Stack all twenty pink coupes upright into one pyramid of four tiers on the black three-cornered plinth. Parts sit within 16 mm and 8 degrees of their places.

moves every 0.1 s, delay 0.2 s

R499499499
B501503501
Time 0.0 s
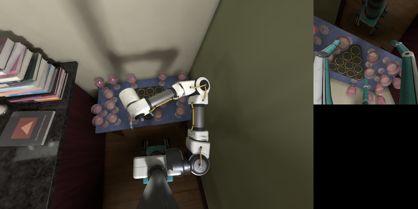C568 R467681301500600500400500493175t500404700i583548700m417548700e554624325

B504511505
B508522509
B512533513
B516542517
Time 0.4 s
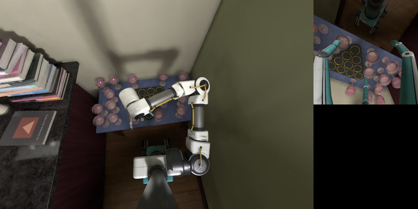C568 R465681301499600500400499493175t500404700i583548700m417548700e549624325

B519550521
B521555524
B522559525
B522561526
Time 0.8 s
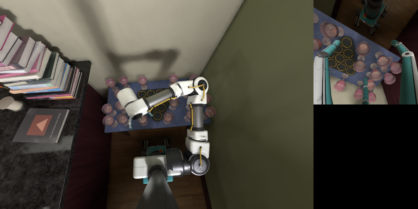C568 R464681301500600500400500493175t500404700i583548700m417548700e549624325

B522562526
B522560526
B521556525
B519550522
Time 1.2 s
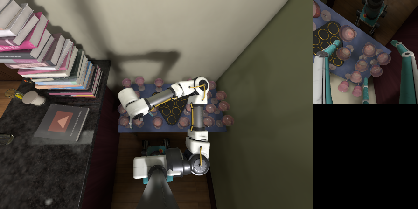C568 R466681301500600500400500493175t500404700i583548700m417548700e553624325

B517543519
B513535515
B509525511
B505515506
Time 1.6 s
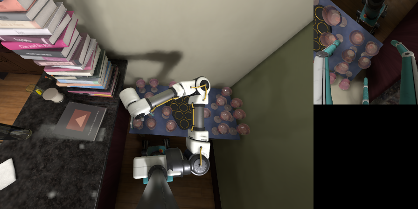C568 R468681301500600500400500493175t500404700i583548700m417548700e556624325

hold
hold
hold
hold
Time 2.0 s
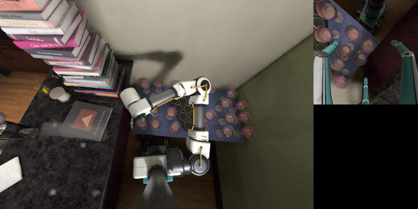C568 R469681301500600500400500493175t500404700i583548700m417548700e557624325

hold
hold
hold
hold
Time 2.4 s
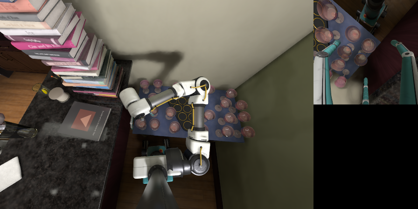C568 R467681301500600500400500493175t500404700i583548700m417548700e554624325

hold
hold
R500499498 B500500500
R503499497 B502502502
R508499496500501500500 B504506503
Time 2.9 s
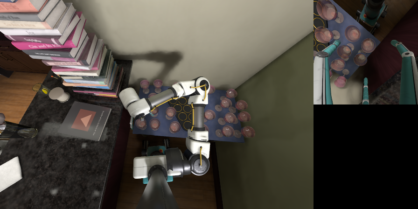C568 R467681301500600500400500493175t500404700i583548700m417548700e554624325

R511500495 B506509505
R513500494 B506510506
R514499492500501500500 B507510506
R515499493500502500500 B506509505
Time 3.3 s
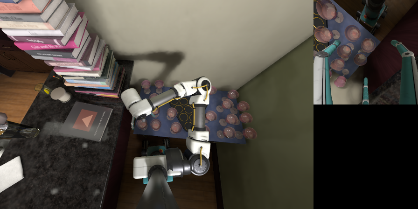C568 R470681300500600500400500493175t500404700i583548700m417548700e556624325

R513499494 B505506504
hold
R505499497
hold
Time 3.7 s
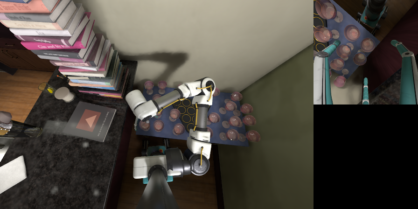C568 R475681298500600500400500495175t500404700i583548700m417548700e563624324

hold
hold
hold
R504501504t500503500i497499500m503499500
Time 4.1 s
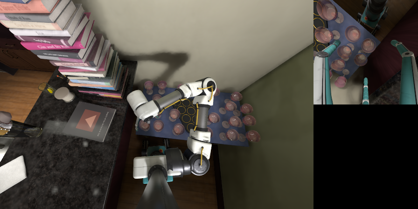C568 R475681298499600500400499495175t500404700i583548700m417548700e562624324

R512503512500500499500t500509500i492496500m508496500
R524506525t500512500i490494500m510494500
R534508536t500511500i491494500m509494500
R543510544t500511500i491494500m509494500e553514489
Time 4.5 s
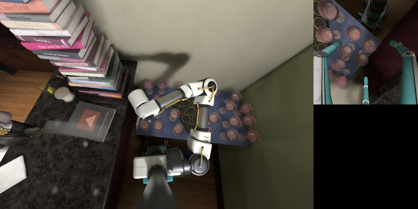C568 R479682302500600500400500495161t500413700i575544700m425544700e566626324

R548512548t500511500i491495500m509495500e559508483
R550512550t500511500i490495500m509495500
R550512551t500511500i490495500m510495500
R550513552t500510500i491495500m509495500
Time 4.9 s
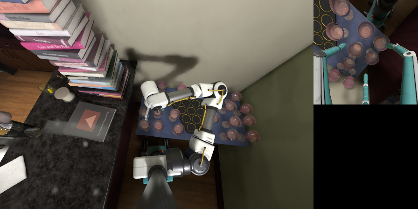C568 R494686318500600499400500495133t500428700i563537700m437537700e583630320

R550513552t500508500i490494500m510494500
R550513551t500501500i500499500m500499500
R550513551501501499500t500504500i496497500m504497500
R550514551t500499500i501501500m499501500e530516483
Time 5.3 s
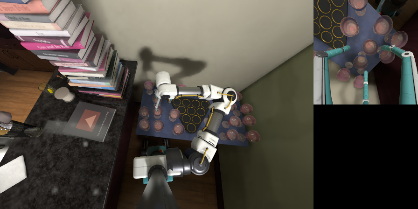C568 R510690335500600499400500495110t500438700i553530700m447530700e597638315

R550514551
R550515551t500498500
R549516551
R549518551
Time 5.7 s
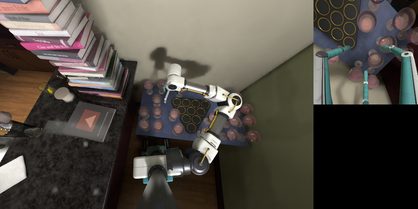C568 R527695352500600499400500496111t500438700i553531700m446531700e605642310

R549519550
R549522550
R548525549e504511497
R545530546
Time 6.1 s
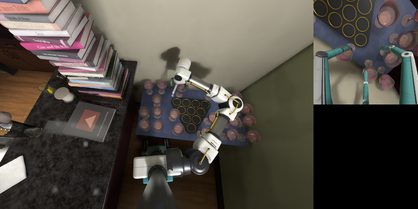C568 R543702369500600499400500496112t500438700i553531700m446531700e608647308

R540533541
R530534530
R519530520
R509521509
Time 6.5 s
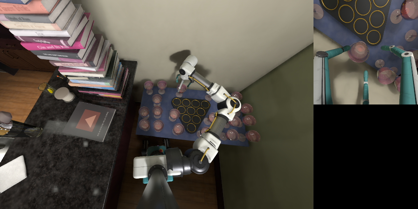C568 R557713384500600499400500496112t500438700i553531700m446531700e607651308

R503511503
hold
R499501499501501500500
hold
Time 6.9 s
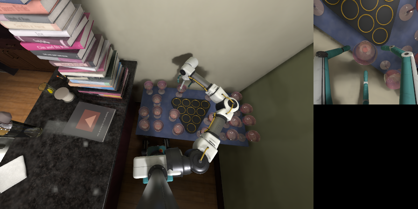C568 R559719387500600499400500496112t500438700i553531700m446531700e607654309

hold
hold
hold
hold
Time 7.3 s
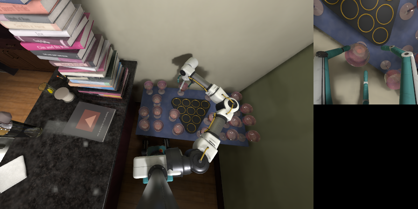C568 R559719387500600500400500497112t500438700i553531700m446531700e607654308

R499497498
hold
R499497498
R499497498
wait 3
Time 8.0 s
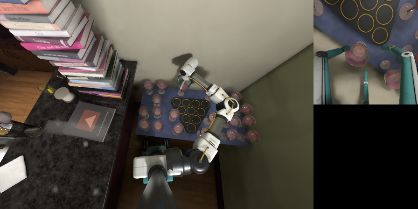C568 R559719386500600500400500497112t500438700i553531700m446531700e607654308

R502496502
R505493505
R509495509500499500500
R512499512
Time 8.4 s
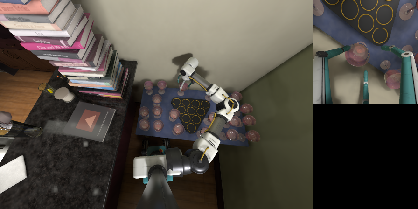C568 R560718387500600500400500497112t500438700i553531700m446531700e607654308

R513509512
R511516510
R507520505
R502519502t500502500i498499500m502499500
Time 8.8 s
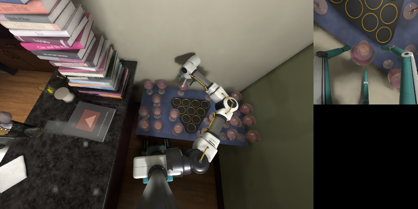C568 R564720391500600499400500496112t500438700i553531700m446531700e606655309

R500517500t500504500i497498500m504498500
R500514499t500504500i497498500e500504500
R499510499t500504500i496498500m504498500
Rt500504500i496498500m504498500
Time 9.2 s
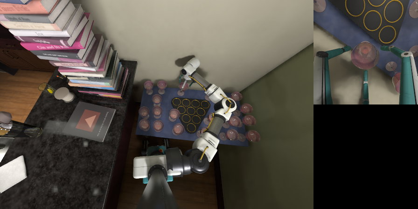C568 R565726392500600500400500496105t500441700i551530700m449530700e606657309

R499501499t500504500i496498500m504497500
Rt500504500i496497500m504497500
R499499499t500505500i496497500m504497500
Rt500505500i496497500m504498500
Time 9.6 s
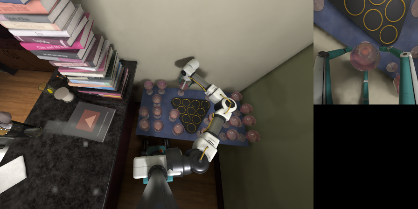C568 R565728392500600500400500496095t500446700i546527700m454527700e606657309

Rt500500499i496498500m499500500
Ri499500500m500500499
Rt500506499i493496499m507495499
Rt500513499i487492498m515491498
Rt500516499i482489497m519489498
hold
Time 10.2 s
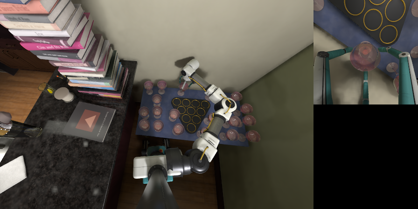C568 R565728392500600500400500496088t500449699i543525699m455526699e606657309

R499495499
R499489499
R503479495
R510468488
R521461477
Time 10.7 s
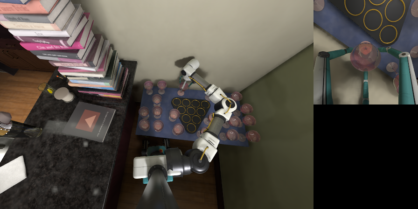C568 R565726391500600500400500496088t500449699i543525699m456526699e606656309

R532461466
R540465458
R545470453
R547475450e540493452
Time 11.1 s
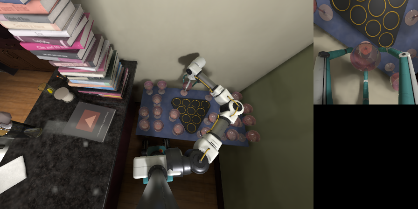C568 R574714383500600500400500496088t500449699i543525699m456526699e616652301

R549480449e538494449
R547490451e534498449
R543501455499501500500e529502451
R533512463
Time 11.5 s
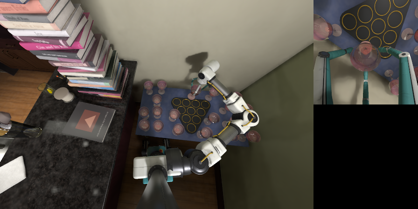C568 R590707367500600501400500496088t500449699i543525699m456526699e629650284

R522519475
R511519486
R504514494
hold
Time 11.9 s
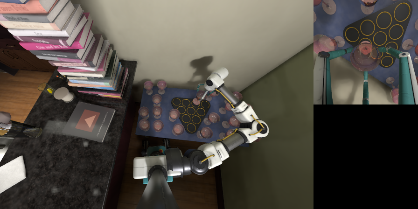C568 R599712357500600500400500497088t500449699i543525699m456526699e634652273

hold
hold
hold
R499503499
R499508500
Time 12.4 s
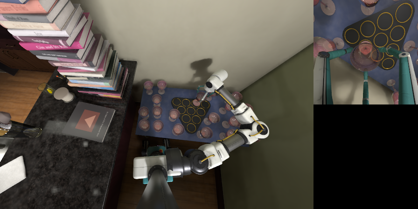C568 R599715357500600500400500497088t500449699i543525699m456526699e634652272

R499513500
R499515499
R499514499501500500500
R499511499i483488497m517488498
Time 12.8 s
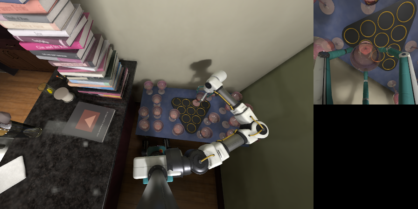C568 R599719357500600499400500497088t500449699i543525699m456526699e634653272

R499507499
R499504499t500511500i487491499m513491499
Rt500504500i496497500m505497500
Rt500499500i501501500m500501500
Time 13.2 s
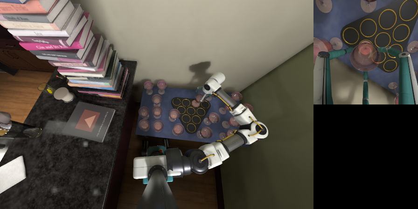C568 R599722357500600500400500497088t500449699i543524699m455525699e635654272

Ri501501500m499501500
Rt500498500i501501500m499501500
Rt500498500i502501500m498501500
Rt500496500i503502500m497502500
Rt500497500
Ri503501500m499500500
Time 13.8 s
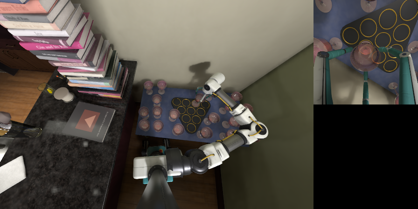C568 R600723357500600500400500497096t500445699i546527699m452528699e635654272

hold
R499499499
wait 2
R499493499
R498487499499500500500
R498478499
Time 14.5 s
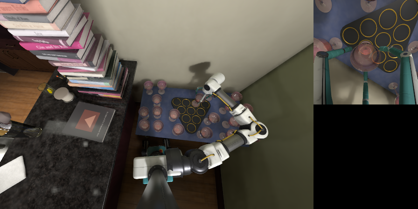C568 R600722357500600500400500497099t500444699i548528699m451528699e635654272

R500472500t500498500i502502500m498501500
R507467503t500494500i506504500m495503500
R516465507
R531469514
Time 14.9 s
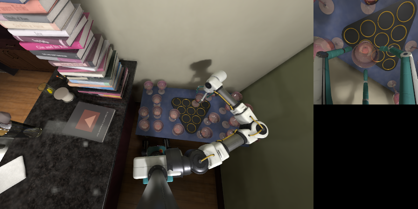C568 R600715358500600500400500497104t500441699i551529700m449529699e634653273

R544476521m499501500e495493510
R554484526e493494514
R558491528e491497517
R560499528e489499521
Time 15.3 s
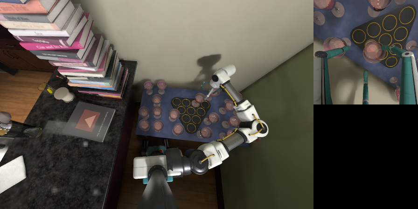C568 R613707364499600499400499497111t500438699i554531699m446531699e633651276

R558506527e488499521
R551517523e488502520
R540526518e489507518
R525528512
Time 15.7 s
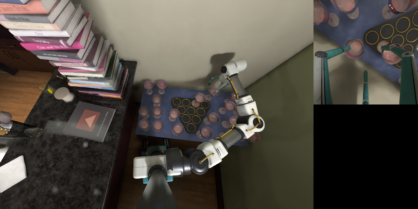C568 R632708373499600499400499497112t500438699i554531699m446531699e629650282

R514526505
R505517502
R501510500501499499500
hold
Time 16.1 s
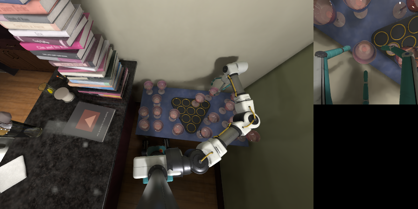C568 R639718377499600499400499497112t500438699i554531699m446531699e627653285

hold
hold
hold
R499503499
R499508498t500504500i498498500m503499500
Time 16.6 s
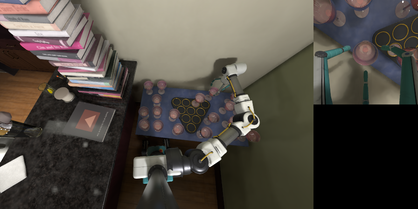C568 R639719377500600500400500496112t500438699i554531699m446531699e628653285

R500515498t500506500i496497500m505497500
R500518498t500506500i496497500
R499518499t500506500i495498500m505497500
R499514499t500506500i495498500m505497500
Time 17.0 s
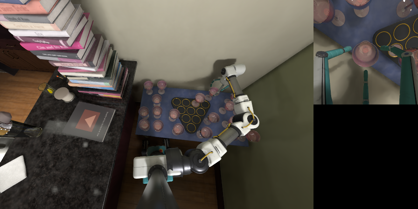C568 R639723377500600500400500496102t500443699i551529699m450529699e628655285

R499508499t500506500i495498500
R499504498t500505500i496497500m504497500
Rt500500501i496497500m501500500
Rt500501500i499499500m501499500
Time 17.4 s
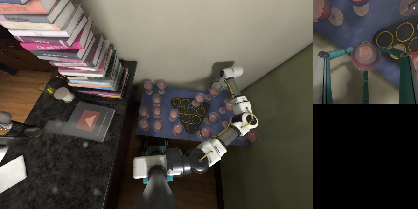C568 R639727377500600500400500496092t500449699i546527699m454526699e628656285

Rt500507500i492496500m508495500
Rt500513499i485492499m516491499
Rt500516498i481489498m520489498
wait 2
R498493499t500513499m519488498
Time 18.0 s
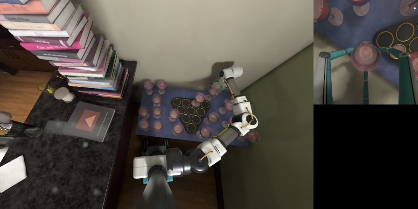C568 R639728377500600500400500496088t500452699i544525700m456526699e628656285

R498485498501500499500
R494473494
R490463486
R482458475
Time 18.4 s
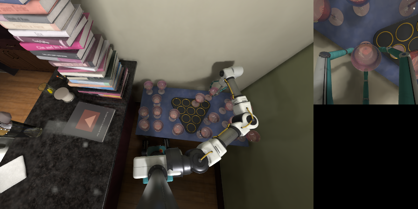C568 R639725377501600500400501496088t500452699i544525700m456526700e628655283

R475457466
R471462459
R470469456500501501500
R473483460i481490497
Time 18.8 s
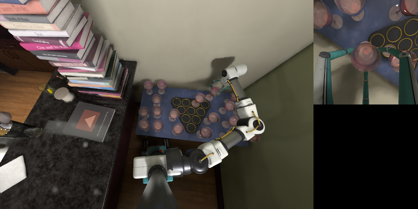C568 R632712368501600501400501496088t500452699i544525700m456526700e633652275

R478496466
R485507477
R491513487
R495512494
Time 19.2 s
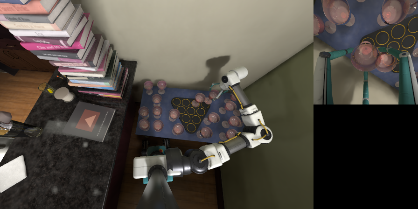C568 R625709356501600501400501497088t500452699i543526699m455526700e637652265

hold
R499502499
hold
hold
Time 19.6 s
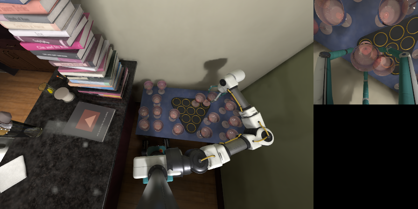C568 R624712355500600501400500497088t500452699i543526699m455526700e638653264

hold
R500503498m520490498
R501507497499500500500
R502513497
R501515498
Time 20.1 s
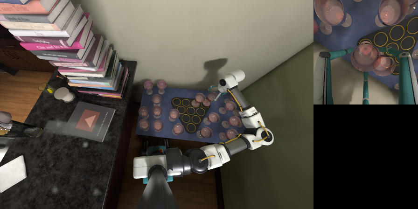C568 R624713355500600500400500497088t500452699i544526699m455526700e638653264

R500516499
R499515499
R499512499
R499509499
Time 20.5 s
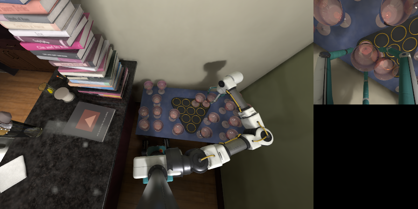C568 R625719355500600499400500497088t500452699i544526699m455526700e638654264

R499506498
R499504498t500510499i486493498m515492498
Rt500503500i495498500m505497500
Rt500499500i501500500m499500500
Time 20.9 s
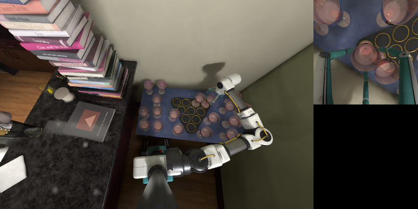C568 R625723355500600499400500497088t500452699i544526699m455526700e638655263

Rt500499500i501500500m499501500
Rt500498500i501501500m498501500
Rt500498500i501501500m498501500
Rt500494500i503502500m496502500
Rt500495500m498501500
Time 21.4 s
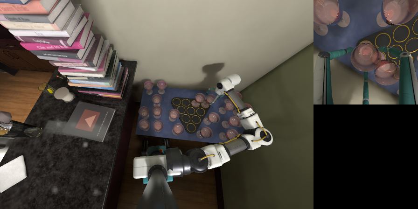C568 R625723355500600500400500497093t500449699i546527699m453528700e638655263

Rt500497500
Rm501499500
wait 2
R498493499
R498486499
R497478499
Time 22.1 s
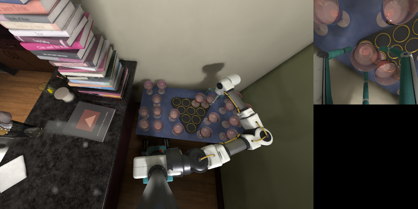C568 R625723355500600500400500497099t500444699i548528699m452528700e638655263

R496472499t500497500i502501500m498501500e499494504
R487469503t500494500i506503500m494503500e497493509
R474470508t500494500i505503500e495491514
R458476515500501500500e491496523
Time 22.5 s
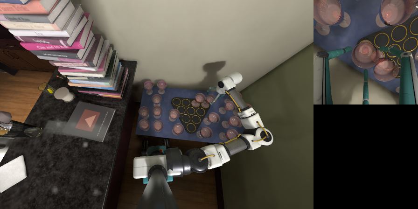C568 R624716355500600500400500497102t500442699i549529699m451529700e638653264

R445484519e487497532
R437491522e484499537
R434496523500501500500e481499540
R434497523e479499540
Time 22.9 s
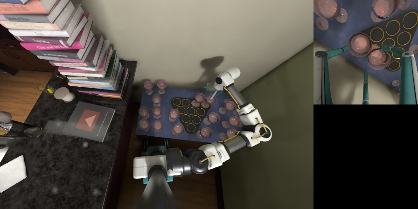C568 R611709360500600500400500498112t500438699i554531699m446531700e634651274

R434498523e476499541
R434499522e475499539
R434500523500501501500
R434501523
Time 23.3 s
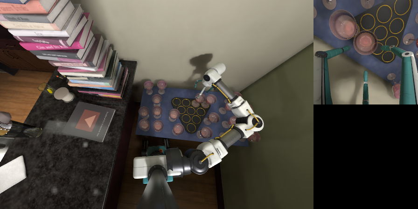C568 R589709368500600500400500498112t500438699i554531699m446531700e626651287

R433500523501502500500
R433500523
R433501523e460499539
R434501523500501500500
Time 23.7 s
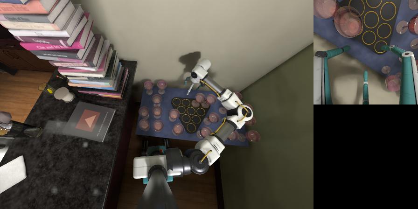C568 R568709375500600500400500500112t500438699i554531699m446531700e615651301

R434501523
R434501523
R434502522501501501500
R434503522e448500530
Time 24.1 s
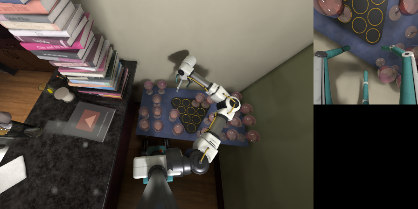C568 R547710383500600499400500501112t500438699i554531699m446531700e600650313

R434505522e446500527
R437508522501501500500e443501525
R442511520e445504521
R456514515501501500500
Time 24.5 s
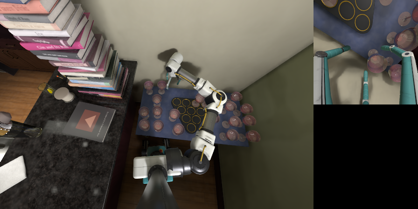C568 R525712391500600500400500502112t500438699i554531699m446531700e583650322

R470515509
R485512504
R493508501
hold
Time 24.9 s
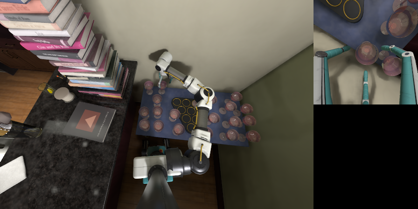C568 R512716396500600500400500503112t500438699i554531699m446531700e572652326

hold
hold
hold
R500504499
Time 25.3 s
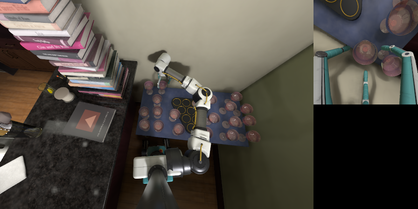C568 R511718396500600500400500503112t500438699i554531699m446531700e571652326

R500510499t500503500i498498500m502499500
R500517499499500499500t500506500i496497500m504498500
R499520499i496497500
R499520498t500506500i495498500m504498500
R499516498t500505500i495498500m504498500
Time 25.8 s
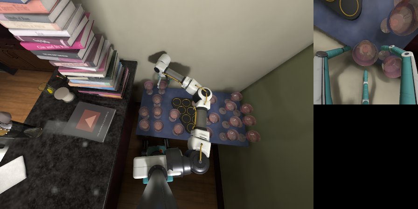C568 R511722396500600500400500503105t500442699i551529699m449530700e571655326

R500509499t500505500i495498500m504497500
R499505499t500505500i496497500m504497500
Rt500505500i496497500m504497500
Rt500499500i496497500m504498500
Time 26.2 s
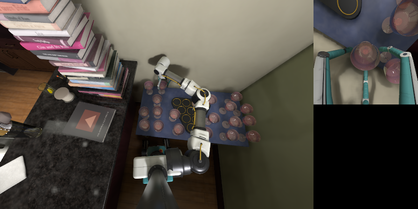C568 R511727396500600499400500503093t500448699i545527699m453527700e571657326

Rt500503500i497498500
Rt500509499i490494499m510494499
Rt500515498i484491498m517490498
Rt500516499i482489498m519489498
Rt500515499
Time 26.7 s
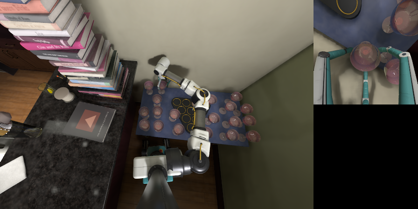C568 R511728396500600499400500503088t500450699i543526699m456526699e571657326

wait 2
R499493498501500500500
R501486497501501501500
R510477493501504501500
R522472487500507500500e526487492
R537471479500512500500e540486487
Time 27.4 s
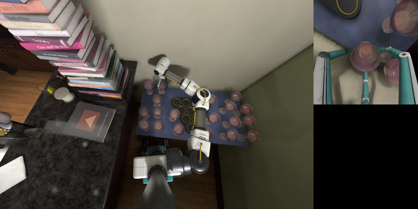C568 R511726396500600500400500504088t500450699i543526699m456526699e573656326

R548472474500516500500
R555475469500518500500m517488498
R558479467500519500500
R558482466499520500500
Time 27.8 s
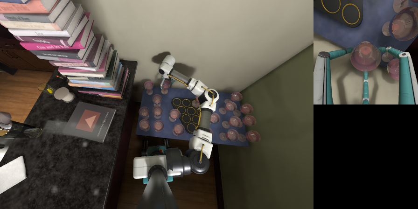C568 R523717390500600501402499517088t500450699i543526699m456526699e588652320

R558485465499520500500e553495465
R558486464499520500500
R558487463499520500500
R558489462499520500500
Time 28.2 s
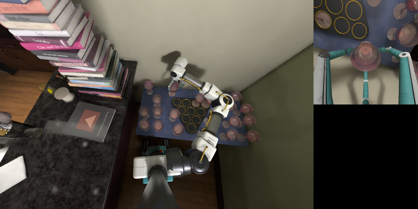C568 R543712379499600501408499539088t500450699i543525699m456526699e606651309

R557490463499520499500
R555493464499519499500
R550497467499518499500
R538505474500514500500
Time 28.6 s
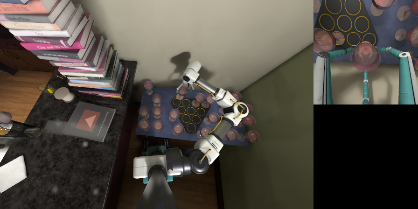C568 R562709368500600501419499559088t500450699i543525699m456526699e621651295

R525510483500510500500
R512510491500506500500
R504507496
hold
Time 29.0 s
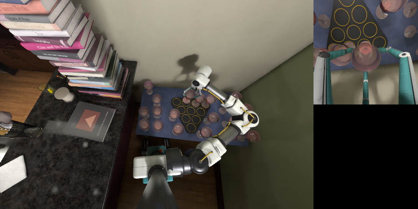C568 R574711360499600501429499571088t500450699i543525699m456526699e628652286

hold
Ri483488498m517487498
hold
hold
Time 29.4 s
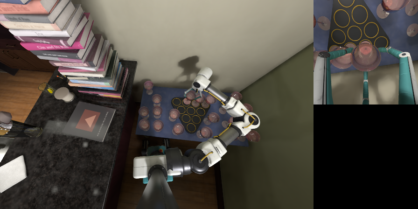C568 R575713360500600500431499572088t500450699i543525699m455525699e628653285

R499502499
R499507499499500499500
R499513499
R499516500e501503499
R499517499
R499515499
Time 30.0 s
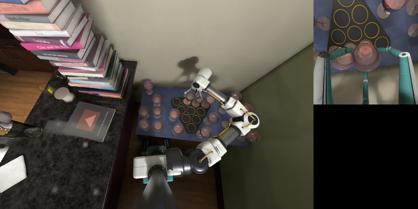C568 R575716360500600499431501572088t500450699i543525699m455525699e628654286

R499512499
R499509499i484487498m518488498
R499506499
R499504499t500511499i488490498m513491498
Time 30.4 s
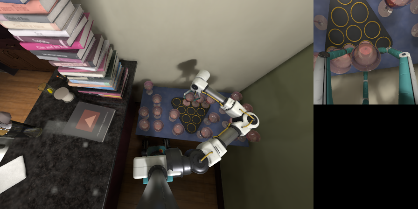C568 R575721360500600499431501572088t500450699i543525699m455525699e628654285

Rt500504500i496497500m504497500
Rt500499500i500501500m499500500
Rt500499500i501501500m499501500
Rt500499500i501501500m498501500
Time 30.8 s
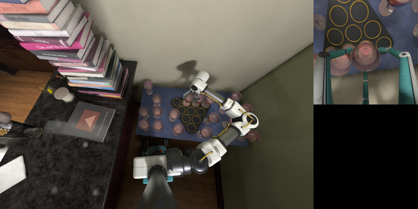C568 R575723360500600499431501572090t500449699i544525699m455526700e628655285

Rt500498500i502501500m498501500
Rt500496500i503502500m497502500
Rt500497500i503502500m498501500
Ri503501500
hold
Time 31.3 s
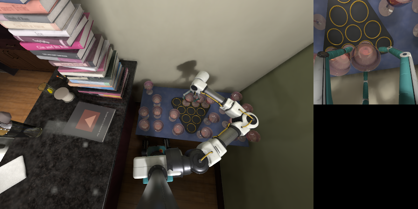C568 R575723360500600499431501572098t500444699i547528699m451528699e628655285

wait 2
R499493498501500500500
R499487498
R499478498
R497472499t500497500i502501500m498502500
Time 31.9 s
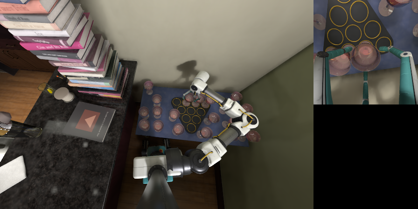C568 R575721359500600500431500572099t500444699i548528699m451527699e628654285

R487471504t500493500i506503500m495504500
R474473509
R457480515
R444487519i501501500e470493538
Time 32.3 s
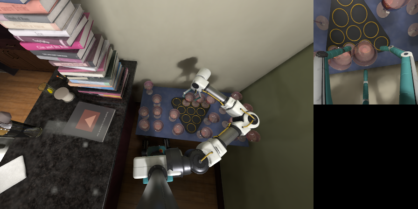C568 R572713361500600500431500572110t500438699i553530699m447531700e626652288

R435492522
R431495523
R430497524
R430498524
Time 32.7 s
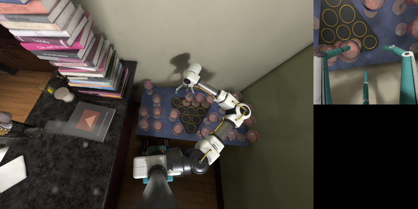C568 R552710368500600500431500572112t500437699i554531699m446531699e614650302

R430498524e449498538
R430499523e447497535
R430499524e443497533
R430499524e440498530
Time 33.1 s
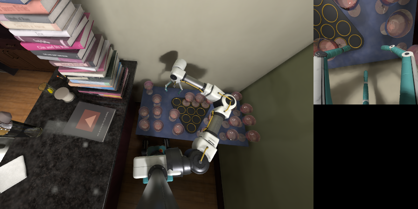C568 R530710376500600500431501572112t500437699i554531699m446531699e597650315

R431500524e437499527
R431501523e435499523
R431503523e432500519
R431504523e427501516
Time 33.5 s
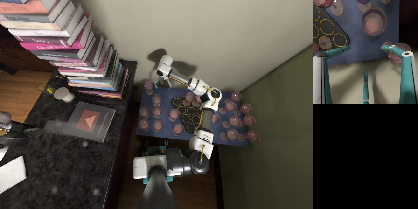C568 R508710384501600499431501572112t500437699i554531699m446531699e576648325

R433508523e426503511
R437512521e427505506
R452516516
R467518510
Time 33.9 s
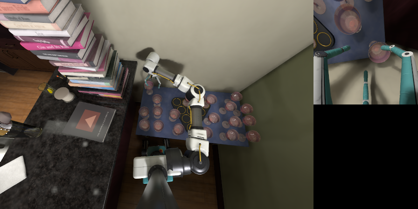C568 R486713392500600499431501572112t500437699i554531699m446531699e552649329

R483515505
R493509502
R498504500
hold
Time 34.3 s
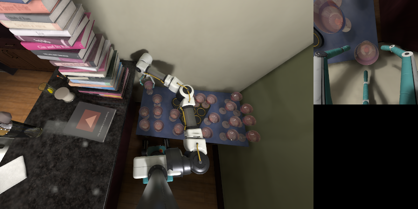C568 R478718395501600500431501572112t500437699i554531699m446531699e543651329

hold
hold
R499504499
R498509499500500501500t500504500i497499500m502498500
R498516500t500506500i496498500m504497500
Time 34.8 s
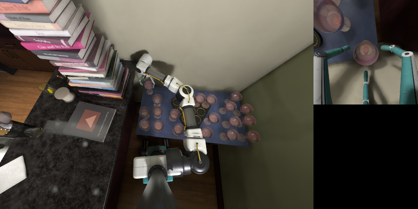C568 R478719395500600500431500572112t500437699i554531699m446531699e543652329

R498519500t500506500i496497500m504497500
R499519499t500506500i496497500m505498500
R499516498t500506500i496497500m505498500
R499510499t500506500i495498500m504498500
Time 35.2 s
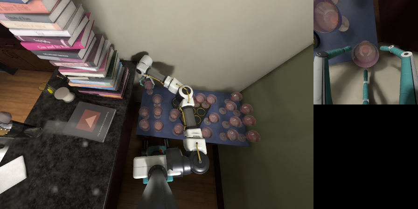C568 R477724396499600500431500572101t500444699i550529699m450528699e543655329

Rt500505500i495498500m504497500
Rt500500501i495498500m504497500
R499500498t500499500i496497500m500499500
Rt500506500i494497500m506497500
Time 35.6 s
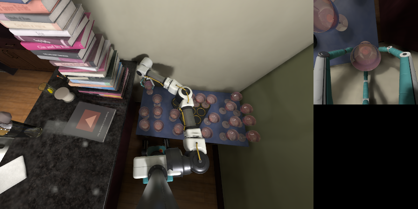C568 R477728396499600500431500572091t500449699i545526699m454526699e542657329

Rt500512499i487493499m513493499
Rt500517498i481489497m520489497
Rt500515498
Rm519488498
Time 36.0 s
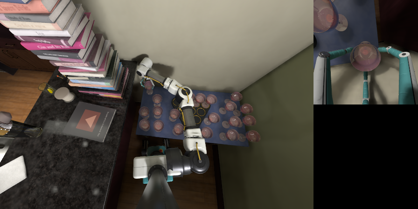C568 R477728395499600500431500572088t500451699i543525699m455526699e543657329

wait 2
R499493499
R501486498500500499500
R512477495
R526471490e530485501
R543469485e551485499
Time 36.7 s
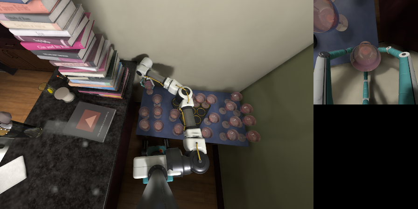C568 R478726395500600500431500572088t500451699i543525699m455526699e544655329

R556471480e563487496
R563475477e569491491
R566478475e569494487
R566482472e568496482
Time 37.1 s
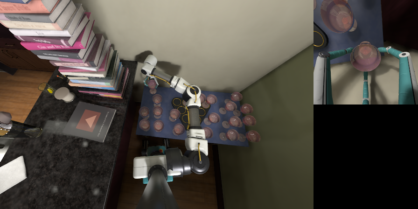C568 R492717391500600501431500572088t500451699i543525699m455526699e564651328

R566485470i482490498e565497479
R565486467e565498474
R564488465e563499470
R563489464e560499467
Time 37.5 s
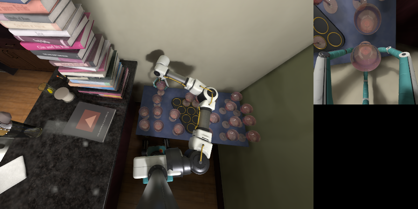C568 R514711382500600501431499572088t500451699i543525699m455526699e586649321

R563490464
R562493465
R558497466
R545505473i482490498m520489498
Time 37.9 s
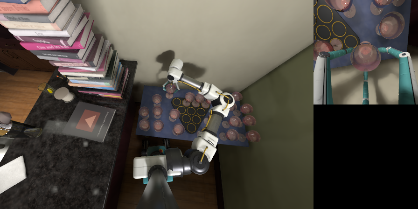C568 R535708371500600501431499572088t500451699i543525699m455526699e606649309

R531510481
R516511490
R507507495499499499500
R501503497
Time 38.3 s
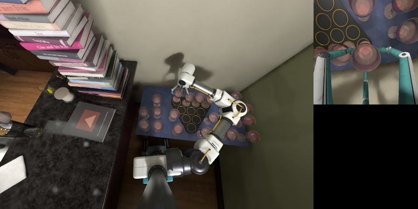C568 R549710363500600500431499572088t500451699i543526699m455526699e616651300

hold
hold
hold
R500503498501500501500i481491497
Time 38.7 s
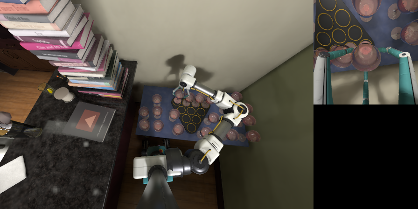C568 R550712362500600500430501571088t500451699i543526699m455526699e616651300

R500508497
R500514496
R500517497501500501500
R499517498
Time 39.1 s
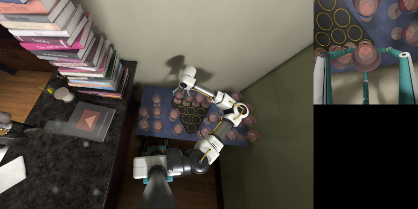C568 R550714362500600500430499571088t500451699i542526699m455526700e617653299

R499516498e504505496
R499512499
R499510499
R499506499t500513499i482490497m520490497
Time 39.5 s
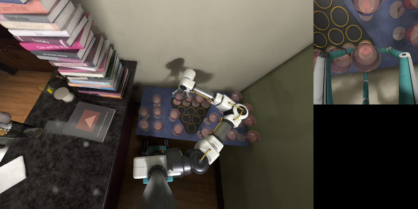C568 R550720361499600501430499571088t500451699i542526699m455526700e618654298

R499504499t500510499i486492498m515492498
Rt500503500i495497500m505497500
Rt500499500i500501500m499500500
Rt500499500i501501500m499500500
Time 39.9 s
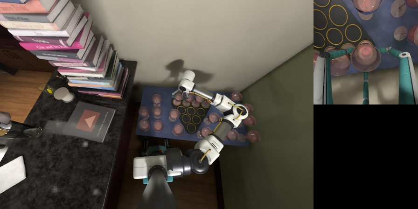C568 R550722362499600501430499571088t500451699i543526699m455527699e618655298

Rt500498500i501501500m499501500
Rt500498500i502501500m498501500
Rt500494500i504502500m496502500
Rt500495500i504501500
Rm499500500
Ri501499500m502499500
hold
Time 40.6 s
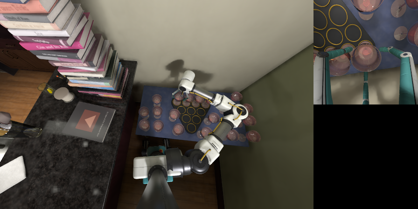C568 R550722362499600501430499571101t500444699i548529699m450529700e618655298

hold
R499496499e500503498
R499489499e499505497
R499480499501500500500e497503496
R499472498e496497496
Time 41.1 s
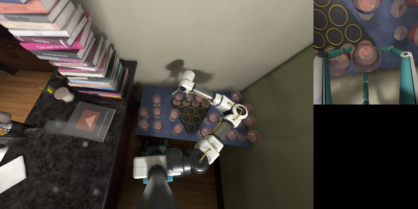C568 R550723363499600501430499571099t500444699i548528699m452528700e618657299

R499465498e495493497
R499467499e494492497
R499469500e494490497
R499471499e494487497
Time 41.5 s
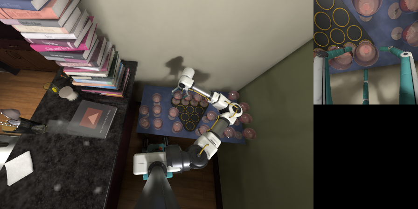C568 R550720369499600502430498571099t500444699i548528699m452528700e616663305

R499472499e494486497
R499472499e494487497
R499475499e494489497
R499481499e494493497
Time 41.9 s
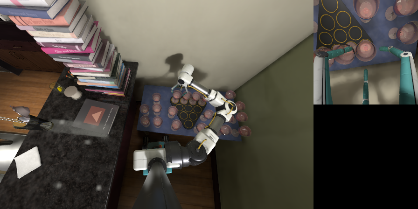C568 R549721376499600502430498571099t500444699i548528699m452528700e613668311

Re494501498
R499496499499501500500
hold
hold
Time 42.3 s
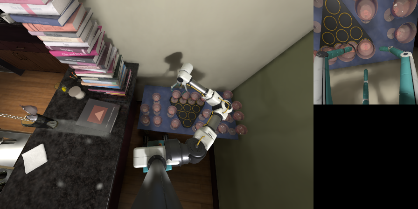C568 R549723380499600501430498571099t500444699i548528699m452528700e611674314

hold
B500499499
B497499490
B492498475
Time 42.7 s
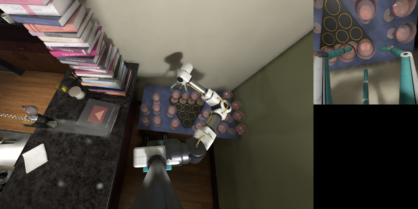C568 R549723380498600501431499572099t500444699i548528699m452528700e610674314

B487497459
B483496446
B479495436
B478495431
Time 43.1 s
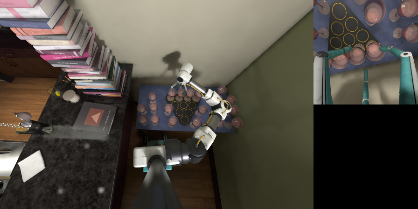C568 R550723379499600501431499572099t500444699i548528699m452528700e611674313

B478495431
B480496436
B482496445
B486497458
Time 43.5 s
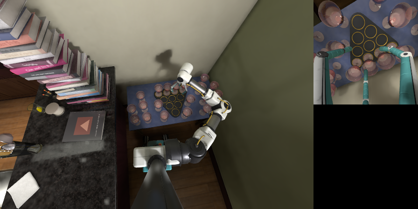C568 R549723380498600501431498572099t500444699i548528699m452528700e610674314

B491498473
hold
hold
hold
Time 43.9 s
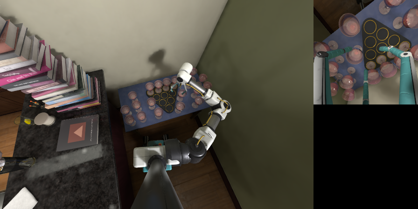C568 R548723380498600501431498572099t500444699i548528699m452528700e609674315

hold
hold
hold
hold
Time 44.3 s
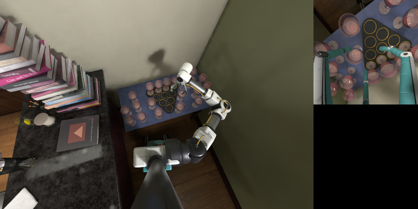C568 R549723380499600501431499572099t500444699i548528699m452528700e610674314

hold
R498499498
R492499497500497499500t500494500i505503500m495503500e499495502
R483500495499493498500i506503500m494503500e496488507
R468500491500488498500e492482512
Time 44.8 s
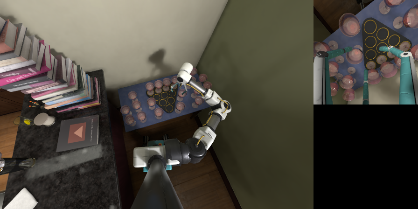C568 R549723379498600501431499572100t500444699i549528699m451528700e610674314

R455502486500484499500e486486516
R443503483500481500500e479494519
R436504480500479500500
R433505480500479500500
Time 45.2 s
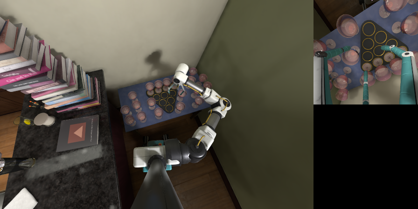C568 R539724377500600500421500562112t500438699i554531699m446531700e606669319

R431505479500479500500e464500524
R431507479500480500500e463494524
R432509479500480501500e460495523
R433513479500480501500e459502520
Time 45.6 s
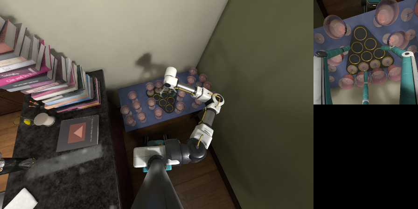C568 R517726370500600500409500541112t500438699i554531699m446531700e593669327

R435518480500480501500
R441526482500481500500
R449532484500482500500
R465533488500485500500
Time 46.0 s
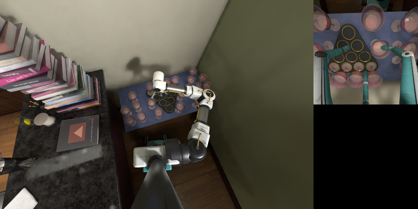C568 R496731364500600500402500519112t500438699i554531699m446531700e579671334

R479528493500489501500
R491520496
R497511498
hold
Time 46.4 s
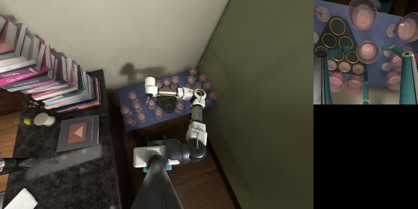C568 R485742360500600500400500503112t500438699i554531699m446531700e572676335

hold
R499500499
hold
hold
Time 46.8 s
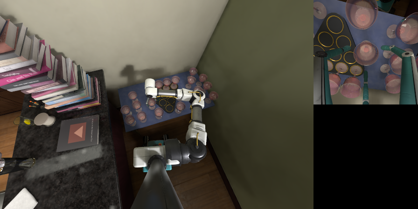C568 R484744360500600500400500502112t500438699i554531699m446531700e572677335

hold
R498504499
R498509499501500499500t500504500i497499500m502499500
R497516499t500506500i495498500m504498500
R498519499t500506500i495497500
R498518499t500506500i496497500m504497500
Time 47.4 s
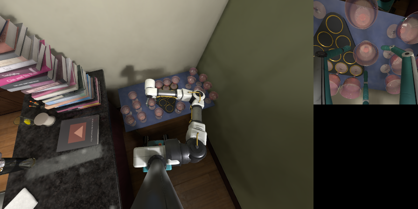C568 R484746360500600500400500502109t500440699i553531699m447531700e572679335

R499515499t500506500i496497500m504497500
R499510498t500506500i496497500m504497500
Rt500505500i495498500m504498500
R499501499t500499500i495498500m504498500
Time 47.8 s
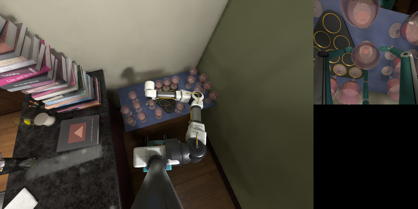C568 R484752360501600500400501502095t500448699i547527699m452527700e571682334

Ri499500500m504498500
Rt500504500i496497500m504498500
Rt500511499i489493499m511494499
R499499499t500516499i481489498m518490498
Rt500515499i480489498m519489498
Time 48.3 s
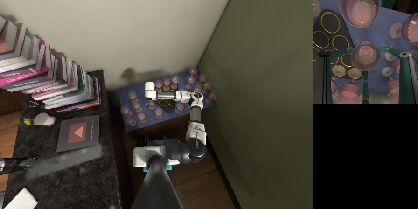C568 R484753360500600500400500502088t500451699i544525699m455526699e571682334

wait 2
R499493499m519490498
R499487500499499500500
R500479503499496500500
R502474507500492500500
R506471514500487500500
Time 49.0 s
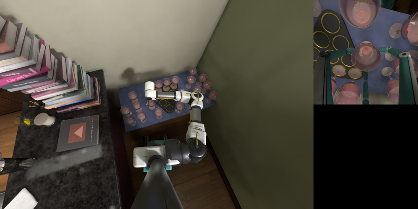C568 R484751360500600500400500501088t500452699i544526700m456526699e571680334

R510469521500483500500
R513471527500480500500
R515473531500479500500
R516475533500478500500
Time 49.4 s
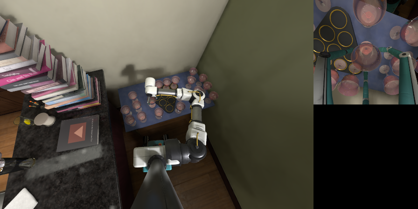C568 R486742366500600500401500486088t500452699i544526700m456526699e572674335

R517477534500478500500e503480503
R517481533500478500500
R515486531501478500500
R512494527501478500500
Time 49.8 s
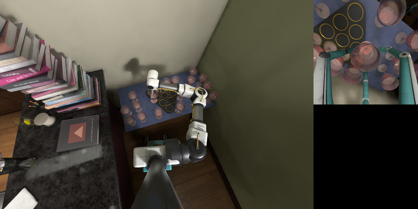C568 R492734377500600499407500462088t500452699i544526700m456526699e574668336

R509501523501478500500
R506508516500479500500m520491498
R504511509500481500500
R502511504501485500500
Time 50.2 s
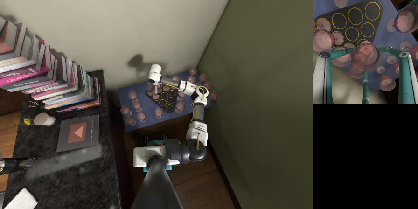C568 R496733386500600500420500440088t500452699i544526700m456526699e573667337

R500508501501489500500i480490498m519490498
hold
R499502499500497500500
hold
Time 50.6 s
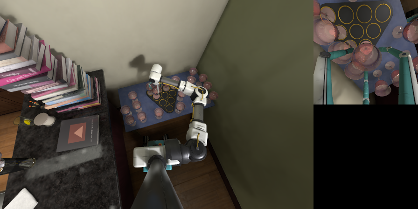C568 R497737388500600500431500428088t500452699i544526700m456527699e573668336

hold
hold
R500503499
R501508500
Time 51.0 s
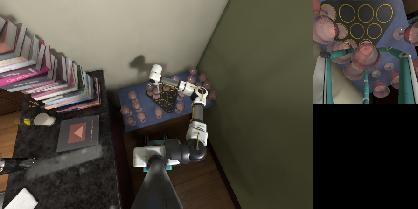C568 R497737388500600500432500427088t500452699i544526700m456527699e573668336

R501514500
R501516500
R500517499
R500515499i479490497
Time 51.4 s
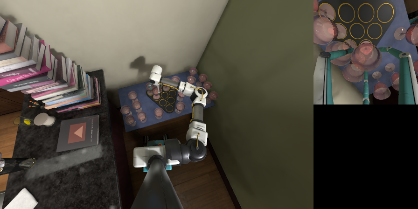C568 R497742388500600499432500427088t500452699i544526700m456527699e573670336

R499512499
R499509499
R499506499
R499504499t500509499i485492498m515492499
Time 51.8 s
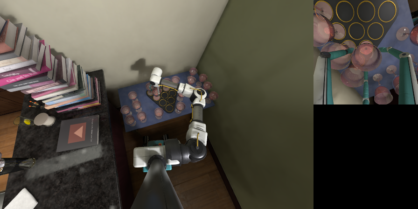C568 R497746388500600500432500427088t500452699i544527700m456527699e573673335

Rt500503500i495497500m505497500
Rt500499500i501500500m499500500
Rt500499500i501501500m499501500
Rt500498500i501501500m499501500
Rt500498500i501501500m498501500
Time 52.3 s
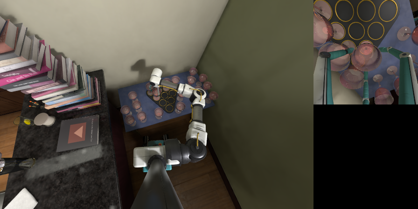C568 R497748388500600500432500427092t500451699i546528700m454528700e573673335

Rt500494500i504502500m496502500
Rt500494500i504501500m497501500
Ri502500500m499500500
Ri499499500m501499500
hold
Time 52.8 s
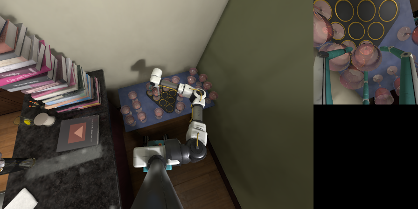C568 R497748388500600500432500427100t500444699i549529700m452529700e573673335

Ri499499500
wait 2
R499493497
R498487495
R498478495e501487503
R500472497t500497500i502501500m497501500
R509470498t500494500i505503500m494503500
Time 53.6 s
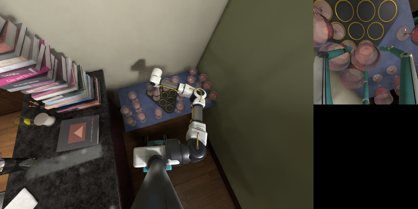C568 R497746388500600500432500427099t500444699i549528700m452528700e573672336

R520472498
R537477498
R552483498500500499500
R562488498
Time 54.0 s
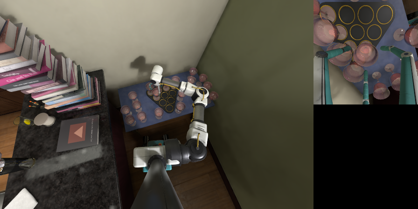C568 R501737387500600500432500427110t500438699i553531700m446531700e579667335

R566492498
R567495498e547495475
R567497498e544496474
R567498498e543495472
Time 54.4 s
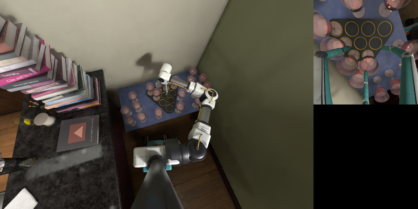C568 R521733387500600500432500427111t500438699i553531700m446531700e594666328

R567500498e540497471
R567503498e538498470
R565506498e534499471
R560513498e529501473
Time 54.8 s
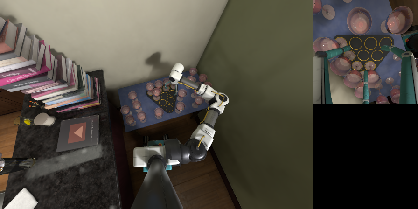C568 R543733387500600500432500427111t500438699i553531700m446531700e607664319

R553519498
R537522498
R522521498
R510515499
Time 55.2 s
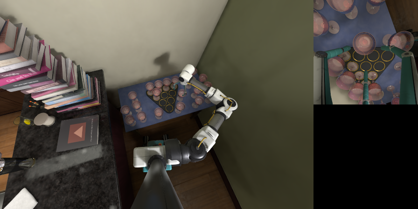C568 R562738387500600500432500427111t500438699i553531700m446531700e615665311

R503509499
hold
hold
hold
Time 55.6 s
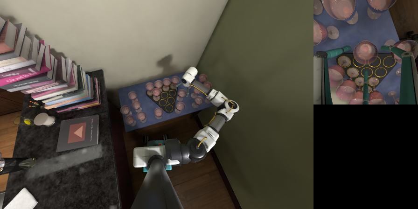C568 R566743387501600500432500427111t500438699i553531700m446531700e616666310

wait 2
R499504498
R499510498500500501500t500504500i498499500m502499500
R499517498t500506500i496498500m504498500
R500520498t500506500
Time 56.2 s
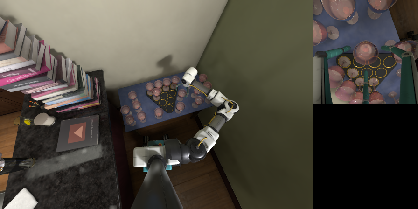C568 R566744387501600500432500427111t500438699i553531700m446531700e616667310

R499519498t500506500i496497500m504497500
R499515499t500505500i496497500m504497500
R499510499t500505500i496497500m504497500
Rt500500501i496498500m504498500
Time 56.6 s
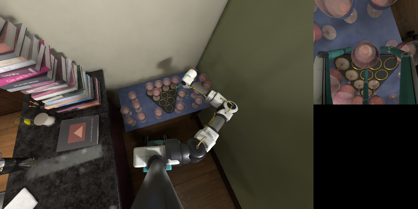C568 R566751386500600500432500427099t500446699i549528700m451528700e616670309

Rt500499500i496498500m504498500
Ri496498500m504498500
Ri499500500m501500500
Rt500506500i493496500m507496500
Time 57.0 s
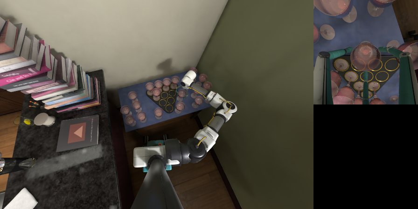C568 R566753386500600500432500427091t500448699i544525700m455526700e616670309

Rt500512499i486492498m514492498
R499499499t500515498i481489497m519489497
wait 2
R499493499m518490498
R497486499
R488476500501500499500
R477470501
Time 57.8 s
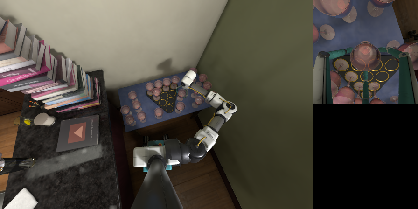C568 R566752386500600500432500427088t500450699i543525699m456525699e616670309

R460468503
R447469504e476492525
R438472505e470492529
R435474505
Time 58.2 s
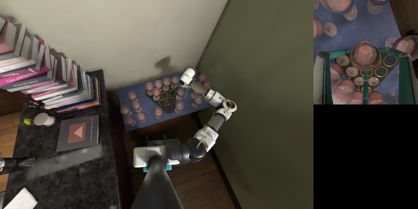C568 R558744387500600501432501427088t500450699i543525699m456526699e611668314

R433477505
R434479507
R439485512
R448492515
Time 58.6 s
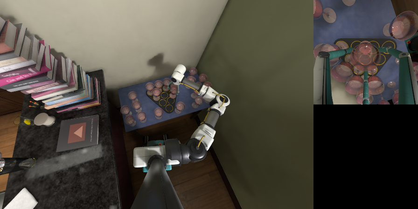C568 R537736389501600500432501427088t500450699i543525699m456526699e599666324

R463502514
R478509510
R490511505
R496508502
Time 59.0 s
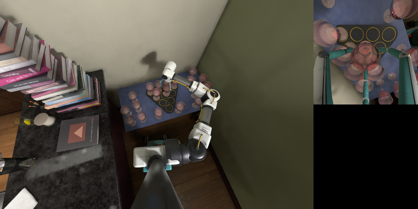C568 R522734394501600500432501427088t500450699i543525699m456526699e588666331

hold
hold
hold
hold
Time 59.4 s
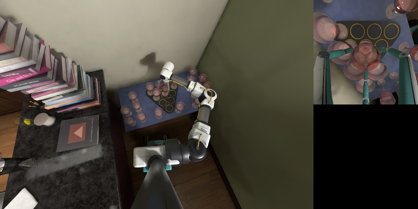C568 R520737395501600500432501427088t500450699i543525699m456526699e587668331

R500503499500500501500
R500508499499500501500
R500514499e500504499
R499516499499500501500
R499516498m517489498
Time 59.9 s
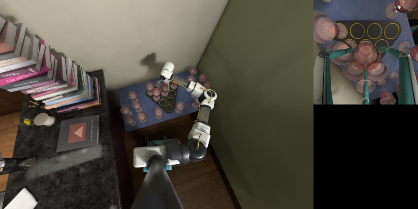C568 R521739395500600500432500427088t500450699i543525699m456526699e587669331

R499515498
R499513499
R499510499
R499506499
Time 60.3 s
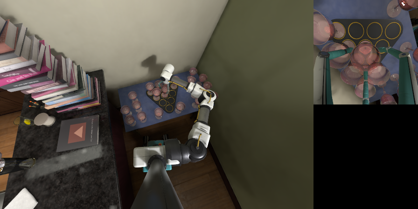C568 R520745395499600499432498427088t500450699i543525699m456525699e587671331

R499504499t500510500i487492499m513492499
Rt500503500i496497500m504497500
R499500499t500499500i501500500m499500500
Rt500499500i501501500m499501500
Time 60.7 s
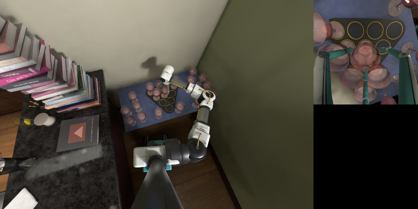C568 R520748395499600499432499427088t500449699i543525700m456525700e586672331

Rt500498500i501501500m499501500
Rt500498500i502501500m498501500
Rt500496500i503502500m497502500
hold
Ri502501500m499500500
hold
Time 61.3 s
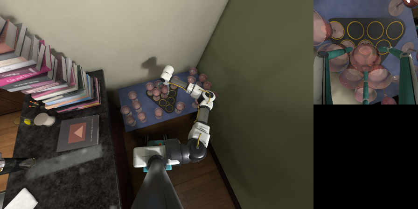C568 R520748395499600499432499427099t500444699i547528700m451528700e586672331

Ri501500500
Rt500500501
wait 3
R499493498500500499500
R499487498501500498500
R499478499
R500472498t500497500i503502500m497502500
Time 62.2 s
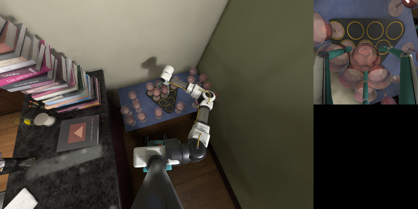C568 R520747395500600499432499427099t500444700i548528700m451528700e586671331

R505469491t500494500i506503500m495503500
R513469482m495503500
R524474469
R534480457
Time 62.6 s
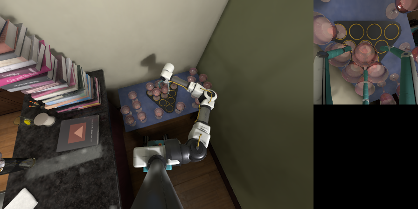C568 R522738393500600500432500427109t500439700i553530700m447530700e589668330

R540488449e553493466
R543492446
R543495445
R543498444
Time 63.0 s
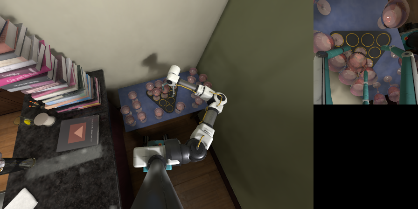C568 R534733379500600501432501427111t500438700i553531700m446531700e605665320

R543501445
R543505446
R540513450
R534521456
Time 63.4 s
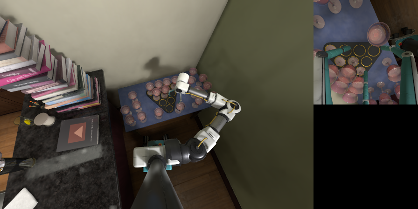C568 R549733361500600501432501427111t500438700i553531700m446531700e621664305

R524525468
R513524480
R505517491
R501510497
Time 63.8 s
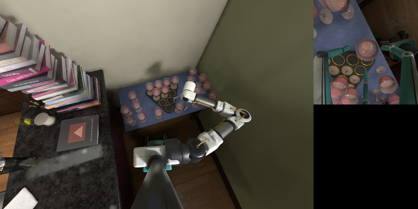C568 R558741350500600500432500427111t500438700i553531700m446531700e629665292

hold
R500501499
hold
hold
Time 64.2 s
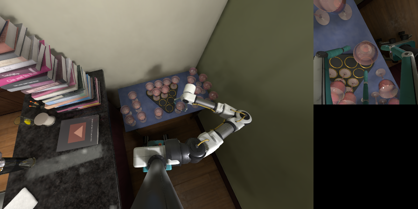C568 R559744349500600500432500427111t500438700i553531700m446531700e629666292

R499499499
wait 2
R499504499
R499509498t500502500i498499500m502499500
R499516498t500504500i496498500m504498500
R499520498t500504500m504498500
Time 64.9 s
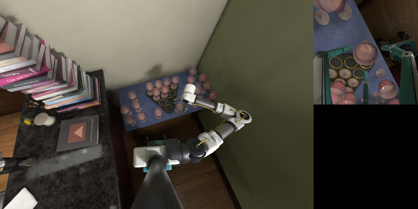C568 R559745349500600500432500427110t500438700i553531700m446531700e629666292

R499519498t500504500i496498500m504498500
R498515499t500504500i496498500m504498500
R498510499t500504500i496498500m504498500
Rt500504500i496497500m504498500
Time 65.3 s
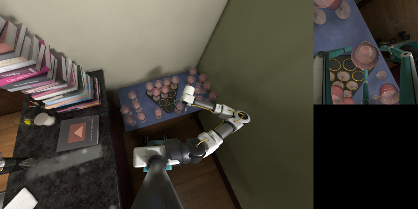C568 R559751349500600500432500427099t500444700i548528700m452528700e629668291

Rt500505500i496497500m504497500
Rt500505500i496497500m504497500
Rt500500499i499500500m499500500
Rt500505499i493496499m507496499
Rt500511499i486492499m514492499
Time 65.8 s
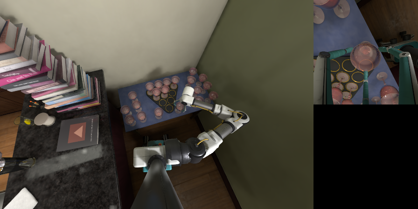C568 R559753349500600500432500427089t500449699i543525699m455526699e629669292

Rt500515499i481489498m520489498
Rt500515499
Rm518490498
hold
Rm518489498
R499496499
R499490499500500501500e503493497
R498482504e502491500
R497475514e498490507
R494472528
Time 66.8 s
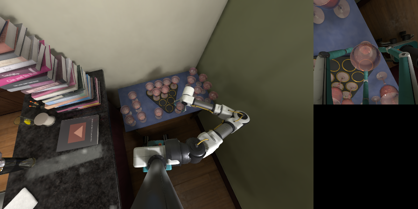C568 R558751349500600500432500427088t500449699i543525699m456526699e629667291

R491472544
R489475554
R487477559
R487479561
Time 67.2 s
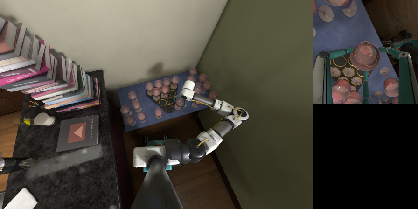C568 R556742361499600499432499427088t500449699i543525699m456526699e624666300

R487480561
R486481561e464494539
R485482561
R482486558
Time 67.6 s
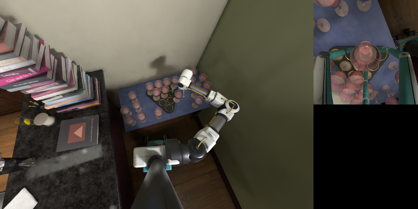C568 R552736381499600499432499427088t500449699i543525699m456526699e613665313

R479491551
R479499538i483488498m517488498
R484507524
R490510512
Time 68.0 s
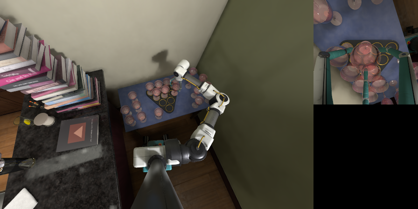C568 R546734399499600499432499427088t500449699i543525700m456525699e600664324

R495509504
R498504501501501500500
R499501499
hold
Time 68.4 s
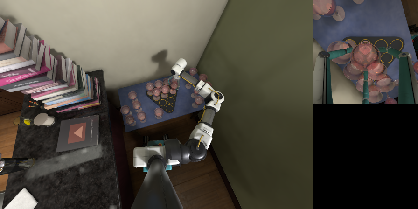C568 R544737402500600499432499427088t500449699i543525700m456525699e596666326

hold
hold
R499503498
R499508498
R499513498500500499500
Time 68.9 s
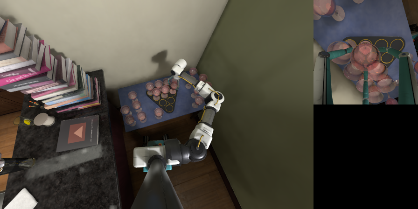C568 R544737402499600500431499427088t500449699i543525700m456525699e597666326

R499516499
R499516499
R499515498
R499512498
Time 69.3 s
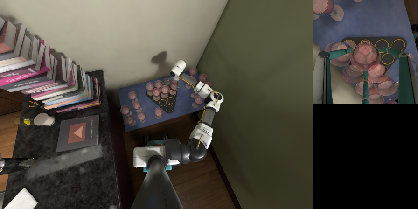C568 R544742402500600500431500427088t500449699i543525700m456525699e596668326

R499510498
R499506499
R499504499t500511499i487491498m513492498
Rt500504500i496497500m504497500
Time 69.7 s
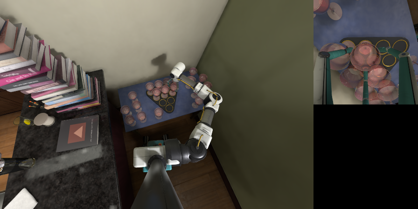C568 R544747402500600500431500427088t500449699i543525700m456525699e596670325

Rt500499500i501500500m499500500
Rt500499500i501501500m499501500
Rt500498500i502501500m499501500
Rt500498500i502501500m498501500
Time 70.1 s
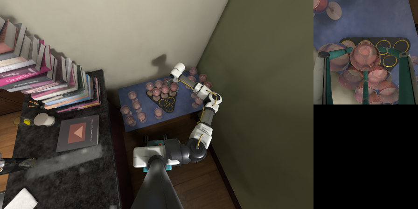C568 R544748402500600500431500427094t500446699i545526700m454527699e596671326

Rt500496500i503502500m497502500
Rt500498500i503502500m498501500
Rt500499500
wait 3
R499493499
R499487499e501492501
R499478499
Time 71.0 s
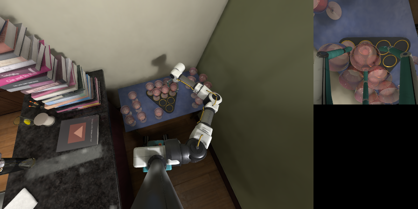C568 R544748402500600500431500427099t500444699i548528700m452528699e596671326

R498472497t500498500i503501500m498501500
R494470490t500494500i506503500m494503500
R488472480
R479479466i503502500
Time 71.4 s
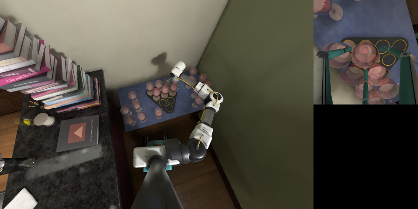C568 R544741402500600500432500427101t500443699i550528700m451528699e597667326

R472485454m499501500
R467491446
R466494442
R465496441500499500500e509501493
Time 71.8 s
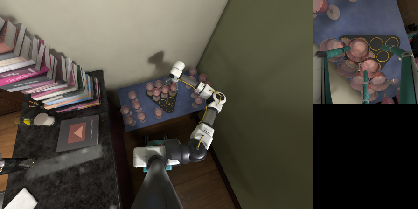C568 R537735391500600500431501427111t500438699i554531700m446531699e601666323

R465497441e506501495
R464498441e502502498
R464500441e499504500
R464501441
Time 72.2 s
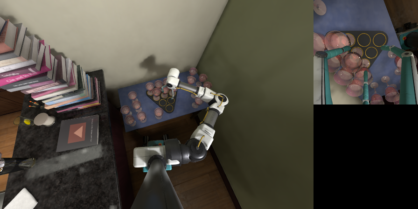C568 R526734372501600501432501427111t500438699i554531700m446531699e603666322

R465502441
R465503441
R465506442
R467512445
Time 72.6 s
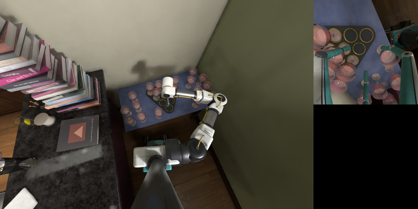C568 R515734353501600501432501427111t500438699i554531700m446531699e600669323

R471518452
R479521465
R487520478
R494515489
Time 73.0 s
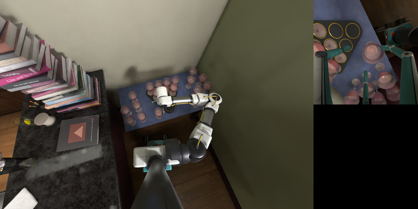C568 R505739336501600501432501427111t500438699i554531700m446531699e594674326

R497509495
hold
hold
hold
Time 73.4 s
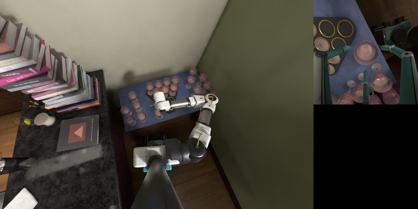C568 R503744332500600500432501427111t500438699i554531700m446531699e593677326

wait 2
R499504499
R500509498t500504500i498499500m502499500
R500516498t500506500i496498500m504497500
R500519498i496498500
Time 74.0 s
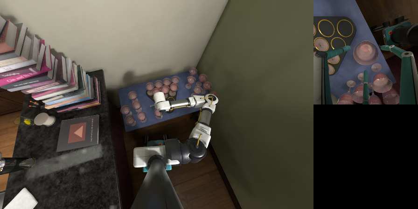C568 R503745332500600500432500427111t500438699i554531700m446531699e593678326

R500519498t500506500i496498500m504498500
R499515499500500500500t500505500i496498500m505498500
R499510499t500505500i496498500m505498500
Rt500505500i496498500m504497500
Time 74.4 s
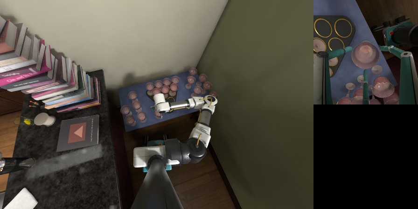C568 R503751332500600500432500427098t500446699i549528700m451528699e594681325

Rt500505500i496498500m504497500
R499500498t500499500i496497500m500499500
Rt500503500i497498500m503498500
Rt500509499i490494499m510494499
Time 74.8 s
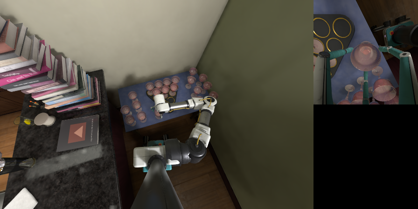C568 R503753332500600500432500427091t500450699i545526700m455527699e594682324

Rt500515498i484491498m518490498
Rt500516499i482489498m519489498
Rt500515499
Rm518488498
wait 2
R499493499
R500487501
R506478508
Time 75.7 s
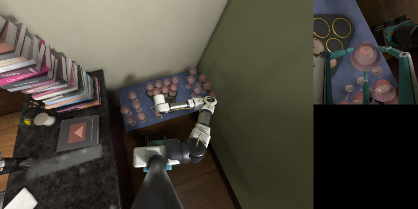C568 R503753332500600500432500427088t500451699i544526699m456526699e594682324

R514473517
R525472528
R533473538
R538476544e530476486
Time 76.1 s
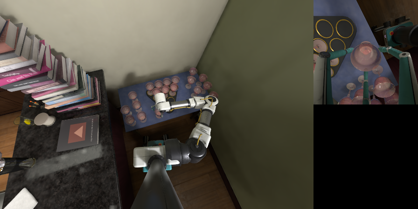C568 R506747335500600500432500427088t500451699i544526699m456526699e597677324

R540478547e527477486
R541480548
R542481549
R542483549
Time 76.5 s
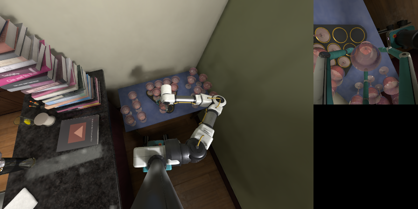C568 R518739350500600500432500427088t500451699i544526699m456526699e605669320

R541484550
R535489548
R528495545
R519503534
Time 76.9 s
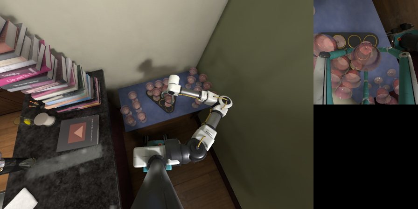C568 R532734367500600500432500427088t500451699i544526699m456526699e609666317

R510509522
R504510510
R500507503i483488498m517487498
hold
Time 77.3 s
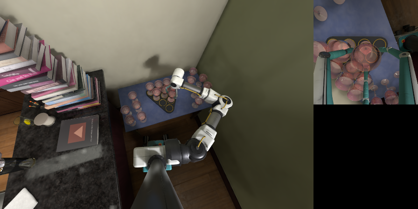C568 R538736378500600500432500427088t500451699i544526699m456526699e608666318

hold
hold
hold
hold
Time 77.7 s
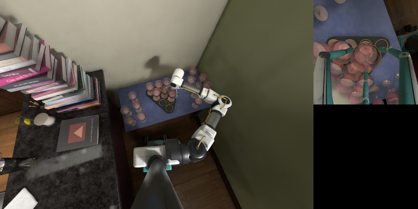C568 R538737378500600500432500427088t500451699i543526699m456526699e607667318

R500503499
R500508499
R500513499
R500516499
R499516498
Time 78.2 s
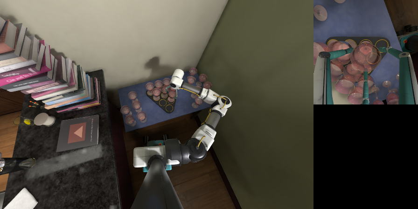C568 R539740378500600500432500427088t500451699i543526699m456526699e608668318

R499515498
R499512499
R499509499
R499506499
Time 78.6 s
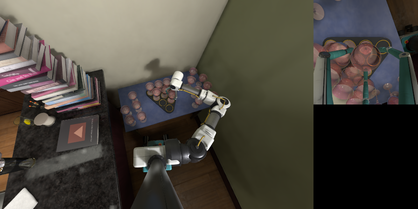C568 R539746378500600500432500427088t500451699i543526699m456526699e607670317

R499504499t500511499i488491499m513491499
Rt500504500i496497500m505497500
Rt500499500i501500500m499500500
Rt500499500i501501500m499500500
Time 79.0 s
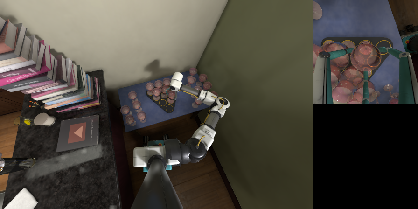C568 R539748378500600500432500427089t500451699i544526700m455526699e607671317

Rt500498500i501501500m498501500
Rt500498500i502501500m498501500
Rt500495500i504502500m497502500
Ri503501500m498501500
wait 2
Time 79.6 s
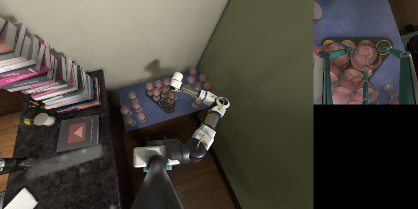C568 R539748378500600500432500427098t500445699i548528700m452528700e607671317

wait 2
R500494499e502495500
R500488499499500501500
R499478499
R497472498t500497500i503501500m498501500
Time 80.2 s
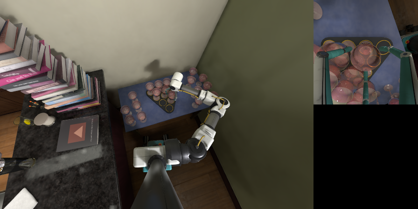C568 R539746378500600500432500427099t500444699i548528700m451528700e607670317

R488469496500500500500t500494500i506503500m495503500
R475471492m495503500
R458477488
R445485484500501499500
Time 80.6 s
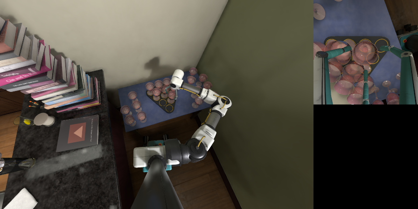C568 R536737377499600500432499427110t500439699i553530700m447530700e606667319

R437491482e466499524
R433494481500501500500
R433497480
R433499480500501500500
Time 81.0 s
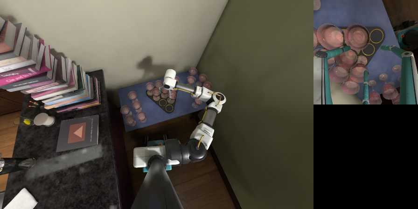C568 R517734372500600500431500427111t500438699i554531700m446531700e596666326

R433500481
R432500481
R432500480500501501500
R432500480e449502515
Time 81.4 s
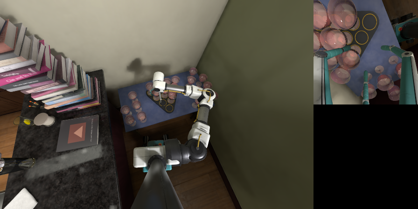C568 R495734366500600499431500428111t500438699i554531700m446531700e580668334

R433501480
R433502480
R432504480500501500500
R433506481
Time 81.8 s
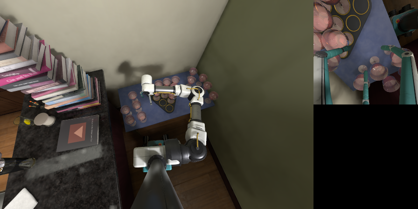C568 R474734360500600499430499428111t500438699i554531700m446531700e562669339

R436510482
R443514483
R457518487
R473518491
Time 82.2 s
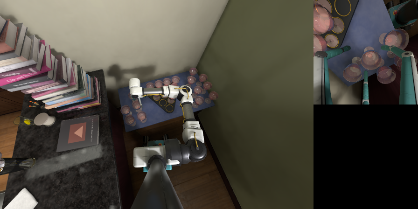C568 R453738354500600499430499429111t500438699i554531700m446531700e543671340

R486514495501501501500
R494509497
hold
hold
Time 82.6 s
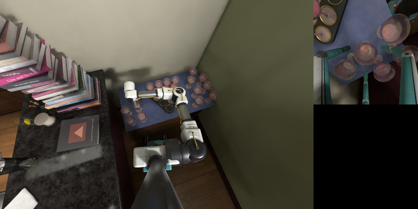C568 R446743352500600499429499429111t500438699i554531700m446531700e538674339

hold
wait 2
R499504499500500499500
R498510498t500504500i498499500m502499500
R498517498t500506500i496498500m504497500
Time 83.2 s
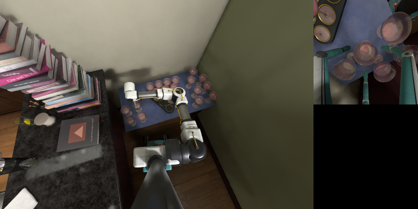C568 R446743352499600500429499430111t500438699i554531700m446531700e538674339

R498520498t500506500
R498519499t500506500i496498500m504498500
R499516499t500505500i496498500m504498500
R499511499t500505500i496498500m504498500
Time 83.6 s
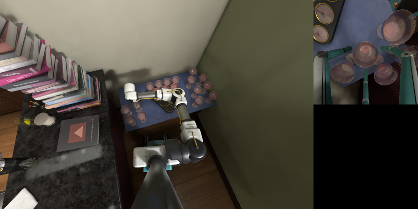C568 R446749352500600499429500430102t500444699i551529700m450529700e537677338

Rt500505500i496498500m504498500
R499502499t500500501i496498500m504498500
Rt500499500i496498500m501500500
Ri496497500
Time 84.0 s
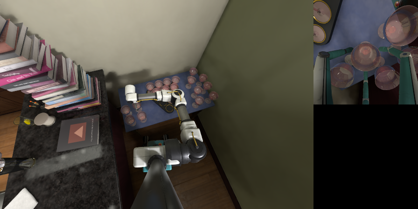C568 R446753352500600499429500430092t500449699i546527700m454527700e536679337

Rt500503500m504497500
Rt500510499i490494499m511493499
Rt500515499i483491498m518489498
Rt500515498i481490497m519489497
Rm519489498
hold
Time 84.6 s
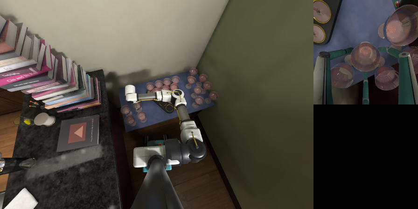C568 R446753352500600499429500430087t500451699i543525699m455526699e536679337

hold
R499493499e500493502
R500485499501500500500
R501472500
R504461500501499500500
R516459501
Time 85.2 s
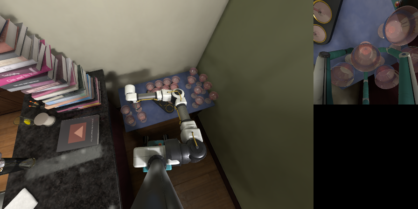C568 R446749352500600500429500430087t500451699i543525699m455526699e537676338

R530463503500498500500
R546472504
R558479506500498499500t500513499m520489498
R565485507
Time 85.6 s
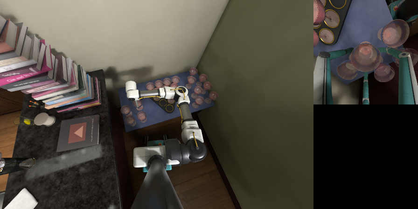C568 R454737353500600501430500428087t500451699i543525699m455526699e546671340

R568489507500498499500
R568491506
R568492506499498500500e564493486
R568493506
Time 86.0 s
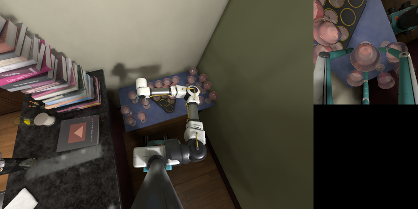C568 R476733356500600501432501427087t500451699i543525699m456526699e566669338

R568494507500498499500
R567496510500498499500
R564497514
R554499523
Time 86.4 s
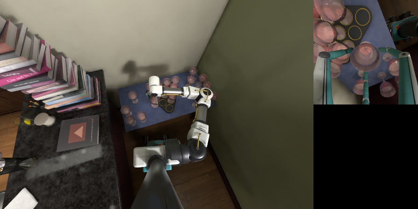C568 R498732359500600501433500426087t500451699i543525699m456526699e586667332

R541503530500499499500
R524509529
R512513522500499499500
R504512512500499500500m520490498
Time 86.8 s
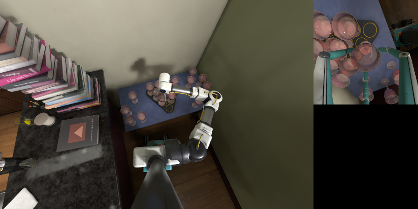C568 R513733368500600500434500425087t500451699i543525699m456526699e595667327

R501507505
hold
hold
hold
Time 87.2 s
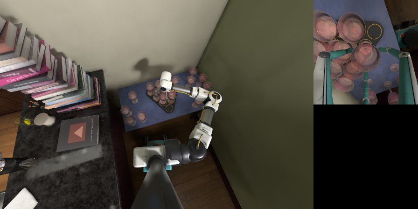C568 R515737371500600500435500424087t500451699i543525699m456527699e595669327

R499504499
R500509500
R501515500
R501518500499500500500i481491498
R501518499
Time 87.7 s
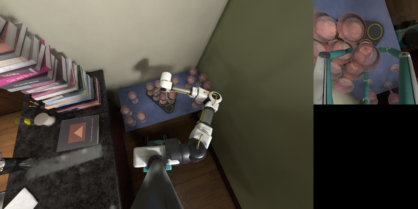C568 R515739371500600500435500424087t500451699i543525699m456527699e595670327

R500516499
R499514499
R499510499e501503499
R499507499e502501499
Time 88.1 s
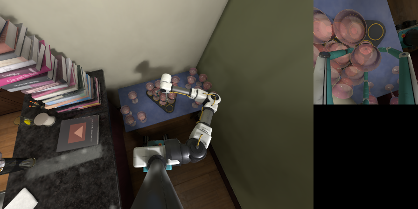C568 R515745371500600499435499424087t500451699i543525700m456527699e595673326

R499504499t500509499i485493498m515492498
Rt500503500i495498500m505497500
Rt500499500i501500500m499500500
Rt500499500i501501500m499501500
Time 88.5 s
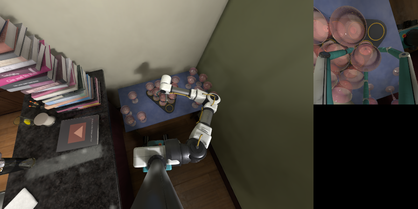C568 R515748371500600499435499424088t500451699i543525699m456527699e595673326

Rt500498500i501501500m499501500
Rt500498500i502501500m498501500
Rt500495500i504502500m496502500
Rm497501500
Ri502501500m499500500
Rm501499500
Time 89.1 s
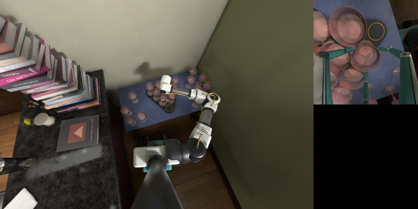C568 R515748371500600499435499424099t500444699i548528700m451529699e595673326

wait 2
R499494499501500500500
R498487498
R498478498
R497472498t500497500i502501500m498501500
R489470500t500493500i506503500m494503500
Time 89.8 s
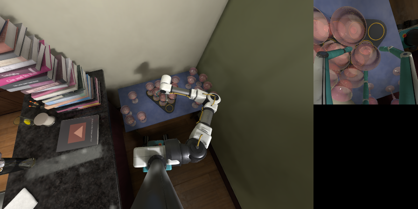C568 R515745371500600500435500424099t500444699i548528700m452529699e595672326

R477471501
R460477503
R446484504500501500500m499500500
R436490505
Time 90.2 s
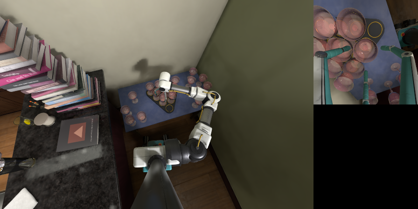C568 R509736372500600500435500424112t500438699i554531700m446531700e590668330

R432494506e442497522
R430496506501501500500e440496519
R430497506
R431499505501501500500
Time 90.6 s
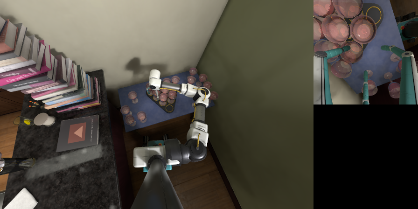C568 R488734374500600500434500425112t500437699i554531700m446531700e572667337

R431500505
R431501505500501500500
R431501505
R431503505
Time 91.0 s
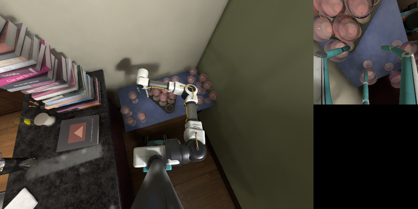C568 R466734376500600500433500426112t500437699i554531700m446531700e550667340

R432506505501501501500
R436511505e432498488
R443516504
R458519503
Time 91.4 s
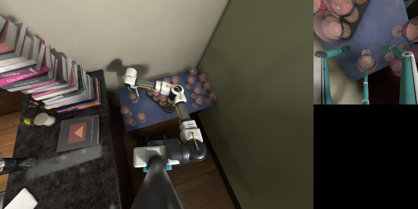C568 R444736378500600499432500426112t500437699i554531700m446531700e527667338

R474520502501501500500
R488515501
R496509500
R499504499
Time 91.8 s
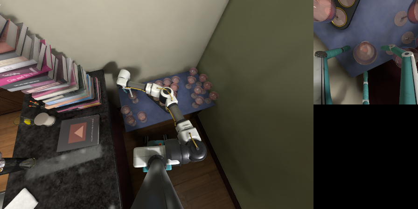C568 R434743379501600499432500427112t500437699i554531700m446531700e514668334

hold
hold
hold
hold
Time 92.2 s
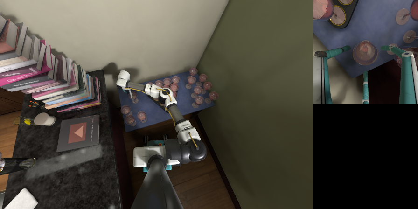C568 R433744379500600500432500427112t500437699i554531700m446531700e514669334

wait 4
R501504499
R501509499t500504500i498499500m502499500
R501516499t500506500i496498500m504498500
R500520499t500506500m504498500
R499519499t500506500i496498500m504498500
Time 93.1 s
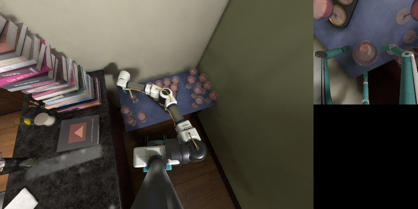C568 R433746379500600500432500427109t500440699i553530700m447531699e514670334

R499515499t500506500i496498500m504497500
R499509499t500506500i496497500m504497500
R500505498t500506500i496497500m504497500
R500502498t500505500i496497500m505498500
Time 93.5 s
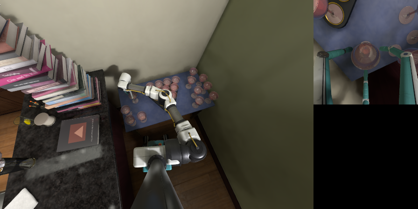C568 R433752379500600500432500427096t500448699i548528700m452527699e513673333

Rt500500501i496498500m501500500
Rt500503500m503498500
Rt500509499i490494499m510493499
Rt500515498i484491498m518489498
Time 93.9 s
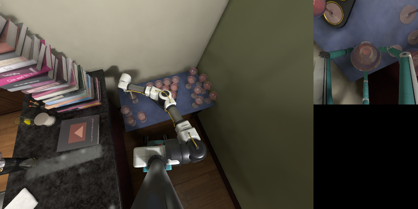C568 R433753379500600500432500427091t500450699i545526700m454527699e513673333

Rt500516498i482489498m519488498
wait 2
R499493499
R501487498
R512478493
R527472486e543491515
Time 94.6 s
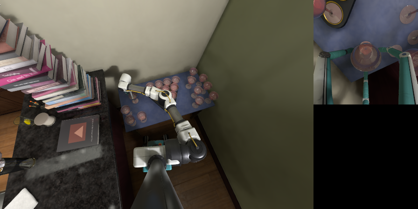C568 R433752379500600500432500427088t500452699i544526699m455526699e513673333

R542470478e561493518
R553470472e572493516
R559474469e573495512
R563479467
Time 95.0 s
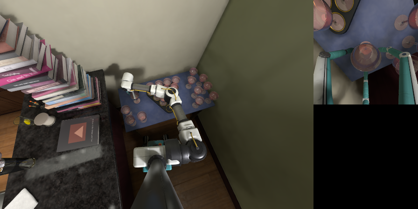C568 R445743373500600501432500427088t500452699i544526699m455526699e531670338

R564484467
R564488466
R564490466
R563492465
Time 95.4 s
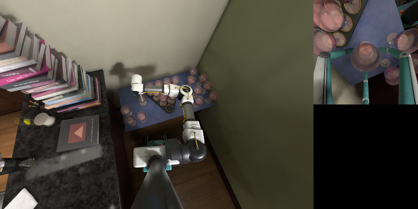C568 R465737363500600501432500427088t500452699i544526699m455526699e554670339

R563493466
R563493466e566497481
R564493467e566495477
R565494468e565494473
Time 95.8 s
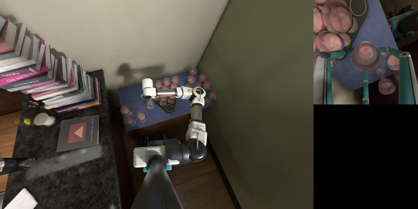C568 R486735353499600501432500427088t500452699i544526699m455526699e576670335

R566495472
R567495479
R568496489
R567497500i483488498m518487498
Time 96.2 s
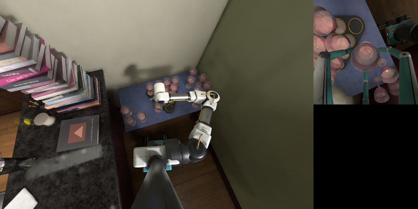C568 R508734344500600501432500427088t500452699i544526699m455526699e597669325

R560499515
R549501526
R533506529
R518510525
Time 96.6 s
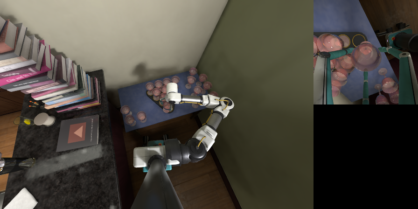C568 R528733347500600500432500427088t500452699i544525699m455526699e613667314

R508510516
R502507507
hold
R499500500501500500500
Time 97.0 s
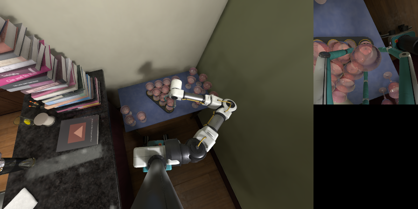C568 R533737354500600500432500427088t500452699i544525699m455526699e614668312

hold
hold
hold
hold
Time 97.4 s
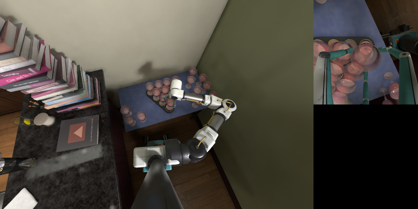C568 R533737354500600500432500427088t500452699i544525699m455526699e614668312

hold
hold
R498498498
hold
Rm517486498
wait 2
R499503499
R500508500499500500500
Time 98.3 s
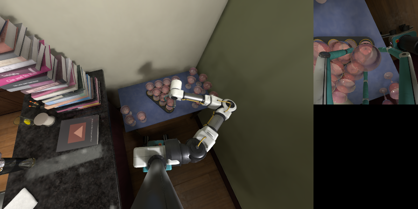C568 R533737354500600500432500427088t500451699i543525699m454525699e614668312

R500514500
R500516500i484488498m518487498
R500517499e502504497
R499515498
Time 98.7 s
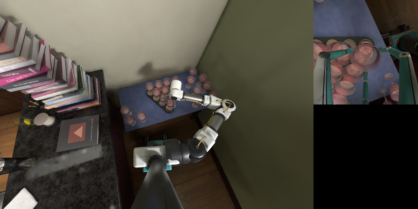C568 R533741354500600499432499427088t500451699i544525699m454525699e614670312

R499512499
R499510499
R499506499
R499504499t500511499i488490499m513491499
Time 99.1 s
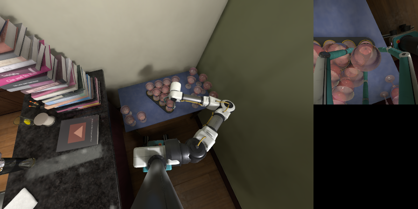C568 R533746354500600499432499427088t500451699i544525699m454525699e614671311

Rt500504500i496497500m504497500
Rt500499500i500501500m499500500
Rt500499500i501501500m499500500
Rt500498500i502501500m498501500
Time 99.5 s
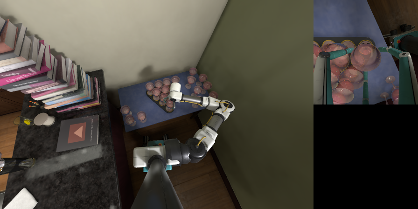C568 R533748354500600499432499427093t500449699i546527700m452527699e614672311

Rt500498500i502501500m498501500
Rt500495500i503502500m496502500
Ri502501500m498501500
Rm501500500
Ri501500500
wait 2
R499494498
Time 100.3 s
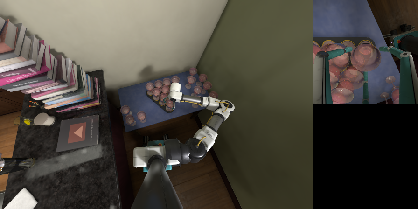C568 R533748354500600499432499427099t500444699i548528700m452528699e614672311

R498488498
R498479498
R496472497t500497500i502501500m498501500
R487470494t500493500i506503500m494503500
R475472488
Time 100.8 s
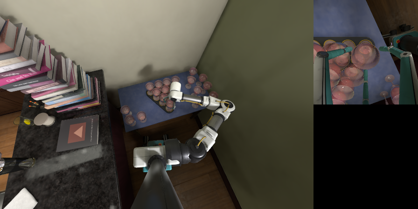C568 R533742354500600500432499427100t500444699i549528700m451528699e614669312

R458478482
R445484476i501501500m499501500
R436490472
R433494470e452505533
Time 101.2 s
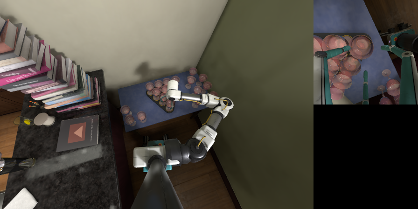C568 R521735349500600500432500427111t500438699i554531700m446531699e607668318

R431497469e449504532
R431498469
R431499469
R432500469
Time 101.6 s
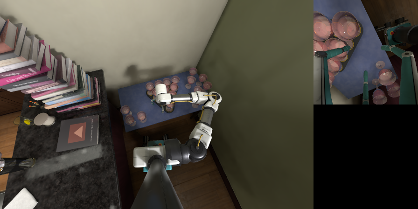C568 R500734340500600500432500427112t500438699i554531700m446531699e590670330

R432502469
R432505469
R434510471
R439516473
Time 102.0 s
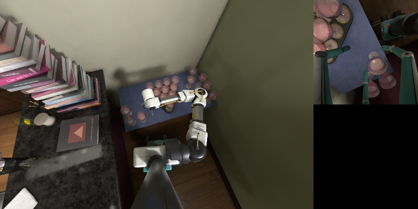C568 R478734330500600499432500427112t500438699i554531700m446531699e568672337

R454521479
R470522486501499500500
R486518492
R494511496
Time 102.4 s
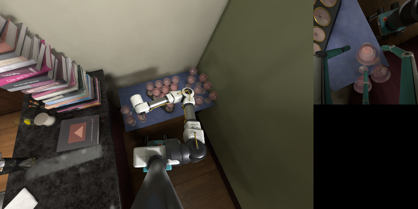C568 R462741322501600499432500427112t500438699i554531700m446531699e551677339

R498505498
hold
hold
hold
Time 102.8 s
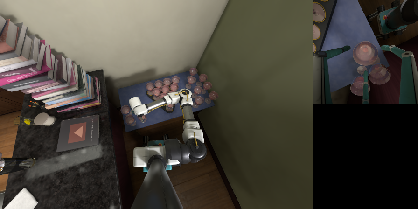C568 R460744322500600500432500426112t500438699i554531700m446531699e550678338

R499504499
R499510500500500501500t500504500i498499500m503499500
R499516500t500506500i496498500m504498500
R499520499t500506500m504497500
R499519499t500506500i496498500m504497500
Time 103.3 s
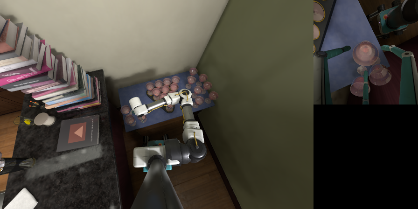C568 R460747322500600500432500426106t500441699i552530700m448530699e551680338

R499515499t500506500i496497500m504497500
R499510499t500506500i496497500m505498500
Rt500506500i496497500m505498500
Rt500500501i496498500m505498500
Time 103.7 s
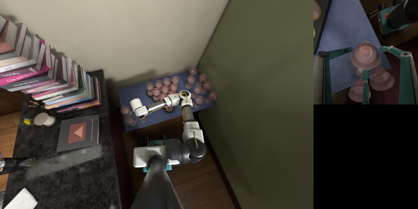C568 R460752322500600500432500426094t500448699i547527700m453527699e551683337

Ri496498500m500499500
Rt500504500i496498500m504497500
Rt500511499i489494499m511493499
Rt500516498i482490498m519490498
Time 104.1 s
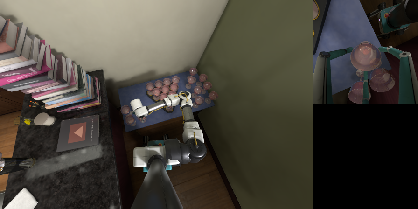C568 R460753322500600500432500426091t500449700i545526700m454526699e551683337

Rt500515498i481489498m520489498
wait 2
R499494499500500499500
R499486500
R502471503
R507457508
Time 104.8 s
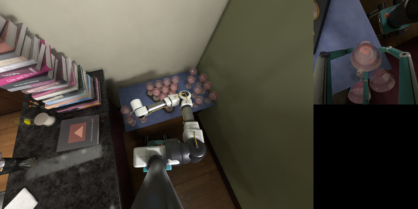C568 R460752322500600500432500426088t500452699i544525699m456526699e550683337

R516448518
R523445527i481490498
R529448536
R532451541e534465502
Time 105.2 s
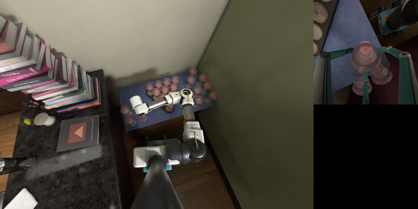C568 R463739326500600500432500426088t500452699i544525699m456526700e555674339

R534455544e536455500
R535456546e536455498
R535456546e532461496
R535457546500501499500
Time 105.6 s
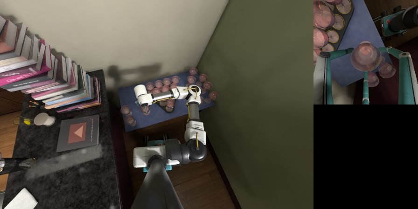C568 R474724339500600500432500426088t500452699i544526699m456526700e566661339

R536459547
R538463548e525473492
R541469549e527471490
R543475551501500500500e525476490
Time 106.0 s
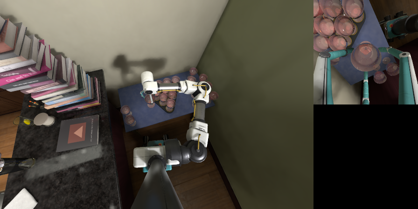C568 R486710355501600499432500427088t500452699i544526699m456526700e575651337

R545482551e524485490
R547487552
R548491552i480490498
R549493551
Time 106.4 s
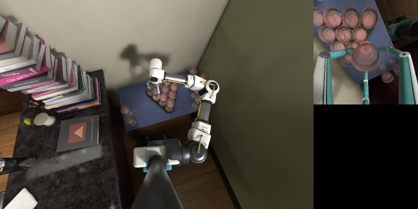C568 R500703372500600499432500427088t500452699i544526699m456526700e583645334

R549494551
R549495551
R548496551
R548497552
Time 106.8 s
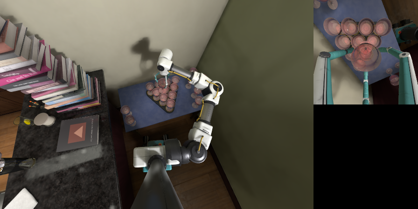C568 R516701390500600499432500427088t500452699i543526700m455526700e586645333

R547498550t500513499m520490497e491497504
R545501547e487497505
R535505537
R525508525
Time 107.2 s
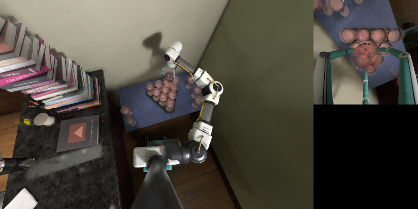C568 R532700407500600499432499427088t500452699i544526700m455526700e583644333

R513509513
R505506506
R501502501
hold
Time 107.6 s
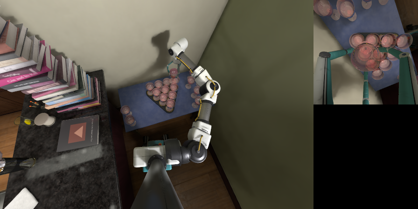C568 R540704416500600499432500427088t500452699i544526700m456526700e581646335

hold
hold
hold
R500503500500500501500
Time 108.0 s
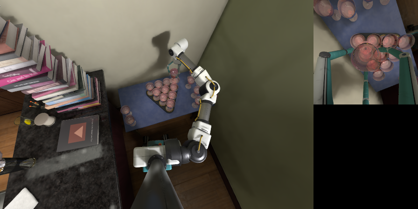C568 R541705417501600500432500427088t500452699i544526700m456526700e581647334

R501508500
R501513501499500502500
R501514500
R499513500
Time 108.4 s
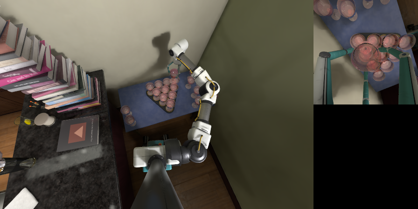C568 R541707417500600500432499427088t500452699i544526700m456526700e581648334

R499511499
R499507498
R499505498t500509499i485493498m515493498
Rt500503500i495497500m505498500
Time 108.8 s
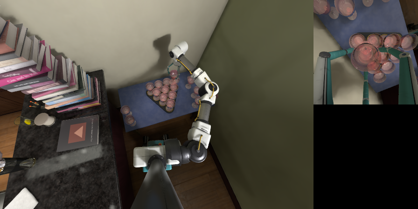C568 R541712417499600499432498427088t500452699i544526700m456526700e581650334

Rt500499500i501500500m499500500
Rt500499500i501500500m499500500
Rt500498500i501501500m499501500
Rt500498500i502501500m498501500
Rt500494500i504502500m496502500
Ri503501500m497501500
Ri501500500m499500500
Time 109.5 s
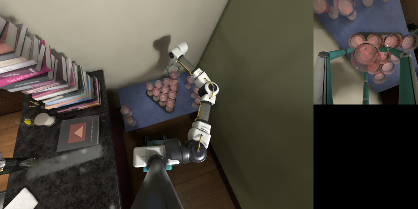C568 R541713417499600499432498427094t500449699i546528700m453528700e581651335

Rm501499500
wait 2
R498493498500500499500
R497487497501500498500
R497478497
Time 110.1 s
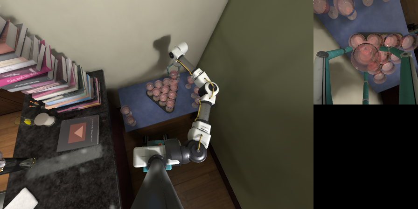C568 R541713417499600499432498427099t500444699i548528700m451528700e581651335

R496472496t500497500i502501500m498501500
R487471491500502500500t500493500i506503500m495503500e496486501
R474475483500504500500e497488501
R459482473500506500500e499491500
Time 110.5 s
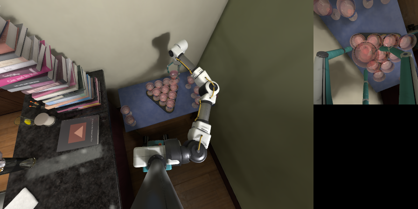C568 R540705416500600500431500427105t500441699i551530700m449529700e581647335

R448489466500508500500
R442497462500510500500
R439504460500511500500
R439509460499511500500
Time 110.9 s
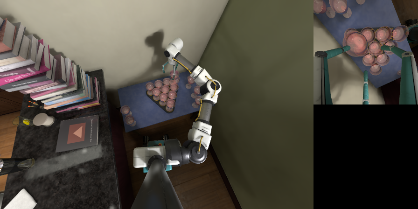C568 R525699406500600500426500433112t500437699i554531700m447531700e580643334

R439513461499510500500
R439516461499510500500e481506506
R440518461500510500500
R440520461500511500500
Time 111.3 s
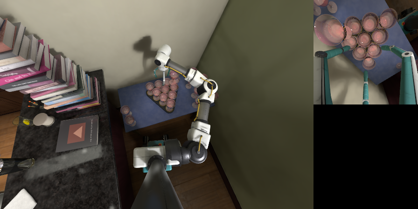C568 R505703394501600500418500443112t500437699i554531700m447531700e575646336

R441522461500511501500
R441522462500511501500
R442522462500510501500
R441522462500510500500
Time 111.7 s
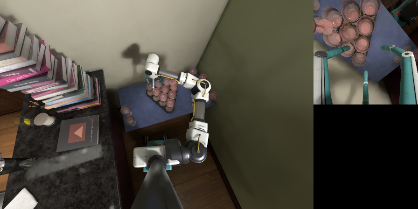C568 R486711382501600500412501453112t500437699i554531700m447531700e567650339

R441522462500510500500e462510505
R441523462500510500500
R441523462500511500500
R441523462500511500500
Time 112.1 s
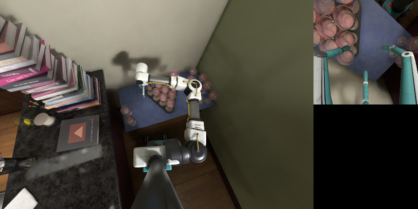C568 R467719370501600500407501464112t500437699i554531700m447531700e554653341

R441522462500511501500
R441522462500510501500
R442523461500510501500e451512494
R442523462500510500500
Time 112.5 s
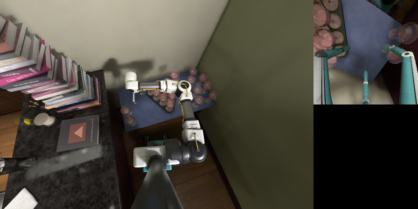C568 R448727358501600500403501476112t500437699i554531700m447531700e538658341

R442524462500510500500
R443525463500510500500
R447525466500509501500
R459524473500508501500
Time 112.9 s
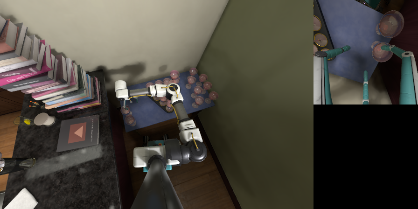C568 R430735346501600499401501487112t500437699i554531700m447531700e521662337

R472521481
R484515489501503501500
R493510494
hold
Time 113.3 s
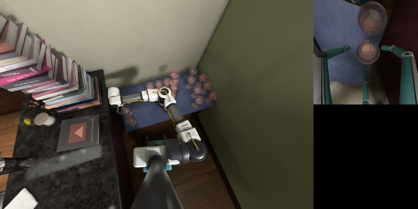C568 R419743338500600499400500494112t500437699i554531700m447531700e511667333

hold
R500499499500500500500
R500499499
hold
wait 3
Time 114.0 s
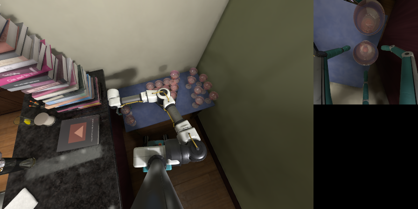C568 R418744338500600500400500495112t500437699i554531700m447531700e510667333

R501499499
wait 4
R500504499
R500510499t500504500i498499500m502499500
R500516499t500506500i496498500m504498500
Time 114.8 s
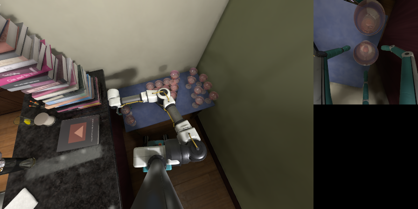C568 R419744338500600500400500495112t500437699i554531700m447531700e511668333

R500519499t500506500
R500518499t500506500i496497500m504498500
R500515499t500506500i496497500m504497500e499504499
R500510499t500506500i496497500m504497500e499503499
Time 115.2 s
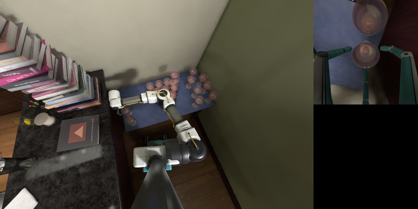C568 R419750338500600500400500495101t500445699i550529700m450529700e510671332

R500505499t500505500i496498500m504497500
Rt500500501i496498500m504498500
Rt500499500i496498500m504498500
Rt500503500i497499500m503499500
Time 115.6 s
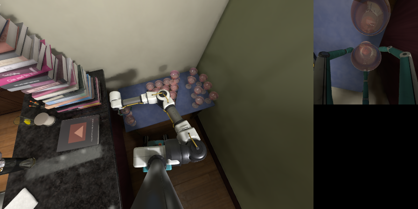C568 R419753338500600500400500495091t500449699i546526700m454526700e510671332

Rt500509499i490495499m510495499
Rt500515498i483491498m517491498
Rt500515498i481489497m519489497
Ri481489498m519488498
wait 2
R499493499
R500486499
R502471501500501500500
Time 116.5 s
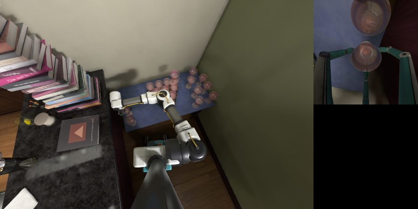C568 R419753338500600500400500495087t500452699i544526699m456526699e510672332

R508459505500502500500
R518452514500504500500
R530453523500505500500
R540458530500506500500i481490498m520489498e538478515
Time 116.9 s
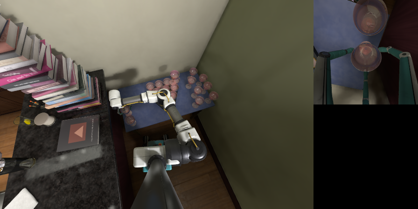C568 R420744339500600500400500496087t500452699i544526699m456526699e513666334

R547462533500506500500e544479515
R550465535500506500500e545480513
R551466535500506500500e544482511
R550466536500506500500e543483508
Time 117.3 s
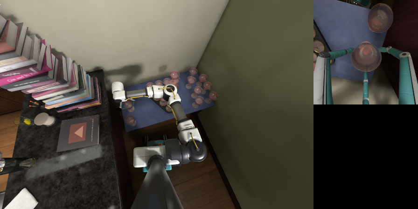C568 R433730349500600500400500503087t500452699i544526699m456526700e527659339

R550467536500506499500e542483505
R550466536500507499500
R550467535500507499500
R550467536500507499500
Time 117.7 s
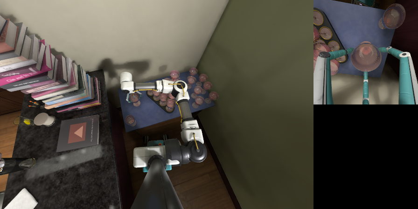C568 R449720361499600500400500510087t500452699i544526699m456526700e541654341

R550468536500506500500
R551470536500506500500
R552473537500506500500
R553477537500506499500e530487496
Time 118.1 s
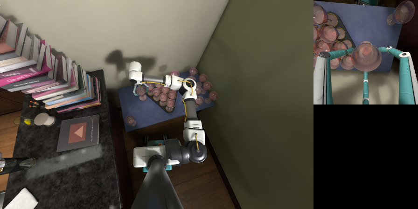C568 R466710374500600500401500517087t500452699i544526699m456526700e553649341

R554482537500506499500
R555485537501506499500
R557488537501506499500
R557490538501506500500
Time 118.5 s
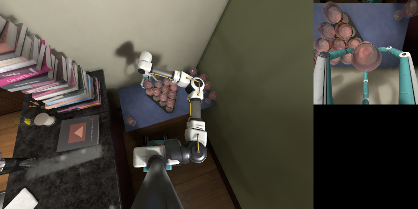C568 R484703386500600499403500524087t500452699i544526699m456526700e563646340

R557492538500506500500
R555493537500506500500t500513499i481491498m520490497
R551494533500506499500e511495497
R540499526501505499500
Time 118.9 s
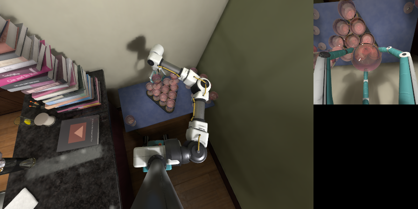C568 R502700399500600500405500530087t500452699i544526699m456526700e570646338

R528504518
R515505509
R507504504
hold
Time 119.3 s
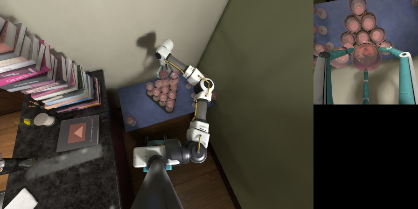C568 R515700408500600500406500535087t500452699i544526699m456526699e572645337

hold
R499499499500501500500
hold
hold
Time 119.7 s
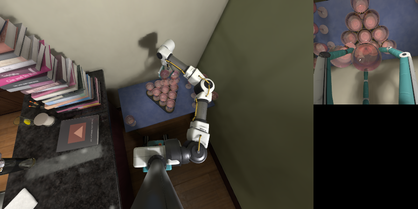C568 R517701409500600500406500535087t500452699i544526699m456526699e573645337

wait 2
R498498498
R498498497
hold
R498498498
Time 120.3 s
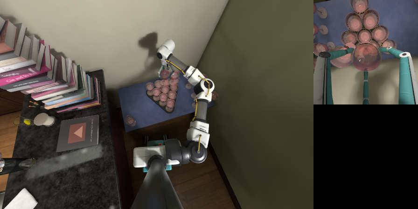C568 R516701409500600500407500536087t500452699i544526699m456526699e572645337

hold
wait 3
R500502499
R501507499
R501513499
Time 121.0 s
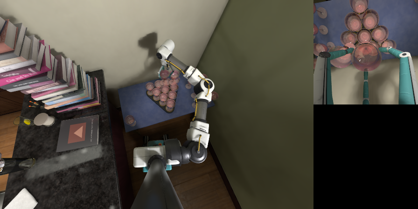C568 R516701409500600500407500536087t500452699i544526699m456526699e572645337

R501516499
R500517499
R499515499
R499512499
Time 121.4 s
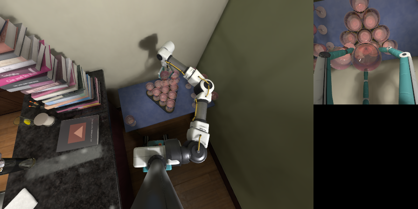C568 R517706409500600500407500536087t500452699i544526699m456526699e573648337

R499509499i480491498m520491497
R499506498
R499504498t500509499i485493498m515493498
Rt500503500i495497500m505497500
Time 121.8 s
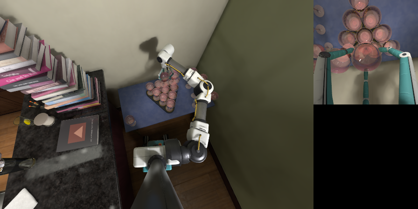C568 R517711409500600500407500536087t500452699i544527699m456527699e574650337

Rt500499500i501500500m499500500
Rt500498500m499500500
Rt500498500i501501500m499500500
Rt500498500i502501500m498501500
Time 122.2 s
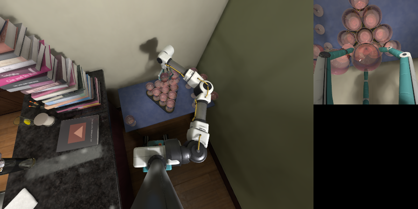C568 R517712409500600500407500536091t500451699i545527699m454527699e574651337

Rt500494500i504502500m496502500
Ri503501500
Ri501500500m499500500
Ri500499500m501499500
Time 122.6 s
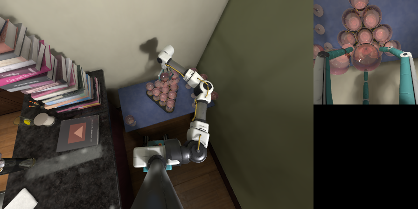C568 R517712409500600500407500536100t500445699i548529700m451529700e574651337

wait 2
R498493500
R497487500
R497478500
R496473498t500497501i502501500m498501500
R490472489t500494501i505503500m495503500e498486500
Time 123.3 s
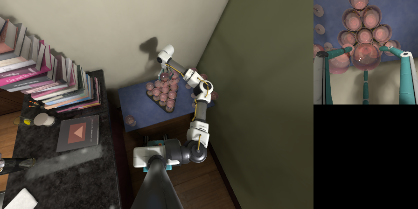C568 R516710409500600500407500536100t500444699i549528700m451528700e573649337

R481475478m495503500e499487500
R469482465t500497500e503491498
R461489455
R455498448
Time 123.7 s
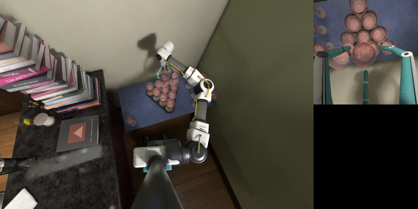C568 R513701405500600500407500536110t500438700i553531700m447531700e573645337

R454503446
R453509446
R453513446
R454518447499499500500e487510504
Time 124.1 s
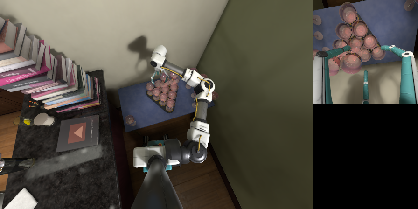C568 R499701390500600501407500536111t500438700i553531700m446531700e572646337

R455521447e485509504
R455522448
R456523448
R455525448
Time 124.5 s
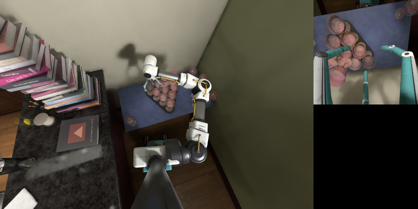C568 R484707373501600500407500536111t500438700i553531700m446531700e567649339

R456525449
R456525449
R456525449
R456525449
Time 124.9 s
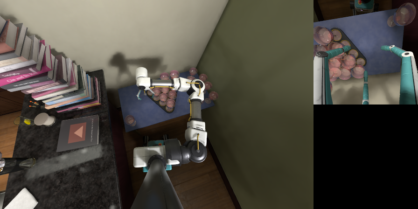C568 R470715356501600500407501536111t500438700i553531700m446531700e558653341

R456525449e462513501
R456525449
R456525449
R456526449
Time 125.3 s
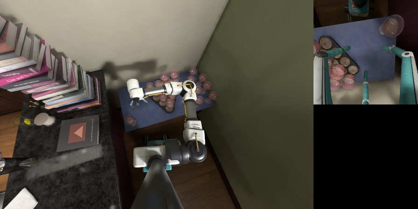C568 R456724339501600500407501536111t500438700i553531700m446531700e545658341

R456527449
R458528451
R462529455
R471527465
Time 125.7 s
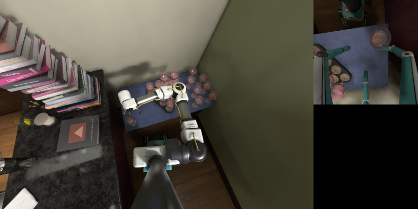C568 R442733323501600500407501535111t500438700i553531700m446531700e529663339

R480523477
R489516487
R495510494
hold
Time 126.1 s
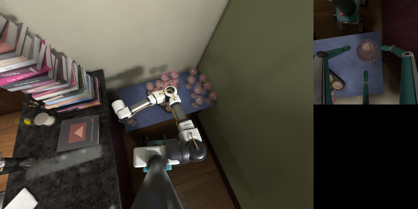C568 R433742313501600500406501535111t500438700i553531700m446531700e521668337

hold
hold
hold
hold
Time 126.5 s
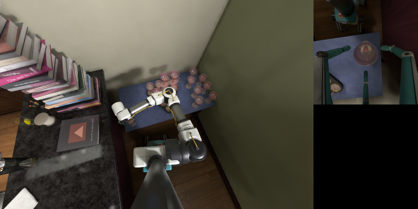C568 R432744312500600500406500535111t500438700i553531700m446531700e520669336

hold
R500500500
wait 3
R499504500
R499509500t500502500i498499500m502498500
R499516501t500504500i496497500m504497500
R499520500
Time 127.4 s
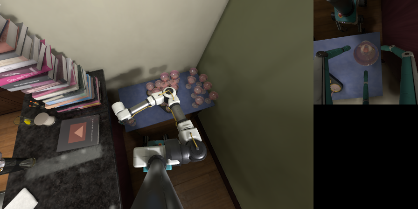C568 R432744312500600500406500535111t500438700i553531700m446531700e521670336

R499520500t500504500i496497500m504498500
R499516499t500504500i496498500m504498500
R499510499t500504500i495498500m504498500
Rt500504500i495498500m504498500
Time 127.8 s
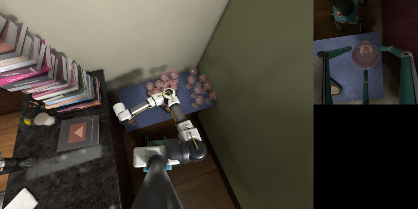C568 R432751312500600500406500535100t500443700i549528699m451528700e521673335

Rt500504500i496498500m504498500
Rt500504500i500499500m504498500
Rt500500499m504498500
Rt500504500i493496500m506496500
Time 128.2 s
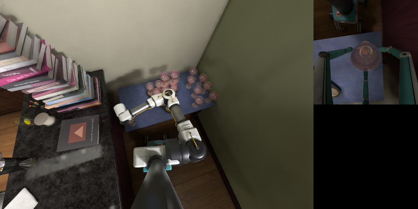C568 R432753312500600500406500535091t500448700i545526700m455526700e521674335

Rt500510499i485492499m512492499
Rt500516498i479489497m518489497
Ri481490497
Rt500514499m519490498
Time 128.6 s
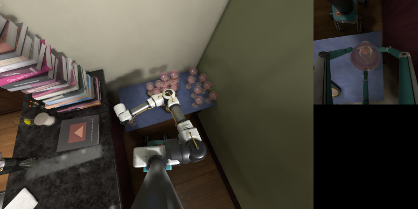C568 R432753312500600500406500535088t500449699i543525700m456525700e521674335

Rm519490497
hold
R499496499
R499491499
R503481505
R510472515e515481508
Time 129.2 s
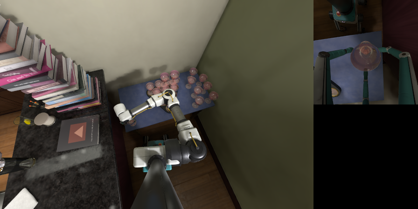C568 R432752312500600500406500535088t500449699i543525699m457525699e521674335

R519465529
R526461541
R531461548500500500500
R533462551
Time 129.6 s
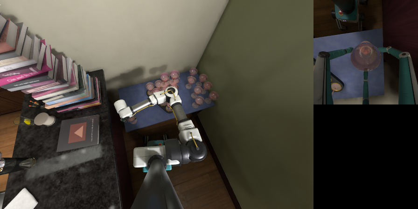C568 R437742320500600500406500535088t500450699i543525699m457525699e527667338

R533462552
R534463552
R534463552
R534464552
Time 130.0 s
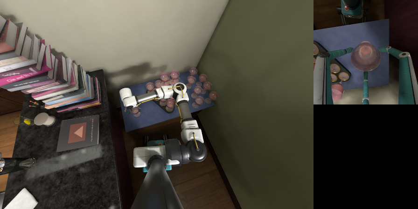C568 R448730337500600500406500535088t500450699i543525699m457525699e540660341

R534464553
R535465553e527478500
R535464553
R536465552
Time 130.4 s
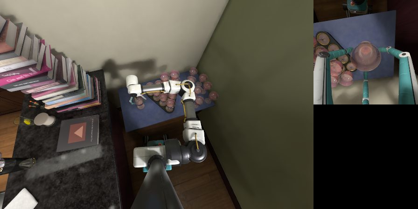C568 R459719355500600499406500535088t500450699i543525699m457525699e550654341

R536466552
R537468553
R538472554
R539475554
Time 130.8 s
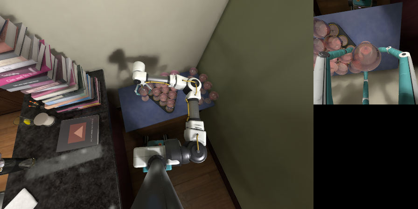C568 R471708373500600499406500535088t500450699i543525699m457525699e556648341

R540479554
R541482553e505490498
R536488546e501492499
R527496535e500496499
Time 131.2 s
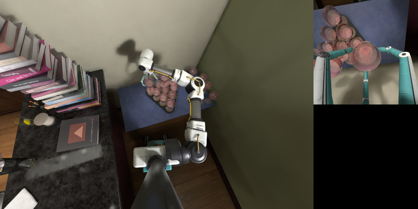C568 R484701391500600499406500535088t500450699i543525699m457525699e559644340

R517502522
R508504511
R503503504
hold
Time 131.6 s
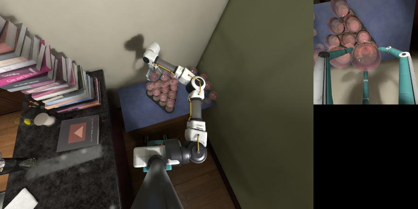C568 R492701401500600499406500535088t500450699i543525699m457525699e559644340

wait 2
Rt500513499i481491497
hold
R498498497
hold
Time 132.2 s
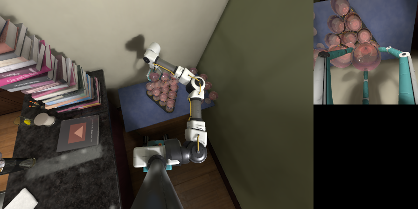C568 R492702402500600500406500535088t500450699i543526699m457525699e559644340

hold
hold
hold
R499503499
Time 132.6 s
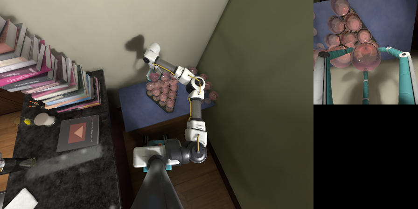C568 R492702401500600500406500535088t500450699i543526699m457525699e559644340

R499508499
R499513499
R499516499
R499516498
R499515498
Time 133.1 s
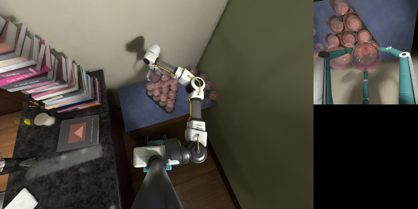C568 R492706401500600500406500535088t500450699i543526699m457525699e559647340

R499512499
R499510499
R499507499
R499504499t500510499i486492498m515492498
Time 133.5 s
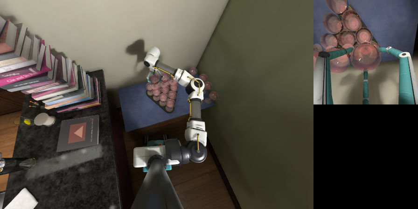C568 R492711401500600500406500535088t500450699i543526699m457525699e560649340

Rt500503500i495497500m505497500
Rt500499500i501500500m499500500
Rt500499500i501501500m499501500
Rt500498500i501501500m499501500
Rt500498500i501501500m498501500
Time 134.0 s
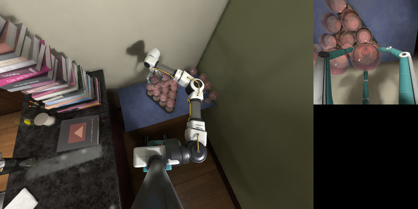C568 R492712402500600500406500535093t500447699i545527699m455526700e560650340

Rt500496500i503502500m497502500
R499499498
hold
Ri501500500
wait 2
R499494499
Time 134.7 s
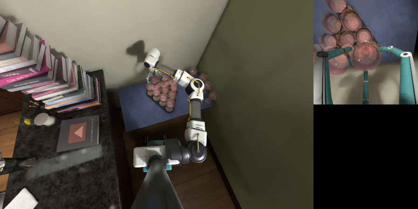C568 R492712401500600500406500535099t500444699i548528699m452528700e560650340

R499487499
R499478499t500501500
R501472498t500498500i502501500m497501500
R512472496t500494500i506503500m494503500e512485496
R526474494
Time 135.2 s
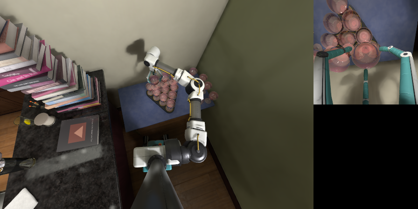C568 R492707402500600500406500535100t500444699i549528699m451528700e560648340

R544481492
R557487490
R564492489
R567496488
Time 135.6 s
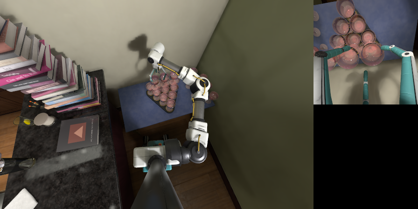C568 R504700400500600500406500535111t500438699i554531699m446531700e571644338

R568498487500500500500e557503477
R568499487500499500500e554501475
R568499487
R567500488
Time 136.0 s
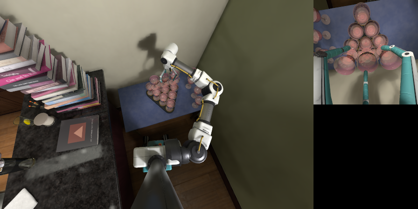C568 R526699396500600501406499535111t500438699i554531699m446531700e589645331

R567502489
R567505490
R567509491
R566514492
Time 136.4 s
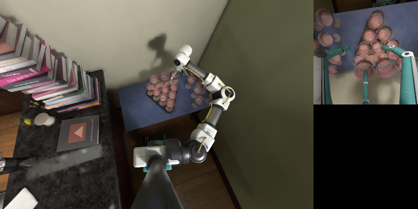C568 R549700393499600500406499535111t500438699i554531699m446531700e604647322

R563522496e530511473
R560529499500499499500e525512476
R557536501e521512479
R555539503
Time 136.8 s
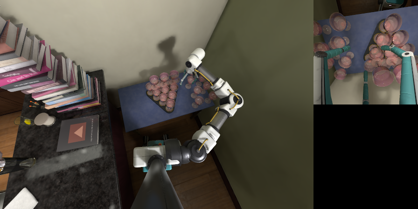C568 R570707392499600500406499534111t500438699i554531699m446531700e614651313

R554541504
R554542504
R552543504
R551544504
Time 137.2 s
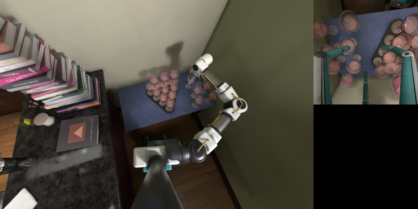C568 R588720394500600500406500534111t500438699i554531699m446531700e620655307

R548544504500499500500
R544543503
R533537502
R521529501e499507499
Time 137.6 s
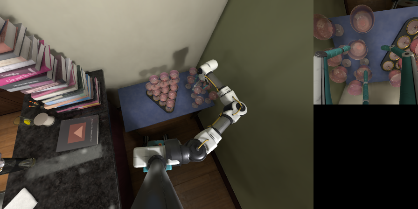C568 R604735395499600499406499533111t500438699i554531699m446531700e621660304

R509518500501500499500
R503509500
R500503499
hold
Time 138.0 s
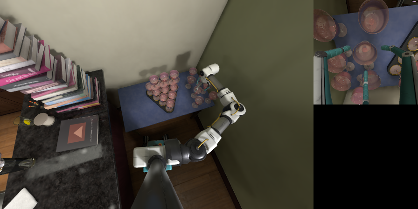C568 R610743396500600500406500533111t500438699i554531699m446531700e621662304

hold
hold
R499503499
R499508500t500504500i497499500m502499500
R499514500t500506500i496498500m504498500
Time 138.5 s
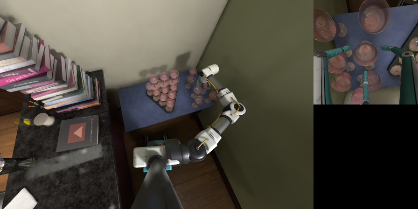C568 R610744396500600500406500533111t500438699i554531699m446531700e621662304

R499518500t500506500i496497500
R500517499t500506500i496497500m504498500
R500514499t500506500i496497500m504497500
R499508499t500506500i495498500m504497500
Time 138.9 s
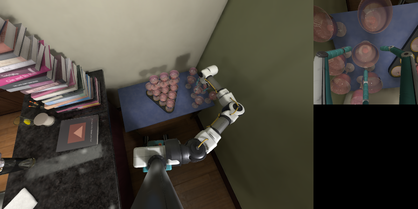C568 R610749396500600500406500533102t500444699i550529699m450529700e620664305

R498504499t500505500i495498500m504497500
R498501499t500500501i495498500m504498500
Rt500501500i499499500m501500500
Rt500507500i493495500m508496500
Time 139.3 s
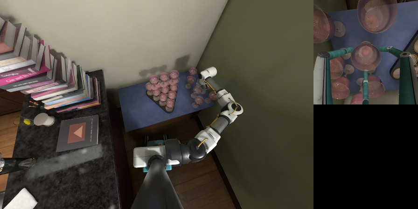C568 R610752396500600500406500533091t500450699i546527699m454526700e620665305

Rt500514499i486492499m514492499
Rt500516498i481489498m519489498
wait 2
R499493499m518488498
R498485499
R495469498
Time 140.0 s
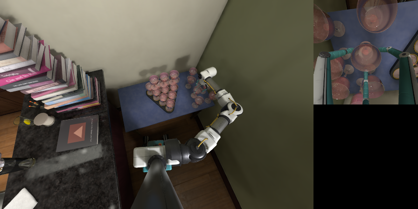C568 R610752396500600500406500533088t500452699i544526700m455526700e620665305

R490454495
R477444492500499500500
R464443489500498500500
R451447487e500483502
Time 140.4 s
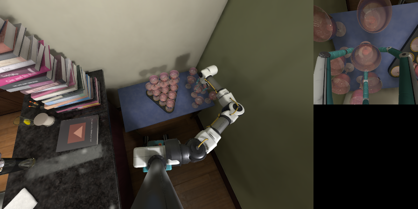C568 R608743396500600500406500533088t500452699i544526700m455526700e621661303

R444451485500498500500e499484502
R441454484500498500500e496486506
R440455484e493486510
R439456485499498500500
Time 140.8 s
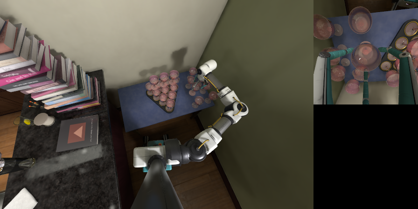C568 R593726392500600501405500531088t500452699i544526700m455526700e622656304

R438456485499498500500
R437458485500498500500
R436461485500498500500
R433469485500498500500
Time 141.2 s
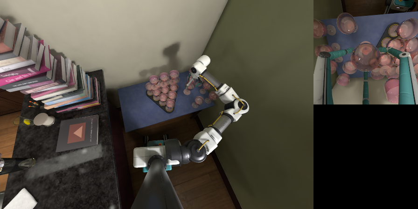C568 R573712387500600500404500529088t500452699i544526700m455526700e618651308

R430475486499498500500e475490524
R428482488499498501500e471489526
R427485489500498501500m518487498
R426489491500498500500
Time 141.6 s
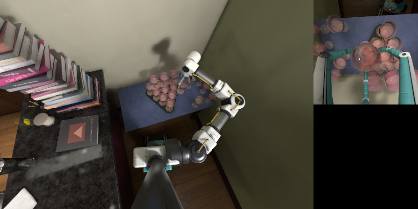C568 R551702383501600500404501527088t500452699i544526700m455526700e609648317

R426491492500498500500
R427493498500498500500
R432494503500498501500e455494526
R446500508
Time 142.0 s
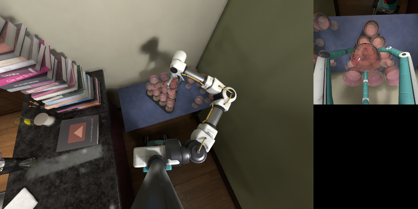C568 R528699380501600500403501524088t500452699i544526700m455526700e596646327

R463505510
R480507508
R491505504
R497502501
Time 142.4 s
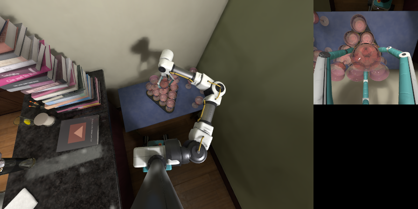C568 R511700383500600500403500523088t500452699i544526700m455526700e586645333

hold
hold
hold
R499503498
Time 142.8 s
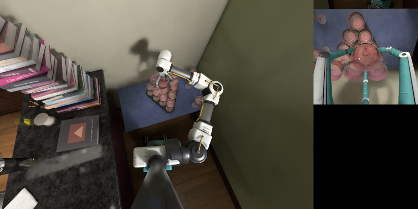C568 R510701384500600500403500523088t500452699i544526700m455526700e585646333

R500508498
R500514499500499499500
R500517499
R499517499
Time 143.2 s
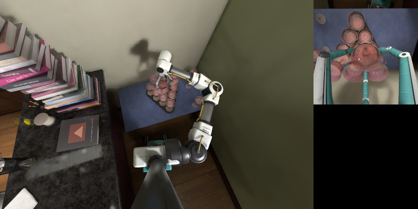C568 R510704384500600500403500523088t500452699i544526700m455526700e585647333

R499515499
R499512498i483488498
R499510499
R499506499
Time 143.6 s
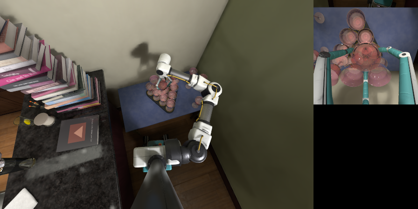C568 R510710384500600500402501522088t500452699i544526700m455526700e585650333

R499504499t500511499i487491498m514491498
Rt500504500i496497500m505497500
Rt500499500i500501500m499500500
Rt500499500i501501500m499501500
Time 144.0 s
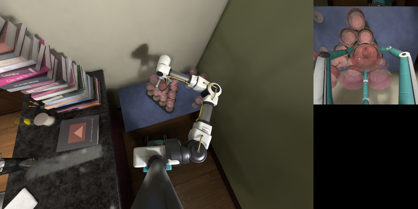C568 R510712384500600500402500522089t500451699i544526700m455526700e585651333

Rt500499500i502501500m498501500
Rt500498500i502501500m498501500
Rt500494500i504502500m497502500
Rt500495500i502501500m498501500
Rm500501500
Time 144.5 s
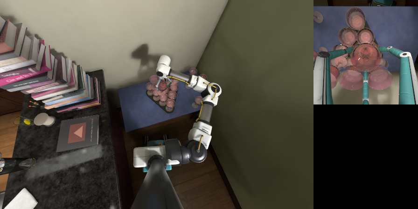C568 R510712384500600500402500522096t500447699i547528700m452528700e586651333

Rm501500500
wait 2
R498493499
R498487499
R498478499
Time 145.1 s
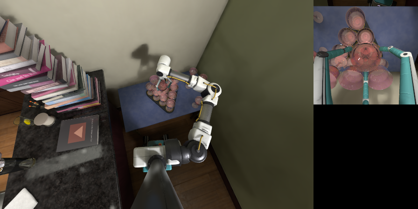C568 R510712384500600500402500522099t500444699i548528700m452528700e585651333

R501472499t500497500i503501500m498501500
R510470497t500494500i506503500m494503500
R523473494
R541480491e534491482
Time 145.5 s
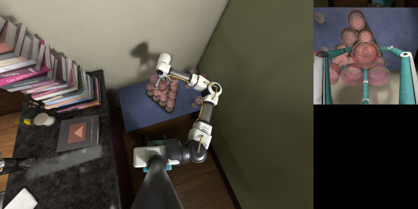C568 R510705384500600500402500522102t500442699i550529700m451529700e585648333

R556489488
R565498485
R567504485
R566511485500501500500
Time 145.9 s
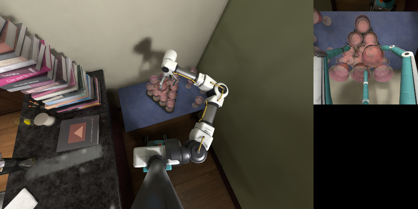C568 R524700382500600500402500522112t500438699i554531700m446531700e599646326

R565517485
R564522485e544513460
R562526486e541511458
R561529486
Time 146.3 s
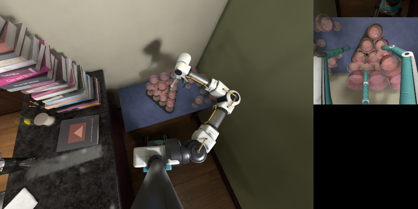C568 R546704377500600501403500523112t500438699i554531700m446531700e614650314

R560530486
R560531486
R560532486
R560533487
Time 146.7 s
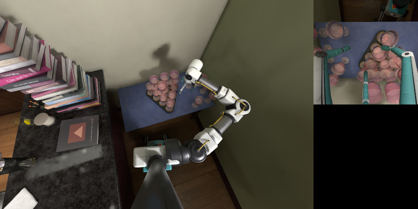C568 R567714373500600500403500523112t500438699i554531700m446531700e625653300

R560533487
R560534487
R558535487
R556536487
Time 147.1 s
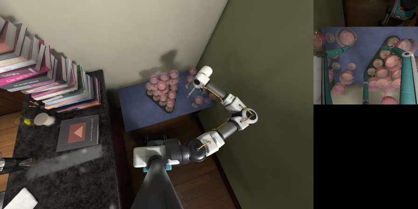C568 R586725370500600500403500523112t500438699i554531700m446531700e632657288

R550536488
R538532491
R524526494
R512517496
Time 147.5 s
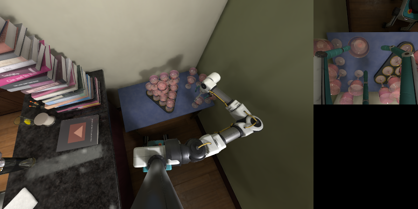C568 R605737366500600500403500523112t500438699i554531700m446531700e636658279

R504510498
hold
R499501499500500500500
hold
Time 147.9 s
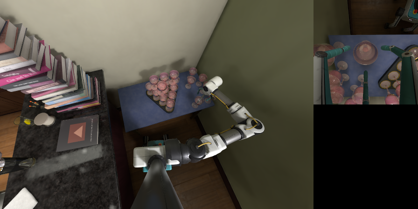C568 R609744365500600500403500523112t500438699i554531700m446531700e636659277

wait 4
R499498500
hold
hold
hold
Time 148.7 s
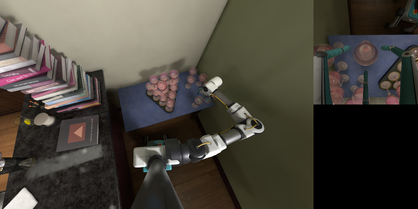C568 R609744365500600500403500523112t500438699i554531700m446531700e636659278

hold
R498503499
R498508499t500504500i498499500m502499500
R498515499t500506500i496498500m504498500
R499519499t500506500e499502503
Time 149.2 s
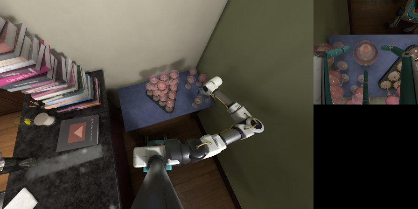C568 R609745365500600500403500523111t500439699i554531700m446531700e636659278

R499518499t500506500i496497500m504498500
R499514499t500506500i496497500m504498500
R499508499t500505500i496497500m504497500
R499505499t500500501i496498500m504497500
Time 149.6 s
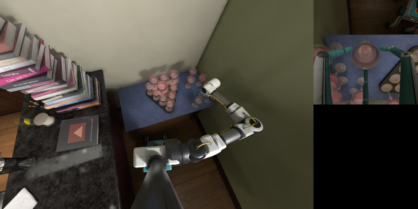C568 R609751365500600500403500523098t500447699i549528700m451528700e636660279

Ri496498500m504497500
Rt500499500i496498500m504498500
Ri496498500m504498500
Ri498499500m502499500
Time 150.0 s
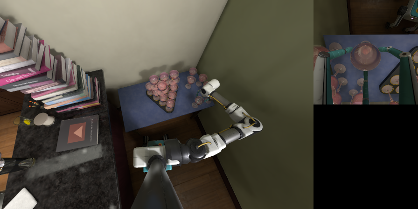C568 R609752365500600500403500523091t500446700i544526700m456525700e635660279

Rt500507499i492495499m508495499
Rt500513499i485491498m515492498
Rt500515499i481489498m519490498
hold
Rm518489498
hold
R499495499m517489498
R499489499
R494478501500500499500
R484466504
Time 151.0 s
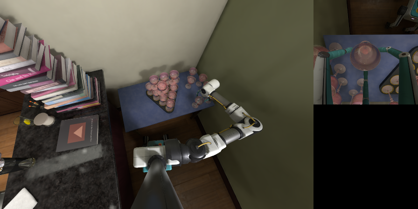C568 R609752365500600500403500523088t500448699i543525700m457525699e635660279

R471456509
R459450513
R451449515
R447448517
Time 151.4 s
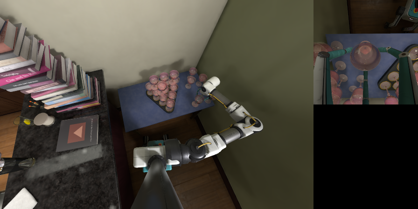C568 R603742367501600500403501523088t500448699i543525700m457524699e634658282

R446449518e482490536
R445450518e480488537
R445450518e476486540
R445451518e475486538
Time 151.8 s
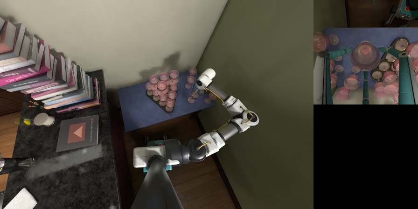C568 R587726373501600500403501523088t500448699i543525700m457524699e629656294

R443452518
R441455518
R438461517
R435468518
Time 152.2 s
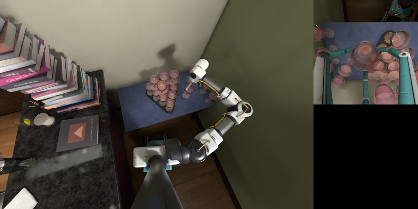C568 R569710379501600500403501523088t500448699i543525700m457524699e619651307

R433475518e457487539
R434481520
R443489520
R458500517
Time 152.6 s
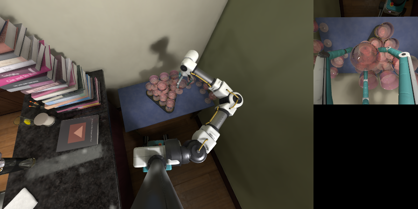C568 R548701386501600500403501523088t500448699i543525700m457524699e605647321

R474507512
R488508506
hold
R498501499
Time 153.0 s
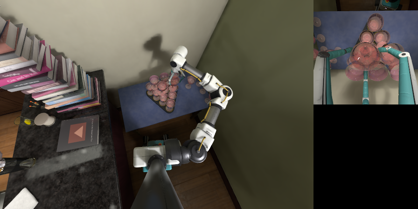C568 R535701391501600499403501523088t500448699i543525700m457524699e597647327

Ri483488498
hold
R499498499
hold
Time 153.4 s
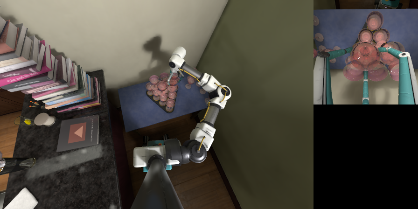C568 R535702392501600500403501523088t500448699i543524700m457524700e597648327

hold
R499502499500499501500
R499507499
R499513500
R499516500
R498516499
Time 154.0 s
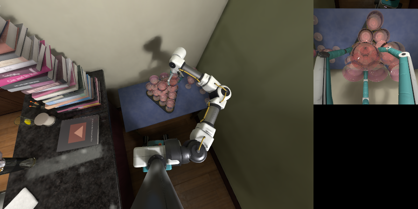C568 R534704392500600500402500522088t500448699i543524700m457524700e597649327

R499514499
R499511498
R499509498
R498506499
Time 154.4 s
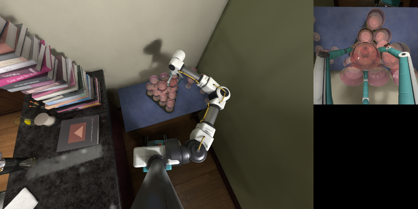C568 R534710392500600500402500522088t500448699i543524700m457524700e597652327

R498504499t500510499i487492498m513492498
Rt500504500i496497500m504497500
Rt500499500i501500500m499500500
Rt500499500i501501500m499501500
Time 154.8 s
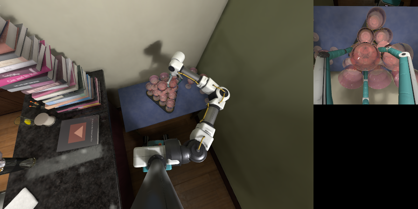C568 R534712392500600500402500522088t500448699i544525700m457525700e597653327

Rt500498500i501501500m499501500
Rt500498500i502501500m498501500
Rt500496500i503502500m497502500
Rt500497500
Rt500499500m497501500
Rt500501500m498501500
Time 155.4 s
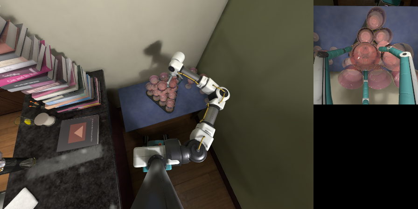C568 R534712392500600500402500522099t500443699i548527700m453527700e597653327

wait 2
R500494498
R501487497
R501478497e503488498
R502472497t500498500i503502500m498502500
R512472497500501500500t500494500i506504500m494503500
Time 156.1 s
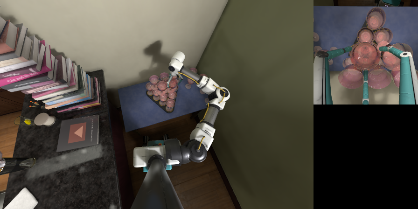C568 R535710392500600500402500522099t500443699i548527700m452528700e598651326

R526475496500502500500
R544483494500503500500
R558491492500503500500m499501500
R566498491500504500500
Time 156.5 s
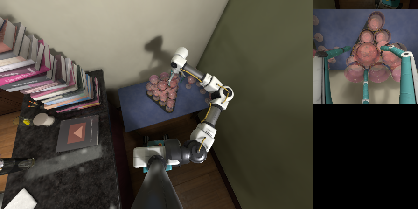C568 R540700391499600500403500523111t500438699i553531700m446531700e602646323

R568504491500504499500e537504467
R568509491500504499500
R566513491500504499500
R565519490500504500500
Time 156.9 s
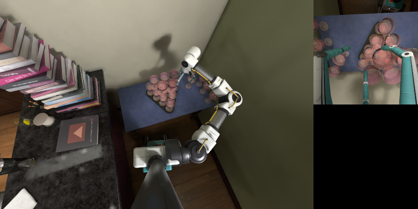C568 R561701389499600500404499527112t500438699i554531700m446531700e614648313

R564523491500504500500
R564526491500504500500
R563526491500504499500
R563527491500504499500e519507472
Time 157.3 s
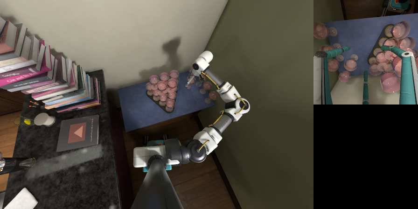C568 R583708387499600500405499532112t500438699i554531700m446531700e623652303

R563527491500504499500
R563528491500504499500
R562528492500504500500
R563529492500504500500
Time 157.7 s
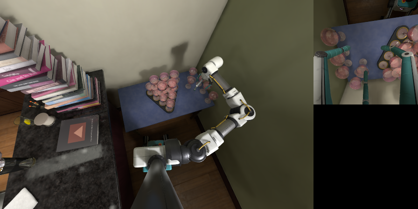C568 R604717384499600500407500536112t500438699i554531700m446531700e628654295

R562529491501504499500
R562529491501504499500
R561530491501504499500
R559531492500504499500e501505497
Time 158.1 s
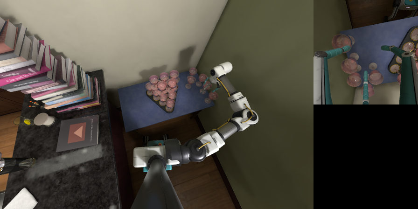C568 R625727382499600500408499540112t500438699i554531700m446531700e631657289

R554531493500504499500
R541528494
R526523495
R512516497501501499500
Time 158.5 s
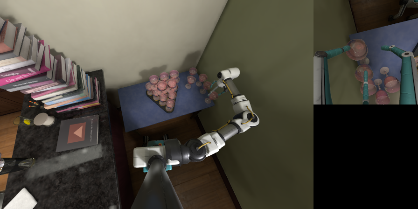C568 R644737380499600499410500544112t500438699i554531700m446531700e631658288

R504509498
hold
hold
R499499498500500500500
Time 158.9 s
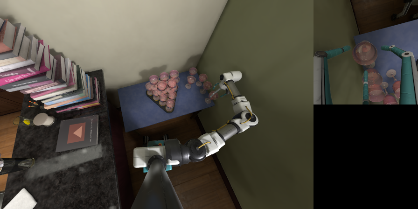C568 R649743379500600500411500545112t500438699i554531700m446531700e631659288

hold
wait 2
R499502500
R499508500t500504500i498499500m502499500
R499514500t500506500i496497500m504498500
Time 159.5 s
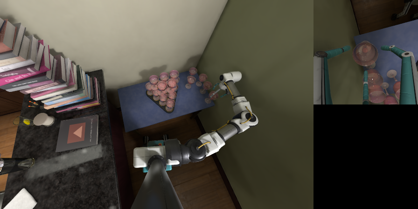C568 R649744379500600500411500545112t500438699i554531700m446531700e631659288

R499518499t500506500
R499517499t500506500i496497500m504498500
R499514499t500506500i496498500m504498500
R499508499t500506500i496498500m504497500
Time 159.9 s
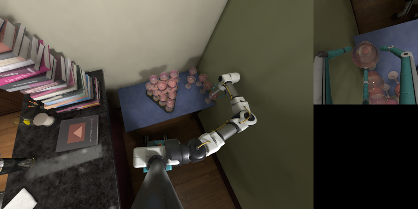C568 R649749379500600500411500545101t500445699i550528700m450529700e631661289

R499504498t500500501i496498500m504497500
Rt500498500i496498500m504497500
Ri496498500m504498500
Ri496498500m500501500
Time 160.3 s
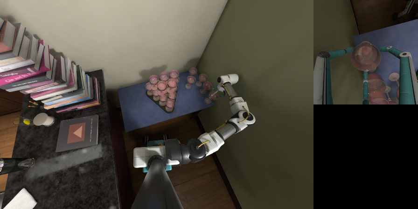C568 R649752379500600500411500545092t500447700i545526700m454526700e630662289

Rt500503500m503499500
Rt500509500i490494499m511494499
Rt500514499i483490498m518490498
Rt500515498i481489497m519489497
R499498499
Rt500513499i481489497
hold
R498495499
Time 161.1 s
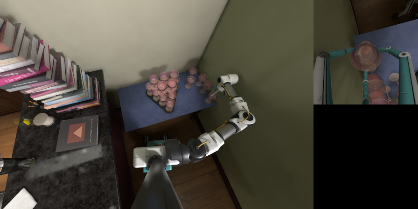C568 R649752379500600500411500545088t500449699i543525699m456525699e630662289

R498489499
R495479495
R489467489m519491498
R477459483500498500500
R462457480500497500500
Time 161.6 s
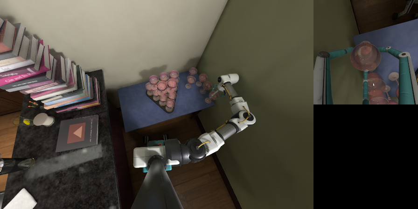C568 R648749379500600500411500546088t500449699i543525699m456525699e631660287

R450460482500496500500
R441465485e505490489
R437468490499497500500
R435470491499496500500
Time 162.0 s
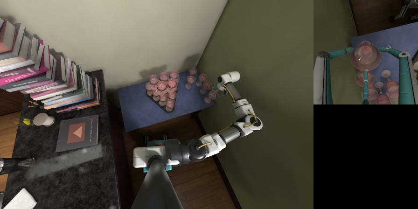C568 R636736373500600500410500543088t500449699i543525699m456526699e635657280

R435471491499496500500
R435471490500496501500
R435471490500496501500i481490498
R434472490500496501500
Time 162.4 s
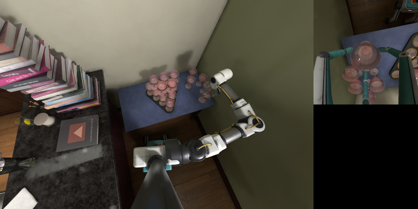C568 R616727371501600500408501539088t500449699i543525699m456526699e635655281

R434472491
R435471491500496500500e491494520
R435471490e489492523
R435471490499496500500i480490497e489491523
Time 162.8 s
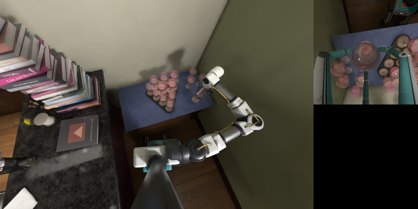C568 R594718368500600500407500536088t500450699i543525700m456526699e633654286

R435472490499496501500
R435472490499496501500
R434472490500496501500
R434473490500496500500
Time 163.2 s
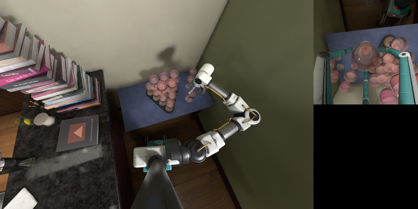C568 R573709365500600500405500531088t500450699i543525700m456526699e628651295

R433476492500496500500
R432480494500496500500e471489536
R433485500e465488538
R436489508500497501500
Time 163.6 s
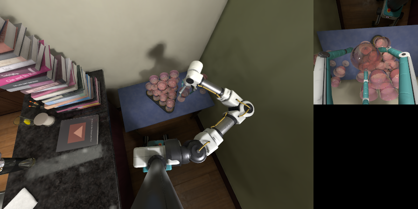C568 R552701362501600500404501527088t500450699i543525700m456526699e619648307

R446496512
R460503513500498500500
R476507510500498500500
R488506505
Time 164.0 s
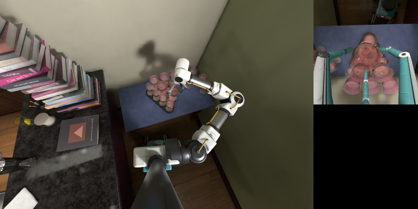C568 R533699365500600500403500524088t500450699i543525700m456526699e607646319

hold
hold
R499499499
hold
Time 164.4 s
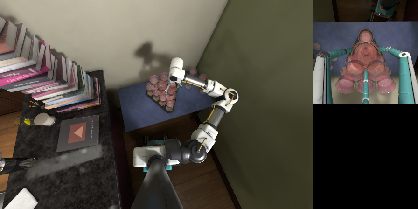C568 R529701367500600499403500523088t500450699i543525700m456526699e605647321

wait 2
R499503498
R500508498
R500514498
R500517498
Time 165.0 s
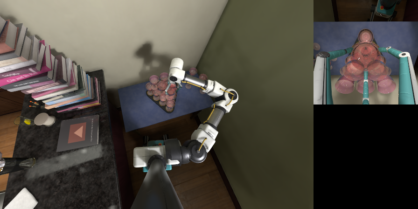C568 R529703367500600500403500522088t500450699i543525700m456526699e605648321

R499517498
R499516498
R499512499
R499510499
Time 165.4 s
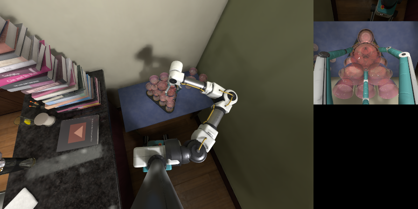C568 R529709367500600500403500522088t500450699i543525700m456526699e606651321

R499507499
R499504499t500509499i485493498m514493498
R499501499t500503500i495498500m505498500
Rt500499500i501500500m499500500
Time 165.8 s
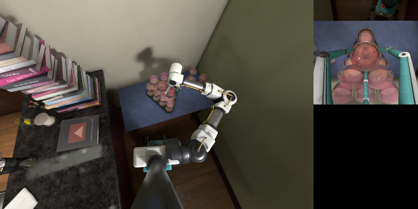C568 R529712367500600500403500522088t500450699i543525700m456526699e606653320

Rt500499500i501500500m499501500
Rt500498500i502501500m499501500
Rt500498500i502501500m498501500
Rt500496500i503502500m497502500
Rt500497500m498501500
Ri502501500
hold
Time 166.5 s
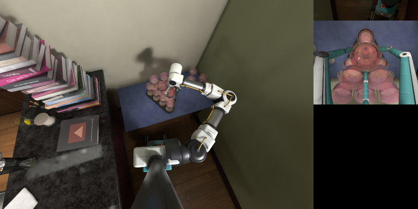C568 R529712367500600500403500522099t500444699i548528700m452528699e606653320

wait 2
R499494499
R499487499501500500500
R499477499
R499470498
R499470498
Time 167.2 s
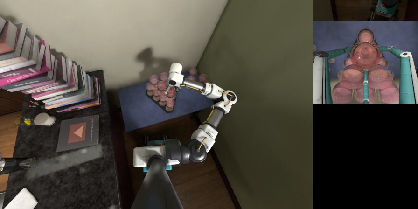C568 R529710367500600500403500522099t500444699i548528700m452528699e606651320

R498475498
R498484499e501492499
Re501495499
R499496499
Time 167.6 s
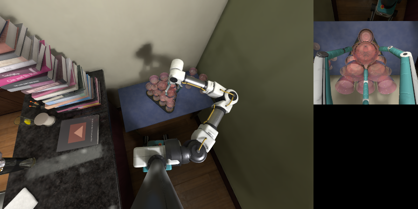C568 R529701367500600501403500522099t500444699i548528700m452528699e606648321

hold
hold
hold
hold
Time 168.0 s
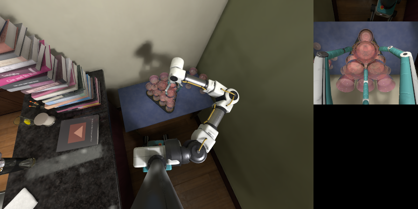C568 R529700367500600500403500522099t500444699i548528700m452528699e606646321

hold
R499500498
hold
hold
R499499499
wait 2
B503498500
B512493500
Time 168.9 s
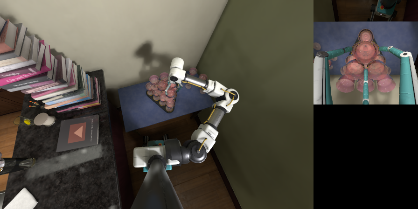C568 R529700367500600500403500522099t500444699i548528700m452528699e606647321

B525486500
B537480499
B545475499
B550472499
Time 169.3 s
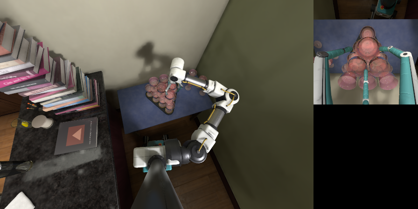C567 R531700368500600501403500522099t500444699i548528700m452528699e609647321

B552471500
B550473500
B544477499
B534482499
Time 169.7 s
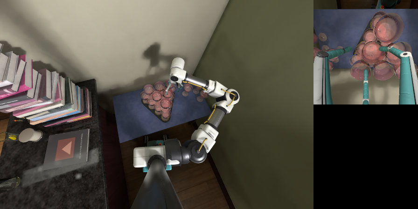C568 R530701367500600500403500523099t500444699i548528700m452528699e606647320

B522489500
hold
hold
hold
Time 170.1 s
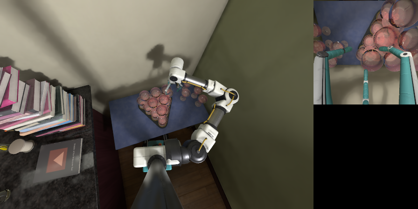C568 R527700366500600500403500522099t500444699i548528700m452528699e603646320

hold
hold
hold
hold
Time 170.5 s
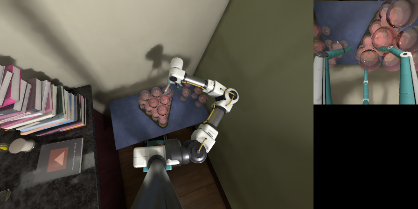C568 R529700367500600500403500522099t500444699i548528700m452528699e606646321

hold
hold
hold
R504494500t500498500i502501500m498501500
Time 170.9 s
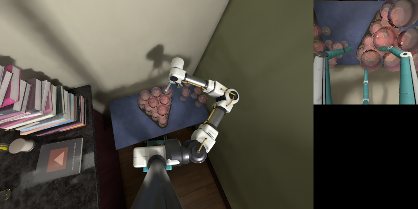C568 R529700367500600500403500522099t500444699i548528700m452528699e606647321

R511490503t500494500i506503500m494503500
R526490509
R541495514
R554503519
R560512521
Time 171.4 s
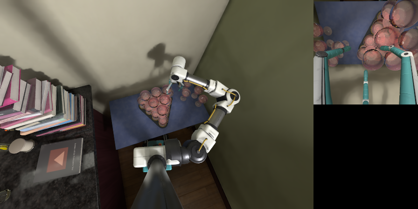C568 R534698369500600500403500522110t500439699i553531700m447531699e609646318

R559524521
R555534521e519514481
R549544520e516516483
R544551519500500499500e513518485
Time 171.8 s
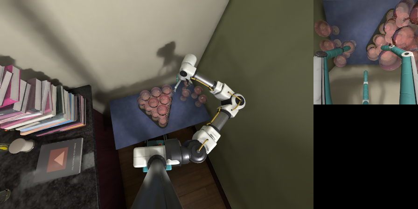C568 R553703376500600500403500522111t500438699i554531700m446531699e616651311

R539556518e509521489
R535559516e506522492
R531559515e504521494
R527558512e502520496
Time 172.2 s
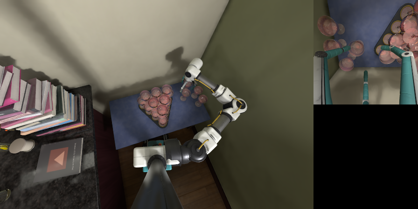C568 R567720383500600499403500522111t500438699i554531700m446531699e619657307

R519549508
R511538504
R504523501
R500512500
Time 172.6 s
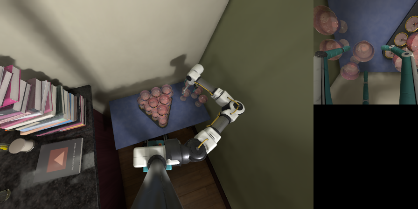C568 R576739387500600499403500522111t500438699i554531700m446531699e620662306

hold
hold
hold
hold
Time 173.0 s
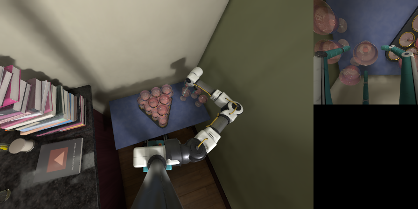C568 R577744387500600500403500522111t500438699i554531700m446531699e620664306

R499503499
R499509499t500504500i498499500m503498500
R499516500t500506500i496498500m504497500
R499519500t500506500i496498500m504497500
R499518499t500506500i496498500m505497500
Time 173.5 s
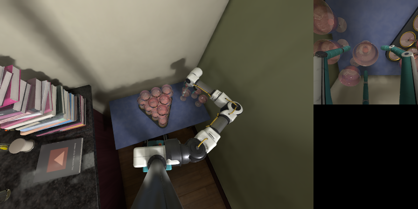C568 R577746388500600500403500522105t500442699i552530700m449530699e619665306

R499514499t500506500i496498500m505498500
R499509499t500506500i496498500m505498500
R499505499t500500501i496498500m504498500
Ri496498500m504497500
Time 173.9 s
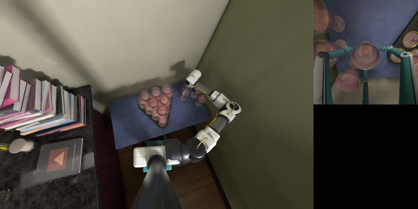C568 R577752388500600500403500522093t500449699i547527700m454527699e619667307

Rt500499500i496497500m500499500
Rt500505500i495497500m505497500
Rt500511499i489494499m512494499
Rt500516498i482490498m519490498
Ri481489498m519489498
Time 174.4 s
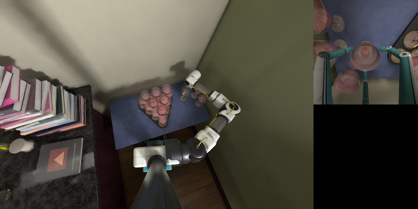C568 R577753388500600500403500522089t500449700i545526700m456525699e619667307

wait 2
R499493499
R498485498500500501500
R496468496
R492453493
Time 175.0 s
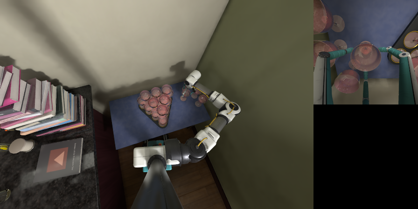C568 R577752388500600500403500522088t500451699i544526700m456525699e619667306

R487440488e505477498
R481433484
R477431480
R475430479
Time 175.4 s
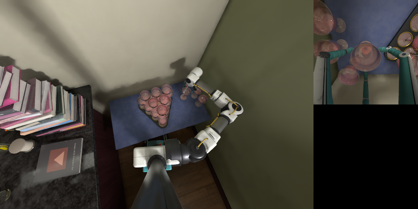C568 R574738385499600500403499522088t500451699i544526700m456525699e620660305

R474431478i481490498
R474431477
R473431476
R472431476e494473506
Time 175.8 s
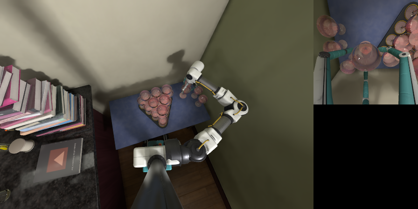C568 R566715379499600500403499522088t500451699i544526700m456525700e621653306

R471432476e492471508
R470433476500499500500e491461505
R469434475e490452502
R466436475e487444500
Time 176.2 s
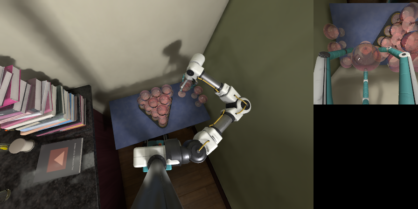C568 R557693372499600500403499522088t500451699i544526700m456525700e618644308

R457442477e481447504
R448451479m520489497e474450508
R438464483e467457514
R432475486
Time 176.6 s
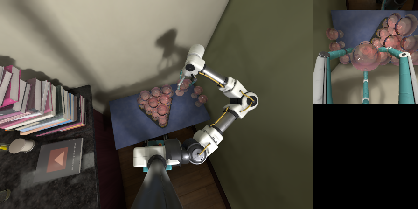C568 R545673364500600501402499522088t500451699i544526700m456525700e612626310

R427484488
R425490490
R425494491e451483525
R425496491e449484523
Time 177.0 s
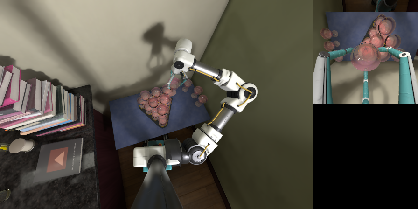C568 R524665360500600500402500522088t500451699i544526700m456525700e598615317

R426498490e448486521
R429500490e448489519
R442505492e458495515
R458509494e471500511
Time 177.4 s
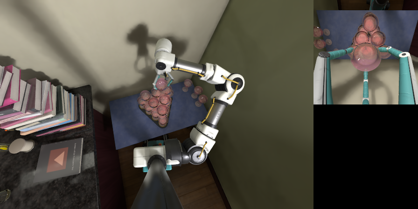C568 R500665357500600500402500522088t500451699i544526700m456525700e580610324

R477509496
R490507497
hold
hold
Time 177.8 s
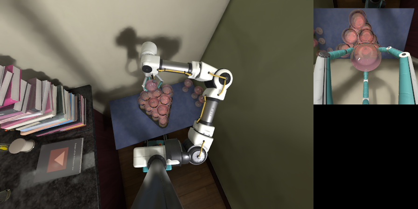C568 R487668356500600500402500522088t500451699i544526700m456526700e573610327

hold
hold
R498503499
R497508499500500499500
R497514500i481491497m520490497
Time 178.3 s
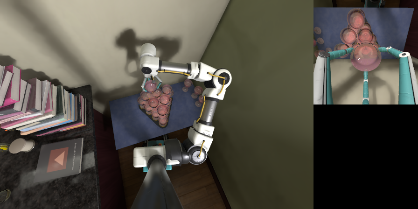C568 R487668356499600500402499522088t500451699i544526700m456526700e573610327

R497515500
R498514499
R498511498
R499508498
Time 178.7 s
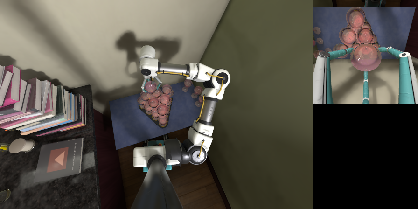C568 R486673356500600500402500522088t500451699i544526699m456526699e573613329

R499505499t500509499i486492498m515493498
R499503499t500503500i495497500m505497500
Rt500499500i501500500m499500500
Rt500499500i501501500m499500500
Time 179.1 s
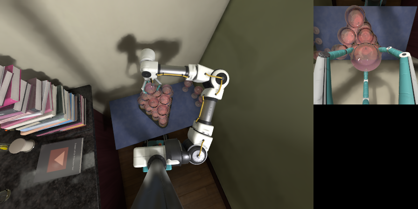C568 R486676356500600500402500522088t500451699i544526699m456526699e573614329

Rt500498500i501501500m499501500
Rt500498500i502501500m498501500
Rt500495500i503502500m496502500
Ri503501500m497501500
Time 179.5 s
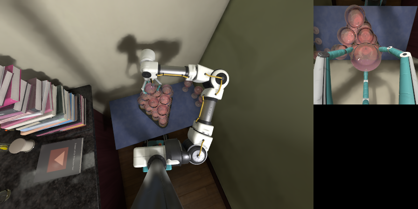C568 R486676356500600500402500522093t500448699i546527700m454527700e573614329

Ri501500500
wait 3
R499493499
R499487499499500500500
R499478499
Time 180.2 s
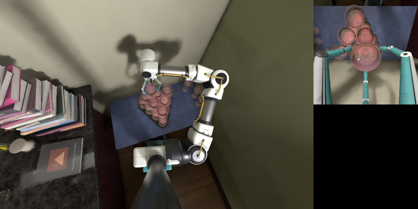C568 R486676356500600500402500522099t500444699i548528700m451528700e573614329

R500473500t500498501i502501500m498501500e498488494
R508471504t500494501i506503500m495503500
R519473511m495503500
R535480521
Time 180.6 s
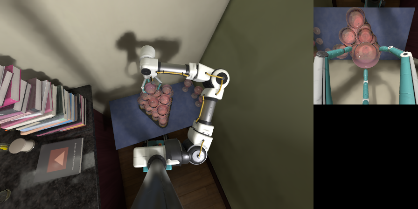C568 R486670356500600499402500522102t500442700i549529700m450529700e572610327

R547487529
R555496533e533512493
R558504534500499499500e533514493
R557513534e532518494
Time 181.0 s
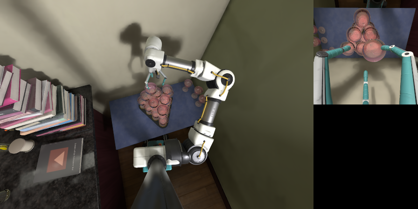C568 R498663363500600499402500522111t500438700i554531700m446531700e580612325

R555522533e531522495
R552530532e530525495
R549536530e528527495
R547541528e526528495
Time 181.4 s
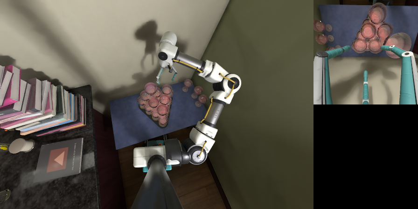C568 R517668375500600499402500521111t500438700i554531700m446531700e590618324

R545543527e524528495
R544545526501499500500e522529496
R544545526e520526495
R545546526
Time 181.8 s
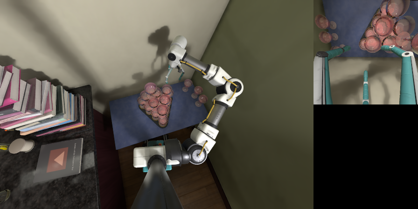C568 R532682385500600499402500521111t500438700i554531700m446531700e598627322

R545545526
R544546526
R544546526
R544545526
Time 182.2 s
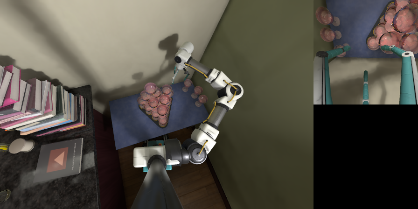C568 R547698394500600499402500520111t500438700i554531700m446531700e602635321

R544545526501499499500
R544546526e500522503
R544546526e497521504
R544546525e493522508
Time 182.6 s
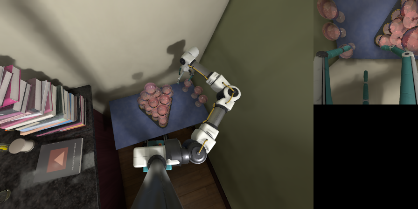C568 R562713403500600499402500519111t500438700i554531700m446531700e604643322

R543546525e489523510
R540547524e485523511
R537545522
R528538516
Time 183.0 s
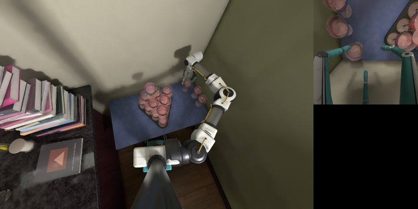C568 R576729412500600499402500519111t500438700i554531700m446531700e601650324

R518530509
R508519504
R503510500
R500503499
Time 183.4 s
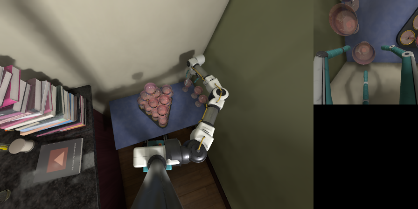C568 R585742417500600499402500519111t500438700i554531700m446531700e596656327

hold
hold
hold
hold
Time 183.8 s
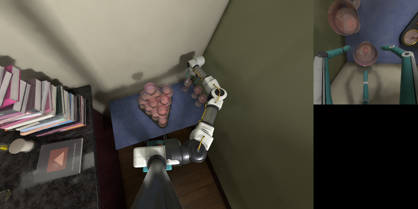C568 R586744418500600499402500519111t500438700i554531700m446531700e596656327

hold
hold
R499498498
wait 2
R499503499
R498508500t500501500i498499500m502499500
R498515501t500504500i496497500m504498500
R498518501
R499517500t500504500i496497500m504498500
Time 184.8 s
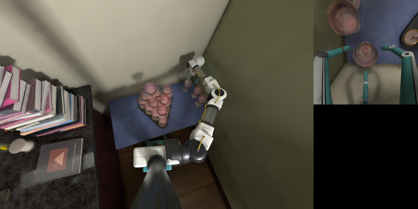C568 R586746418500600499402500519110t500439700i553531700m447531700e595658327

R498514499501499500500t500504500i496498500m504497500
R499509499t500504500i495498500m504497500
Rt500504500i495498500m504497500
R500501498500500500500t500504500i496498500m504498500
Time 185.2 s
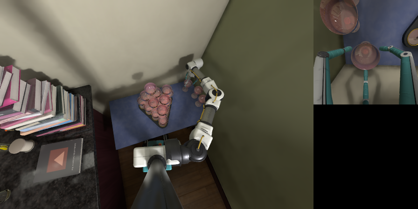C568 R586752419500600500402500519098t500444700i548527699m452527700e594661328

Rt500504500i496497500m504498500
R499499498t500504500i500499500m500501500
Ri495497500m505497500
Rt500508499i487493499m512492499
Rt500514498i480489498m519488498
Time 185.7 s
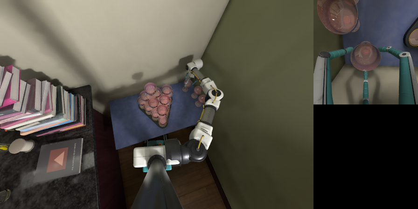C568 R586753419500600500402500519091t500449700i545526700m455526700e594661328

Ri481490497
Rm519489497
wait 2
R499492498
R498484498
R494469495
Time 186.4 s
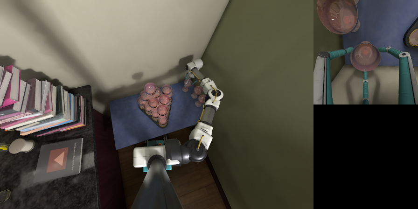C568 R586753419500600500402500518088t500450699i543525699m456525699e594661328

R487455491e510477495
R478442486501499500500
R472437480
R467435476500498500500
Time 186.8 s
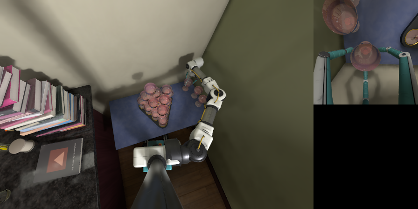C568 R584743417500600500402500518088t500450699i543525699m456525699e598655325

R466436474
R465436474499498500500e508472492
R465436473
R465436473499498500500
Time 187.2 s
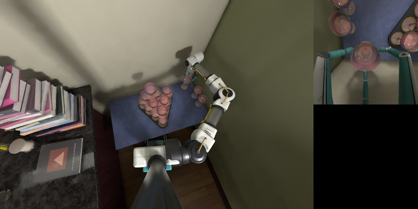C568 R573723410500600501401500517088t500450699i543525699m456525699e603645322

R465436472
R465436473500498500500e498474496
R464437473e496472496
R464437472500498500500
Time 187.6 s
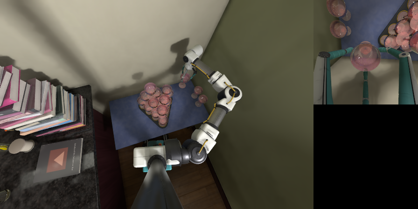C568 R562702402500600500401500515088t500450699i543525699m456525699e604636319

R463438471
R462440470499498500500
R459444468m520490498
R454453464499498500500e486474500
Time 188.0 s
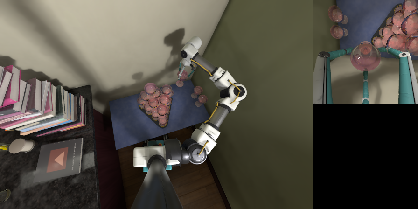C568 R551682393501600501401500513088t500450699i543525699m456525699e602627319

R448463461
R443474458500498500500
R440482457
R440487457500498501500e482485505
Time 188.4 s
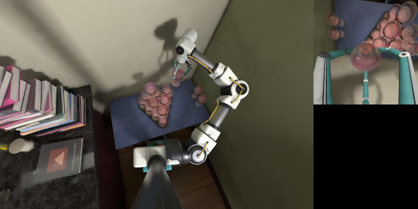C568 R536667382501600500401501511088t500450699i543525699m456525700e597619319

R443490458e481485505
R453496465499499501500e485490504
R465503473499499500500i481491497m519489497e489496504
R479506485
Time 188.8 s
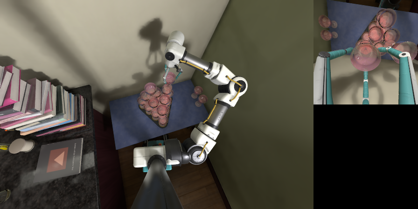C568 R517664368500600501400500509088t500450699i543525699m456526700e591614321

R490505492
hold
R499500498
hold
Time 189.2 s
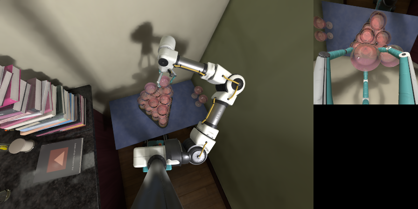C568 R510665363501600500400501509088t500450699i543525699m456525699e589613322

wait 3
R499499499
hold
hold
R499503499
R500508499500500501500
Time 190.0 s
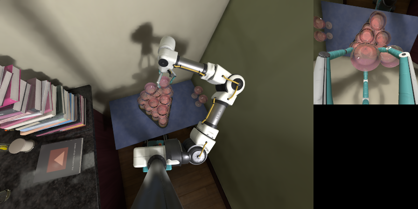C568 R510666363500600500400500509088t500450699i543525699m456525699e589614322

R500513499
R500516499
R499517499
R499516499
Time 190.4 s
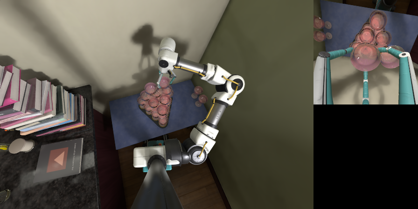C568 R511669364499600500400499509088t500450699i543525699m456525699e590616322

R498512499
R499510498
R499506498
R499504498t500509499i486493498m515493498
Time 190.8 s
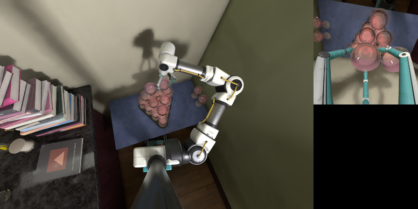C568 R511674364499600500400499509088t500450699i543525699m456525699e591618323

Rt500503500i495498500m505498500
Rt500499500i501500500m499500500
Rt500499500i501501500m499500500
Rt500498500i501501500m499500500
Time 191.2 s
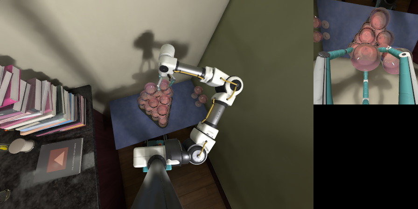C568 R511676364499600500400499509091t500448699i544526699m454526700e592619323

Rt500498500i502501500m498501500
R499499499t500496500i503502500m496502500
Rm497502500
Ri502501500m499501500
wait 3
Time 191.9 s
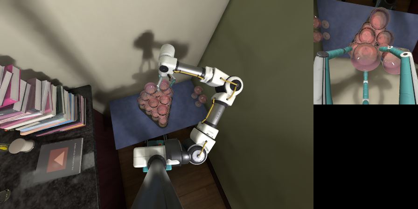C568 R511676364499600500400499509099t500444699i548528699m451528700e592619323

R499494499
R498488499
R498478499e497489497
R500472499t500497500i503501500m498501500
R510470501t500493500i506503500m495503500
R523473505
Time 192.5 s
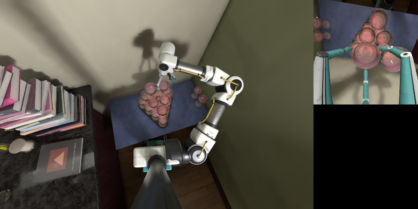C568 R511671364499600500400499509100t500443699i548528699m451528700e591616322

R540479512500501499500t500497500
R554488516500502499500e529507484
R563497519e533511482
R566506520500502500500
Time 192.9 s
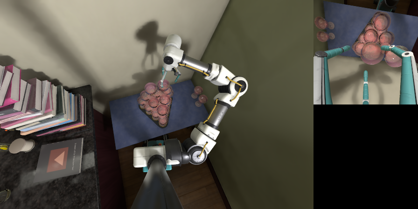C568 R522664367500600500400500509111t500438699i553531699m446531700e596616319

R564515520501502500500
R561525519500502499500
R557534517500502499500
R554541516500502499500e528526484
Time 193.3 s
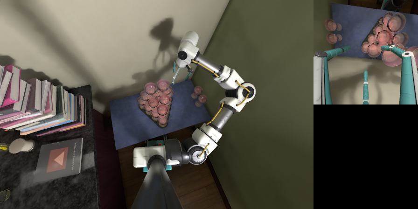C568 R543668374499600500401499512111t500438699i553531699m446531700e607622313

R551546514501502499500
R548548514501502499500
R547550513501502499500
R546550514500502500500
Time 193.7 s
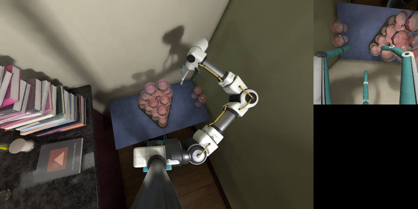C568 R560682380500600500401500514111t500438699i553531699m446531700e615630309

R547550514500503500500
R547550514e514522488
R546550514501502499500e511520491
R547550513501502499500e509519493
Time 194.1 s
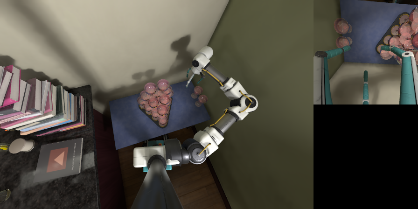C568 R576699385499600499401499516111t500438699i553531699m446531700e620639305

R546550513501502499500e508520493
R547551513501502500500e505519497
R546551514501502500500
R545551513501502500500
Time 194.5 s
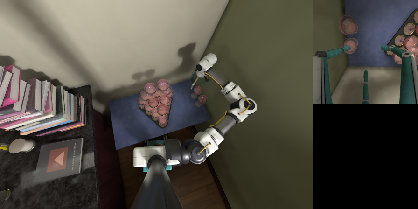C568 R592716390500600500402500519111t500438699i553531699m446531700e622645303

R543551513501502499500
R539550511501502499500
R529543508
R519533505
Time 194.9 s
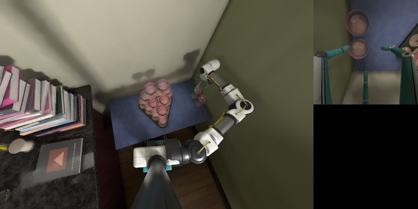C568 R606734395499600500402499521111t500438699i553531699m446531700e622651304

R509520502
R503511500
R500504499500501500500
hold
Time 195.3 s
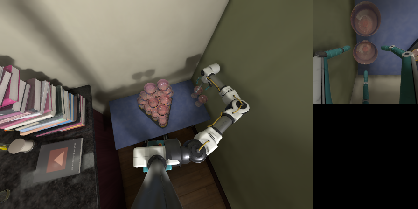C568 R611743396500600500402500521111t500438699i553531699m446531700e621654305

hold
hold
R499502498500500499500
R498508497t500504500i498498500m502499500
R498515497t500506500i496497500m504498500
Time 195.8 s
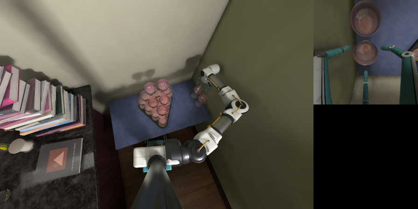C568 R611744396500600500402500522111t500438699i553531699m446531700e621655305

R499518498t500506500i496497500e496505505
R499517498t500506500i495498500m504497500
R499514498t500505500i495498500m504497500
R499509498t500505500i495498500m504497500
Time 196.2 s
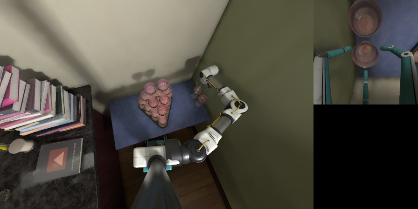C568 R611749396500600500402500522101t500444699i550528699m450529700e620656306

Rt500505500i496497500m504498500
Rt500500501i496497500m504498500
Rt500499500i496497500m500501500
Rt500505500i495497500m505497500
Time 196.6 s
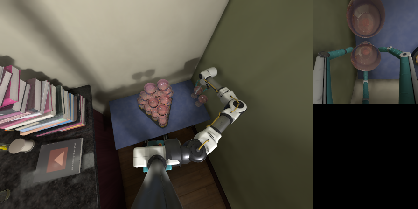C568 R611752396500600500402500522091t500449699i545526699m453527700e620657306

Rt500511499i488493499m512493499
Rt500516498i482490498m520489498
Rt500515498i481489497
hold
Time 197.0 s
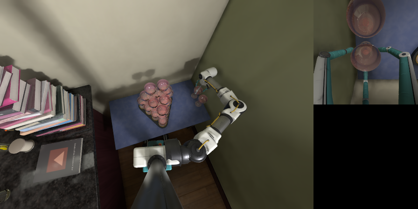C568 R611752396500600500402500522088t500451699i543525699m455526699e620657306

Ri481488497
Rm519489498
hold
R499495499
R499490499
R496478499
R491463499
R482452497
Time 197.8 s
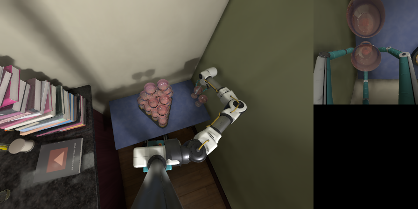C568 R611751396500600500402500522088t500451699i543525699m455526699e620656305

R472445493
R464445484e506480491
R460446476
R458449468i481489498m519490498
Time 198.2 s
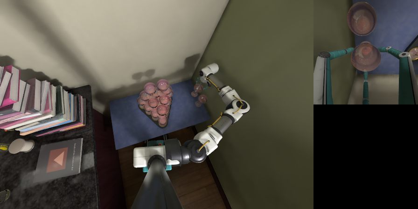C568 R605737395500600500402500522088t500451699i543525699m455526699e622651303

R458452464
R458454463
R458454464
R457453464
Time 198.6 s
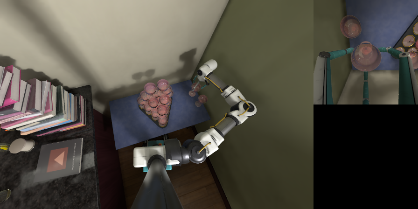C568 R592721385501600500402501522088t500451699i543525700m455527699e626646298

R457453464
R457454463e501485495
R457454463e499482497
R456454463
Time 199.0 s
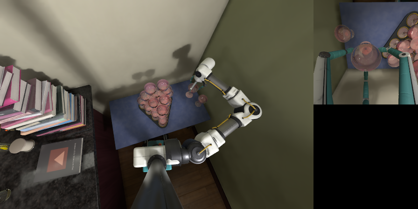C568 R578706374501600501402501522088t500451699i543525700m455527699e627642296

R456454463
R457455463
R457455462
R457456462
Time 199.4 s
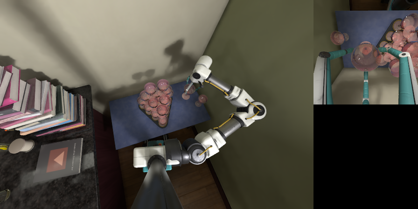C568 R564691362501600501402500522088t500451699i543525700m455527699e625635296

R457456462i480489497m520490498e489474505
R455457462
R452459463
R448464465i481490497
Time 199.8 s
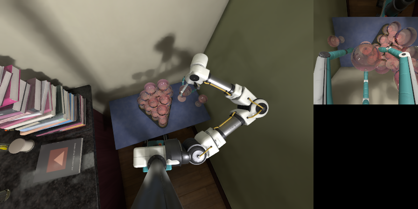C568 R550677350501600501402500522088t500451699i543525700m455527700e621626299

R444470468
R439477472e468470519
R435483476e463471522
R434489485e458474524
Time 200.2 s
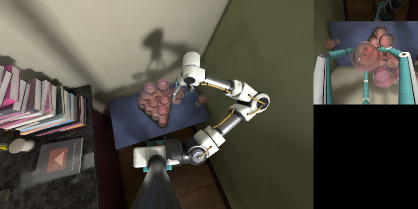C568 R534666339501600500402501522088t500452699i543526699m455527700e612616305

R435494498e455480527
R444500507e459488525
R458506511e470496520
R474508509
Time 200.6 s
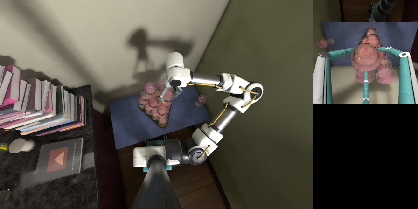C568 R513663335501600500402501522088t500452699i543526699m455527700e596608314

R488506505
R496503501
hold
R499500499
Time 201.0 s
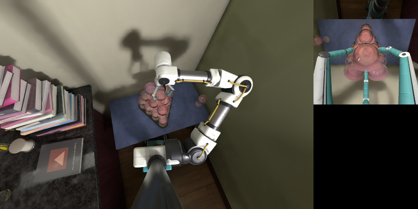C568 R505665338501600500402501522088t500452699i543526699m455527700e592608317

hold
Rt501512499i480490497
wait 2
R499503498
R500508498500500501500
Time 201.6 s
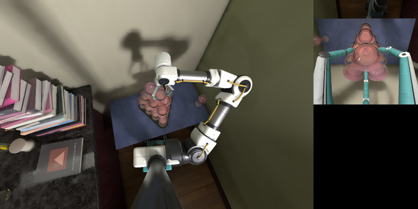C568 R505666339500600500402500522088t500452699i543526699m455527700e592608318

R501513498
R501516499
R500516499
R499515498
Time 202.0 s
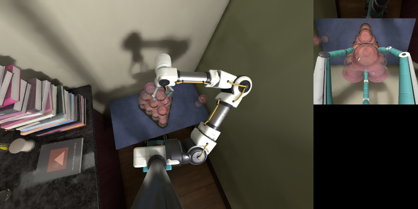C568 R505669338499600500402500522088t500452699i543526699m455527700e593610318

R499512498
R499509498
R499506499
R499504499t501509499i484493498m515493498
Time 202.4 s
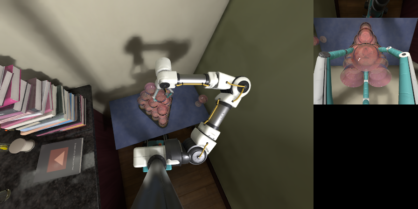C568 R505674338499600500402499522088t500452699i543526699m455527700e594613319

Rt500503500i495498500m505498500
Rt500499500i501500500m499500500
Ri501500500m499500500
Rt500498500i501501500m499501500
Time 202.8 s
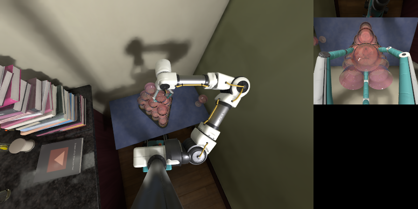C568 R505676338499600500402499522089t500451699i544527700m455528700e594614319

Rt500498500i502501500m499501500
Rt500494500i504502500m497502500
Ri503501500m497501500
Rm498500500
Rm501498500
hold
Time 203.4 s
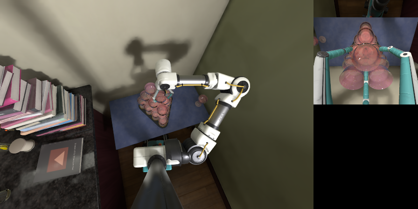C568 R505676338499600500402499522100t500444699i548528700m451529700e594614319

Rm501499500
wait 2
R497494499
R496487499501500499500
R496478499
R499473499t500498501i502501500m498501500e498487493
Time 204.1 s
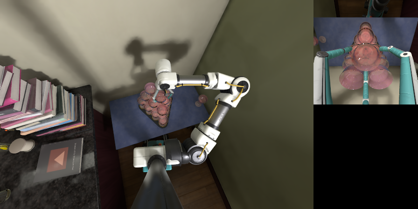C568 R505675339499600500402499522099t500444699i548528700m452528700e593613319

R511472500t500494501i506503500m494503500
R525475503
R543481505
R556489508
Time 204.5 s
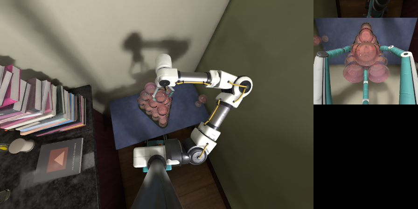C568 R508666339500600501402500522110t500439700i553531700m447531700e595609316

R565497509e548521472
R567504510e547524470
R566513511
R563522512
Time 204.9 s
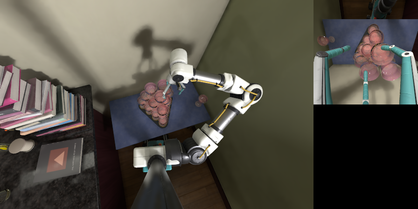C568 R528664343499600501402499522112t500438700i554531700m446531700e609615308

R559530513
R556536514
R553540514
R551543514e527531472
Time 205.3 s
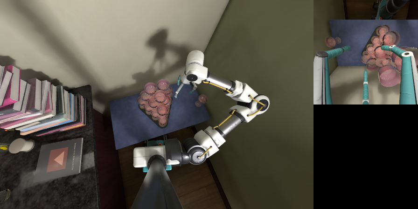C568 R548673347499600500402499522112t500438700i554531700m446531700e621626299

R550545514
R550545514
R550545514
R550545514
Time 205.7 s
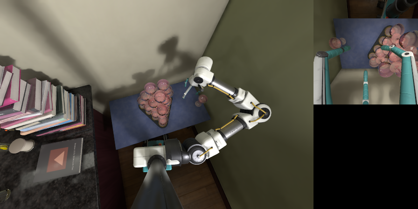C568 R565688353500600500402500522112t500438700i554531700m446531700e629636291

R549545515
R549546515
R549545515
R550545514
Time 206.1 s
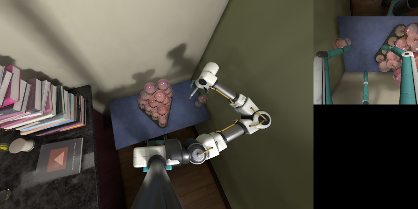C568 R581703358500600500402500522112t500438700i554531700m446531700e634644284

R550545514
R550546514
R549546514
R548547514e502507498
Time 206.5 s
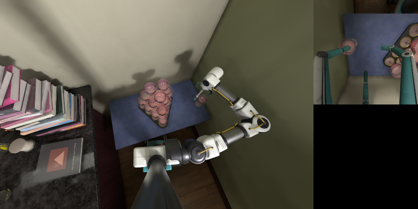C568 R598719363500600500402500522112t500438700i554531700m446531700e636649279

R546546514
R542545512
R531538509
R520530505
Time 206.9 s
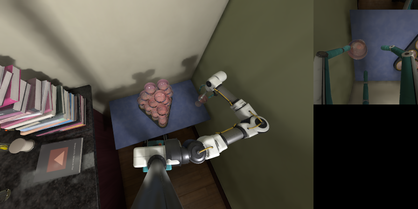C568 R613735368500600500402500522112t500438700i554531700m446531700e636652279

R510519502
R504510500
hold
hold
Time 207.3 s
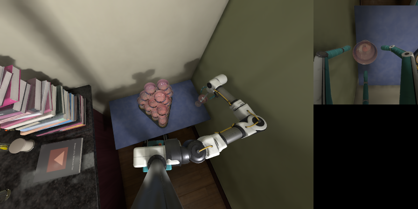C568 R619743370500600500402500522112t500438700i554531700m446531700e635653280

hold
hold
R499503499
R499509499499500500500t500501500i498499500m502499500
R499516499t500504500i496498500m504498500
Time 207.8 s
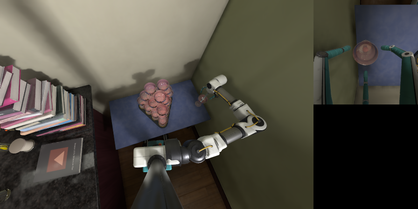C568 R619744370500600501402500522112t500438700i554531700m446531700e635654280

R499519499
R499518499t500504500i496498500m504498500
R499514499t500504500i496498500m504498500
R499509498t500504500i496497500m504498500
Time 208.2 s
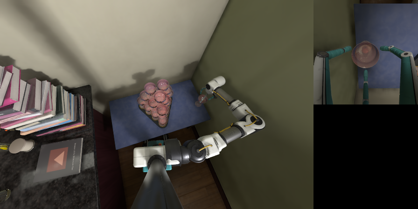C568 R619750370500600499402500522103t500442700i550529700m450529700e635655281

R499505498t500504500i496497500m504497500
Rt500504500i496497500m504497500
Rt500504500i496498500m504497500
Rt500504500i496498500m504498500
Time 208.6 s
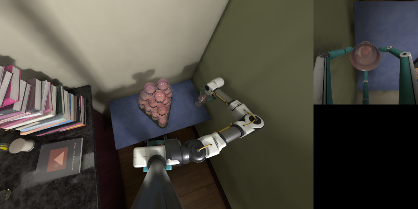C568 R619753370500600499402500522092t500447700i545526700m455526700e634656282

Ri495497500m505497500
Rt500509499i488493499m512493499
Rt500514498i481489498m519489498
Rt500514498i481489497m519489497
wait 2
R499492499
R498485499
R493470498501500500500
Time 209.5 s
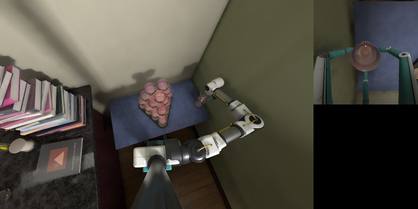C568 R619753369500600499402500522088t500449699i543525700m457525699e634656282

R486457496
R475446494
R466442491
R460440490
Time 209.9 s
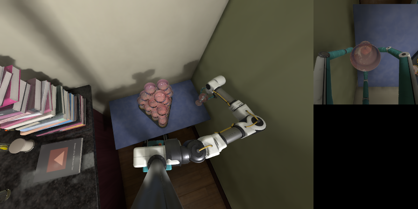C568 R615741369500600500402500522088t500449699i543525700m457525699e635654279

R457440489
R456440489
R456441489
R456441489
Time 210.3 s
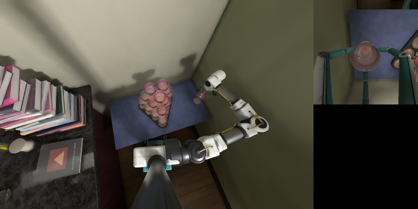C568 R602722366500600501402500522088t500449699i543525700m457525699e635650279

R456442489
R455442489e491476515
R455442489
R455441488
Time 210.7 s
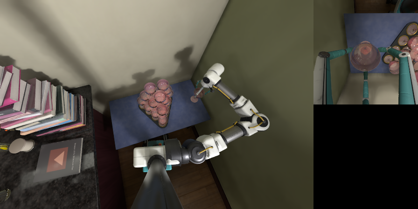C568 R588703363500600501402500522088t500449699i543525700m457525699e633646284

R455441488i483489498m517489498
R455441488
R455442489e483472520
R455442489e481470520
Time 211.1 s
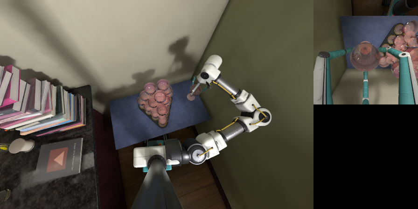C568 R574684359500600501402500522088t500449699i543525700m457525700e629636290

R455442488e479466518
R455442488e476460515
R455442488e474452509
R455442488e471444503
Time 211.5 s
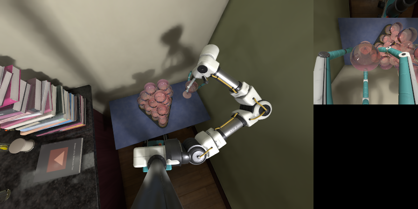C568 R559666356500600500402500522088t500449699i543525700m457525700e622625297

R455442488e468444500
R454442489e466450502
R452445489e463452501
R447451492e459454501
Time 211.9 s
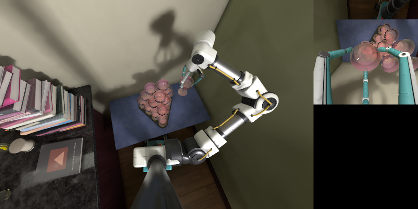C568 R545647352500600500402500522088t500449699i543525700m457525699e611606299

R441458494e455459504
R435469497e451467511
R431479501e449475516
R431488504e449481518
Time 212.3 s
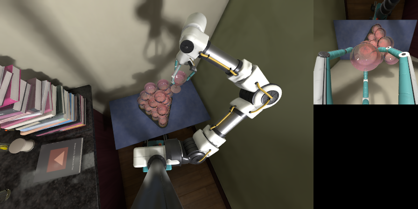C568 R527633351500600500402500522088t500449699i543525700m457525700e596591300

R434494504e451486517
R446500503e462492514
R461505502e474497511
R478506501i483488497m517488497
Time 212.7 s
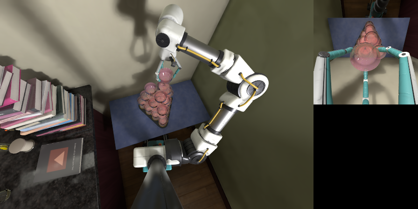C568 R506631352501600500402501522088t500449699i543525700m457525700e579585306

R490504499
R496502498
R498500498
hold
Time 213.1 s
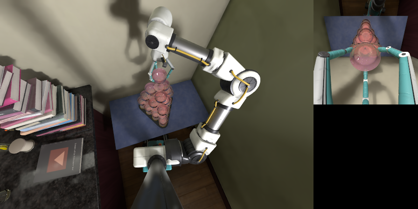C568 R501633353500600500402500522088t500449699i543524699m457524699e576585307

hold
R498503499
R497508499
R497513499499500500500
R498515499
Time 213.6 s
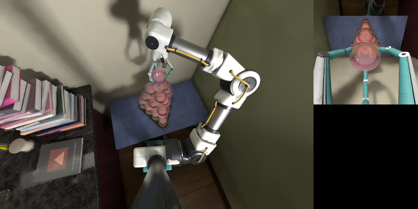C568 R500634353500600500402500522088t500449699i543524699m457524699e576586308

R498513498
R499510498
R498507498
R499505499t500511499i487492498m513492498
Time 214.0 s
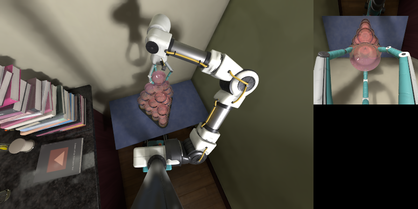C568 R500639353500600499402500522088t500449699i543524699m457524699e577588309

R499503499t500504500i496497500m504497500
Rt500499500i501500500m499500500
Rt500499500i501501500m499500500
Rt500498500i501501500m499501500
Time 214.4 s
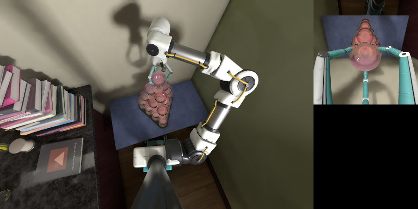C568 R500640353500600499402500522091t500447699i545525700m455525699e578588309

Rt500498500i502501500m498501500
Rt500496500i503502500m497502500
Rt500498500i503502500m497502500
hold
Rt500501500m499501500
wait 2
R499493498501500500500
R500487498e500495495
R500478498i500501500
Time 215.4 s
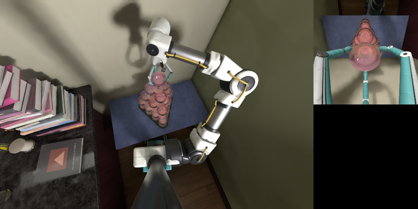C568 R500640353500600499402500522099t500444699i548527700m452527699e578588309

R501472497t500498500i502502500m498502500
R508469497t500492500i507505500m493505500
R519470496t500487500i512507500m489507500
R536476494t500485500i513507500m487507500e525501487
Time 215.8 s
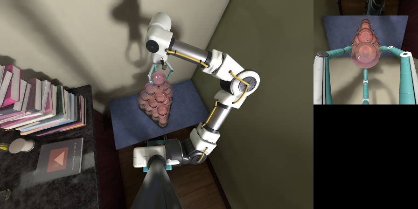C568 R501634353500600500402500522101t500443699i549529700m451529699e576586307

R552483491i509505500m491505500e538505483
R562489490e547510480
R566494489e550515480
R565497490e548518480
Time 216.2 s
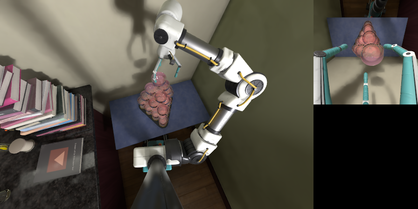C568 R513626351499600500402499522134t500426699i563537700m437537700e587586302

R561499491e544519481
R550499492
R536499494
R521499495
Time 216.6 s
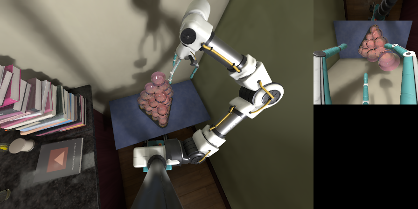C568 R534626348499600500402499522135t500426699i564537700m436537700e601592296

R510499497
hold
hold
hold
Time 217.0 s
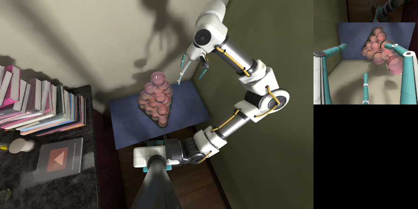C568 R542626347499600500402499522135t500426699i564537700m436537700e604594294

hold
hold
hold
hold
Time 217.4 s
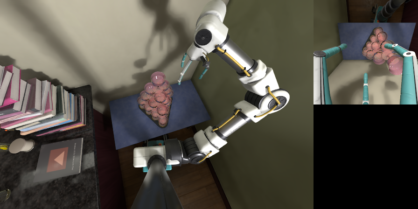C568 R542626347500600500402500522135t500426699i564537700m436537700e604594294

hold
hold
hold
hold
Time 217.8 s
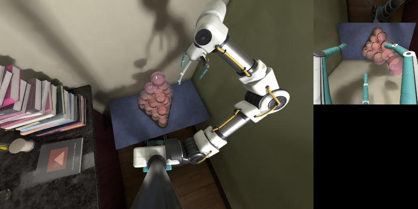C568 R542626347500600500402500522135t500426699i564537700m436537700e604594294

done
